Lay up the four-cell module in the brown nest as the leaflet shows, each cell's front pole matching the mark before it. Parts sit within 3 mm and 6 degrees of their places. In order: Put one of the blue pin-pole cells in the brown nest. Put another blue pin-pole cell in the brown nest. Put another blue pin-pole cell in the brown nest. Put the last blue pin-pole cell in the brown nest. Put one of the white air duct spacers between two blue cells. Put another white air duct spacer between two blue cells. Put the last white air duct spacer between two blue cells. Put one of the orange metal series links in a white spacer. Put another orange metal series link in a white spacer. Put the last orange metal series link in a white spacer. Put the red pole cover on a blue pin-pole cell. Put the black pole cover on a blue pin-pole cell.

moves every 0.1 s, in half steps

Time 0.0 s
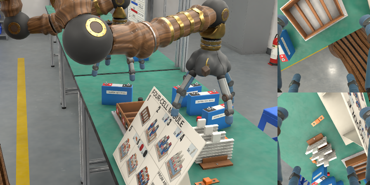C522 R549617512500600500450500586195t500390679i610500679m500609679r391500679e467553447 L478623614500600500551500414196t500610679i610500679m500390679r390500679e377581611

R497496503 L497498503
R497498503 B501503500
B503511500
B507521500
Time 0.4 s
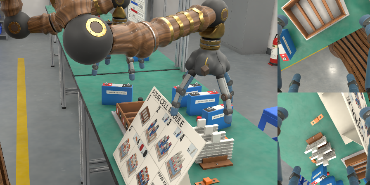C522 R548618514499600501450499586195t500390679i610500679m500609679r391500679e467553449 L478623617500600501551501414196t500610679i610500679m500390679r390500679e377581614

B510531501
B513540501
B516548501
B518554502
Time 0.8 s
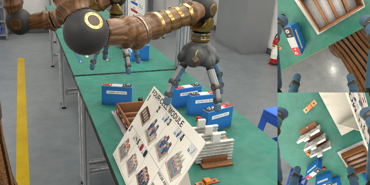C522 R544617536500600500449500586195t500390679i610500679m500609679r391500679e464553467 L473623638500600500551500414196t500610679i610500679m500390679r390500679e373581631

B519558502
B520561501
B520562501
B519560502
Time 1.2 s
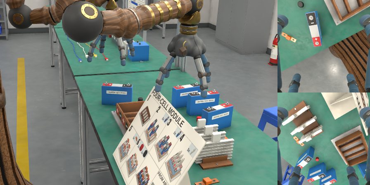C522 R538617564500600500449500586195t500390679i610500679m500609679r391500679e458553495 L466623666500600500551500414196t500610679i610500679m500390679r390500679e366581659

B518557502
B517553501
B516547501
B513540501
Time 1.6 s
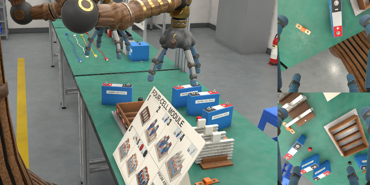C522 R533617589500600500448500586195t500390679i610500679m500609679r391500679e453553520 L461623690500600500552500414196t500610679i610500679m500390679r390500679e361581683

B510531501
B507521501
B503510501
hold
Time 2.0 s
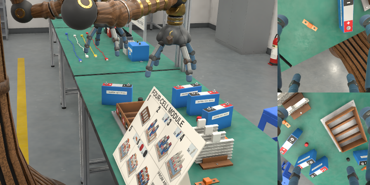C522 R531617597500600500448500586195t500390679i610500679m500609679r391500679e450553530 L458623698500600500552500415196t500610679i610500679m500390679r390500679e358581693

hold
hold
hold
hold
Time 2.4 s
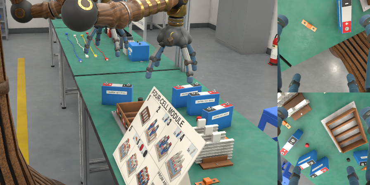C522 R531617595500600500448499586195t500390679i610500679m500609679r391500679e451553530 L459623697500600500552501414196t500610679i610500679m500390679r390500679e358581693

hold
hold
hold
hold
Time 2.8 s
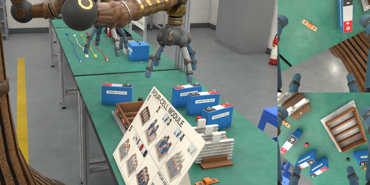C522 R531617597500600500448500586195t500390679i610500679m500609679r391500679e451553530 L459623698500600500552500415196t500610679i610500679m500390679r390500679e358581693

R497498501i499500500 L497498501
R504496511500498500500t500506500i493500500m500494500r506500500 L496500518500496500500
R511494520500494500500t500512500i488500500m500489500r512500500 L494500539500490500500
R520490533500492500500t500511500i488500500m500489500r511500500 L490500563500484500500
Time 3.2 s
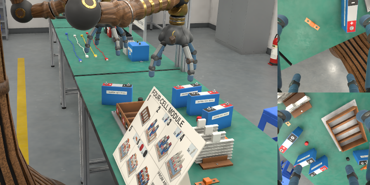C522 R533617599499600500446499584182t500400679i600500679m500601679r400500679e453552531 L458623703500600500556500417196t500610679i610500679m500390679r390500679e358581694

R531486544500488500500t500508500i489500500m500489500r511500500 L485500588500480500500
R541484555501484498500t500506500i489500500m500489500r511500500 L477500606500476500500
R550482566501482498500t500505500i489500500m500489500r511500500 L472498614501472498500
R552480571501482498500t500506500i488500500m500489500r511500500 L463498615501470498500
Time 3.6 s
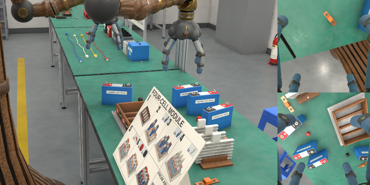C522 R544614612499600500436499577160t500408679i587500679m500587679r413500679e467547539 L454623727500600500571500430196t500610679i610500679m500390679r390500679e357581696

R553478574501480498500t500507500i488500500m500489500r511500500 L456500614500470500500
R554480572501480498500t500508500i488500500m500489500r511500500 L449500611502472501500
R555480573501480498500t500508500i488500500m500489500r511500500 L444498608502472501500
R555478572502480496500t500509500i489500500m500489500r511500500 L438498606502470501500
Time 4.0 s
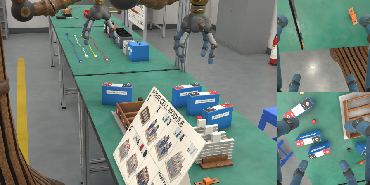C522 R557610629498600500424499565137t500418679i572500679m500574679r426500679e483539552 L443623752500600499585500448196t500610679i610500679m500390679r390500679e356581700

R553478574502480496500t500509500i495500500m500490500r504500500 L433500602502470501500
R552480571501480498500t500509500i496500500m500495500r505500500e557452573 L427500597502472501500
R552480566501480498500t500509500m500497500r504500500e552452575 L422500592502472501500
R545482557502484496500t500500499i499500500r501500500e540462568 L424500582502474501500
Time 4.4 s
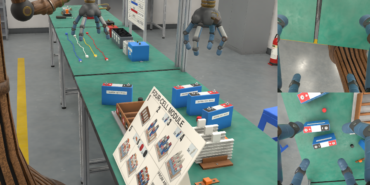C522 R569606644499600500415499553118t500429679i567500679m500567679r432500679e495529568 L427624773500600499595500468196t500610679i610500679m500390679r390500679e355581703

R535486548502488496500t500507499i486500498m500486498r513500498 L431500568502476501500
R523488532501490498500t500502500i499500500m500499500r502500500 L447498546502482501500
R513490519501494498500t500505500m500502500 L464498528502490501500
R505494509 L481498513502496501500
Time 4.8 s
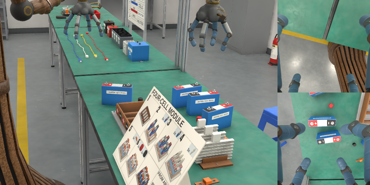C522 R575604651499600500412499548112t500432679i565500679m500564679r435500679e500524577 L417624783500600500598500479196t500610679i610500679m500390679r390500679e353581704

hold
R498498499r499500500
hold
hold
hold
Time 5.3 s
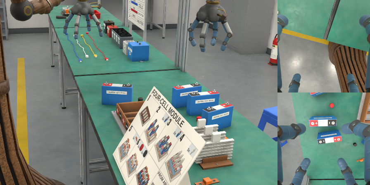C522 R575604651499600500412499548113t500433679i566500679m500566679r434500679e500524578 L417624783499600500598501479196t500610679i610500679m500390679r390500679e353581704

R496496500
R494496499 L496498500
hold
hold
hold
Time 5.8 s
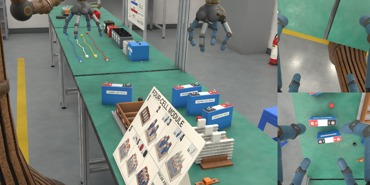C522 R574604651500600500412499548113t500433679i566500679m500566679r434500679e500524577 L417624783499600500598501479196t500610679i610500679m500390679r390500679e353581704

R497500501 L497504501
R497510501e502508510 L497512501e505510502
R496522500e503522508 L497524501e505526502
R496534500e503534508 L498534499e505538502
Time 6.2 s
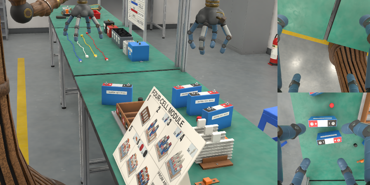C522 R574608651500600500412499548113t500433679i566500679m500566679r434500679e500527577 L417628783499600500598501479196t500610679i610500679m500390679r390500679e353584704

R498542499e502540510 L498544499e504540502
R498548499e500542511 L498550499e502540501
R496544500e500540511 L496546500e504540502
R496538500e502538510 L496538500e505540502
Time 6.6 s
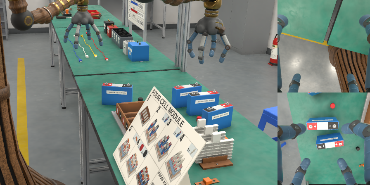C522 R574619651499600500412499548113t500433679i566500679m500566679r434500679e500537578 L417638783499600500598501479196t500610679i610500679m500390679r390500679e353593704

R496538500e502540510 L498540499e505540502
R496540500e502540510 L498542499e505540504
R496538500e502538510 L497540501e505540504
R498536499e502538510 L497538501e505540502
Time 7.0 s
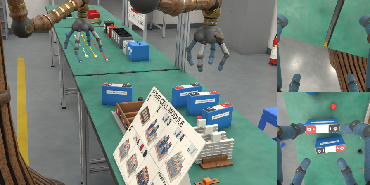C522 R574628651500600500412499548113t500433679i566500679m500566679r434500679e500546578 L417648783499600500598501479196t500610679i610500679m500390679r390500679e353602704

R498536499e503538508 L497538501e505540502
R496538500e503538508 L498538499e505540502
R497538501e502538510 L498540499e505540502
R498538499e502540510 L498540499e504540502
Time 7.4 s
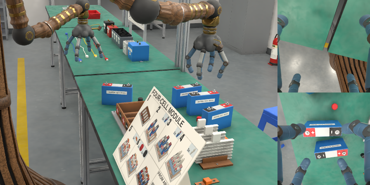C522 R574637651500600500412499548113t500433679i566500679m500566679r434500679e500555578 L417657783499600500598501479196t500610679i610500679m500390679r390500679e353611704

R496536498e503538508 L497538501e505540504
R496528500e504536506 L497530501e507540505
R497516501e504524506 L497518501e507530503
hold
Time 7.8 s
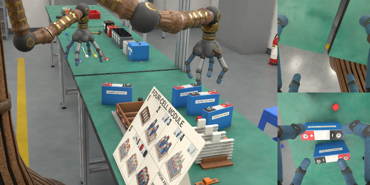C522 R574643651500600500412499548113t500433679i566500679m500566679r434500679e500563577 L417663783499600500598501479196t500610679i610500679m500390679r390500679e353620704

hold
L496500498
hold
hold
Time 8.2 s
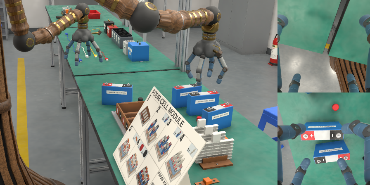C522 R574643651500600500412499548113t500433679i566500679m500566679r434500679e500563577 L416662783499600500598501479196t500610679i610500679m500390679r390500679e353620704

R500516500500498500500t500504500i496500500m500496500r504500500
R502536501500496500500t500509500i490500500m500490500r510500500
R499556502498496499500t500512500i488500500m500488500r512500500
R499570502t500511500i489500500m500489500r511500500
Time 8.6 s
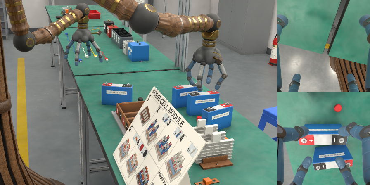C522 R575653651499600500411499546093t500444679i556500679m500556679r444500679e499565581 L416662783499600500598501479196t500610679i610500679m500390679r390500679e353620704

R500568500501498498500t500508498i489500497m500489497r512500497
R498556499t500501500i498500500m500498500r502500500
R496546498t500503500i495500499m500495499r506500499
R496538500t500512497i483500495m500483495r517500495
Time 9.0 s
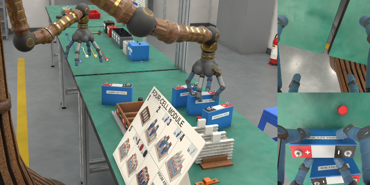C522 R575665651499600500411499545080t500449678i549500678m500549678r452500678e497569586 L416662783499600500598501479196t500610679i610500679m500390679r390500679e353620704

R498526499t500501500i497500500m500498500r502500500
R498518499t500497501i506500502m500506502r493500502
R496510498m500512503r487499503
Rm500506501r493500501
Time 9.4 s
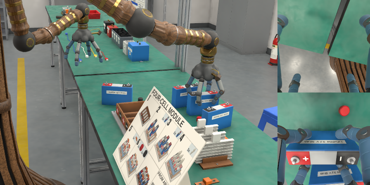C522 R575669651500600500411499545082t500450678i550500679m500551678r449500679e496570588 L416663783499600500598501479196t500610679i610500679m500390679r390500679e353620704

Rr498500500
hold
Rt500502500i497500500m500498500r503500500
Rt500508500i492500500m500492500r508500500
Rt500511500i488500500m500489500r512500500
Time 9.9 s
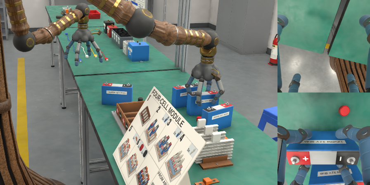C522 R575669651500600500411500545078t500452679i548500679m500549678r451500679e496570588 L416663783499600500598501479196t500610679i610500679m500390679r390500679e353620704

Rt500511500i488500500m500489500r512500500
Rt500511500i488500500m500489500r512500500
Rt500504500i495500500m500493500r500500499
Rt500504498i493500497m500493497r508500497
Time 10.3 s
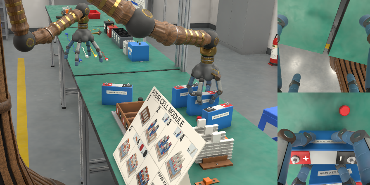C522 R575669652500600500411500545058t500462679i537500680m499540680r460501680e496570588 L416663783499600500598501479196t500610679i610500679m500390679r390500679e353620704

Rt500515492i477501488m501477489r525499488
R498498499t500526486i464501479m501464479r539499479
Rt500528485i461502477m502460477r541498477
R498492499i466505480m505464479r538495478
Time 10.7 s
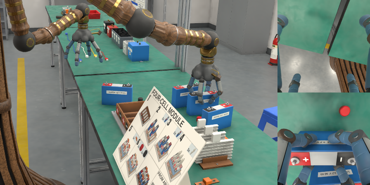C522 R575670651500600500411500545049t500466677i531496676m495535676r465504677e496570588 L417663783499600500598501479196t500610679i610500679m500390679r390500679e353620704

R496480500i469507482m508465481r537492479
R495464498500502500500r536490479
R490444489500512500500i468509481m508466481r535488479e507486470
R478428475500526500500
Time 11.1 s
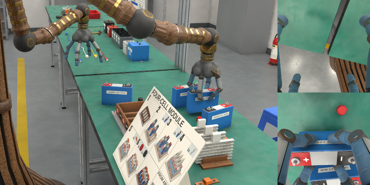C522 R575664651500600500413500549048t500466677i531495676m495533676r467506677e497570583 L417663783499600500598501479196t500610679i610500679m500390679r390500679e353620704

R464440458500544500500i468511480m509466480r535486479
R450462445500558500500
R442476444499566502500i468512481m510466481r535485479
R442478448501570503500r535484479
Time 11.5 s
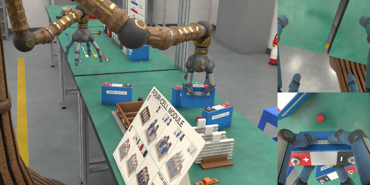C522 R565656640501600500440501580048t500466677i531495676m495533676r467506677e489577567 L416662783499600500598501479196t500610679i610500679m500390679r390500679e353620704

R440480454501572503500e451544459
R437482459499574502500i468514480m511466480r535482479e449542467
R435482465499574502500e445546476
R435482469499574502500t499526485i467515480m512467480r535481478e441550485
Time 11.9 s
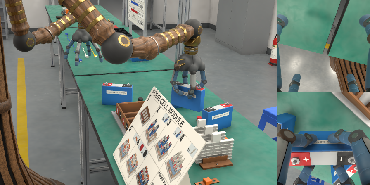C522 R552653630501600501493499600048t500466677i531496676m495533676r466505677e475588557 L417663783499600500598501479196t500610679i610500679m500390679r390500679e353620704

R433480473499574502500e441550496
R432480481499574502500t499526485i467516479m513467480r535479478e437550505
R431482487499574502500e435548517
R429482493499576502500t499526486i467517479m514467480r535478478e434548526
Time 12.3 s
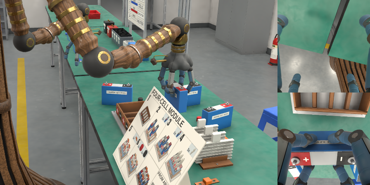C522 R537650625501600501549499587048t500466677i531496676m495533676r466505677e459601558 L417662783499600500598501479196t500610679i610500679m500390679r390500679e354620704

R426482500499576502500e435548533
R428482505499574502500t499526486i467518479m515467480r535476478e436544542
R432482511499570502500e440538546
R433484514499564502500e460520522
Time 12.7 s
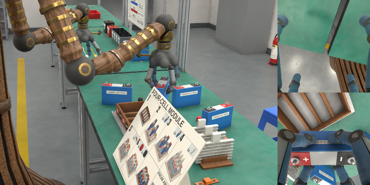C522 R523647626501600501588499547048t500466677i531496676m495533676r466504677e443611566 L417662783499600500598501479196t500610679i610500679m500390679r390500679e354620704

R433486518498564504500t499526485i467520479m516467480r535475477e486502483
R434484521499564502500e504488460
R434484526499564502500t499526485m517467480e511486459
R432484529499564502500e516486468 L498498499
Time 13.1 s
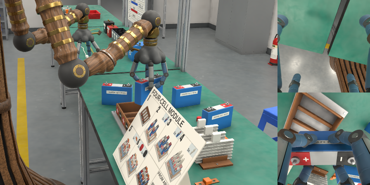C522 R509645631501600500600499498048t500466677i531496676m495534676r466504677e439611561 L417663783499600500598501479196t500610679i610500679m500390679r390500679e354619704

R433486534499560502500t499526485i467521478m518467479e514488478
R439492534501556503500t499526485i467522478m519467479e508494492
R450502530501544503500t499526485e505498498
R468514519501526503500t499526485e511494490
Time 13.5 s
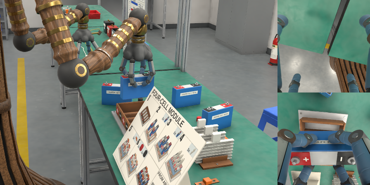C522 R497645637501600500592499460048t500466677i531496676m495534676r466504677e440610557 L417663783499600500598501479196t500610679i610500679m500390679r390500679e354620704

R485518509501512503500t499526485i467523478m520466479e516490483
R495508502t499526485e513492490
R496496498t498526485m521466479
Rt498527485
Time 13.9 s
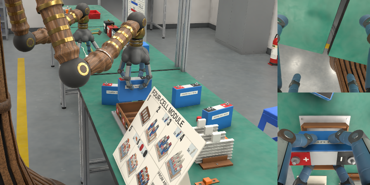C522 R495649639500600500588500453048t500466677i531496676m495534677r466505677e441608555 L417662783499600500598501479196t500610679i610500679m500390679r390500679e354620704

Rt498527485
R497496501t498526485m522466478
R500506500t498526485e510494493
R503516497501500498500t498527485r534475478e514488484
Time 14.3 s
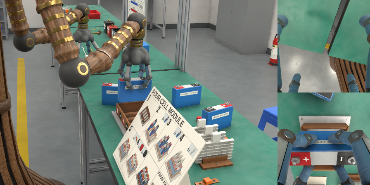C522 R495650639500600500588500453048t500466677i531496676m496534677r466505677e442608554 L416663783499600500598501479196t500610679i610500679m500390679r390500679e354620704

R503520497t498527485m523466478e514488482
R498518499t498527485e512492488
R497518501t498527485e505496493
R498520499t498527485m524466478e498500499
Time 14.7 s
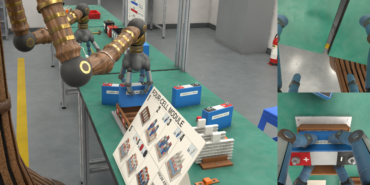C522 R496656639500600501588500453048t500466677i531496676m496534677r466505677e443606550 L417662783499600500598501479196t500610679i610500679m500390679r390500679e354620704

R496524500t498527485e496502500
R496524500t498527485e496502500
R498524499t498527485e496502500
R497520501t498527485e497502501
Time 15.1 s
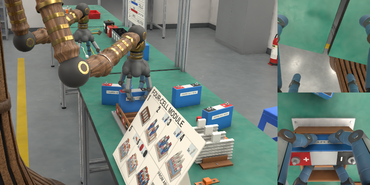C522 R496664639500600501588500453048t500466677i531496676m496534677r466505677e442607550 L417662783499600500598501479196t500610679i610500679m500390679r390500679e354619704

R496514498t498527485
R496506498t498527485
Rt498527485
Rt498527485
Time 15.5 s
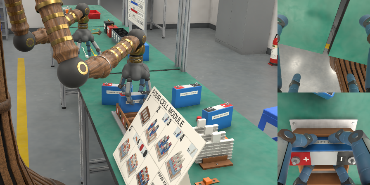C522 R496667639501600501588500453048t500466677i531496676m496534677r466505677e441607550 L416663783499600500598501479196t500610679i610500679m500390679r390500679e354619704

R498496499t498527485
Rt498527485
R498502499t499517492i477514488m515477488r523485488
R498500499t500503499i496503499m503496499r504497499
Rt500499500i501500500m500501500r499500500
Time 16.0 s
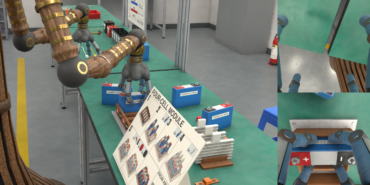C522 R496667639501600501588500453050t500465678i531495677m495535677r465506677e441607550 L416663783499600500598501479196t500610679i610500679m500390679r390500679e354619704

R498498499t500499500i501501500m501501500r499499500
R496498498t500498500i502501500m501502500r499499500
R496496498i502501500m502502500r498499500
R498490499t500492500i511503501m503509501r491497501
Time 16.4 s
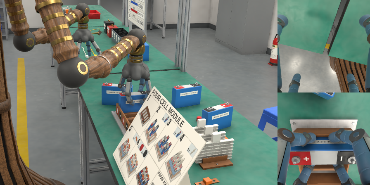C522 R495666639500600501588500453056t500462678i534495677m495537677r463506678e441607550 L417663783499600500598501479196t500610679i610500679m500390679r390500679e354620704

R498480499t500489500i514505501m505511501r489495501
R498464499t500491501
R497438501t500497501i506502501m502504501r496497501e528486495
R493424506500494500500i501500501e565462481
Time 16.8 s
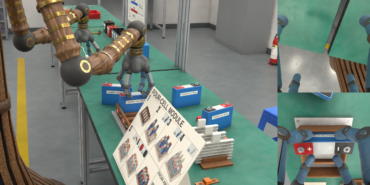C522 R495656639501600501588500453075t500452679i547500678m499547678r453501679e444605549 L416663783499600500598501479196t500610679i610500679m500390679r390500679e354619704

R486430518500480500500i500500501e593442478
R477446533500462500500e607432486
R463466549499448502500e597440508
R456482559499438502500e576458531
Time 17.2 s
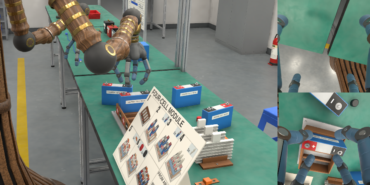C522 R489646648501600500599499484074t500453679i547500679m499547679r453500679e464592547 L417662783499600500598501479196t500610679i610500679m500390679r390500679e354620704

R453490562499434502500m501500500e562470543
R454492560501434503500e556472547
R454492560502434501500
R457492558502436501500
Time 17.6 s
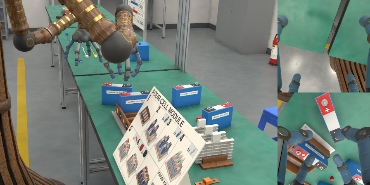C522 R479645662500600500594500535074t500453679i547500679m500547679r453500679e477586557 L416663783499600500598501479196t500610679i610500679m500390679r390500679e354619704

R461492553500444500500
R468492543500454500500
R476494529502468501500
R484496517502480501500
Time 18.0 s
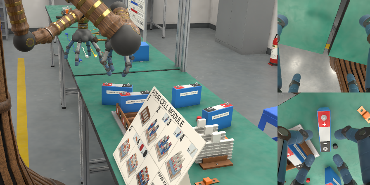C522 R474643671500600500578500562074t500453679i547500679m500547679r453500679e485582567 L417663783499600500598501479196t500610679i610500679m500390679r390500679e354619704

hold
hold
hold
hold
hold
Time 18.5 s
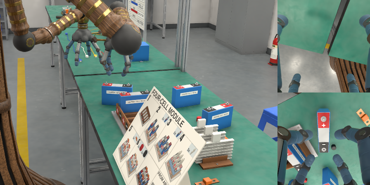C522 R473643671500600500577500564074t500453679i547500679m500547679r453500679e485581568 L416663783499600500598501479196t500610679i610500679m500390679r390500679e354619704

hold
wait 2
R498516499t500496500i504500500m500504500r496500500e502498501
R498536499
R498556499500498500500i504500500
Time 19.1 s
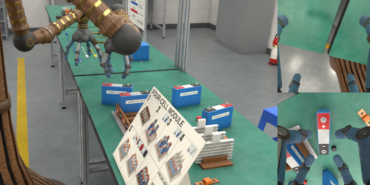C522 R473647671500600500577500564080t500450679i549500679m500550679r451500679e485582568 L416663783499600500598501479196t500610679i610500679m500390679r390500679e354619704

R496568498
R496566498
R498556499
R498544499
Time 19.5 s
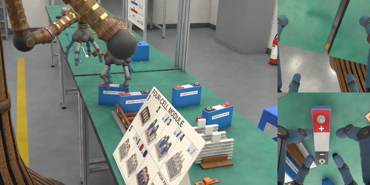C522 R473662671500600500576500564083t500448679i551500679m500551679r449500679e481586568 L416662783499600500598501479196t500610679i610500679m500390679r390500679e354619704

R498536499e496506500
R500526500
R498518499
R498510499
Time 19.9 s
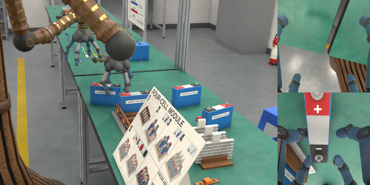C522 R473669671500600500576500564083t500448679i551500679m500551679r449500679e480587568 L417663783499600500598501479196t500610679i610500679m500390679r390500679e354620704

Rt500502500
hold
hold
R497498492
R492498483500502500500t500502499
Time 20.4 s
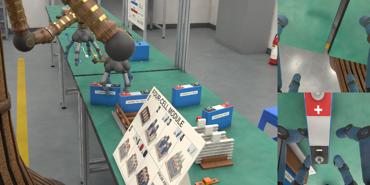C522 R473669670500600500576500564082t500449679i551500679m500551679r449500679e480587567 L416663783499600500598501479196t500610679i610500679m500390679r390500679e354620704

R485498489t500500499
R477498498t500499500
R467498501
R460500502
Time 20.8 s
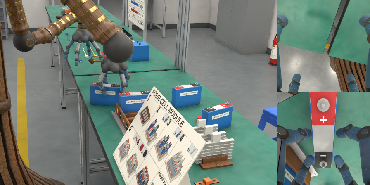C522 R468669669500600500577500564082t500449679i551500679m500551679r449500679e478588566 L416662783499600500598501479196t500610679i610500679m500390679r390500679e354620704

R459500504
R460498502
R469498502
R479500502
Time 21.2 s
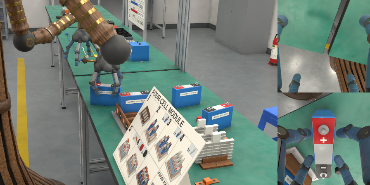C522 R460669670500600500577500564083t500449679i551500679m500551679r449500679e476591567 L416663783499600500598501479196t500610679i610500679m500390679r390500679e354620704

R489500500
hold
R498498499
hold
Rt500503500i497500500m500497500r504500500
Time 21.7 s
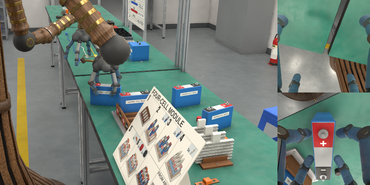C522 R459669670500600500577500564082t500449679i551500679m500551679r449500679e476591568 L416663783499600500598501479196t500610679i610500679m500390679r390500679e354620704

Rt500508500i491500500m500492500r509500500
Rt500512500i487500500m500488500r513500500
Rt500512500i487500500m500488500r513500500
Rt500512500i488500500m500488500r512500500
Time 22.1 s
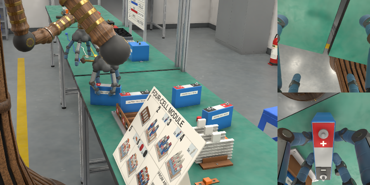C522 R459669670500600500577500564059t500460679i539500680m500539679r460500680e476591568 L416663783499600500598501479196t500610679i610500679m500390679r390500679e354620704

Rt500504498i493500497m500494497r509500496
Rt500514492i478500488m499479489r524501487
Rt500525485i464499477m499466479r537501477
R498496499t500527485i463497478m498464479r538503477
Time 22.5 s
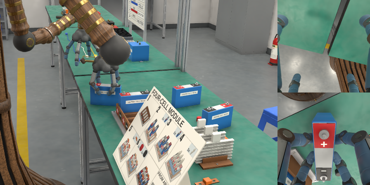C522 R459669670500600500577500564049t500464677i534504676m504533675r468495676e476591568 L417663783499600500598501479196t500610679i610500679m500390679r390500679e354620704

R498482499i466494480m495467481r534505480
R494466493i466492481m493469483r531508482
R484450471i467491481r531509482e510482476
R473438447500496500500i467490481e511476455
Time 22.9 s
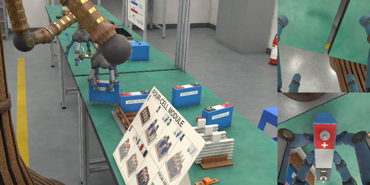C522 R457662666500600500577500564048t500465676i533505676m504533676r468495676e477590565 L417663783499600500598501479196t500610679i610500679m500390679r390500679e354619704

R461444415500492500500i467489481r532510482e506470426
R454458390500492500500e502460407
R458468377500490500500i466487480m492469482r532511481e499446397
R465474375497488501500e497436392
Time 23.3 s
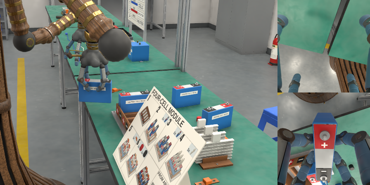C522 R448655642501600501572499570049t500465676i533504676m504533676r468496676e477581545 L416662783499600500598501479196t500610679i610500679m500390679r390500679e354620704

R480476382497488501500i467486480m491469482r532512481e498426396
R500476391497488501500
R521476402497486501500i467484480m490469482r532514481
R542474416499486502500
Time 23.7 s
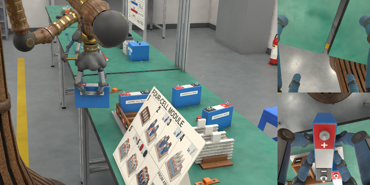C522 R450651619500600501564499577049t500465676i534504676m504533676r468496676e475562522 L417662783499600500598501479196t500610679i610500679m500390679r390500679e354620705

R563474436499486502500
R582474453497486501500i466482480m489469482r532515481
R599476474498486499500
R612476488498488499500t501524487i466481480m488469482r532516481
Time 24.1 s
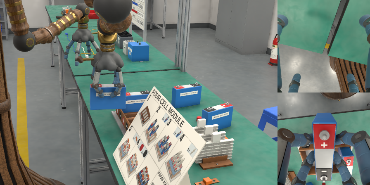C522 R469647609499600500556500583049t500465676i534504676m504533676r468496676e477542512 L417662783499600500598501479196t500610679i610500679m500390679r390500679e354620705

R619476502498490499500
R624478511501490498500t501525487i466480479m487469482r532517480e541446527
R617486517502490496500e538462532
R601496518502492496500t501525487i466479479m486469482r532518480e533480534
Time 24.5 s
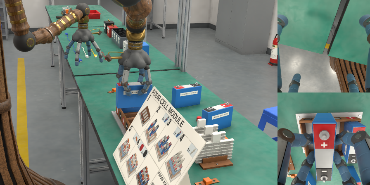C522 R496645612499600500549500587049t500465677i534504676m504533676r468497676e485531517 L417662783499600500598501479196t500610679i610500679m500390679r390500679e354620704

R563508515e522500529
R532514507499498497500t501525487i466477479r532519480e513508519
R508508501e504512511
Re501502503
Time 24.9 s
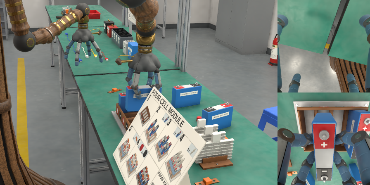C522 R504649613499600500548501588049t500465677i534503676m505533676r468497676e489532521 L417662783499600500598501479196t500610679i610500679m500390679r390500679e354620704

Rt501525486i466477478m484469482r532520480
R497490503501500498500
R497492503
R497492501t501525486m483469481r532521479
Rt501525486r532522479
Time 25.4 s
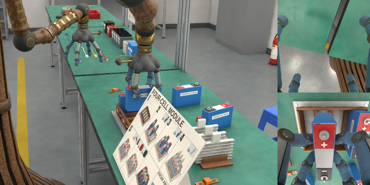C522 R503649613500600500548500588049t500465677i534503676m505533676r468497676e488532521 L417663783499600500598501479196t500610679i610500679m500390679r390500679e354619704

R497490503t501525486m482469481
Rt501525486
Rt501525486r532523479
Rt501525486m481468481
Rt501525487
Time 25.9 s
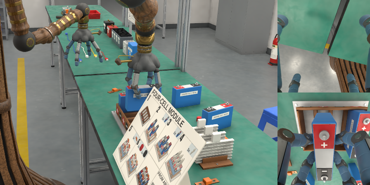C522 R503649614500600500548500588049t500465676i534503676m504534676r468497676e489532521 L417662783499600500598501479196t500610679i610500679m500390679r390500679e354619704

R496498498t501525487m480468481
R493510495t502525486
R493516495t502525486
R495516498t502525486m479468480
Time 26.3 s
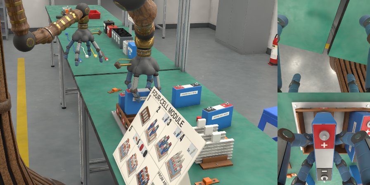C522 R503653613500600500548500588049t500465676i534503676m504534676r468497676e488535521 L417662783499600500598501479196t500610679i610500679m500390679r390500679e354619704

R496518498t502525486
R497520501t502525486
R497520501t502525486m478468480e504512511
R497522501t502525486e503516512
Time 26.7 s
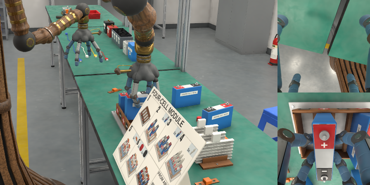C522 R503660613500600500548500588049t500465676i534503676m504534676r468497676e488539522 L417662783499600500598501479196t500610679i610500679m500390679r390500679e354620704

R497524501t502525486e500518509
R496524500t502525486e500520511
R496518498t502525486m477468480e500514509
R496510500t502525487e500512509
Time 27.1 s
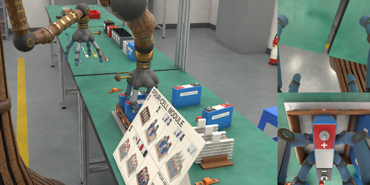C522 R503666613500600500548500588049t500465676i534503676m504534676r468497676e487543524 L417662783499600500598501479196t500610679i610500679m500390679r390500679e354620704

R497504501t502525487e500508504
Rt502525486m476468480e502504505
Rt502525486
Rt502525486
Rt502525486
R498502499t501513494i480492491m491480491r520508491
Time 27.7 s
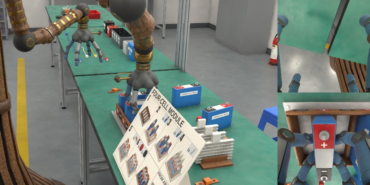C522 R503667613500600500548500588049t500465676i534503676m504534676r468497676e487544524 L417662783499600500598501479196t500610679i610500679m500390679r390500679e354620704

Rt500500501i499500500m500499500r501500500
R498500499t500499500i501500500m500501500r499500500
Rt500499500i501499500m499502500r498501500
R496498500t500498499i501499500m498502500r498502500
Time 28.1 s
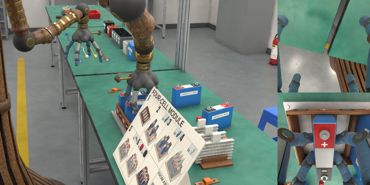C522 R503667613500600500547500588053t500463677i536505677m506535676r467496676e487544524 L417663783499600500598501479196t500610679i610500679m500390679r390500679e354620704

R496496500t500498500i502499500m498503500r497502500
R496490500t500492500i508497500m496508501r489503501
R497478501t500490501i511495501m495511502r487504502
R497456501t500493502i509496502m496509502
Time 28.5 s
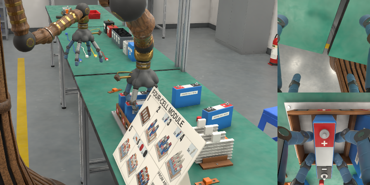C522 R503665613500600500548500588068t500455677i543502677m502542677r457499677e487543523 L417662783499600500598501479196t500610679i610500679m500390679r390500679e354620704

R499430502500498500500t500498501i504498501m498504501r496501501e510452491
R505422509499490502500t500501501i501500501e521442503
R516434522501476503500e529448519
R528454536501458503500e540454539
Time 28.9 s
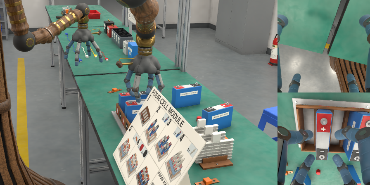C522 R505650615500600501539500592074t500453679i547500679m500547678r453500678e490531523 L416662783499600500598501479196t500610679i610500679m500390679r390500679e354620704

R541474551500444504500m500500501e550462561
R547488558500436504500e551470573
R549494559501434503500
R547494558501434503500
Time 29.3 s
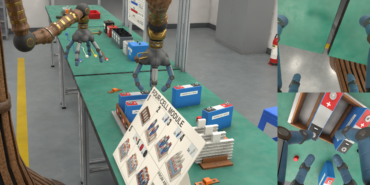C522 R515646627497600500493500600074t500453679i547500679m500547679r453500678e501524537 L417663783499600500598501479196t500610679i610500679m500390679r390500679e354620704

R548492556498434504500
R547492558498434504500
R546492560499434502500e530492581
R547494558499434502500e525496581
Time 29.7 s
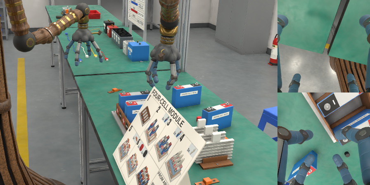C522 R526645639494600497445499583074t500454679i547500679m500547679r453500678e508522554 L417662783499600500598501479196t500610679i610500679m500390679r390500679e354620704

R549494559497434501500e521502581
R547494558497434501500e518504582
R547492558498434499500e515504581
R547492558498434499500e511504579
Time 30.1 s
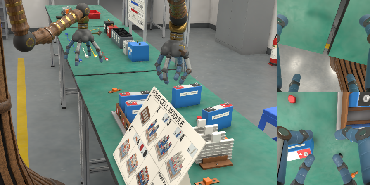C522 R538644652495600492411499545074t500454679i547500679m500547679r453500678e512522572 L417663783499600500598501479196t500610679i610500679m500390679r390500679e353620704

R545494557496434498500e508508582
R547494558496434498500e504510580
R547494558496432498500e500510579
R544494554497436497500e498510574
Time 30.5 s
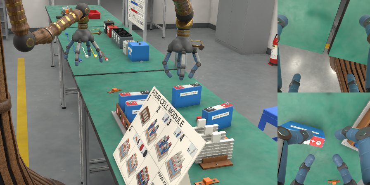C522 R549644665499599487400499494074t500454679i547500679m500547679r453500678e514524589 L417663783499600500598501479196t500610679i610500679m500390679r390500679e353620704

R538494547497444497500e496508564
R530496537499456497500e496508553
R519496526499470497500e495508535
R511496514501482498500
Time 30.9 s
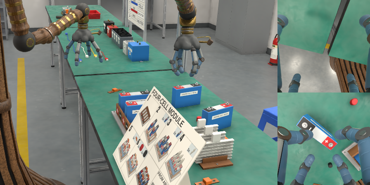C522 R557643674505599486408499460074t500454679i547500679m500547679r453500678e513524599 L416663783499600500598501479196t500610679i610500679m500390679r390500679e353620704

R502498505501492498500
hold
hold
hold
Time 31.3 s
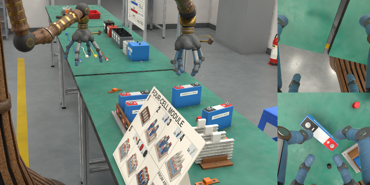C522 R558643674506599487410500457074t500454679i547500679m500547679r453500678e513525600 L416663783499600500598501479196t500610679i610500679m500390679r390500679e353620704

hold
R497498497
hold
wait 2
Rt500497501i505500502m500503501r495500502
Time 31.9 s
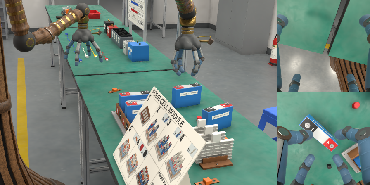C522 R558643674506599487410500457074t500453679i547500679m500547679r453500678e513525599 L416662783499600500598501479196t500610679i610500679m500390679r390500679e353620704

Rt500482505i523500504m500518504r476500505
Rt500464505i556500502m500541504r444500502
Rt500451500i582500484m500550500r418500484
Rt500458496i565500481m500545496r435500481
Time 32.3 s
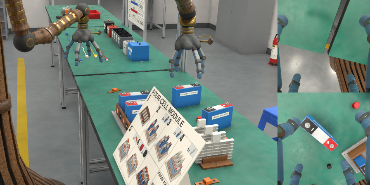C522 R557643674506599487410500457162t500409683i615500677m500591683r385500677e513525599 L416663783499600500598501479196t500610679i610500679m500390679r390500679e353620704

Rt500474495m500527495
Rt500487497i516500489r484500489
Rt500494498i513500490r488500490
hold
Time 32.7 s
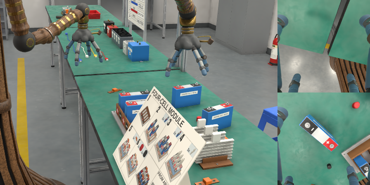C522 R557643674506599487410500457195t500389679i643500660m500610679r358500660e513525599 L416663783499600500598501479196t500610679i610500679m500390679r390500679e353620704

R498502499t500511500m500496500
R501516498t500514500m500490499
R503534499t500512500m500489500
R504550500502498501500t500507499m500490499
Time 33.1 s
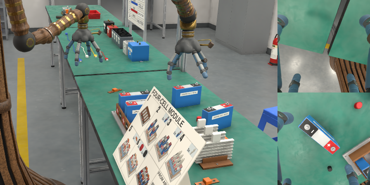C522 R558648674505599487410499457176t500404679i646500657m500599679r354500657e512528601 L416662783499600500598501479196t500610679i610500679m500390679r390500679e353620704

R504558500t500505500m500496500e488544527
R502554501501500498500m500496500
R497544501t500499501i499500501m500491501r501500501
R496534498t500496500m500499500r499500500
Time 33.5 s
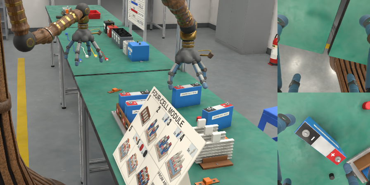C522 R559660674505599487410499457165t500406679i646500658m500591679r355500658e510536605 L417663783499600500598501479196t500610679i610500679m500390679r390500679e353620704

R496526498t500500499m500499500
R498520499t500513501i498500502m500483501r504500504
R498514499t500502500i500500499m500500499r501500501
R498506499t500499500m500504499
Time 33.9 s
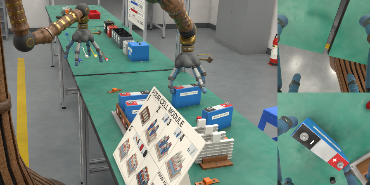C522 R559665674505599487410499457155t500411680i643500660m500585680r356500659e509540606 L416663783499600500598501479196t500610679i610500679m500390679r390500679e353620704

Ri502500498m500510499
Ri503500497
Ri503500497m500501500
Rt500507500i504500496m500495500
Rt500513500m500489500
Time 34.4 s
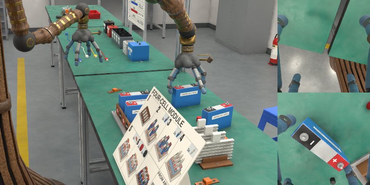C522 R559665674506599487410500457162t500410679i641500662m500591679r354500658e509541606 L416663783499600500598501479196t500610679i610500679m500390679r390500679e353620704

Rm500488500
Rm500488500
Rt500495500m500496500
Rt500509501i502500498m500478500r502500502
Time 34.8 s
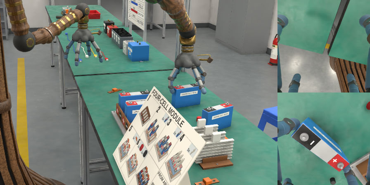C522 R559665674506599487410500457145t500417679i641500662m500582679r354500658e509540606 L416663783499600500598501479196t500610679i610500679m500390679r390500679e353620704

Rt500523499i498500501m500460496r506500505
Rt500530497i495500504m500452491r509500507
R500492500i494500504m500453491r508500507
R500480500t500534495i496500503m500448488r508500506
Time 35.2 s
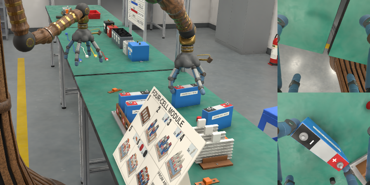C522 R559665674506599487410500457141t500419679i633500668m500579679r362500665e509540606 L416663783499600500598501479196t500610679i610500679m500390679r390500679e353620704

R499458497500504500500i498500502r508500506e508474497
R492430492500510500500t500535495r508500505e515454487
R486410483500520500500r507500505e516448468
R476412470500536500500i498500501r506500503e515452456
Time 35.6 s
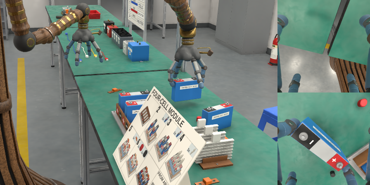C522 R558653672505599487407500464141t500419679i630500670m499579679r371500671e512531600 L417663783499600500598501479196t500610679i610500679m500390679r390500679e353620704

R470426458500552500500i496500502m502449488r504500503e512460453
R465444450499564502500i496500502r501500500e507468449
R463458444501570503500i495500502r502500501e506476448
R460468443501572503500i495500503r498500498e503482444
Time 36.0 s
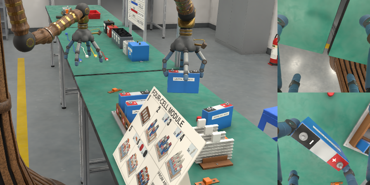C522 R550642662499599487401501510141t500419679i625500673m500579679r377500675e514523586 L417662783499600500598501479196t500610679i610500679m500390679r390500679e353620704

R458470442499574502500i494500503e500486445
R459470440499574502500i494500503m500449488e497488437
R459470440501574503500i497500501e494486434
R458472442501574503500i497500501e490486432
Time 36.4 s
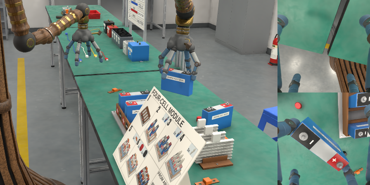C522 R541637649492599490422500563141t500419680i618500676m500579679r378500675e513518570 L417663783499600500598501479196t500610679i610500679m500390679r390500679e353620704

R458470442499574502500e487484431
R458470442499574502500e483488429
R459470440499572502500e479486428
R459470440501572503500e476478426
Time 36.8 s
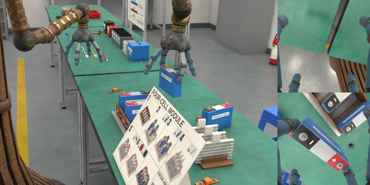C522 R532633636488599495469500595141t500418680i617500677m499579679r378500675e508514552 L417662783499600500598501479196t500610679i610500679m500390679r390500679e353619704

R456472441502574501500e470482424
R456470441500574500500e468482425 Le505500502
R458470442499572502500e465480426
R458472442501572503500e460480428 Le507504503
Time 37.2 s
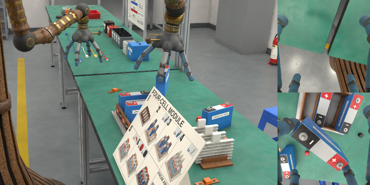C522 R523628622487599503526500597141t500418680i617500677m499579679r378500675e500509533 L416663783499600500598501479196t500610679i610500679m500390679r390500679e353620704

R458470442502572501500e453474427
R456470441500572500500e449476427
R456472441499572502500i499500500m502449489e448482434 Le505498502
R458478442499572502500e444484434
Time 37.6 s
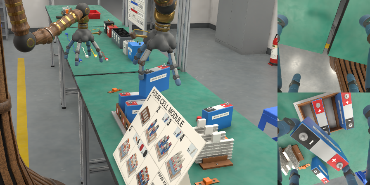C522 R514623610491599510574500567141t500418680i616500677m500579679r378500675e488503516 L417662783499600500598501479196t500610679i610500679m500390679r390500679e354620704

R460494447500566500500e448496444
R466518459500552500500e462514462
R477534472499536502500e479526478
R488538488499518502500e494536493
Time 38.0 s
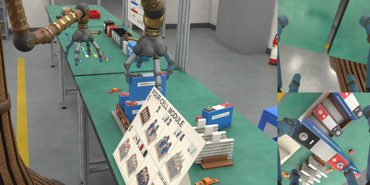C522 R508628600496599513595500531141t500418680i615500677m500579679r378500675e478506506 L416662783499600500598501479196t500610679i610500679m500390679r390500679e354620704

R495528496e500526500
R496510500500500500500e504506502
R496494500
hold
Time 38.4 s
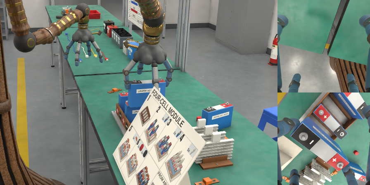C522 R507633600496599513596500529141t500418680i615500677m500579679r378500675e478510506 L417663783499600500598501479196t500610679i610500679m500390679r390500679e354620704

hold
hold
hold
R497492503
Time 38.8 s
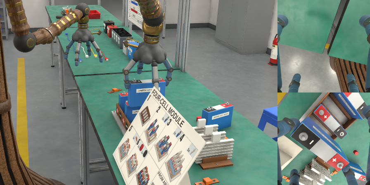C522 R507633599496599513596500529141t500418680i615500677m500579679r378500675e478510506 L417662783499600500598501479196t500610679i610500679m500390679r390500679e354620704

R497490503
hold
hold
hold
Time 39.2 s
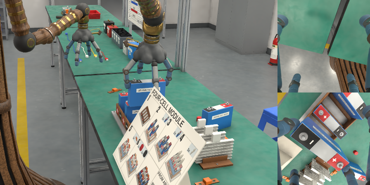C522 R507633600496599513596500529141t500418680i615500677m501579679r378500675e479510506 L417662783499600500598501479196t500610679i610500679m500390679r390500679e354620704

R497510501
R499528502
R499542502498502499500
R497548501e509536510
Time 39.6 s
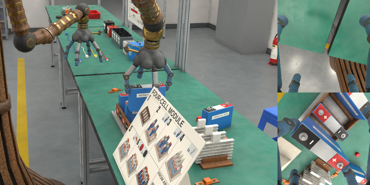C522 R508640600496599513596500529141t500418680i615500677m501579679r378500675e480516508 L417662783499600500598501479196t500610679i610500679m500390679r390500679e354620704

R496544500e508534512
R496534500e506530511
R496524500e503524508
R497520501e503522508
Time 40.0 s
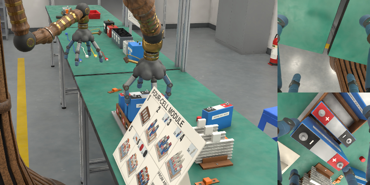C522 R508650600496599512596500528141t500418680i615500677m501579679r378500675e480523509 L417662783499600500598501479196t500610679i610500679m500390679r390500679e354619704

R496524500e503522508
R496528500e504526511
R496528500e504524511
R496526498e504522511
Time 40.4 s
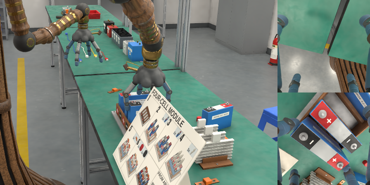C522 R508658600496599512596500528141t500419680i615500677m500579679r378500675e481529511 L417662783499600500598501479196t500610679i610500679m500390679r390500679e354620704

R496518498e501518507
R496512500m500449488e503514508
R496502500e504506506
Re505498504
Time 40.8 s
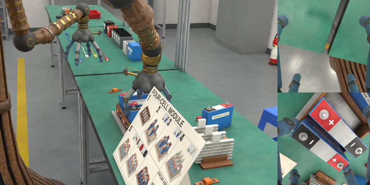C522 R508662600497599512596500528141t500418680i615500677m501579679r378500675e480532511 L417662783499600500598501479196t500610679i610500679m500390679r390500679e354620704

hold
hold
R497500501t500518499m500474498r496500498
Rt500501500m500500501r499500500
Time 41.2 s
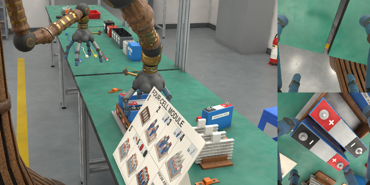C522 R508663600497599513596500528142t500418680i615500677m501579679r377500675e481532512 L417662783499600500598501479196t500610679i610500679m500390679r390500679e354620704

R497498501t500499500m500501500
R497496501t500499500m500501500
Rt500499500m500501500
R497492501t500498500i502500499m500502500r497500498
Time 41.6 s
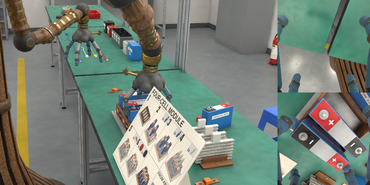C522 R508662600496599512596500528147t500415679i616500677m501582679r379500676e481532512 L417663783499600500598501479196t500610679i610500679m500390679r390500679e354620704

R497482501t500497500i507500497m500504500r493500496
R497468501t500491500i529500482m499502500r475500482
R504448502t500498501i523500486m499493501r479500485e509460500
R516432503498498499500t500493499i520500486m500505499r482500486
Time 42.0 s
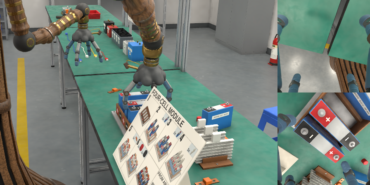C522 R509653600497599512596500528152t500409680i639500663m500581680r360500663e481526511 L417662783499600500598501479196t500610679i610500679m500390679r390500679e354620704

R544440509493494497500t500501499m500506499
R574460515488492497500t500497500i504500497m500499500r497500497
R596478520486490496500t500509502i497500502m500483501r502500502e560476568
R609488522485488494500t500503500i500500499m500503500r499500499
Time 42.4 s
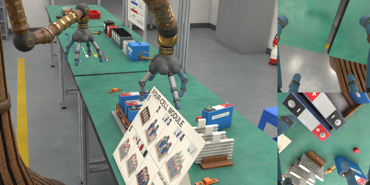C522 R527646603499600503594500535146t500411681i643500660m500577680r356500659e490518519 L417662783499600500598501479196t500610679i610500679m500390679r390500679e354620704

R609490520484488493500
R607490519484488493500e551498582
R607490521484488491500e547498582
R607492521484488491500i501500500e545502587
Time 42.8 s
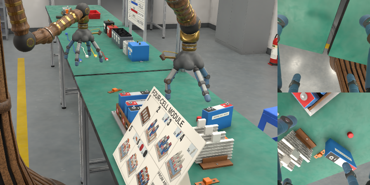C522 R552645607503600492590501544158t500411679i645500657m500588679r354500658e501517536 L417663783499600500598501479196t500610679i610500679m500390679r390500679e354620704

R607492519485488489500e540510588
R607490519485488489500e534508587
R597492519485490489500
R583494515487492490500
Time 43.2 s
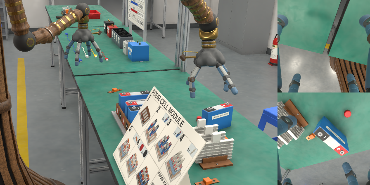C522 R576643611510598482586501551158t500411679i646500657m500589679r354500658e509519555 L417663783499600500598501479196t500610679i610500679m500390679r390500679e354619704

R559496511491494492500
R537494505494494493500
R514496502
hold
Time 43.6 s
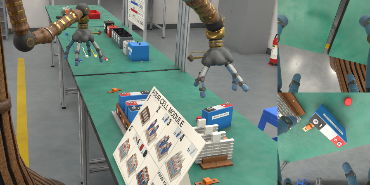C522 R583643612513597479584500554158t500411679i646500658m500589679r354500658e511521562 L417662783499600500598501479196t500610679i610500679m500390679r390500679e354619704

hold
R498498499
R497500501t500497500m500503500
R499512502m500504500
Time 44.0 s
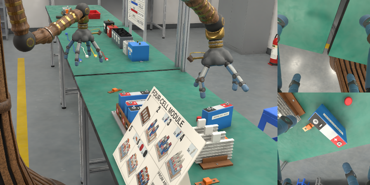C522 R583643612514597479584500554161t500409679i646500658m500590679r354500658e511521562 L417662783499600500598501479196t500610679i610500679m500390679r390500679e354619704

R499528502m500503500e503522523
R501546503
R500556504499500497500
R498556504
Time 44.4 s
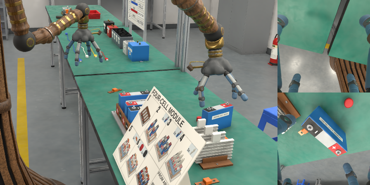C522 R584655612514597478584500554164t500408679i646500658m500592679r354500658e511528566 L417662783499600500598501479196t500610679i610500679m500390679r390500679e354619704

R498546499
R498536499e498530523
R495530502
R497520501
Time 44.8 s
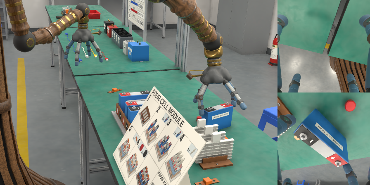C522 R584663612514597478584500554164t500408679i646500658m500592679r354500658e510535570 L417662783499600500598501479196t500610679i610500679m500390679r390500679e354620704

R497514501
R496506500
R496500500
hold
hold
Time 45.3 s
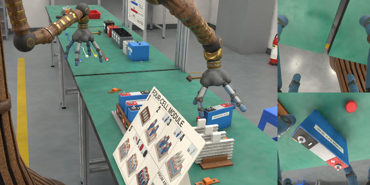C522 R584665612514597478584500554164t500408679i646500658m500592679r354500658e510537570 L417662783499600500598501479196t500610679i610500679m500390679r390500679e354620704

Rt500504500m500498500
Rt500510500m500492500
Rt500513500m500489500
Rt500509500m500489500
Rt500499500m500489500
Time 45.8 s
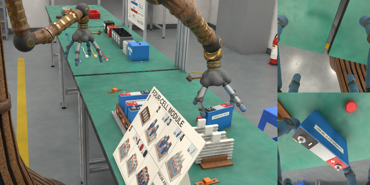C522 R584665612514597478584500554145t500418679i646500658m500583679r354500658e510537570 L417662783499600500598501479196t500610679i610500679m500390679r390500679e354620704

Rt500501500i499500501m500489500r502500502
Rt500515500i496500504m500471498r505500505
Rt500530497i492500507m500455493r507500506
R496496500t500531497i491500507m500454492r508500507
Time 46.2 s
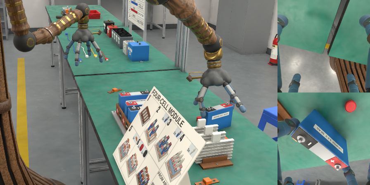C522 R584665612514597478584500554142t500418679i642500661m500579679r358500661e510537571 L417662783499600500598501479196t500610679i610500679m500390679r390500679e354620704

R496484500t500536495i492500507m500450489r508500506
R494468499i492500506m500449489r508500506
R491438500i492500505r508500506e508460486
R486414502i492500505m497450489r508500505e509442480
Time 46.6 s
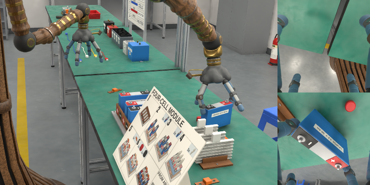C522 R584660612514597478584500554141t500418679i632500669m502579679r368500669e510532567 L417662783499600500598501479196t500610679i610500679m500390679r390500679e354620704

R469400506500502500500i494500504r505500503e506432472
R452402510500506500500i493500504e504434471
R435414513499508502500r504500502e499442473 Le507500503
R419426515499508502500i497500502e498448475
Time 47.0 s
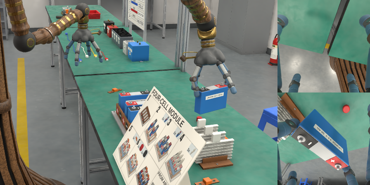C522 R574641614514596478586499551141t500419679i623500674m501579679r374500672e510517559 L416662783499600500598501479196t500610679i610500679m500390679r390500679e354620704

R398436518499508502500i497500501r505500503e494444473
R382446520499510502500r505500502e495456481 Le505496502
R375458521499512502500e496468489
R370470522499514502500i497500501e498480495 Le502502505
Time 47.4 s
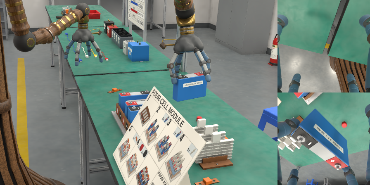C522 R550631618513596477590498544141t500419679i620500675m501579679r380500675e508506552 L417663783499600500598501479196t500610679i610500679m500390679r390500679e354620704

R368478523498514504500i496500502r504500502e500484500
R370482523500512504500e502490505
R368488523500512504500e503502508
R370488522499512502500e505510513
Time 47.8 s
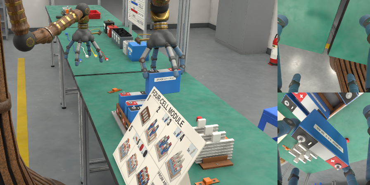C522 R521628623510597476594499535141t500418679i616500677m501579679r384500677e508503552 L417662783499600500598501479196t500610679i610500679m500390679r390500679e353619704

R382494520499512502500e507516523
R401502517499510502500
R436512511
R469520506499502502500
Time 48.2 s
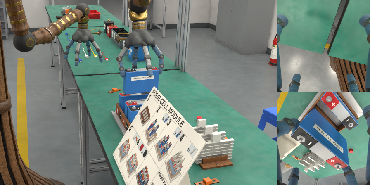C522 R501630626509597475596499529141t500418679i616500677m501579679r384500677e509508555 L417662783499600500598501479196t500610679i610500679m500390679r390500679e354620704

R488512503
R495500502
hold
hold
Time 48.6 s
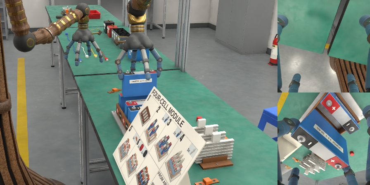C522 R500633626508597475596499528141t500418679i616500677m501579679r384500677e510511556 L417662783499600500598501479196t500610679i610500679m500390679r390500679e354620704

hold
hold
R497510501
R497528501
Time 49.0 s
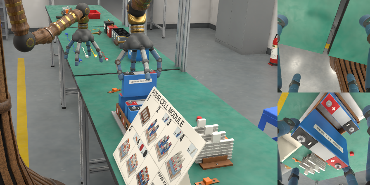C522 R500634626508597475596499528141t500419679i616500677m501579679r384500677e510512556 L417662783499600500598501479196t500610679i610500679m500390679r390500679e353620704

R497542501e503532519
R499546502498500499500e504532521
R496542500e500540515
R497534501e499532508
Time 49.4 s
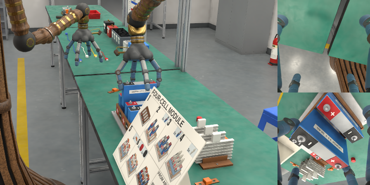C522 R500646626508596474596500528141t500419679i616500677m501579679r384500677e510520559 L417663783499600500598501479196t500610679i610500679m500390679r390500679e353620704

R496526500e500522511
R497520501m497450489e500518511
R497522501e499522508
R496528500e498526510
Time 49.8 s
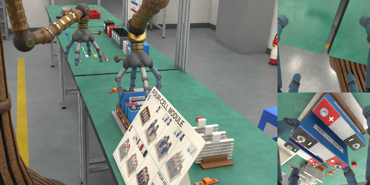C522 R500654626508596474596500528141t500419679i616500677m500579679r384500677e510526560 L417662783499600500598501479196t500610679i610500679m500390679r390500679e353620704

R496530500e498526514
R497526501e499520513
R497520501e499516508
R496512500e499514508
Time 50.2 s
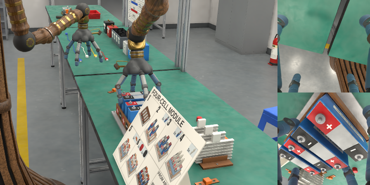C522 R500662626508596474596500528141t500419679i616500677m500579679r384500677e509531562 L417662783499600500598501479196t500610679i610500679m500390679r390500679e353620704

R496502500e499508506
Re500502504
hold
hold
R497502501t500523499i499500500m499455492r501500500
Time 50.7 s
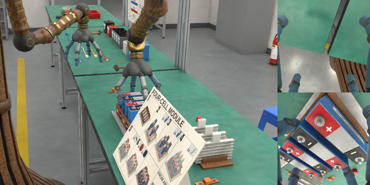C522 R500662626508596475596500529141t500418679i616500677m499579679r384500677e509532562 L417663783499600500598501479196t500610679i610500679m500390679r390500679e353620704

Rt500518501i498500500m500474499r502500500
Rt500499504i496500501m501497504r504500501
R496500498t500479501i496500501m501522502r504500501
Rt500472498i496500501m501530499r503500501
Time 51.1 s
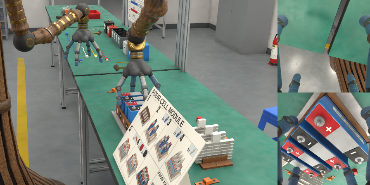C522 R500663626508596474596500529165t500405682i612500678m499590682r389500678e509532562 L416663783499600500598501479196t500610679i610500679m500390679r390500679e353620704

Rt500479497r502500501
Rt500490497
hold
Rt500499499
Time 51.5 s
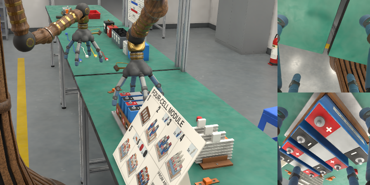C522 R500663626508596475596500528195t500390679i609500679m500609679r390500679e509532562 L417662783499600500598501479196t500610679i610500679m500390679r390500679e354620704

R497488501t500509500i494500500m500495500r506500500
R497472501t500513500i488500500m500489500r512500500
R498446499t500512500i488500500m500489500r511500500e507458494
R499416497t500508500i489500500m500490500r510500500e507438488
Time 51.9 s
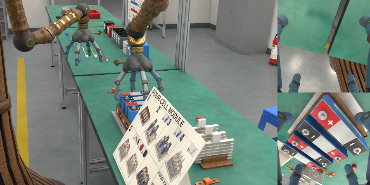C522 R500654626508596475596499529175t500403679i597500679m500598679r402500679e510527561 L417663783499600500598501479196t500610679i610500679m500390679r390500679e354620704

R502396495t500505500i488500500m500490500r511500500e504426480
R507390488502498501500t500504500i488500500m500490500r511500500e498420471
R513390481502496501500t500505500i488500500m500490500r510500500e494414460
R518394473501494503500t500507500i488500500m500489500r511500500e485414454
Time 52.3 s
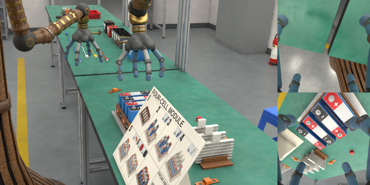C522 R502630623509597476595499531156t500410679i583500679m500586679r415500679e509509553 L417662783499600500598501479196t500610679i610500679m500390679r390500679e353619704

R526400466501490503500t500508500i488500500m500489500r511500500e478416451
R534408458504488502500t500508500i488500500m500489500r511500500e469414442
R540414450504488502500t500509500i488500500m500489500r511500500
R545422441503486503500t500509500i488500500m500489500r511500500
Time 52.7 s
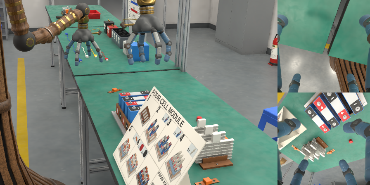C522 R510610613509598480592499540132t500421679i568500679m500572679r428500679e501490540 L417662783499600500598501479196t500610679i610500679m500390679r390500679e354619704

R551432435505482504500t500509500i488500500m500489500r511500500
R558442427505480502500t500509500i488500500m500488500r512500500e441446430
R563452421505480502500t500510500i488500500m500488500r512500500
R568460414507478505500t500512500i488500500m500487500r513500500
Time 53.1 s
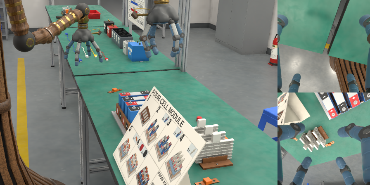C522 R524598596509599486584500554106t500433679i554500679m500558679r442500679e488478523 L416662783499600500598501479196t500610679i610500679m500390679r390500679e354620704

R573468410507478505500t500512500i488500500m500487500r513500500e444488438
R574478406507476503500t500512500i488500500m500487500r513500500e451496448
R574486406505474502500t500512500i495500500m500487500r513500500e461512454
R573494408505476504500t500513500i494500500m500494500r506500500e474526465
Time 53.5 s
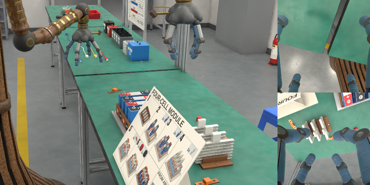C522 R541594575507600493573500569074t500449679i542500679m500543680r458500680e476477510 L417662783499600500598501479196t500610679i610500679m500390679r390500679e354619705

R569504412505476504500t500513500m500494499r506500499e483534473
R565514417505478504500t500502500i498500500e492542479
R559526425503480503500t500507497i486500495m500485495r515500495e503548488
R554538432503482503500t500503500i499500500m500498500r501500500e512552497
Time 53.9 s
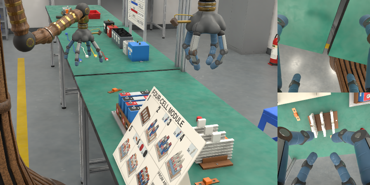C522 R556599557503600498560500580055t500459678i534500677m500533677r467500677e473486505 L417662783499600500598501479196t500610679i610500679m500390679r390500679e354620705

R548552440503484503500t500506499i494500498m500495498r505500498e515558500
R540562448502486501500t500513495i484500493m500485493r515500493e518562504
R532574457500488500500t500501500i504500501m500504501r496500501e522566510
R525584467500490500500t500497502e526568516
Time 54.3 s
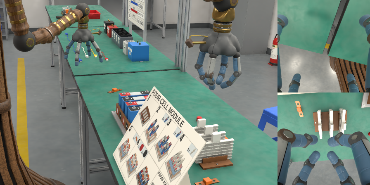C522 R564612547500600500552500585039t500468675i526500674m500526674r474500674e477500505 L417662783499600500598501479196t500610679i610500679m500390679r390500679e354620705

R519592478498494499500e523572517
R511598485498496499500r495500502e522570520
R502588495
R500560500499498497500
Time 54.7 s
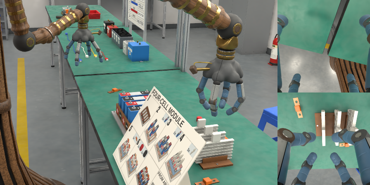C522 R568634542499600501549500587057t500461679i538500678m500538678r462500679e481515509 L417662783499600500598501479196t500610679i610500679m500390679r390500679e354619705

R497532501
R497510503
hold
hold
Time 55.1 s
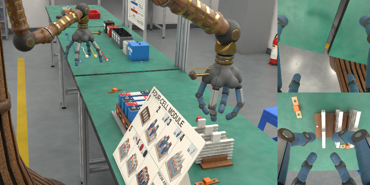C522 R567637543500600501549500587057t500461679i538500678m500538678r462500679e481518509 L416662783499600500598501479196t500610679i610500679m500390679r390500679e354619705

hold
R499512502t500505500i495500500m500496500r505500500
R501530503t500510500i490500500m500491500
R501546503498498499500t500505500i496500500r505500500e513532519
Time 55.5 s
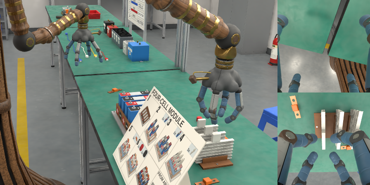C522 R568642543500600500548500588045t500468679i532500679m500533679r466500679e482521510 L417662783499600500598501479196t500610679i610500679m500390679r390500679e354619705

R501556503t500505500i495500500m500496500r505500500e513538521
R499556502t500503500i497500500m500497500r505500500e509540519
R499548502t500503499i496500499m500497499r504500499e505536518
R497538501t500510495i485500493m500485493r514500493e507530518
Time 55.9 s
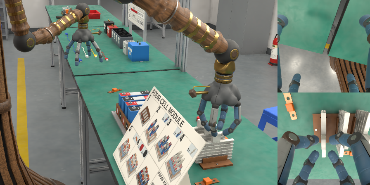C522 R569654543500600500548500588036t500472678i528500678m500528678r471500678e484529514 L417662783499600500598501479196t500610679i610500679m500390679r390500679e354620705

R496530500t500502499i497500499m500497499r504500499e506524516
R496522500t500506498i492500496m500492497r509500496
R497516501t500508496i489500494m500490494r512500494
R497506501t500496502i506500503m500506503r494500503
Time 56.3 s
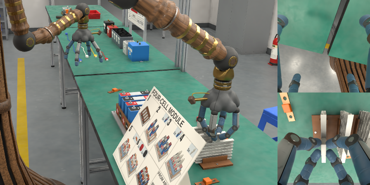C522 R569659543500600500548500588019t500480675i518501673m501519674r481499674e484533516 L417662783499600500598501479196t500610679i610500679m500390679r390500679e354619705

R497500501501500498500t500492504i510499505m500510505r490501505
Rt500491504i512499506m499512506r488502506
Rt500497501i505499502m500505502r495501502
Rm500501500r499500500
Rt500501500i499500500m500499500r501500500
Rm500499500r501500500
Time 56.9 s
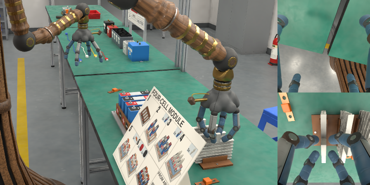C522 R569660543500600500548500588038t500471679i529500679m500529679r471500679e484533516 L417662783499600500598501479196t500610679i610500679m500390679r390500679e354619705

R496494500
hold
hold
hold
Rt500506500i494500500m500494500r506500500
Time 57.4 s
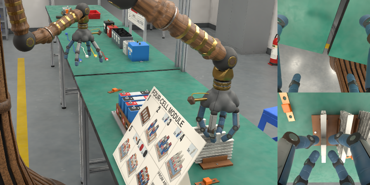C522 R569659543500600500548500588037t500472679i528500679m500528679r471500679e484533515 L417662783499600500598501479196t500610679i610500679m500390679r390500679e354619705

Rt500511500i488500500m500488500r512500500
R497498501t500502499i496500498m500497498r504500498
Rt500506497i490500495m500490495r511500495
Rt500502499i497500499m500497499r503500499
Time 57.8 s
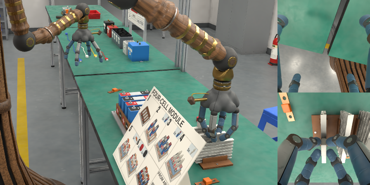C522 R569659543500600500548500588023t500478678i521500677m500521677r479500678e484533516 L417662783499600500598501479196t500610679i610500679m500390679r390500679e354619705

Rt500508498i490500497m500490497r510500497
Rt500511495i484500492m499484492r516500492
Rt500513493i481499489m499481489r520500489
R497488501r518502490
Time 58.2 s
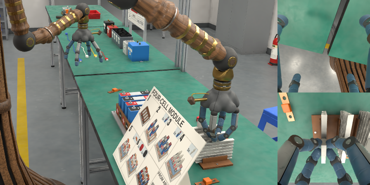C522 R569659543500600500548500588016t500482678i517502677m501517677r483498677e484533516 L417662783499600500598501479196t500610679i610500679m500390679r390500679e354619705

R497476501i483496491m498484491r516504491
R497456501
R495432502m497484491r515505491e499456487
R490416507e498442484
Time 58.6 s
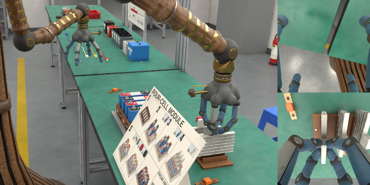C522 R569650543501600500548500588015t500482678i517502677m502517677r484498677e483526513 L417662783499600500598501479196t500610679i610500679m500390679r390500679e354619705

R483412514i484495490e493442482
R474414524e490442483
R463416534i484494490r515506491e489440484
R453424547 Le504500502
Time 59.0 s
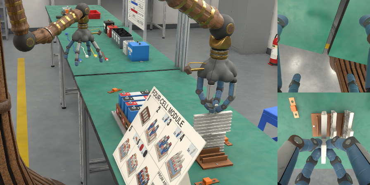C522 R563632548501600500548500588015t500482678i517502677m502517677r484498677e480511507 L417662783499600500598501479196t500610679i610500679m500390679r390500679e354619704

R444438554
R432452564i484493490m496484491r515507491e493462495
R424460574e495460498
R415472583e499472502
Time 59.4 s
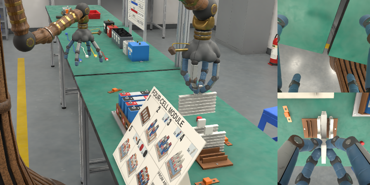C522 R549621562501600500548500588015t500482678i517502677m502517677r484498677e476501505 L417662783499600500598501479196t500610679i610500679m500390679r390500679e354619705

R408482589e507478510
R404492593i484492490m495484491r515508491e513486515
R403500595e522498520
R403504595e528506525
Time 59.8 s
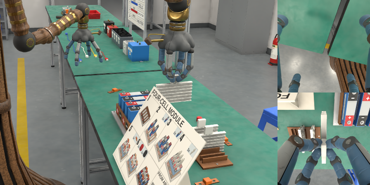C522 R529619583501600500548500588015t500482678i517502677m502517677r484498677e478496507 L417662783499600500598501479196t500610679i610500679m500390679r390500679e354620705

R402508594i484491490r515509491e534516532
R407512588e537524536
R417516579
R437522560
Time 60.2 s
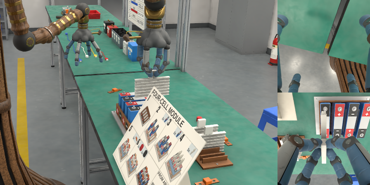C522 R510622602501600500548500588015t500482678i517501677m502517677r484499677e486501514 L417662783499600500598501479196t500610679i610500679m500390679r390500679e354619704

R463530534t501511494i484490490m494484491r515510491
R484526512
hold
hold
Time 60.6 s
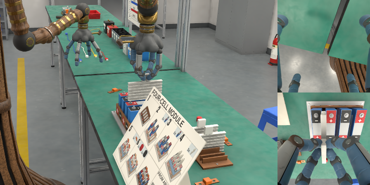C522 R505627606501600500548500588016t500482678i517501677m502517677r484499677e488506517 L417662783499600500598501479196t500610679i610500679m500390679r390500679e354619704

hold
Rt501511494i484489490m493484491r515511491
hold
hold
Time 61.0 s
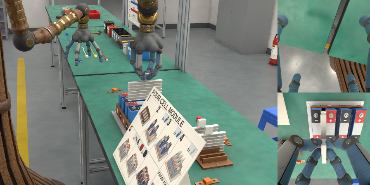C522 R505627607501600500548500588016t500482678i517501677m502517677r484499677e488506516 L417662783499600500598501479196t500610679i610500679m500390679r390500679e354619704

R497500501
R497500501
hold
hold
R497512501
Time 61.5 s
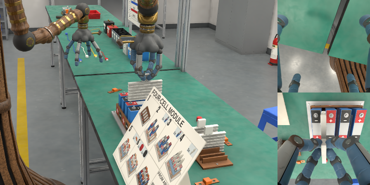C522 R505627607500600500548500588016t500482678i517501677m502517677r484499677e488507517 L417662783499600500598501479196t500610679i610500679m500390679r390500679e354619704

R498524499500502500500
R498528499e506520507
R498528499t501512494m492484491e507520510
R497532501500500500500e507524510
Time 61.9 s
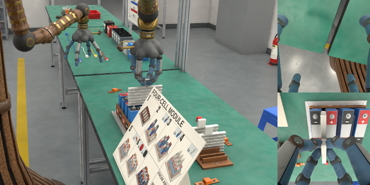C522 R506634606500600500548500587016t500482678i517501677m502517677r484499677e489511518 L417662783499600500598501479196t500610679i610500679m500390679r390500679e354619704

R497536501
R497546501
R496552500
R498554499t501511494m491483491
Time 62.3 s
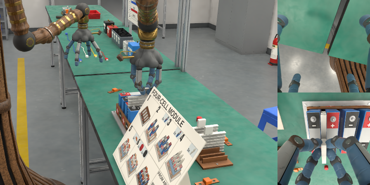C522 R506644606500600500549500587016t500482678i517501677m502517677r484499677e490519519 L417662783499600500598501479196t500610679i610500679m500390679r390500679e354619704

R497552501t501511494
R497540501t501511494
R496526500t501512493e506516511
R496510500t501512493e505506509
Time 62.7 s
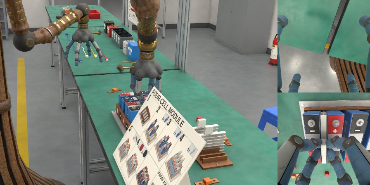C522 R506654607500600500549500587015t500482678i517501677m501517678r483499677e490526521 L417662783499600500598501479196t500610679i610500679m500390679r390500679e354620704

Rt501512494m490483490
Rt501511494
Rt501511494i484489491
R497498501t501509495i488496494m493487493r512504494
Rt500503499i496497498m497496498r504503498
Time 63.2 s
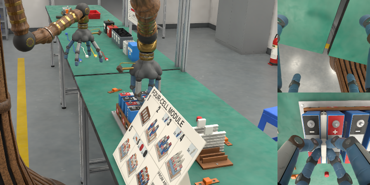C522 R505654607500600500549500587016t500482678i517502677m501517678r483498678e490526521 L417662783499600500598501479196t500610679i610500679m500390679r390500679e354619704

R497496501t500499500i501500500m500501500r499500500
Rt500499500m500501500
R497496501t500498500i502499500m499502500r498501500
R497494501t500498500m499502500r497501500
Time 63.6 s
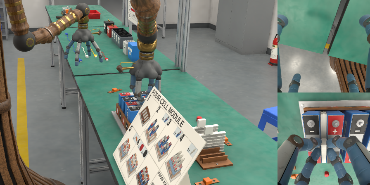C522 R506654607500600500548500587020t500479679i520502678m502519678r481498678e490526521 L417662783499600500598501479196t500610679i610500679m500390679r390500679e354619704

R497490501t500494500i506499500m498506500r493501500
R497482501t500492500i509498500m498509500r491502500
R498468499m499507501r493501501
R508448491t500497500i504499501r496501501
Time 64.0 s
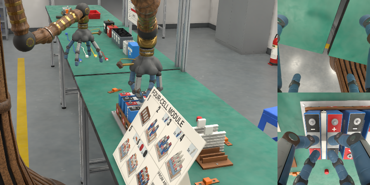C522 R506648606500600500549500587036t500472679i528500678m500527678r473500678e490523520 L417662783499600500598501479196t500610679i610500679m500390679r390500679e354619704

R525436478
R550448456e490446483
R576468437e487456481
R592484425e486470483
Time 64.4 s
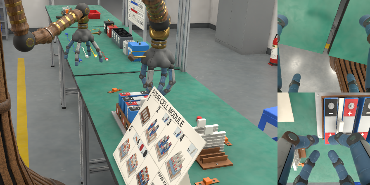C522 R519639595500600500548500587037t500471679i528500679m500528679r473500679e487512515 L416662783499600500598501479196t500610679i610500679m500390679r390500679e354620704

R597492418
R598494416500498500500
R597494418e494500493
R597494418e500506500 Le505506502
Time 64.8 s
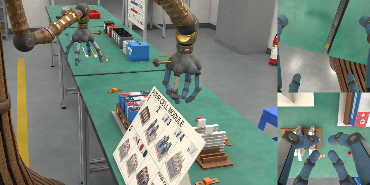C522 R542638576499600501548500588037t500471679i528500679m500528679r473500679e484510511 L417663783499600500598501479196t500610679i610500679m500390679r390500679e354620705

R596492420e503514503
R588492425e506516507
R577496435e509522510
R555496454e509518510
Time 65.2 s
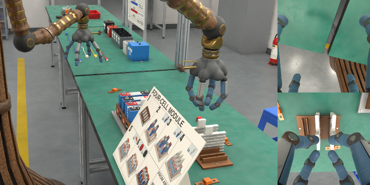C522 R561637560499600501548500588037t500471679i528500679m500528679r472500679e484513512 L417663783499600500598501479196t500610679i610500679m500390679r390500679e354620704

R533496471e509510510 Le502496501
R515496487
hold
hold
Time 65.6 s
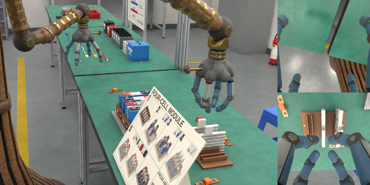C522 R564637558499600500548500588037t500471679i528500679m500528679r472500679e485514513 L417663783499600500598501479196t500610679i610500679m500390679r390500679e354619704

hold
R498512499
R498530499
R496548500499500497500
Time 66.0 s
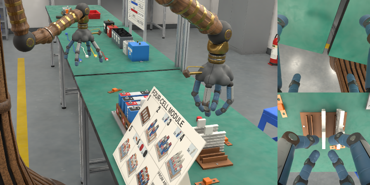C522 R564642557500600500548500588037t500471679i528500679m500528679r472500679e485517514 L417662783499600500598501479196t500610679i610500679m500390679r390500679e354620704

R496558500e512536518
R495556502
R497546503
R497538501
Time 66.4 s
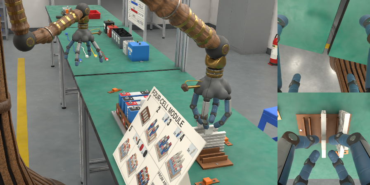C522 R564655557500600500548500588037t500471679i528500679m500528679r472500679e487525516 L417663783499600500598501479196t500610679i610500679m500390679r390500679e354619704

R498530499
R497522501
R497514503
R497506501
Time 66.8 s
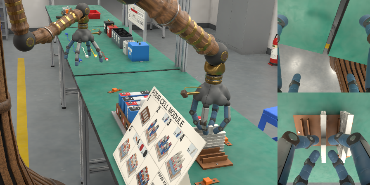C522 R564660557500600500548500588037t500471679i528500679m500528679r472500679e487530518 L417662783499600500598501479196t500610679i610500679m500390679r390500679e354619704

hold
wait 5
R496496500
hold
R498496499
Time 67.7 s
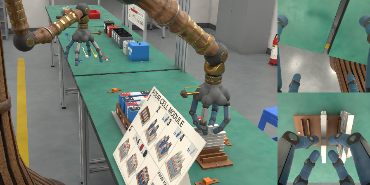C522 R564660557501600500548500588037t500471679i528500679m500528679r472500679e487530518 L417662783499600500598501479196t500610679i610500679m500390679r390500679e354619704

hold
Rt500505500i495500500m500494500r505500500
Rt500511500i489500500m500489500r510500500
Rt500511500i489500500m500489500r511500500
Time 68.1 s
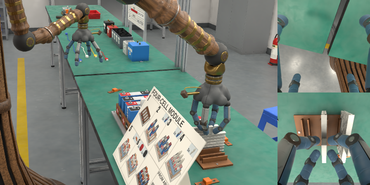C522 R564659557501600500548500588027t500476679i524500679m500523679r476500679e487530518 L417662783499600500598501479196t500610679i610500679m500390679r390500679e354619704

Rt500503499i495500498m500494498r505500498
Rt500506496i489500494m499489493r511500494
Rt500511493i483499489m499482489r517501490
R497490501t500512493i483499490m499483490r517502490
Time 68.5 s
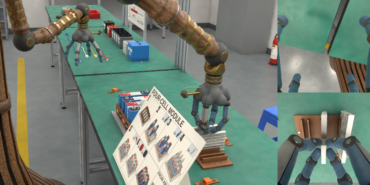C522 R564660557501600500548500588017t500481678i518501677m501517677r482498677e487530518 L417662783499600500598501479196t500610679i610500679m500390679r390500679e354619704

R497476501i485498491r515502491
R496456500i486497492m498485492r514503492e504470495
R495434502i486496492m497485492e500454489
R490418507e496446485
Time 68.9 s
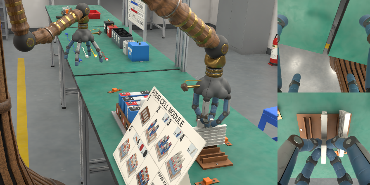C522 R564651557501600500548500588015t500482677i517502677m502517677r483498677e486523516 L417662783499600500598501479196t500610679i610500679m500390679r390500679e354620704

R484412512i486495492e492444483
R474414524e491444485
R463418534e493444490 Le504500502
R454426545e492446492
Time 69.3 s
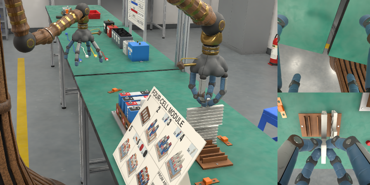C522 R559632562502600500548500588015t500482677i517502677m502517677r483498677e483509511 L416662783499600500598501479196t500610679i610500679m500390679r390500679e354620705

R444436554i486494492m496486492r514505492e496450498
R433452562e497458501
R425462572e502470505
R416470581e507478510
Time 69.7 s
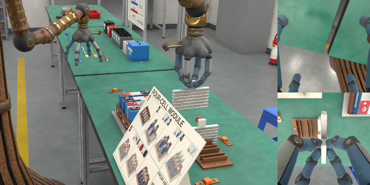C522 R545621576502600499548500588015t500482677i517502677m502517677r483498677e482498511 L417662783499600500598501479196t500610679i610500679m500390679r390500679e354619704

R409482587e515482520
R404492589i486493492m495485491r514505492e523492528
R402498593e526502529
R403502591e532510536
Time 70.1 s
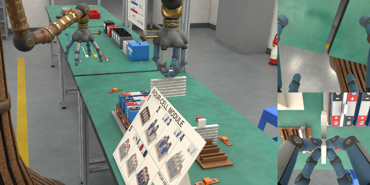C522 R525619596502600499548500588015t500482677i517501677m502517677r483498677e486495515 L417662783499600500598501479196t500610679i610500679m500390679r390500679e354619704

R403508591e539522546
R409512587i486492492m494486492r514506492e542528549
R417518579e541536551
R437522558e532540542
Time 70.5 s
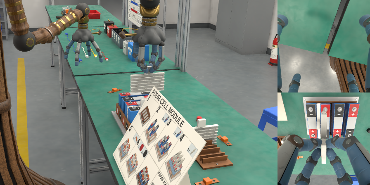C522 R506622615501600500548500588015t500482677i517501677m502517677r483498677e495500525 L417662783499600500598501479196t500610679i610500679m500390679r390500679e354619704

R465528530e520534529
R484524511
R494512504i486491492r514507492
hold
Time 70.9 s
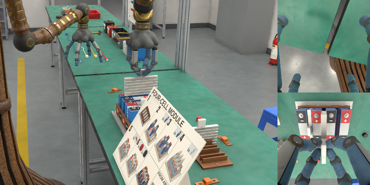C522 R501627619501600500548500588015t500482677i517501677m502517677r483498677e497505529 L417662783499600500598501479196t500610679i610500679m500390679r390500679e354620704

hold
hold
R498510499
R500524500501498503500t501511494i486490492m493486492
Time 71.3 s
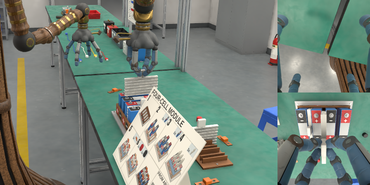C522 R501628619501600500548500588015t500482677i517501677m502517677r483498677e497506529 L416662783499600500598501479196t500610679i610500679m500390679r390500679e354620704

R499530502
R497530501
R496532500
R496536500
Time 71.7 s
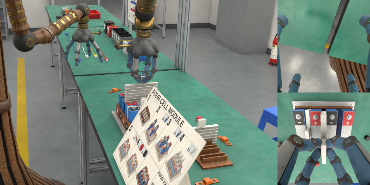C522 R502636619499600500547500588015t500482677i517501677m502517677r483498677e498512530 L417662783499600500598501479196t500610679i610500679m500390679r390500679e354620704

R497546501
R497552501e505538513
R497554501t501511494m492486492r514508492e505540518
R497550501e502540514
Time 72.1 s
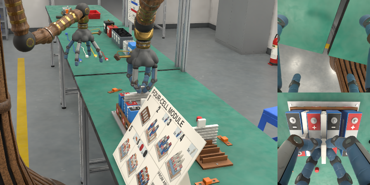C522 R502647619499600500547500588015t500482677i517501677m502517677r483498677e498521532 L417662783499600500598501479196t500610679i610500679m500390679r390500679e354620704

R496540500e500532509
R496526500e500524509
R498512499e502508505
Re501504503
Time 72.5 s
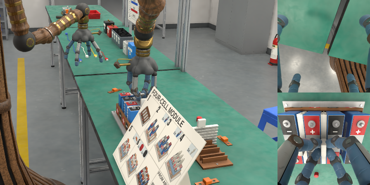C522 R502654619499600500547500588015t500482677i517501677m501517677r483498677e498526533 L417662783499600500598501479196t500610679i610500679m500390679r390500679e354620704

hold
hold
Rt501509495i489492494m496490494r510504494
R497496501t500503498i496497498m498496498r504502498
Rt500499500i501500500m500501500r499500500
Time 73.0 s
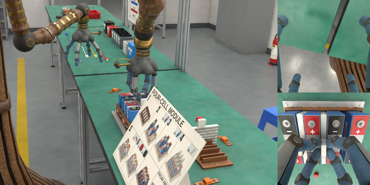C522 R502654619500600500547500588017t500481677i518501677m502517677r483498677e498526533 L417662783499600500598501479196t500610679i610500679m500390679r390500679e354620704

R496494500t500499500i501500500m500501500
R496494500t500498500i502499500m499502500r498501500
R497492501t500498500i502499500m499502500r498501500
R498482499t500494500i506499500m499508500r493501500
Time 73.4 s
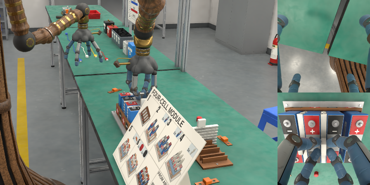C522 R501653620499600500547500588022t500478678i521501678m502520678r480498677e498525533 L417662783499600500598501479196t500610679i610500679m500390679r390500679e354620704

R501468498t500493501i508499501m498509501r491502501
R508450492t500495501
R521436481r496501501e496446485
R549448458e489442475
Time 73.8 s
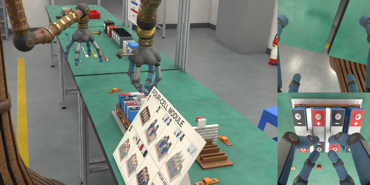C522 R506642616500600500547500588036t500472679i528500679m500528679r472500678e497517529 L417662783499600500598501479196t500610679i610500679m500390679r390500679e354619704

R575468439e481454468
R591484427500502500500e480466467
R598492421e480478471
R597494418e481488474
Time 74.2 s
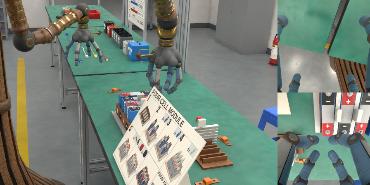C522 R526639599499600500548500588037t500472679i528500679m500528679r472500678e492508522 L417662783499600500598501479196t500610679i610500679m500390679r390500679e354620704

R599492419e488494484
R596492420e490504487
R596492422499500497500e495510491
R586496429e497512497
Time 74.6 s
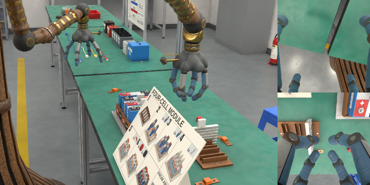C522 R548638581499600500547500588037t500472679i528500679m500528679r472500678e489508518 L417663783499600500598501479196t500610679i610500679m500390679r390500679e354619704

R576496437e503514503
R555494454
R534494471
R513496486
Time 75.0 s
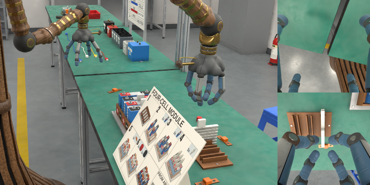C522 R560637572500600500547500588037t500472679i528500679m500528679r472500678e489511518 L417662783499600500598501479196t500610679i610500679m500390679r390500679e354620705

hold
hold
R497498501
hold
hold
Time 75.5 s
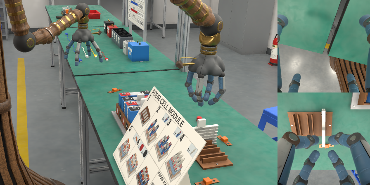C522 R560637572500600500547500588037t500472679i528500679m500528679r472500678e489511518 L417662783499600500598501479196t500610679i610500679m500390679r390500679e354620705

hold
R497498501
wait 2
R496512500
R496530500
R497548501e509532515
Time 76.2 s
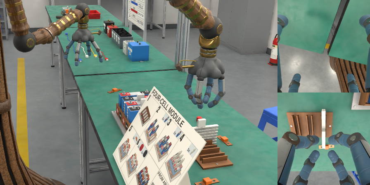C522 R560641572500600500548500588037t500472679i528500679m500528679r472500678e490514518 L417662783499600500598501479196t500610679i610500679m500390679r390500679e354620705

R497558501
R497556501
R496548500
R497536501
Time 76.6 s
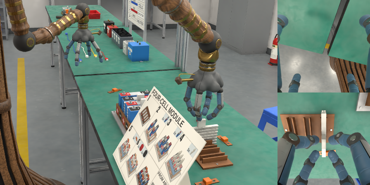C522 R560654572500600500547500588037t500472679i528500679m500528679r472500678e491522521 L417662783499600500598501479196t500610679i610500679m500390679r390500679e354619704

R497530501
R497522501e509514515
R497516501e506510511
R497506501
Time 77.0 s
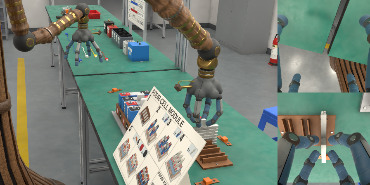C522 R560659572500600500547500588037t500472679i528500679m500528679r472500678e492526523 L417662783499600500598501479196t500610679i610500679m500390679r390500679e354619704

hold
hold
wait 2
Rt500503500i498500500m500498500r501500500
Rt500508500i492500500m500492500r507500500
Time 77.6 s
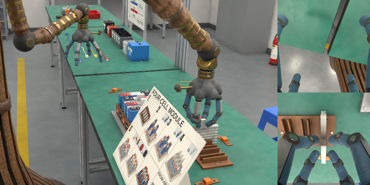C522 R560660572500600500548500588036t500473679i528500679m500528679r472500678e491526523 L417662783499600500598501479196t500610679i610500679m500390679r390500679e354619704

Rt500511500i488500500m500489500r511500500
Rt500505500i493500500m500490500r510500500
Rt500503500i494500500m500494500r505500500
Rt500503498i495499497m500496497r503501498
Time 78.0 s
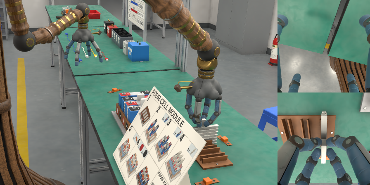C522 R560660572500600500547500588020t500480680i520501680m501519680r480499680e492526523 L417662783499600500598501479196t500610679i610500679m500390679r390500679e354619704

Rt500509495i488499493m499490493r509501494
Rt500513493i482499489m499483490r516501490
R497494501t500514493i481498489m499482490r518501490
R497484501r516502491
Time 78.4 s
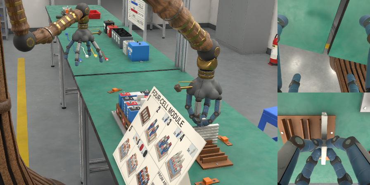C522 R560659572500600500547500588015t500483678i518502678m502517678r484498677e491526523 L417662783499600500598501479196t500610679i610500679m500390679r390500679e354619704

R497470501m498483490r514503492
R496448500m497483490
R494428504i482496489e497452488
R490418509e497446488
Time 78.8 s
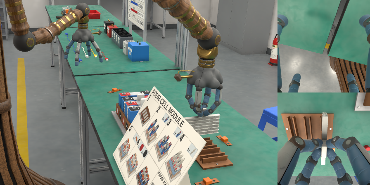C522 R559647572501600500547500588014t500483678i518503678m502517678r484498677e490519520 L417662783499600500598501479196t500610679i610500679m500390679r390500679e354619704

R479418517i482494490r513504493e496444489
R467422529e497444492
R458426541e497448497
R445438550e499454502 Le504500502
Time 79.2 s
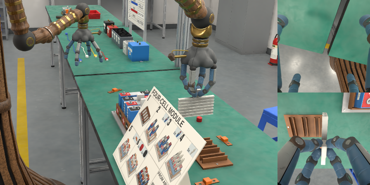C522 R552630580501600500548500588014t500483678i518502678m502517678r484498677e489505517 L417662783499600500598501479196t500610679i610500679m500390679r390500679e354619704

R435450559e503460508
R425460572i482493489m496484491r513505492e506468511
R416466581e512474518
R410478585e517482525
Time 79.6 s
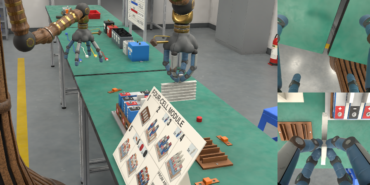C522 R535623596501600500548500588014t500483678i518502678m502517678r484498677e490496519 L417662783499600500598501479196t500610679i610500679m500390679r390500679e354620704

R407488588e526494535
R405492587t501512493i482492490r513506493e530504542
R405496587e533510545
R407500588e536518553
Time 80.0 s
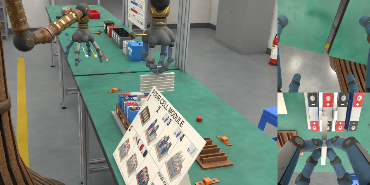C522 R515622616501600500548500588014t500483678i518502678m502517678r484498677e495496527 L417662783499600500598501479196t500610679i610500679m500390679r390500679e354619704

R407500586e538520558
R416506577t501512493i482491489m495484491r513507493e535530559
R433512562e530534555
R457522538e521536542
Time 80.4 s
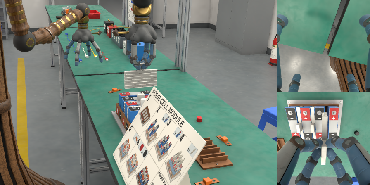C522 R499624631501600500548500588014t500483678i518502678m502517678r484499677e503501540 L417662783499600500598501479196t500610679i610500679m500390679r390500679e354620704

R478526516e512526523
R491516505e505516509
Rt501512493i482490489
R498498499
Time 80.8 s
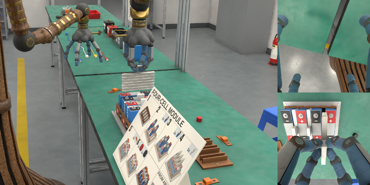C522 R497627632500600500548500588014t500483678i518502678m502517678r484499677e505505543 L417662783499600500598501479196t500610679i610500679m500390679r390500679e354619704

hold
R497500501
R496508498500498500500
R495520498t501512493i482489489m494484491r513508493
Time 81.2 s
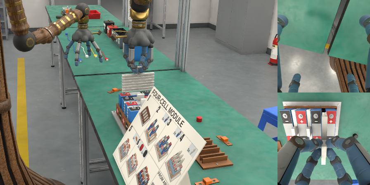C522 R497629632500600500547500588014t500483678i518502678m502517678r484499677e505506542 L417662783499600500598501479196t500610679i610500679m500390679r390500679e354619704

R496524498502498501500
R496524498502498501500
R496524498500498500500t501512493i482488489m493484491r513509493
R497526501t501512493
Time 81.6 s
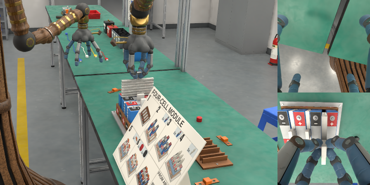C522 R497635632499600501545500589015t500483678i518501678m502517678r484499677e505510542 L417662783499600500598501479196t500610679i610500679m500390679r390500679e354619704

R497534501t501512493
R497542501t501512493e504530511
R497546501t501512493e504532515
R496546500t501512493
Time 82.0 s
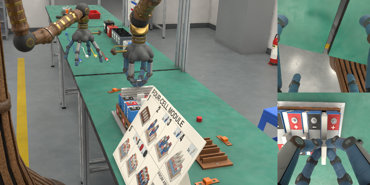C522 R497645632499600500545500589015t500483678i518501678m502517678r484499677e505517545 L417662783499600500598501479196t500610679i610500679m500390679r390500679e354620704

R496544498t501513493
R498542499t501513493
R497532501t502513493m492484491
R496522500t502513492
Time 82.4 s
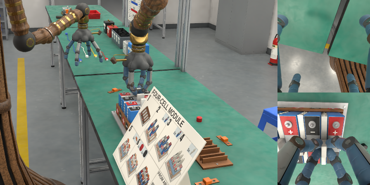C522 R497654632499600500546500589015t500483678i518501678m501517678r484499677e505525546 L417662783499600500598501479196t500610679i610500679m500390679r390500679e354620704

R498510499t502513492r513510492
Rt502513492
Rt502512493
Rt502512493
Rt501509495i486496493m496488494r510507495
Rt500503498i495497497m498496498r503503498
R497498501t500499500i501500500m500501500r499500500
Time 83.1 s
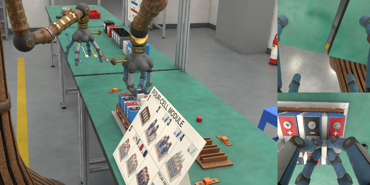C522 R497655632499600501546500589016t500483678i518502678m502518678r483499677e505526546 L417662783499600500598501479196t500610679i610500679m500390679r390500679e354620704

R497496501t500499500i501499500r499500500
Rt500498500i502499500m499502500r498501500
R496494500t500498500m499502500r497501500
R496492500t500494500i506498500m499506500r493501501
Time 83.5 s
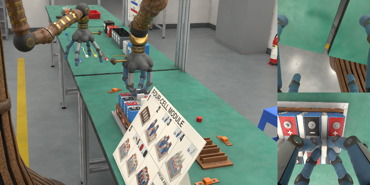C522 R497654632499600501545500589021t500480678i521502679m502521678r480499677e505525546 L417662783499600500598501479196t500610679i610500679m500390679r390500679e354620704

R498482499t500487500i512498500m498512500r486502501
R497468501t500490500i510498500m498510500r490501501e505476504
R494452513500498500500m499506501e509466510
R487446529500496500500e512470523
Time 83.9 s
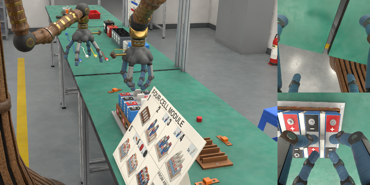C522 R497648633500600501545499589042t500469678i531500678m500530678r470500678e505520546 L417662783499600500598501479196t500610679i610500679m500390679r390500679e354620704

R475466561500492500500e521494557
R466494592500488500500e529518594
R458514610498484499500
R456524619498482499500
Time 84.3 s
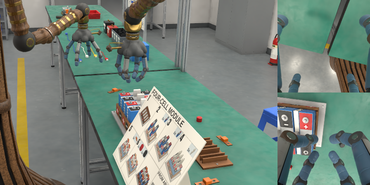C522 R489646655500600500535500594042t500469678i531500679m500531679r470500678e511523563 L417663783499600500598501479196t500610679i610500679m500390679r390500679e354620704

R454528620500484500500e512546626
R453528617503484499500e503540626
R456526616503482499500e495540627
R456526616501482498500e487540623
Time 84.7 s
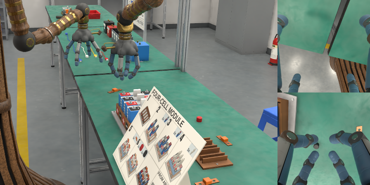C522 R481651678499600500524501597042t500469678i531500679m500531679r470500678e512532592 L417663783499600500598501479196t500610679i610500679m500390679r390500679e354619704

R455526618501484498500e479536622
R457526617503484499500e471534616
R460524607503484499500e467532606
R465520594503486499500e467526590
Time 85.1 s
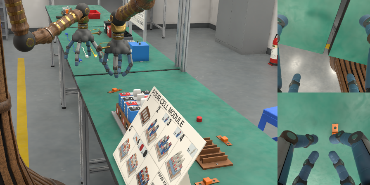C522 R471658707500600499510501599042t500469678i531500679m500531679r470500678e506540618 L416663783499600500598501479196t500610679i610500679m500390679r390500679e354620704

R475516568503490499500e472520564
R484508541503494499500e480512539
R493504516
hold
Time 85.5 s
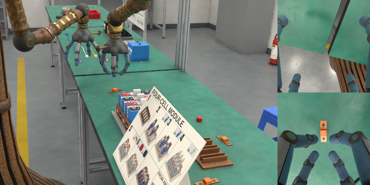C522 R468660715500600499506501600042t500469678i531500679m500531679r470500678e502542629 L416663783499600500598501479196t500610679i610500679m500390679r390500679e353620704

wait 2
R499498497
hold
R500498496
hold
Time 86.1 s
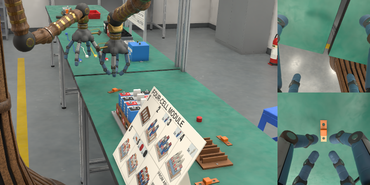C522 R468660715500600500507500600042t500469678i531500679m500531679r470500678e502542629 L416663783499600500598501479196t500610679i610500679m500390679r390500679e354620704

hold
hold
R497514497
R497532497
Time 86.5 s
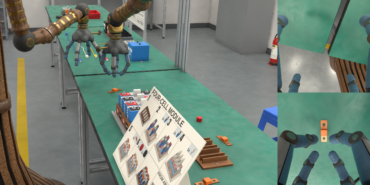C522 R468662715500600500507500600042t500469678i531500679m500531679r470500678e502543628 L416663783499600500598501479196t500610679i610500679m500390679r390500679e354620704

R497550497
R497562497500498500500e482534512
R499560497
R499550497
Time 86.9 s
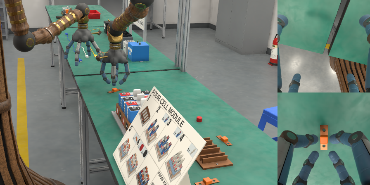C522 R468674715500600499506501600042t500469678i531500679m500531679r470500678e498550631 L416663783499600500598501479196t500610679i610500679m500390679r390500679e354620704

R499540497
R499532497
R499524497
R499518497
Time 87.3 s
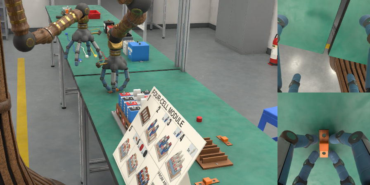C522 R468682715500600499506501600042t500469678i531500679m500531679r470500678e495556631 L416663783499600500598501479196t500610679i610500679m500390679r390500679e354620704

R499508497
hold
R499502497
Rt500500501i500500501m499501501r499501501
Rm499502501
R499500497
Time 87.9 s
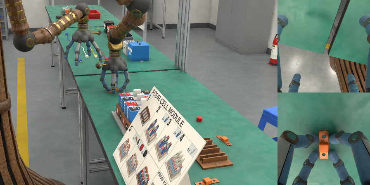C522 R468683715500600500506500600041t500469679i531500679m500530679r470500679e495556631 L416663783499600500598501479196t500610679i610500679m500390679r390500679e354620704

R499498497e500496504
Re500494504
hold
R499498497
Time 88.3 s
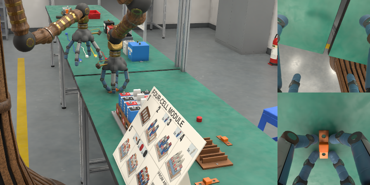C522 R468683715500600500506500600043t500469679i531500679m500531679r469500679e495556632 L416663783499600500598501479196t500610679i610500679m500390679r390500679e354620704

Ri500501500m501500500
Rt500504500i496500500m500497500r504500500
Rt500509500i491500500m500491500r509500500
Rt500512500i487500500m500487500r513500500
Rt500503498i495500498m500495498r505500498
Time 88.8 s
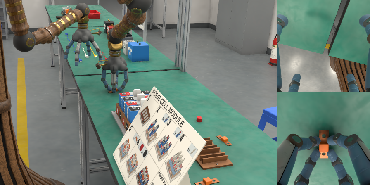C522 R468683715500600500506500600029t500476681i524500681m500525681r475500681e495555632 L416663783499600500598501479196t500610679i610500679m500390679r390500679e354620704

Rt500507496i490500494m500489494r511500494
Rt500512492i483500489m500482489r518500489
R499496497t500514492i480500488m500480488r521500488
R499484497i480500489
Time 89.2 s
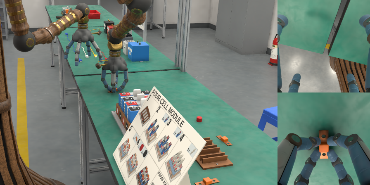C522 R468682714500600500506500600027t500477678i523500678m501524678r476500678e495555632 L416663783499600500598501479196t500610679i610500679m500390679r390500679e354620704

R500472496502502501500t500513493m499480489
R502454486502508501500
R507440470500516500500e527468468
R513442447500530500500e534468447
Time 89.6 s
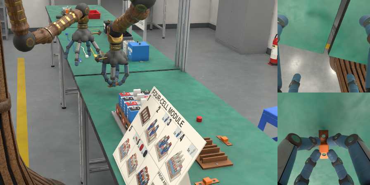C522 R469672710500600501515499599027t500477678i523500678m501524678r477500678e500550626 L416663783499600500598501479196t500610679i610500679m500390679r390500679e354619704

R516450424500544500500e535480419
R518456410499550502500e532488407
R519460408499552502500e525490404
R520464406497552501500e519492401
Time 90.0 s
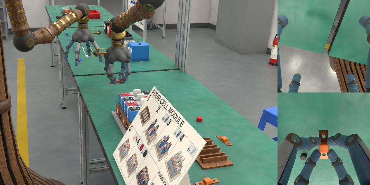C522 R473662691500600501551499586027t500477678i523500678m501524678r477500678e507546606 L416662783499600500598501479196t500610679i610500679m500390679r390500679e354620704

R519464408497552501500e513494401
R517466407498554499500e508494398
R519466408498554499500e502492396
R519464408499552502500e496492395
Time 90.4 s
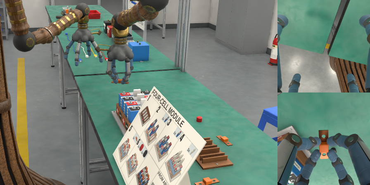C522 R477654670500600501582499558027t500477678i523500678m501524678r477500678e508545582 L416663783499600500598501479196t500610679i610500679m500390679r390500679e354619704

R519464408499552502500e491488396
R518464410497552501500
R518464410498552499500
R518464410498552499500
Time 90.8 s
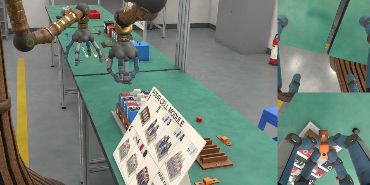C522 R481646650500600501598499520027t500477678i523500678m501524678r477500678e504542557 L417663783499600500598501479196t500610679i610500679m500390679r390500679e354620704

R516464409497552501500m498481490e466486398
R517464411499552502500e461480400
R517466411500552500500e454482406
R516472413498550499500e451484408
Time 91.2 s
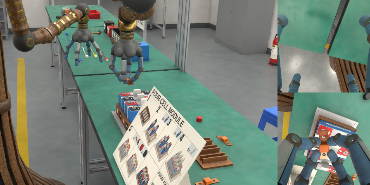C522 R486639630500600501598500479027t500477678i523500678m500524678r476500678e495539532 L417662783499600500598501479196t500610679i610500679m500390679r390500679e354620704

R515482417497548501500e447492418
R512506433497540501500e451508437
R508530451498528499500e462518462
R505540474498516499500e480520485
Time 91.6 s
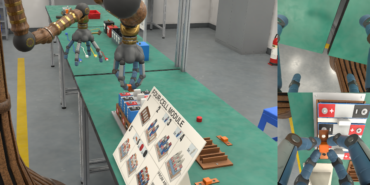C522 R488642616500600500589500454027t500477678i523500678m500524678r476500678e483540517 L416662783499600500598501479196t500610679i610500679m500390679r390500679e354620704

R501534492
R496520498500502500500
hold
hold
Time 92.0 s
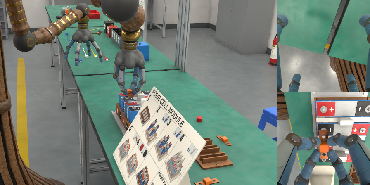C522 R488646615500600500588500452027t500477678i523500678m500524678r476500678e481543517 L417662783499600500598501479196t500610679i610500679m500390679r390500679e354620704

hold
hold
Rm497480490
R498498504
hold
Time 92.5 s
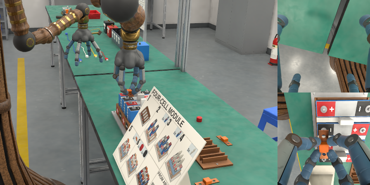C522 R488646615500600500588500452027t500477678i523500678m500524679r476500678e481543517 L417662783499600500598501479196t500610679i610500679m500390679r390500679e354620704

hold
hold
R497506501
R497514503
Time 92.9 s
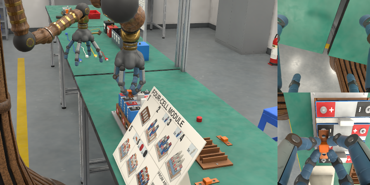C522 R489647616500600500588500452027t500477678i523500678m500524679r476500678e481543517 L417662783499600500598501479196t500610679i610500679m500390679r390500679e354620704

R497518503
R496516500501498498500
R496514500
R497512501
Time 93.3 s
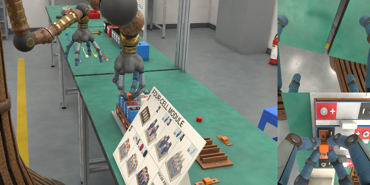C522 R488651616500600501588500453027t500477678i523500678m500524679r476500678e481546517 L417662783499600500598501479196t500610679i610500679m500390679r390500679e354620704

R497510501
R497508501
R498508499
R498508499
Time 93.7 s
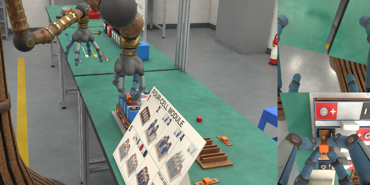C522 R488654616500600501588500453027t500477678i523500678m500524679r476500678e480547518 L417662783499600500598501479196t500610679i610500679m500390679r390500679e354620704

hold
Rt500512494i481498490m498480489
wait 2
Rt500506497i490499495m499489495r510500495
R497496501t500501500i500501500m500500501r501500500
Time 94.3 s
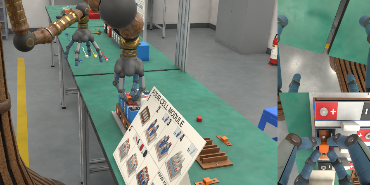C522 R488654616500600501588500453028t500477678i523500678m500524679r476500678e480548518 L417662783499600500598501479196t500610679i610500679m500390679r390500679e354620704

Rt500499500i501500500m500501500r499500500
R497494501t500499500i501500500m500502500r499500500
Rt500498499i502500499m500502499r498500499
R497492501t500498499i502500499m500502499r498500499e508492506
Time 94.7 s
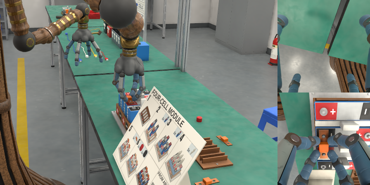C522 R488653616500600501588500453032t500475678i526500679m500527679r474500679e480547518 L417662783499600500598501479196t500610679i610500679m500390679r390500679e354620704

R496482500t500493500i507500500m500506500r493500500
R498466499r494500500
R511446496
R528432491
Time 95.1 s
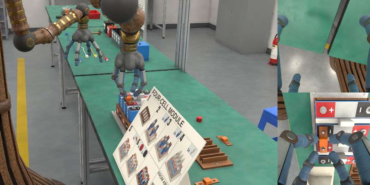C522 R490646615501600501588500453044t500468678i532500679m500532679r468500678e481542516 L417662783499600500598501479196t500610679i610500679m500390679r390500679e354620704

R556446481499498502500e512448492
R584470474e514450498
R606498468500496500500
R617518462
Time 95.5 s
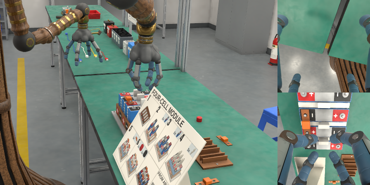C522 R507639610500600500589500455045t500468678i532500679m500533679r467500678e483533515 L417662783499600500598501479196t500610679i610500679m500390679r390500679e354619704

R622528462498496499500
R622530462e522500525
R620530461501496498500t500499500e521504527
R622530462e521512531
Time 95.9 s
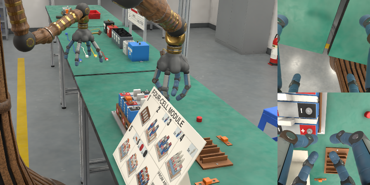C522 R535646601499600500591501458045t500468678i532500679m500533679r467500678e487533519 L417662783499600500598501479196t500610679i610500679m500390679r390500679e354619704

R622530462499496497500e527520543
R620532461e527522547
R620532461500496496500e529528554
R619530463500496496500e534532567
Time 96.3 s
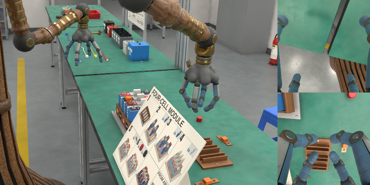C522 R563654592499600500592501460046t500467678i532500679m500533679r467500678e493538529 L417662783499600500598501479196t500610679i610500679m500390679r390500679e354620704

R609528467499496497500e534532576
R596524470e530530576 L497500501
R569518478498498495500
R541510485
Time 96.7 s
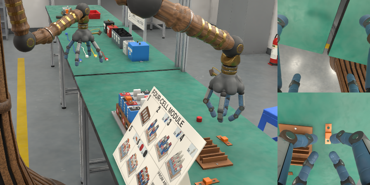C522 R584660585498600501593502462046t500467678i532500679m500533679r467500678e499544544 L417663783499600500598501479196t500610679i610500679m500390679r390500679e354620704

R518504493
hold
hold
hold
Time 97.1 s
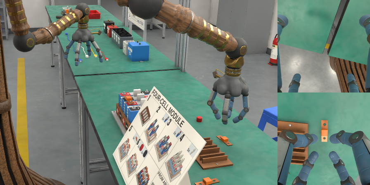C522 R587660584500600500593500462046t500467678i532500679m500533679r467500678e500545546 L417662783499600500598501479196t500610679i610500679m500390679r390500679e354620704

R497512501
R498530504
R498548505
R497558503
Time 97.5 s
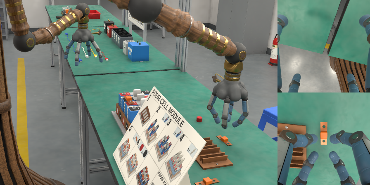C522 R587667584500600500593500462046t500467678i532500679m500533679r467500678e500550551 L417662783499600500598501479196t500610679i610500679m500390679r390500679e354620704

R497556501
R497548501e505530553
R497538501
R497528501
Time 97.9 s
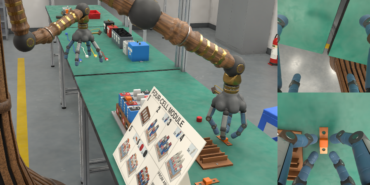C522 R588679584500600500593500462046t500467678i532500679m500533679r467500678e500556560 L417662783499600500598501479196t500610679i610500679m500390679r390500679e354619704

R496522500
R496514500
R496506500
hold
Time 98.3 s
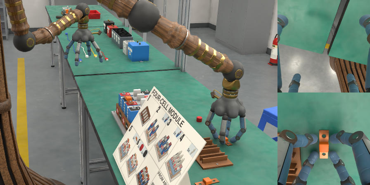C522 R588683584500600500593500462046t500467678i532500679m500533679r467500678e499559563 L417662783499600500598501479196t500610679i610500679m500390679r390500679e354620704

hold
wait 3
R495494502
hold
hold
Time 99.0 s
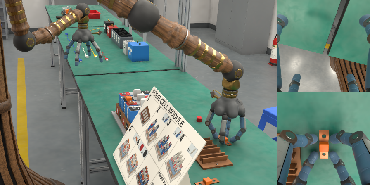C522 R587683584500600500593500462046t500467678i532500679m500533679r467500678e499559563 L417662783499600500598501479196t500610679i610500679m500390679r390500679e354620704

R497496501
hold
Rt500505500i495500500m500494500r505500500
R496496500t500510500i489500500m500489500r510500500
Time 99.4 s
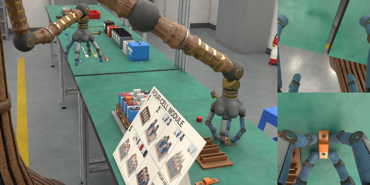C522 R588683584500600500593500462044t500468679i532500679m500532679r468500678e499559563 L417662783499600500598501479196t500610679i610500679m500390679r390500679e354620704

Rt500511500i488500500m500487499r511500500
Rt500511500i489500500m500494499r511500500
Rt500501500i498500499r501500499
Rt500505496i491500494m500489494r509500494
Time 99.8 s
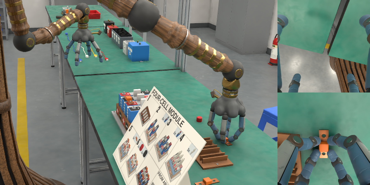C522 R587682584500600500593500462030t500476680i524501681m500526680r475500680e499559563 L417662783499600500598501479196t500610679i610500679m500390679r390500679e354619704

Rt500510493i483499490m500481490r516500490
Rt500514492i479500488m500477488r521500488
R496488500m500479489
R495476502
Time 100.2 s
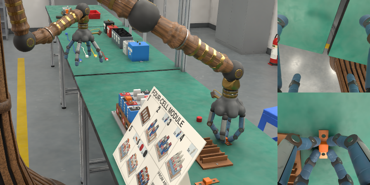C522 R588682584500600500593500462027t500476678i523500679m500523679r476499678e499559562 L417662783499600500598501479196t500610679i610500679m500390679r390500679e354620704

R495462515
R493448536
R489444565499502502500
R484448596e518470523
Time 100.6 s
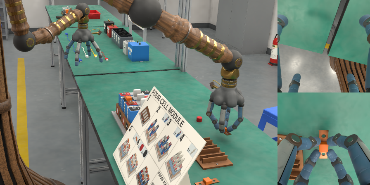C522 R587673592500600500592500462027t500476678i523500679m500523679r476499678e501553557 L417662783499600500598501479196t500610679i610500679m500390679r390500679e354619704

R475454616500502500500e523470532
R469460620500504500500e522478540
R461464614e516484538
R454464600502502501500e512484527
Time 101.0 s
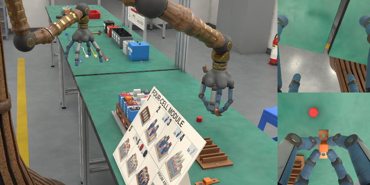C522 R581664618500600499591499460027t500476678i523500679m500523679r476499678e505547563 L417663783499600500598501479196t500610679i610500679m500390679r390500679e354620704

R447464581502502501500e509484515
R441464566502502501500e507484503
R433464549502504501500e505482489
R425464532i480499489m499480489r520501490
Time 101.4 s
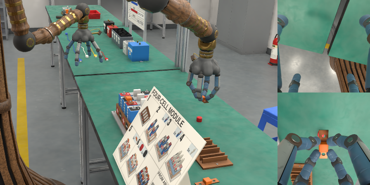C522 R568657634501600500590499457027t500476678i523500679m500523679r476499678e506542561 L417663783499600500598501479196t500610679i610500679m500390679r390500679e354620704

R419464515499502502500
R413464494499504502500
R408466475e485476439
R403466457501502503500e479472428
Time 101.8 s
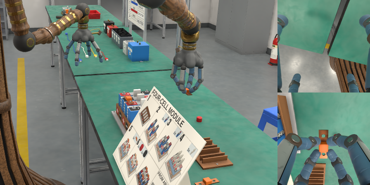C522 R549649633501600499590499456027t500476678i523500679m500523679r476500678e504536549 L417662783499600500598501479196t500610679i610500679m500390679r390500679e354620704

R399468442501502503500e470476419
R398470429501504503500e462478413
R403476427e457482418
R416486428e457488429
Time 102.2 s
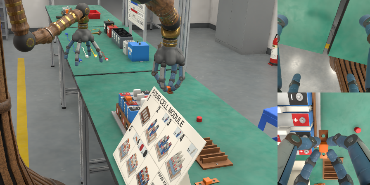C522 R527643619501600500589499453027t500476678i523500679m500523679r476500678e495530529 L417662783499600500598501479196t500610679i610500679m500390679r390500679e354620704

R435500443e465496450
R461518465498502504500
R483520484
hold
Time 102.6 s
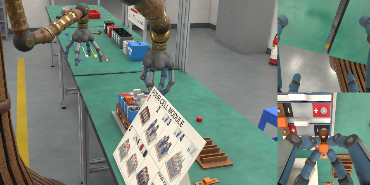C522 R518645611500600500588500453027t500476678i523500679m500523679r476500678e489531521 L416662783499600500598501479196t500610679i610500679m500390679r390500679e354619704

hold
hold
hold
R496506500
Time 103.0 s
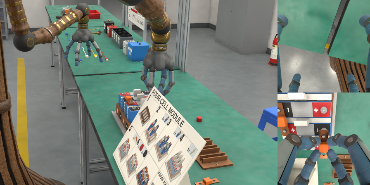C522 R518646611499600500588500453027t500476678i523500679m500523679r476500678e489531521 L417662783499600500598501479196t500610679i610500679m500390679r390500679e354619704

R497516501501502498500
R497518501
R497516501
R497514501
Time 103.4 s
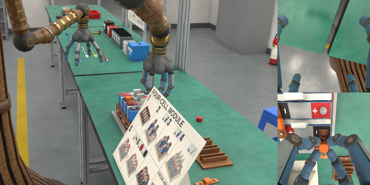C522 R518650611500600500588500452027t500476678i523500679m500523679r476500678e488534521 L417662783499600500598501479196t500610679i610500679m500390679r390500679e354619704

R498512499
R498510499t500514492m498480489r520502489
R497508501
R497506501
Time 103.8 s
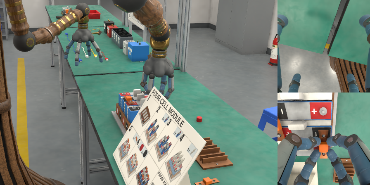C522 R518653611500600500588500452027t500477678i523500679m500523679r476500678e488536522 L417662783499600500598501479196t500610679i610500679m500390679r390500679e354619704

R497506501e506500507
hold
hold
hold
Rt500507497i490500495m499490495r510501495
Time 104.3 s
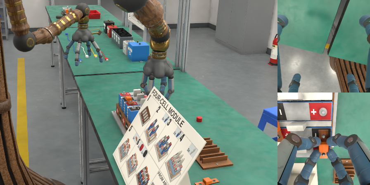C522 R518654611500600500588500452027t500477678i523500679m500523679r476500678e489536522 L417662783499600500598501479196t500610679i610500679m500390679r390500679e354620704

R496496500t500501500i499500500m500499500r501500500
Rt500499500i501500500m500501500r499500500
R497494501t500498500i501500500m500501500r499500500
Rt500498499i502500499m500501499r498500499
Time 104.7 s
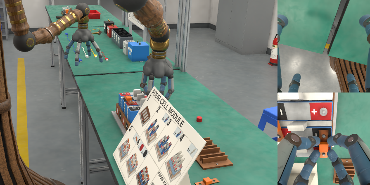C522 R518653611500600500588500452031t500475679i525500679m500526680r474500679e488536522 L417662783499600500598501479196t500610679i610500679m500390679r390500679e354620704

R498492499t500498499i502500499m500502499r498500499
R498482499t500494500i508500500m500507500r493500500
R500470500500502500500m500507500r495500500
R512456492500506500500m500505500
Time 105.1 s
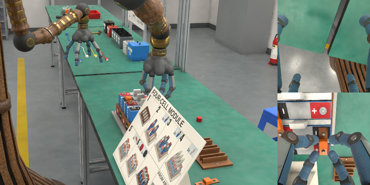C522 R518650611500600500587500452042t500469678i531500679m500531679r469500678e488534521 L417662783499600500598501479196t500610679i610500679m500390679r390500679e354620704

R529450478500512500500t500498500i502500500r499500500
R553466460500522500500e494476484
R571490442500532500500e492490488
R581506431500536500500e488506488
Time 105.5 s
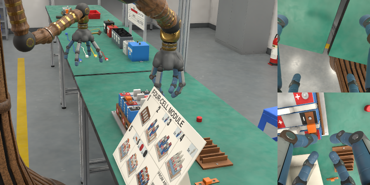C522 R530643602500600500578500438046t500467678i533500679m500533679r468500678e486529517 L416662783499600500598501479196t500610679i610500679m500390679r390500679e354620704

R579514425500538500500e487516490
R575518419500540500500e487516490
R568518416499542497500e487516490
R558516412499542497500e485516489
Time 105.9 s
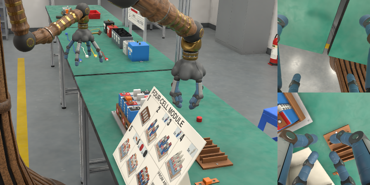C522 R547647584499600500555501417046t500467678i533500679m500533679r468500678e483532514 L417662783499600500598501479196t500610679i610500679m500390679r390500679e354620704

R551516409499540497500e485516489
R543516403499540497500e485516489
R536516398498542499500e481518487
R528516397498542499500e480518487
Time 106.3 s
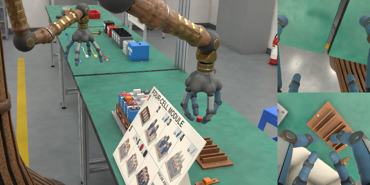C522 R558651562499600500526501403046t500467678i533500679m500533679r468500678e478536511 L417662783499600500598501479196t500610679i610500679m500390679r390500679e354619704

R520518395499542497500e479516484
R510516393499540497500e475516482
R502516392498540499500e474516484
R496516391498540499500e472516483
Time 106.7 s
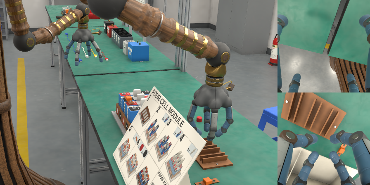C522 R561655541499600500498500400046t500467678i533500679m500533679r468500678e472539507 L417662783499600500598501479196t500610679i610500679m500390679r390500679e354619704

R491514391499538497500e471514481
R485512400499534497500e473512482
R480510412498530499500e478512486
R482508437498522499500e486510492
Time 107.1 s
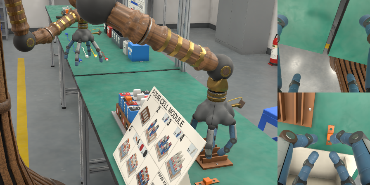C522 R558659515500600500467500405046t500467678i533500679m500533679r468500678e465542502 L417662783499600500598501479196t500610679i610500679m500390679r390500679e354620705

R489504460498512499500
R493500482498506499500
hold
hold
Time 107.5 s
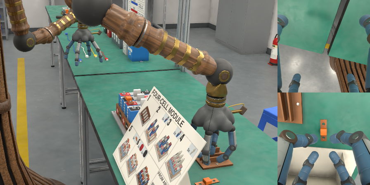C522 R557660510500600500461500408046t500467678i533500679m500533679r468500678e464542501 L417662783499600500598501479196t500610679i610500679m500390679r390500679e354620705

hold
R500512500
R502530501
R500548504
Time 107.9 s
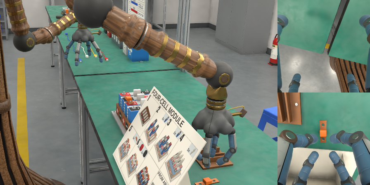C522 R557664509500600500462500408046t500467678i533500679m500533679r468500678e465545503 L417662783499600500598501479196t500610679i610500679m500390679r390500679e354620705

R498558504500498500500
R499556502e519534532
R497546501
R497536503
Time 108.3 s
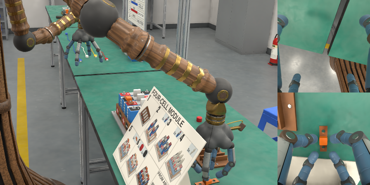C522 R558676510499600500462500407046t500467678i533500679m500533679r468500678e468553509 L417662783499600500598501479196t500610679i610500679m500390679r390500679e354620705

R497530501
R497522501
R497516501
hold
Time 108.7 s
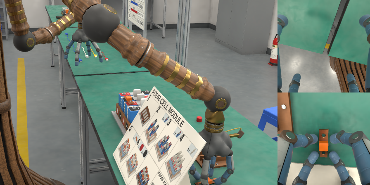C522 R558682510500600500462500407046t500467678i533500679m500533679r468500678e469557512 L417662783499600500598501479196t500610679i610500679m500390679r390500679e354620705

hold
hold
hold
Rt500505500i495500500m500495500r504500500
Rt500510500i489500500m500489500r510500500
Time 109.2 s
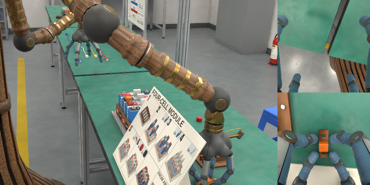C522 R558683510500600500462500407044t500468678i532500679m500532679r468500678e469557512 L417662783499600500598501479196t500610679i610500679m500390679r390500679e354620705

Rt500511500i488500500m500488500r511500500
Rt500510500i489500500m500489500r511500500
Rt500502498i495500497m500495497r505500497
Rt500507495i488500492m500487492r512500492
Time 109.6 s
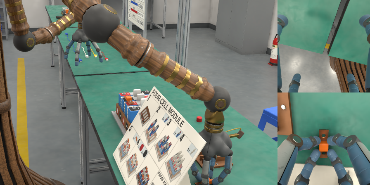C522 R558682510500600500462500407029t500476680i524500681m500525681r475500680e469557512 L417662783499600500598501479196t500610679i610500679m500390679r390500679e354620705

Rt500512491i481500487m500480486r519500487
Rt500508495i488500492m500487492r513500492
R497490501i489500494m499488494r512501494
R497478501m499489494
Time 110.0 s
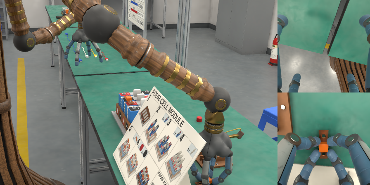C522 R558682510500600500462500407028t500476678i523500678m501523678r476500678e469557512 L417662783499600500598501479196t500610679i610500679m500390679r390500679e354620705

R498462510500498500500
R501446527500492500500e503466484
R506442555500484500500e512460488
R508450586500478500500t500508496i487500494m499487494r513500494e520470500
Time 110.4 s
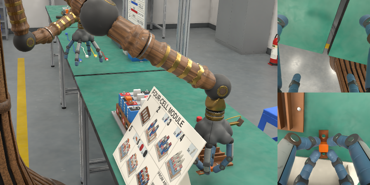C522 R559672516500600499468500405028t500476678i523500678m500524678r476500678e468549507 L417662783499600500598501479196t500610679i610500679m500390679r390500679e354620705

R505462607502472501500t500510495i485500492m499485492r515500492e526480511
R503468613502468501500t500511494i484500491m499483491r517500491e529482517
R498472615500466500500t500512494i483500491m499482491r518500491e532486521
R494472613500466500500e532486523
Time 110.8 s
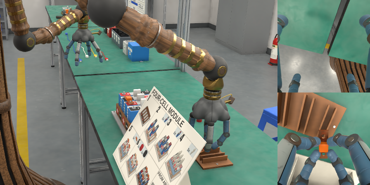C522 R560665541500600499492499400027t500476677i523500678m500524678r476500678e473544510 L417663783499600500598501479196t500610679i610500679m500390679r390500679e354619705

R487472614502466501500t500509496i486499493m499485493r515500493e533488525
R481470612502466501500t500508496i488499494m498487493r513500493e533488525
R477470612502466501500t500509495i486499493m498485492r515500492e534490528
R471472610502466501500t500511494i484500492m498484491r517500491e530488526
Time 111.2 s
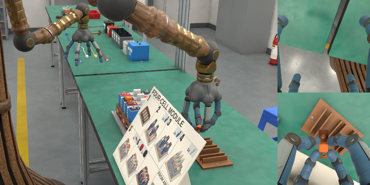C522 R557659566500600499519499402028t500476678i523500678m500523678r476500678e480541514 L417662783499600500598501479196t500610679i610500679m500390679r390500679e354620704

R463472608500464500500t500512494i483499491m499483491r518500490e531486529
R458472606500464500500t500510495i486499493m499486493r515500492e529486528
R452470604502466501500t500508496i488499494m498488494r513500493e530488531
R447470601501466503500t500510495i486499493m498486493r515500492e529490533
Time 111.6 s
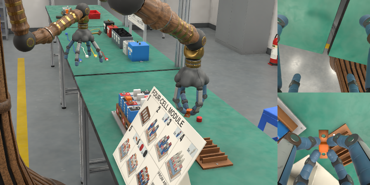C522 R548654590501600500545499411028t500476678i523500678m500523678r476499678e486537519 L417663783499600500598501479196t500610679i610500679m500390679r390500679e354619704

R441472599501466503500t500508496i488499494m498488494r513500493e529488533
R437472594500466500500e529492534
R431472592500466500500t500510495i486499493m498486493r515501492e530490537
R426472590502466501500t500508496i489499495m498489494r512501494e529490539
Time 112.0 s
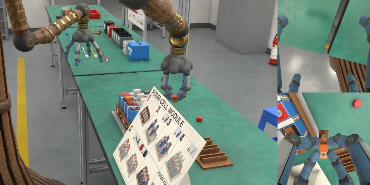C522 R535648611501600499567499426028t500476678i523500678m500523678r476499678e492534527 L417662783499600500598501479196t500610679i610500679m500390679r390500679e354620704

R421474585501466503500i488499494m498488494r513501493e528494541
R418474582499468502500i489499495m498489494r512500494e529492543
R421478575500470500500t500509495i487499493m498487493r514500493e527498547
R431488563502474501500t500509496i488499494m498488494r513500493e522506545
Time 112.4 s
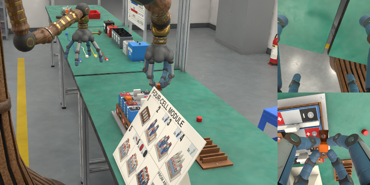C522 R518643630501600499583499445028t500476678i523500678m500524678r476499678e498532536 L417662783499600500598501479196t500610679i610500679m500390679r390500679e354620704

R448502545501482503500t500508496i489499495m498489495r512501494e515512535
R468518523499490502500e508518526
R485520509500496500500e502516514
R495510502e500508504
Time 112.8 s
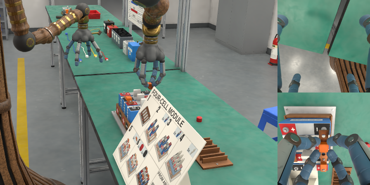C522 R510645636500600499588499453028t500476678i523500678m500524678r476500678e500535541 L417662783499600500598501479196t500610679i610500679m500390679r390500679e354619704

R497500501502500501500t500509495i487499493m498486493r514500493
Rt500511495i485499492m498484492r516500492
Rt500512494i483499491m498482491r518500490
R497502501
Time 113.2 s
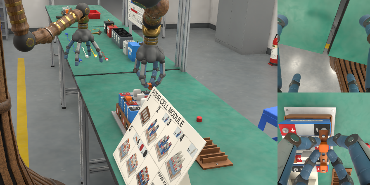C522 R510646636500600500588500453028t500476678i523500678m500523678r476499678e500535541 L417662783499600500598501479196t500610679i610500679m500390679r390500679e354620704

R497510501m498483491
R497516501
R497516501
R496514500
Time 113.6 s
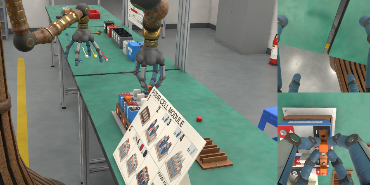C522 R510649637500600500588500453027t500476678i523500678m500523678r476499677e500538541 L417662783499600500598501479196t500610679i610500679m500390679r390500679e354620704

R496512498501502498500t500510495i487499493m498486493r515501492
R498512499t500508496i490498495m498489494r512501494
R497510501
R497508501
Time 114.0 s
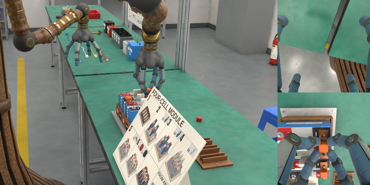C522 R510652637500600500588500452028t500476678i523500678m500524678r476500678e499540541 L417662783499600500598501479196t500610679i610500679m500390679r390500679e354620704

R497508501
R497506501
hold
hold
hold
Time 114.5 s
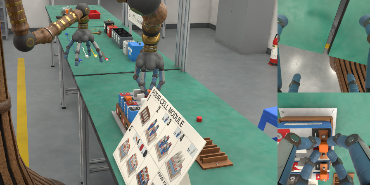C522 R510654636500600500588500452028t500476678i523500678m500524678r476500678e499541542 L417662783499600500598501479196t500610679i610500679m500390679r390500679e354620704

R497496501t500504498i495499497m499494497r506500497
Rt500499500i499500500m500499500r501500500e506492507
R497494501i501500500m500501500r499500500
Rt500499500i502500500m500501500r499500500
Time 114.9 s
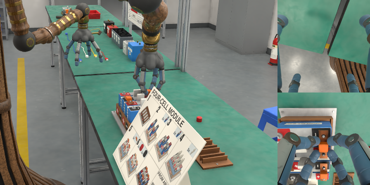C522 R510653637500600500588500452031t500475678i525500678m500526678r474500678e499540542 L417662783499600500598501479196t500610679i610500679m500390679r390500679e354619704

R497494501t500498500i502500500m500502500r498500500
R497492501t500497500i503500500m500502500
R498482499t500498500r498500500
R501470498500498500500i503500500m500502500
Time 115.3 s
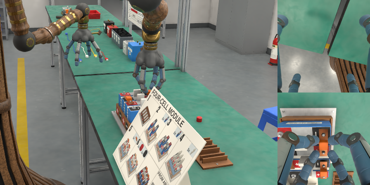C522 R510652637500600500588500452036t500472678i527500678m500527678r472500678e500539542 L417662783499600500598501479196t500610679i610500679m500390679r390500679e354619704

R514458498t500498500i503500500m500502500
R532456497500496500500m500502500r498500500
R565480491500490500500t500498501i502500501m500502501e511476509
R593510486499488502500e513488521
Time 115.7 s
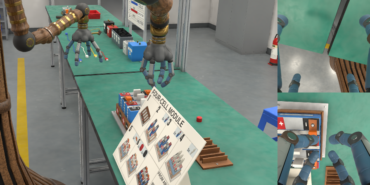C522 R522645635500600500590500457040t500470678i530500679m500530679r470500678e501533541 L416662783499600500598501479196t500610679i610500679m500390679r390500679e354620704

R609528487500486500500r499500501e512502527
R616534485501484498500m500501500
R617536484499484497500
R614534485499484497500
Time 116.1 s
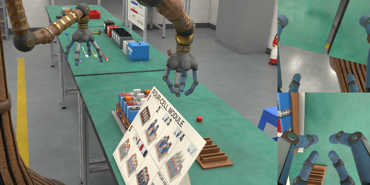C522 R548653631499600500595501469041t500470679i531500679m500531679r469500679e503536547 L417662783499600500598501479196t500610679i610500679m500390679r390500679e354620704

R603534484501486498500e512524551
R591530488501488498500
R565520491500490496500
R540512494500494496500
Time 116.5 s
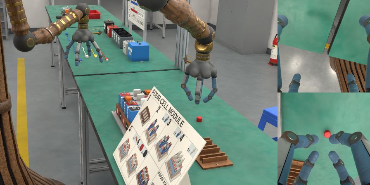C522 R566659629499600500597501477042t500470679i531500679m500531679r469500679e505541557 L417663783499600500598501479196t500610679i610500679m500390679r390500679e354620704

R517504496
hold
R497498501
hold
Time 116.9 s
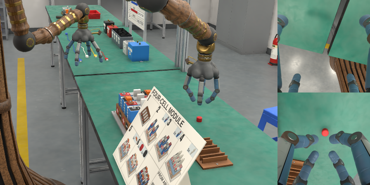C522 R568660628500600500597500477042t500470679i531500679m500531679r469500679e505542558 L417662783499600500598501479196t500610679i610500679m500390679r390500679e354620704

R497500501
R498512504
R500528504
R500546504498500499500e499530537
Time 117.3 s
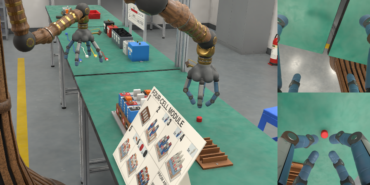C522 R568665629500600500597500477042t500470679i531500679m500531679r469500679e505544560 L417662783499600500598501479196t500610679i610500679m500390679r390500679e354620704

R501558503e497536542
R499558502e494540539
R497550501e493536532
R497538501
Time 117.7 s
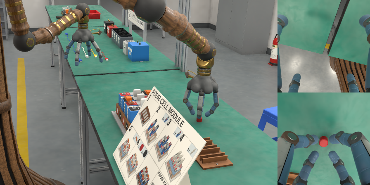C522 R569677629500600499597500477042t500470679i531500679m500531679r469500679e504551567 L417662783499600500598501479196t500610679i610500679m500390679r390500679e354619704

R497530501
R498522499
R496516500
R497506501
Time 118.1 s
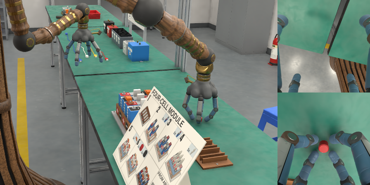C522 R569683629500600500597500477042t500470679i531500679m500531679r469500679e503556570 L417662783499600500598501479196t500610679i610500679m500390679r390500679e354619704

R497500501
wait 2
Rt500503500i497500500m500497500r504500500
Rt500508500i491500500m500491500r509500500
Rt500512500i487500500m500487500r513500500
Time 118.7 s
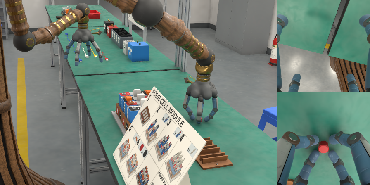C522 R569683629500600500597500477036t500473679i528500679m500528679r472500679e503556570 L417662783499600500598501479196t500610679i610500679m500390679r390500679e354619704

Ri490500499m500490499r509500499
Rt500504498i493500497m500493497r507500497
Rt500507496i489500494m500489494r511500494
Rt500510494i485500491m500485491r516500491
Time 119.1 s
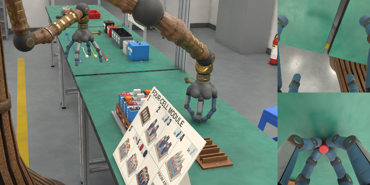C522 R569683629500600500597500477021t500480678i520500679m500520679r480500679e503556570 L417662783499600500598501479196t500610679i610500679m500390679r390500679e354619704

Ri486500492
R497494501
R497482501i487500493m500487493
R496468500
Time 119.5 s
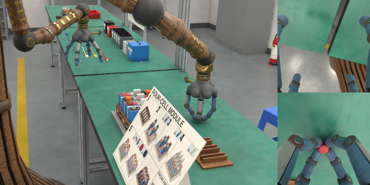C522 R569681629500600500597500477020t500481678i519500678m500520678r480499679e503555570 L417662783499600500598501479196t500610679i610500679m500390679r390500679e354619704

R489444500500498500500e512466479
R483424499e515450467
R467410501500494500500e511444455
R446410503499490502500e505444450
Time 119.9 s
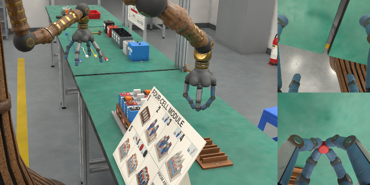C522 R565666629501600499598499480020t500481678i519500678m500520678r480499679e505544560 L417663783499600500598501479196t500610679i610500679m500390679r390500679e354620704

R428418505501488503500e502448451
R412428507501486503500e499452454
R396442507499482502500e494462458
R388452507499480502500e494466464
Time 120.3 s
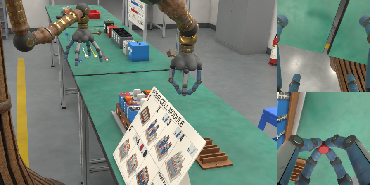C522 R546650631501600500600498491020t500481678i519500678m500520678r480499679e504533547 L417662783499600500598501479196t500610679i610500679m500390679r390500679e354619704

R378464510498480504500e493476471
R371472509498478504500e493482475
R369478510501478503500e495486482
R367482509501478503500e497492492
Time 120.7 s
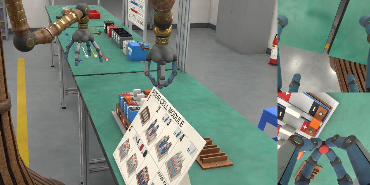C522 R519644633501600500600499507020t500481678i519500678m500520678r480499679e502527540 L417662783499600500598501479196t500610679i610500679m500390679r390500679e354620704

R365486508499476502500
R370488508499478502500
R383492507498480504500e505510513
R401500507499482502500e507512523
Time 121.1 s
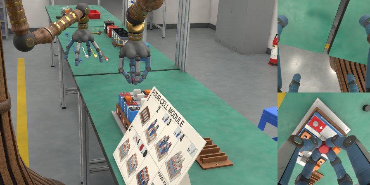C522 R491641634501600500597499524020t500481678i519500678m500520678r480499679e502528540 L417662783499600500598501479196t500610679i610500679m500390679r390500679e354620704

R435516504499490502500
R468526503499496502500
R488518501499498502500
hold
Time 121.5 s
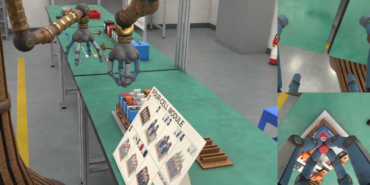C522 R483645635501600499596500529020t500481678i519500678m500520678r480499679e502532543 L417663783499600500598501479196t500610679i610500679m500390679r390500679e354619704

R498500499
hold
hold
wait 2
R498500499
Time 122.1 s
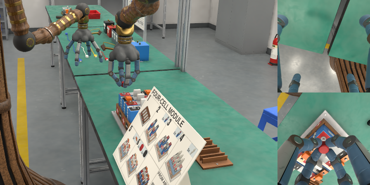C522 R483646635500600499596500529020t500481678i519500678m500520678r480499679e502532543 L417662783499600500598501479196t500610679i610500679m500390679r390500679e354620704

hold
hold
hold
R496508500
R496518500
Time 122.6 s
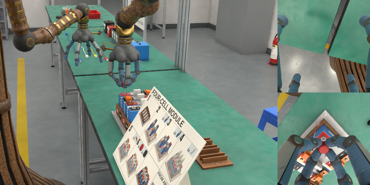C522 R483647635500600499596500529020t500481678i519500678m500520678r480499679e502533543 L417662783499600500598501479196t500610679i610500679m500390679r390500679e354619704

R496522500
R498520499
R498516499
R497514501
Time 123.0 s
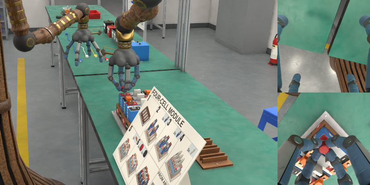C522 R482651635500600499596500529020t500481678i519500678m500520678r480499679e501536543 L417662783499600500598501479196t500610679i610500679m500390679r390500679e354619704

R497512501
R498510499
R498508499
R498508499t500510494i488500494m499488494r515502492
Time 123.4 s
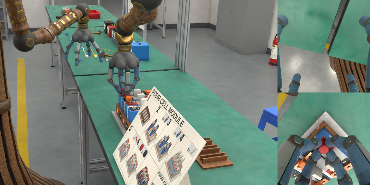C522 R482654635500600499596500529020t500481678i519500678m500520678r480499679e501538544 L417662783499600500598501479196t500610679i610500679m500390679r390500679e354619704

hold
hold
Rt500509495m499486493r515500492
hold
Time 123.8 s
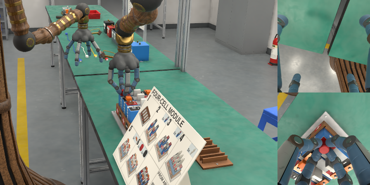C522 R482655635500600499596500529020t500481677i519500678m500521679r480500679e501539544 L417662783499600500598501479196t500610679i610500679m500390679r390500679e354619704

Rt500507496i491500495m499489494r511500494
Rt500502499i497500499m500496499r504500499e505494504
R497496501t500499500i501500500m500501500r499500500
Rt500499500i501500500m500501500
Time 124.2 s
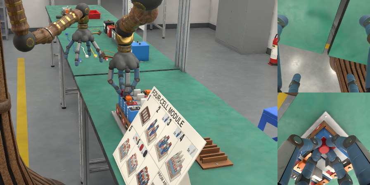C522 R482655635500600499596500529022t500480678i521500679m500522679r479500679e501538544 L417662783499600500598501479196t500610679i610500679m500390679r390500679e354620704

R497496501t500498499i502500499m500502499r498500499
R498496499i502500499m500502499r498500499
R498492499t500494500i506500500m500506500r494500500
R496480500t500493501i507500500m500507500r492500500
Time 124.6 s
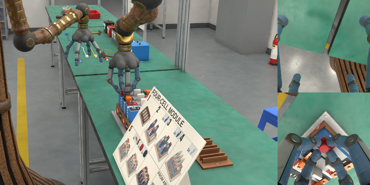C522 R483654635500600499596500529028t500477677i523500678m500524678r476500678e501537544 L417662783499600500598501479196t500610679i610500679m500390679r390500679e354620704

R498468504i506500501
R506460520t500497501r497500500
R515462541t500498501
R525488572502500501500e524502565
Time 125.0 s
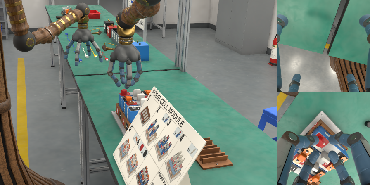C522 R484646640500600500596500529039t500471679i529500679m500530679r470500678e503534547 L416662783499600500598501479196t500610679i610500679m500390679r390500679e354620704

R537518599i501500500e527520593
R544536613e521538610
R545544616e514542611
R542542608e506540605
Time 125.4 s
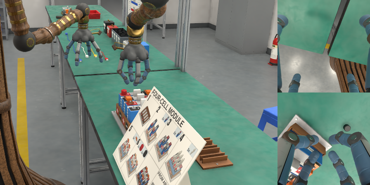C522 R494653663499600500596501529040t500471679i530500679m500530679r470500678e508541569 L417663783499600500598501479196t500610679i610500679m500390679r390500679e354620704

R534536596e500534594
R526526570
R517516545
R507506518
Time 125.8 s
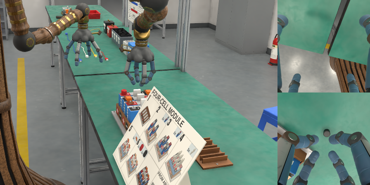C522 R501660680499600499596501529040t500471679i530500679m500530679r471500678e508546585 L417663783499600500598501479196t500610679i610500679m500390679r390500679e354619704

R501500503
hold
hold
hold
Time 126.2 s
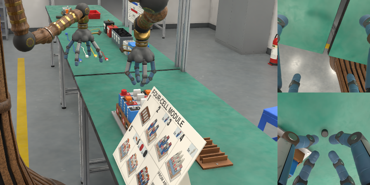C522 R501660681500600500596500529040t500471679i530500679m500530679r471500678e508546585 L416662783499600500598501479196t500610679i610500679m500390679r390500679e354619704

hold
R499514502
R501532503
R502548501e490528517
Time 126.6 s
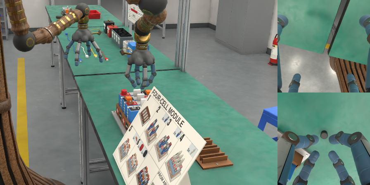C522 R502663681500600500596500529040t500471679i530500679m500530679r471500678e507549586 L416663783499600500598501479196t500610679i610500679m500390679r390500679e354619704

R502558501e488530521
R500558500e487532519
R498550499
R498538499
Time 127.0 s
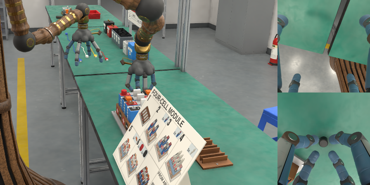C522 R502677681500600500596500529040t500471679i530500679m500530679r471500678e505555590 L417663783499600500598501479196t500610679i610500679m500390679r390500679e354620704

R498530499
R498524499
R499518497
hold
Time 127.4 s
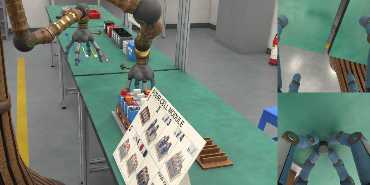C522 R502682681500600500596500529040t500471679i530500679m500530679r471500678e503559591 L416663783499600500598501479196t500610679i610500679m500390679r390500679e354620704

R498500499
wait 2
Rt500506500i495500500m500495500r504500500
Rt500511500i489500500m500490500r510500500
Rt500512500i488500500m500489500r511500500
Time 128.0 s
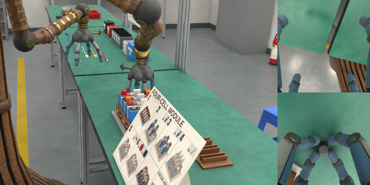C522 R502682681500600500596500529035t500474679i528500679m500528679r472500679e503559591 L416663783499600500598501479196t500610679i610500679m500390679r390500679e354620704

Rt500506500i494500500m500490500r510500500
Rt500501500i494500500m500499500r502500500
Rt500505497i494500496m500494496r505500496
Rt500509495i489500493m500489493r511500493
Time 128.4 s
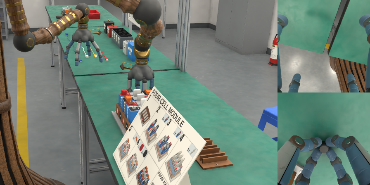C522 R502682681500600500596500529022t500481680i520500680m500522680r479500679e503559591 L416663783499600500598501479196t500610679i610500679m500390679r390500679e354620704

Rt500512493i486500491m500484491r515500491
R499492497t500507496i491500495m499490495r510500495
R499478497m499490495e507484503
R498454495
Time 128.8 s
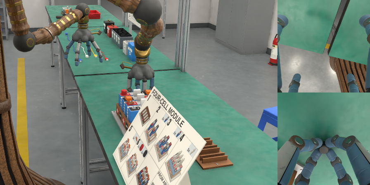C522 R502680681500600500596500529020t500482679i519500678m500521679r479500678e504558590 L417663783499600500598501479196t500610679i610500679m500390679r390500679e354620704

R498430490i492500496
R498416479t500507496m499489494r511501494e519454471
R495414467t500508496i490500495m499487494r513501494e520448461
R494418454t500509495i488501494m499486493r514501493e515450450
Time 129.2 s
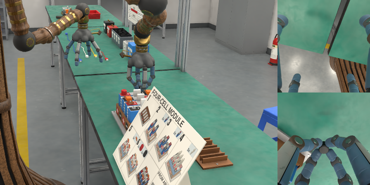C522 R502663677501600501596499529020t500482678i519500678m500521679r479500678e508547582 L417663783499600500598501479196t500610679i610500679m500390679r390500679e354619704

R494426438t500510495m499485492r515500492e511452439
R493434422e504454425
R491440402e496454409
R489448386e487454396
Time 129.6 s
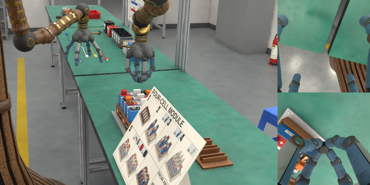C522 R500648660501600501596499529019t500482678i518500678m500521679r479500678e508536564 L417663783499600500598501479196t500610679i610500679m500390679r390500679e354620704

R486460374e477454389
R486470367e467454387
R487480365e455460384
R486488363e446460389
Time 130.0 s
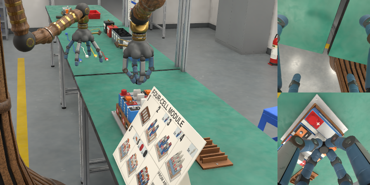C522 R498642635501600501596499529019t500482678i518500678m500521679r479500678e500526536 L417662783499600500598501479196t500610679i610500679m500390679r390500679e354620704

R486492363e439456395
R487498372e436458402
R487504385e438466418
R490514415e455480448
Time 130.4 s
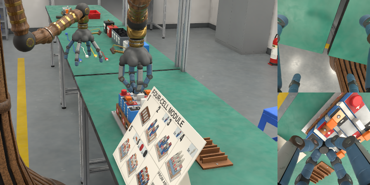C522 R495641606500600501596499529019t500482678i518500678m500521679r479500678e485517513 L417662783499600500598501479196t500610679i610500679m500390679r390500679e354620704

R494526454e478506480
R496526483t500508496i491501495m498487493r513501493
Rt500506497i493501497m498489494r511501494
R497500501498500499500
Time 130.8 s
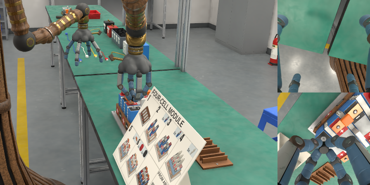C522 R494646596500600501596500529020t500482679i518500678m500521679r479500679e481518510 L417663783499600500598501479196t500610679i610500679m500390679r390500679e354619705

hold
hold
hold
R496508500
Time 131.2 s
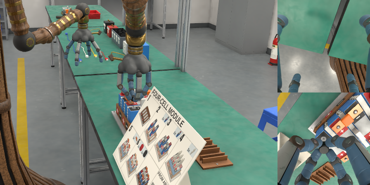C522 R494646596500600500596500529020t500482679i519500679m500521679r479500678e482518510 L417662783499600500598501479196t500610679i610500679m500390679r390500679e354619704

R496518500
R495520502
R495518502
R496516500
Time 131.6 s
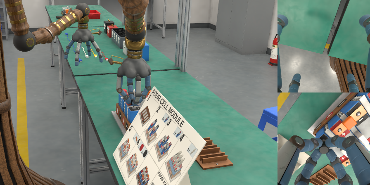C522 R494650596500600500596500529020t500482679i519500679m500521679r479500678e482522510 L417662783499600500598501479196t500610679i610500679m500390679r390500679e354619704

R497514501
R497512501
R496510500
R498508499
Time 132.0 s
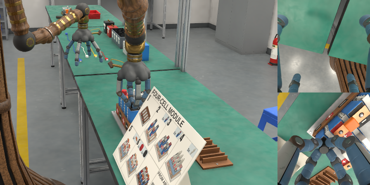C522 R494653596500600500596500529020t500482679i519500679m500521679r479500678e481525511 L417662783499600500598501479196t500610679i610500679m500390679r390500679e354619704

R498506499
R498504499m499488494r512502494
Ri492501496m499487494
R497498501t499507496m499487493
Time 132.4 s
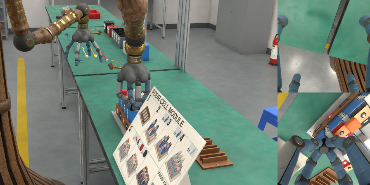C522 R494655596500600500596500529020t500482679i519500679m500521679r479500678e481525511 L417662783499600500598501479196t500610679i610500679m500390679r390500679e354619704

Rt499507496r513501493
Rt500505497i494501497m499490495r510501495
Rt500502499i498500499m499496498r503500498
R497496501t500499500i501500500m500501500r499500500
Rt500499500i501500500m500501500r499500500
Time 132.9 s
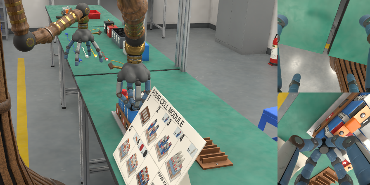C522 R494654596500600500596500529022t500481679i520500679m500523679r478500679e481525511 L417662783499600500598501479196t500610679i610500679m500390679r390500679e354619704

R497494501t500498500i502500500m500502500r498500500
Rt500498500i502500500m500502500r498500500
R498494499t500493500i506500500m500506500r494500500
R498484499t500490500i510500500m500508500r491500500e507486505
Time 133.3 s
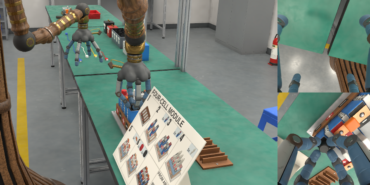C522 R494653596500600500596500529031t500476679i524500679m500527679r474500678e481525511 L417662783499600500598501479196t500610679i610500679m500390679r390500679e354619704

R500470500m500506500r494500500e507474503
R512450499e503460497
R529432493e503440497
R559432485
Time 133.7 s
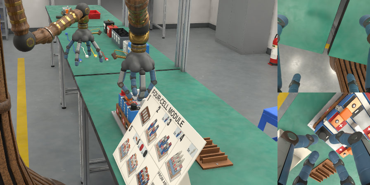C522 R499641595500600500596500529042t500469679i531500679m500531679r469500678e482515510 L417662783499600500598501479196t500610679i610500679m500390679r390500679e354619704

R588444480
R605454476
R609458476
R598462476e511470514
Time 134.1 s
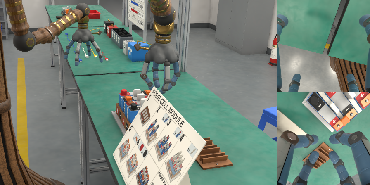C522 R522632589500600500596500529042t500469679i531500679m500531679r469500678e483504511 L417662783499600500598501479196t500610679i610500679m500390679r390500679e354619704

R583468480
R560476487
R537484490
R515490496
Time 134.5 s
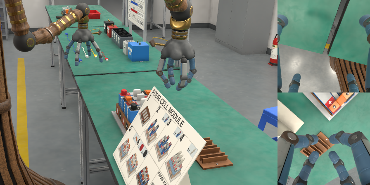C522 R535627586500600500596500529042t500469679i531500679m500531679r469500678e485501513 L417662783499600500598501479196t500610679i610500679m500390679r390500679e354620704

R501496498
hold
hold
R497498501
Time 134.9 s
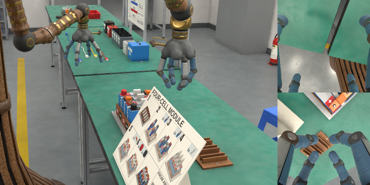C522 R535627586500600500596500529042t500469679i531500679m500531679r469500678e485501513 L417662783499600500598501479196t500610679i610500679m500390679r390500679e354620704

hold
hold
hold
hold
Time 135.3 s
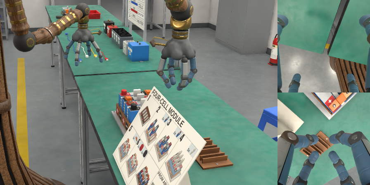C522 R535627586500600500596500529042t500469679i531500679m500531679r469500678e485501513 L417662783499600500598501479196t500610679i610500679m500390679r390500679e354620704

hold
hold
hold
hold
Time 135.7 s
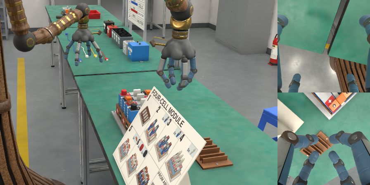C522 R535627586500600500596500529042t500469679i531500679m500531679r469500678e485501513 L417662783499600500598501479196t500610679i610500679m500390679r390500679e354620704

done
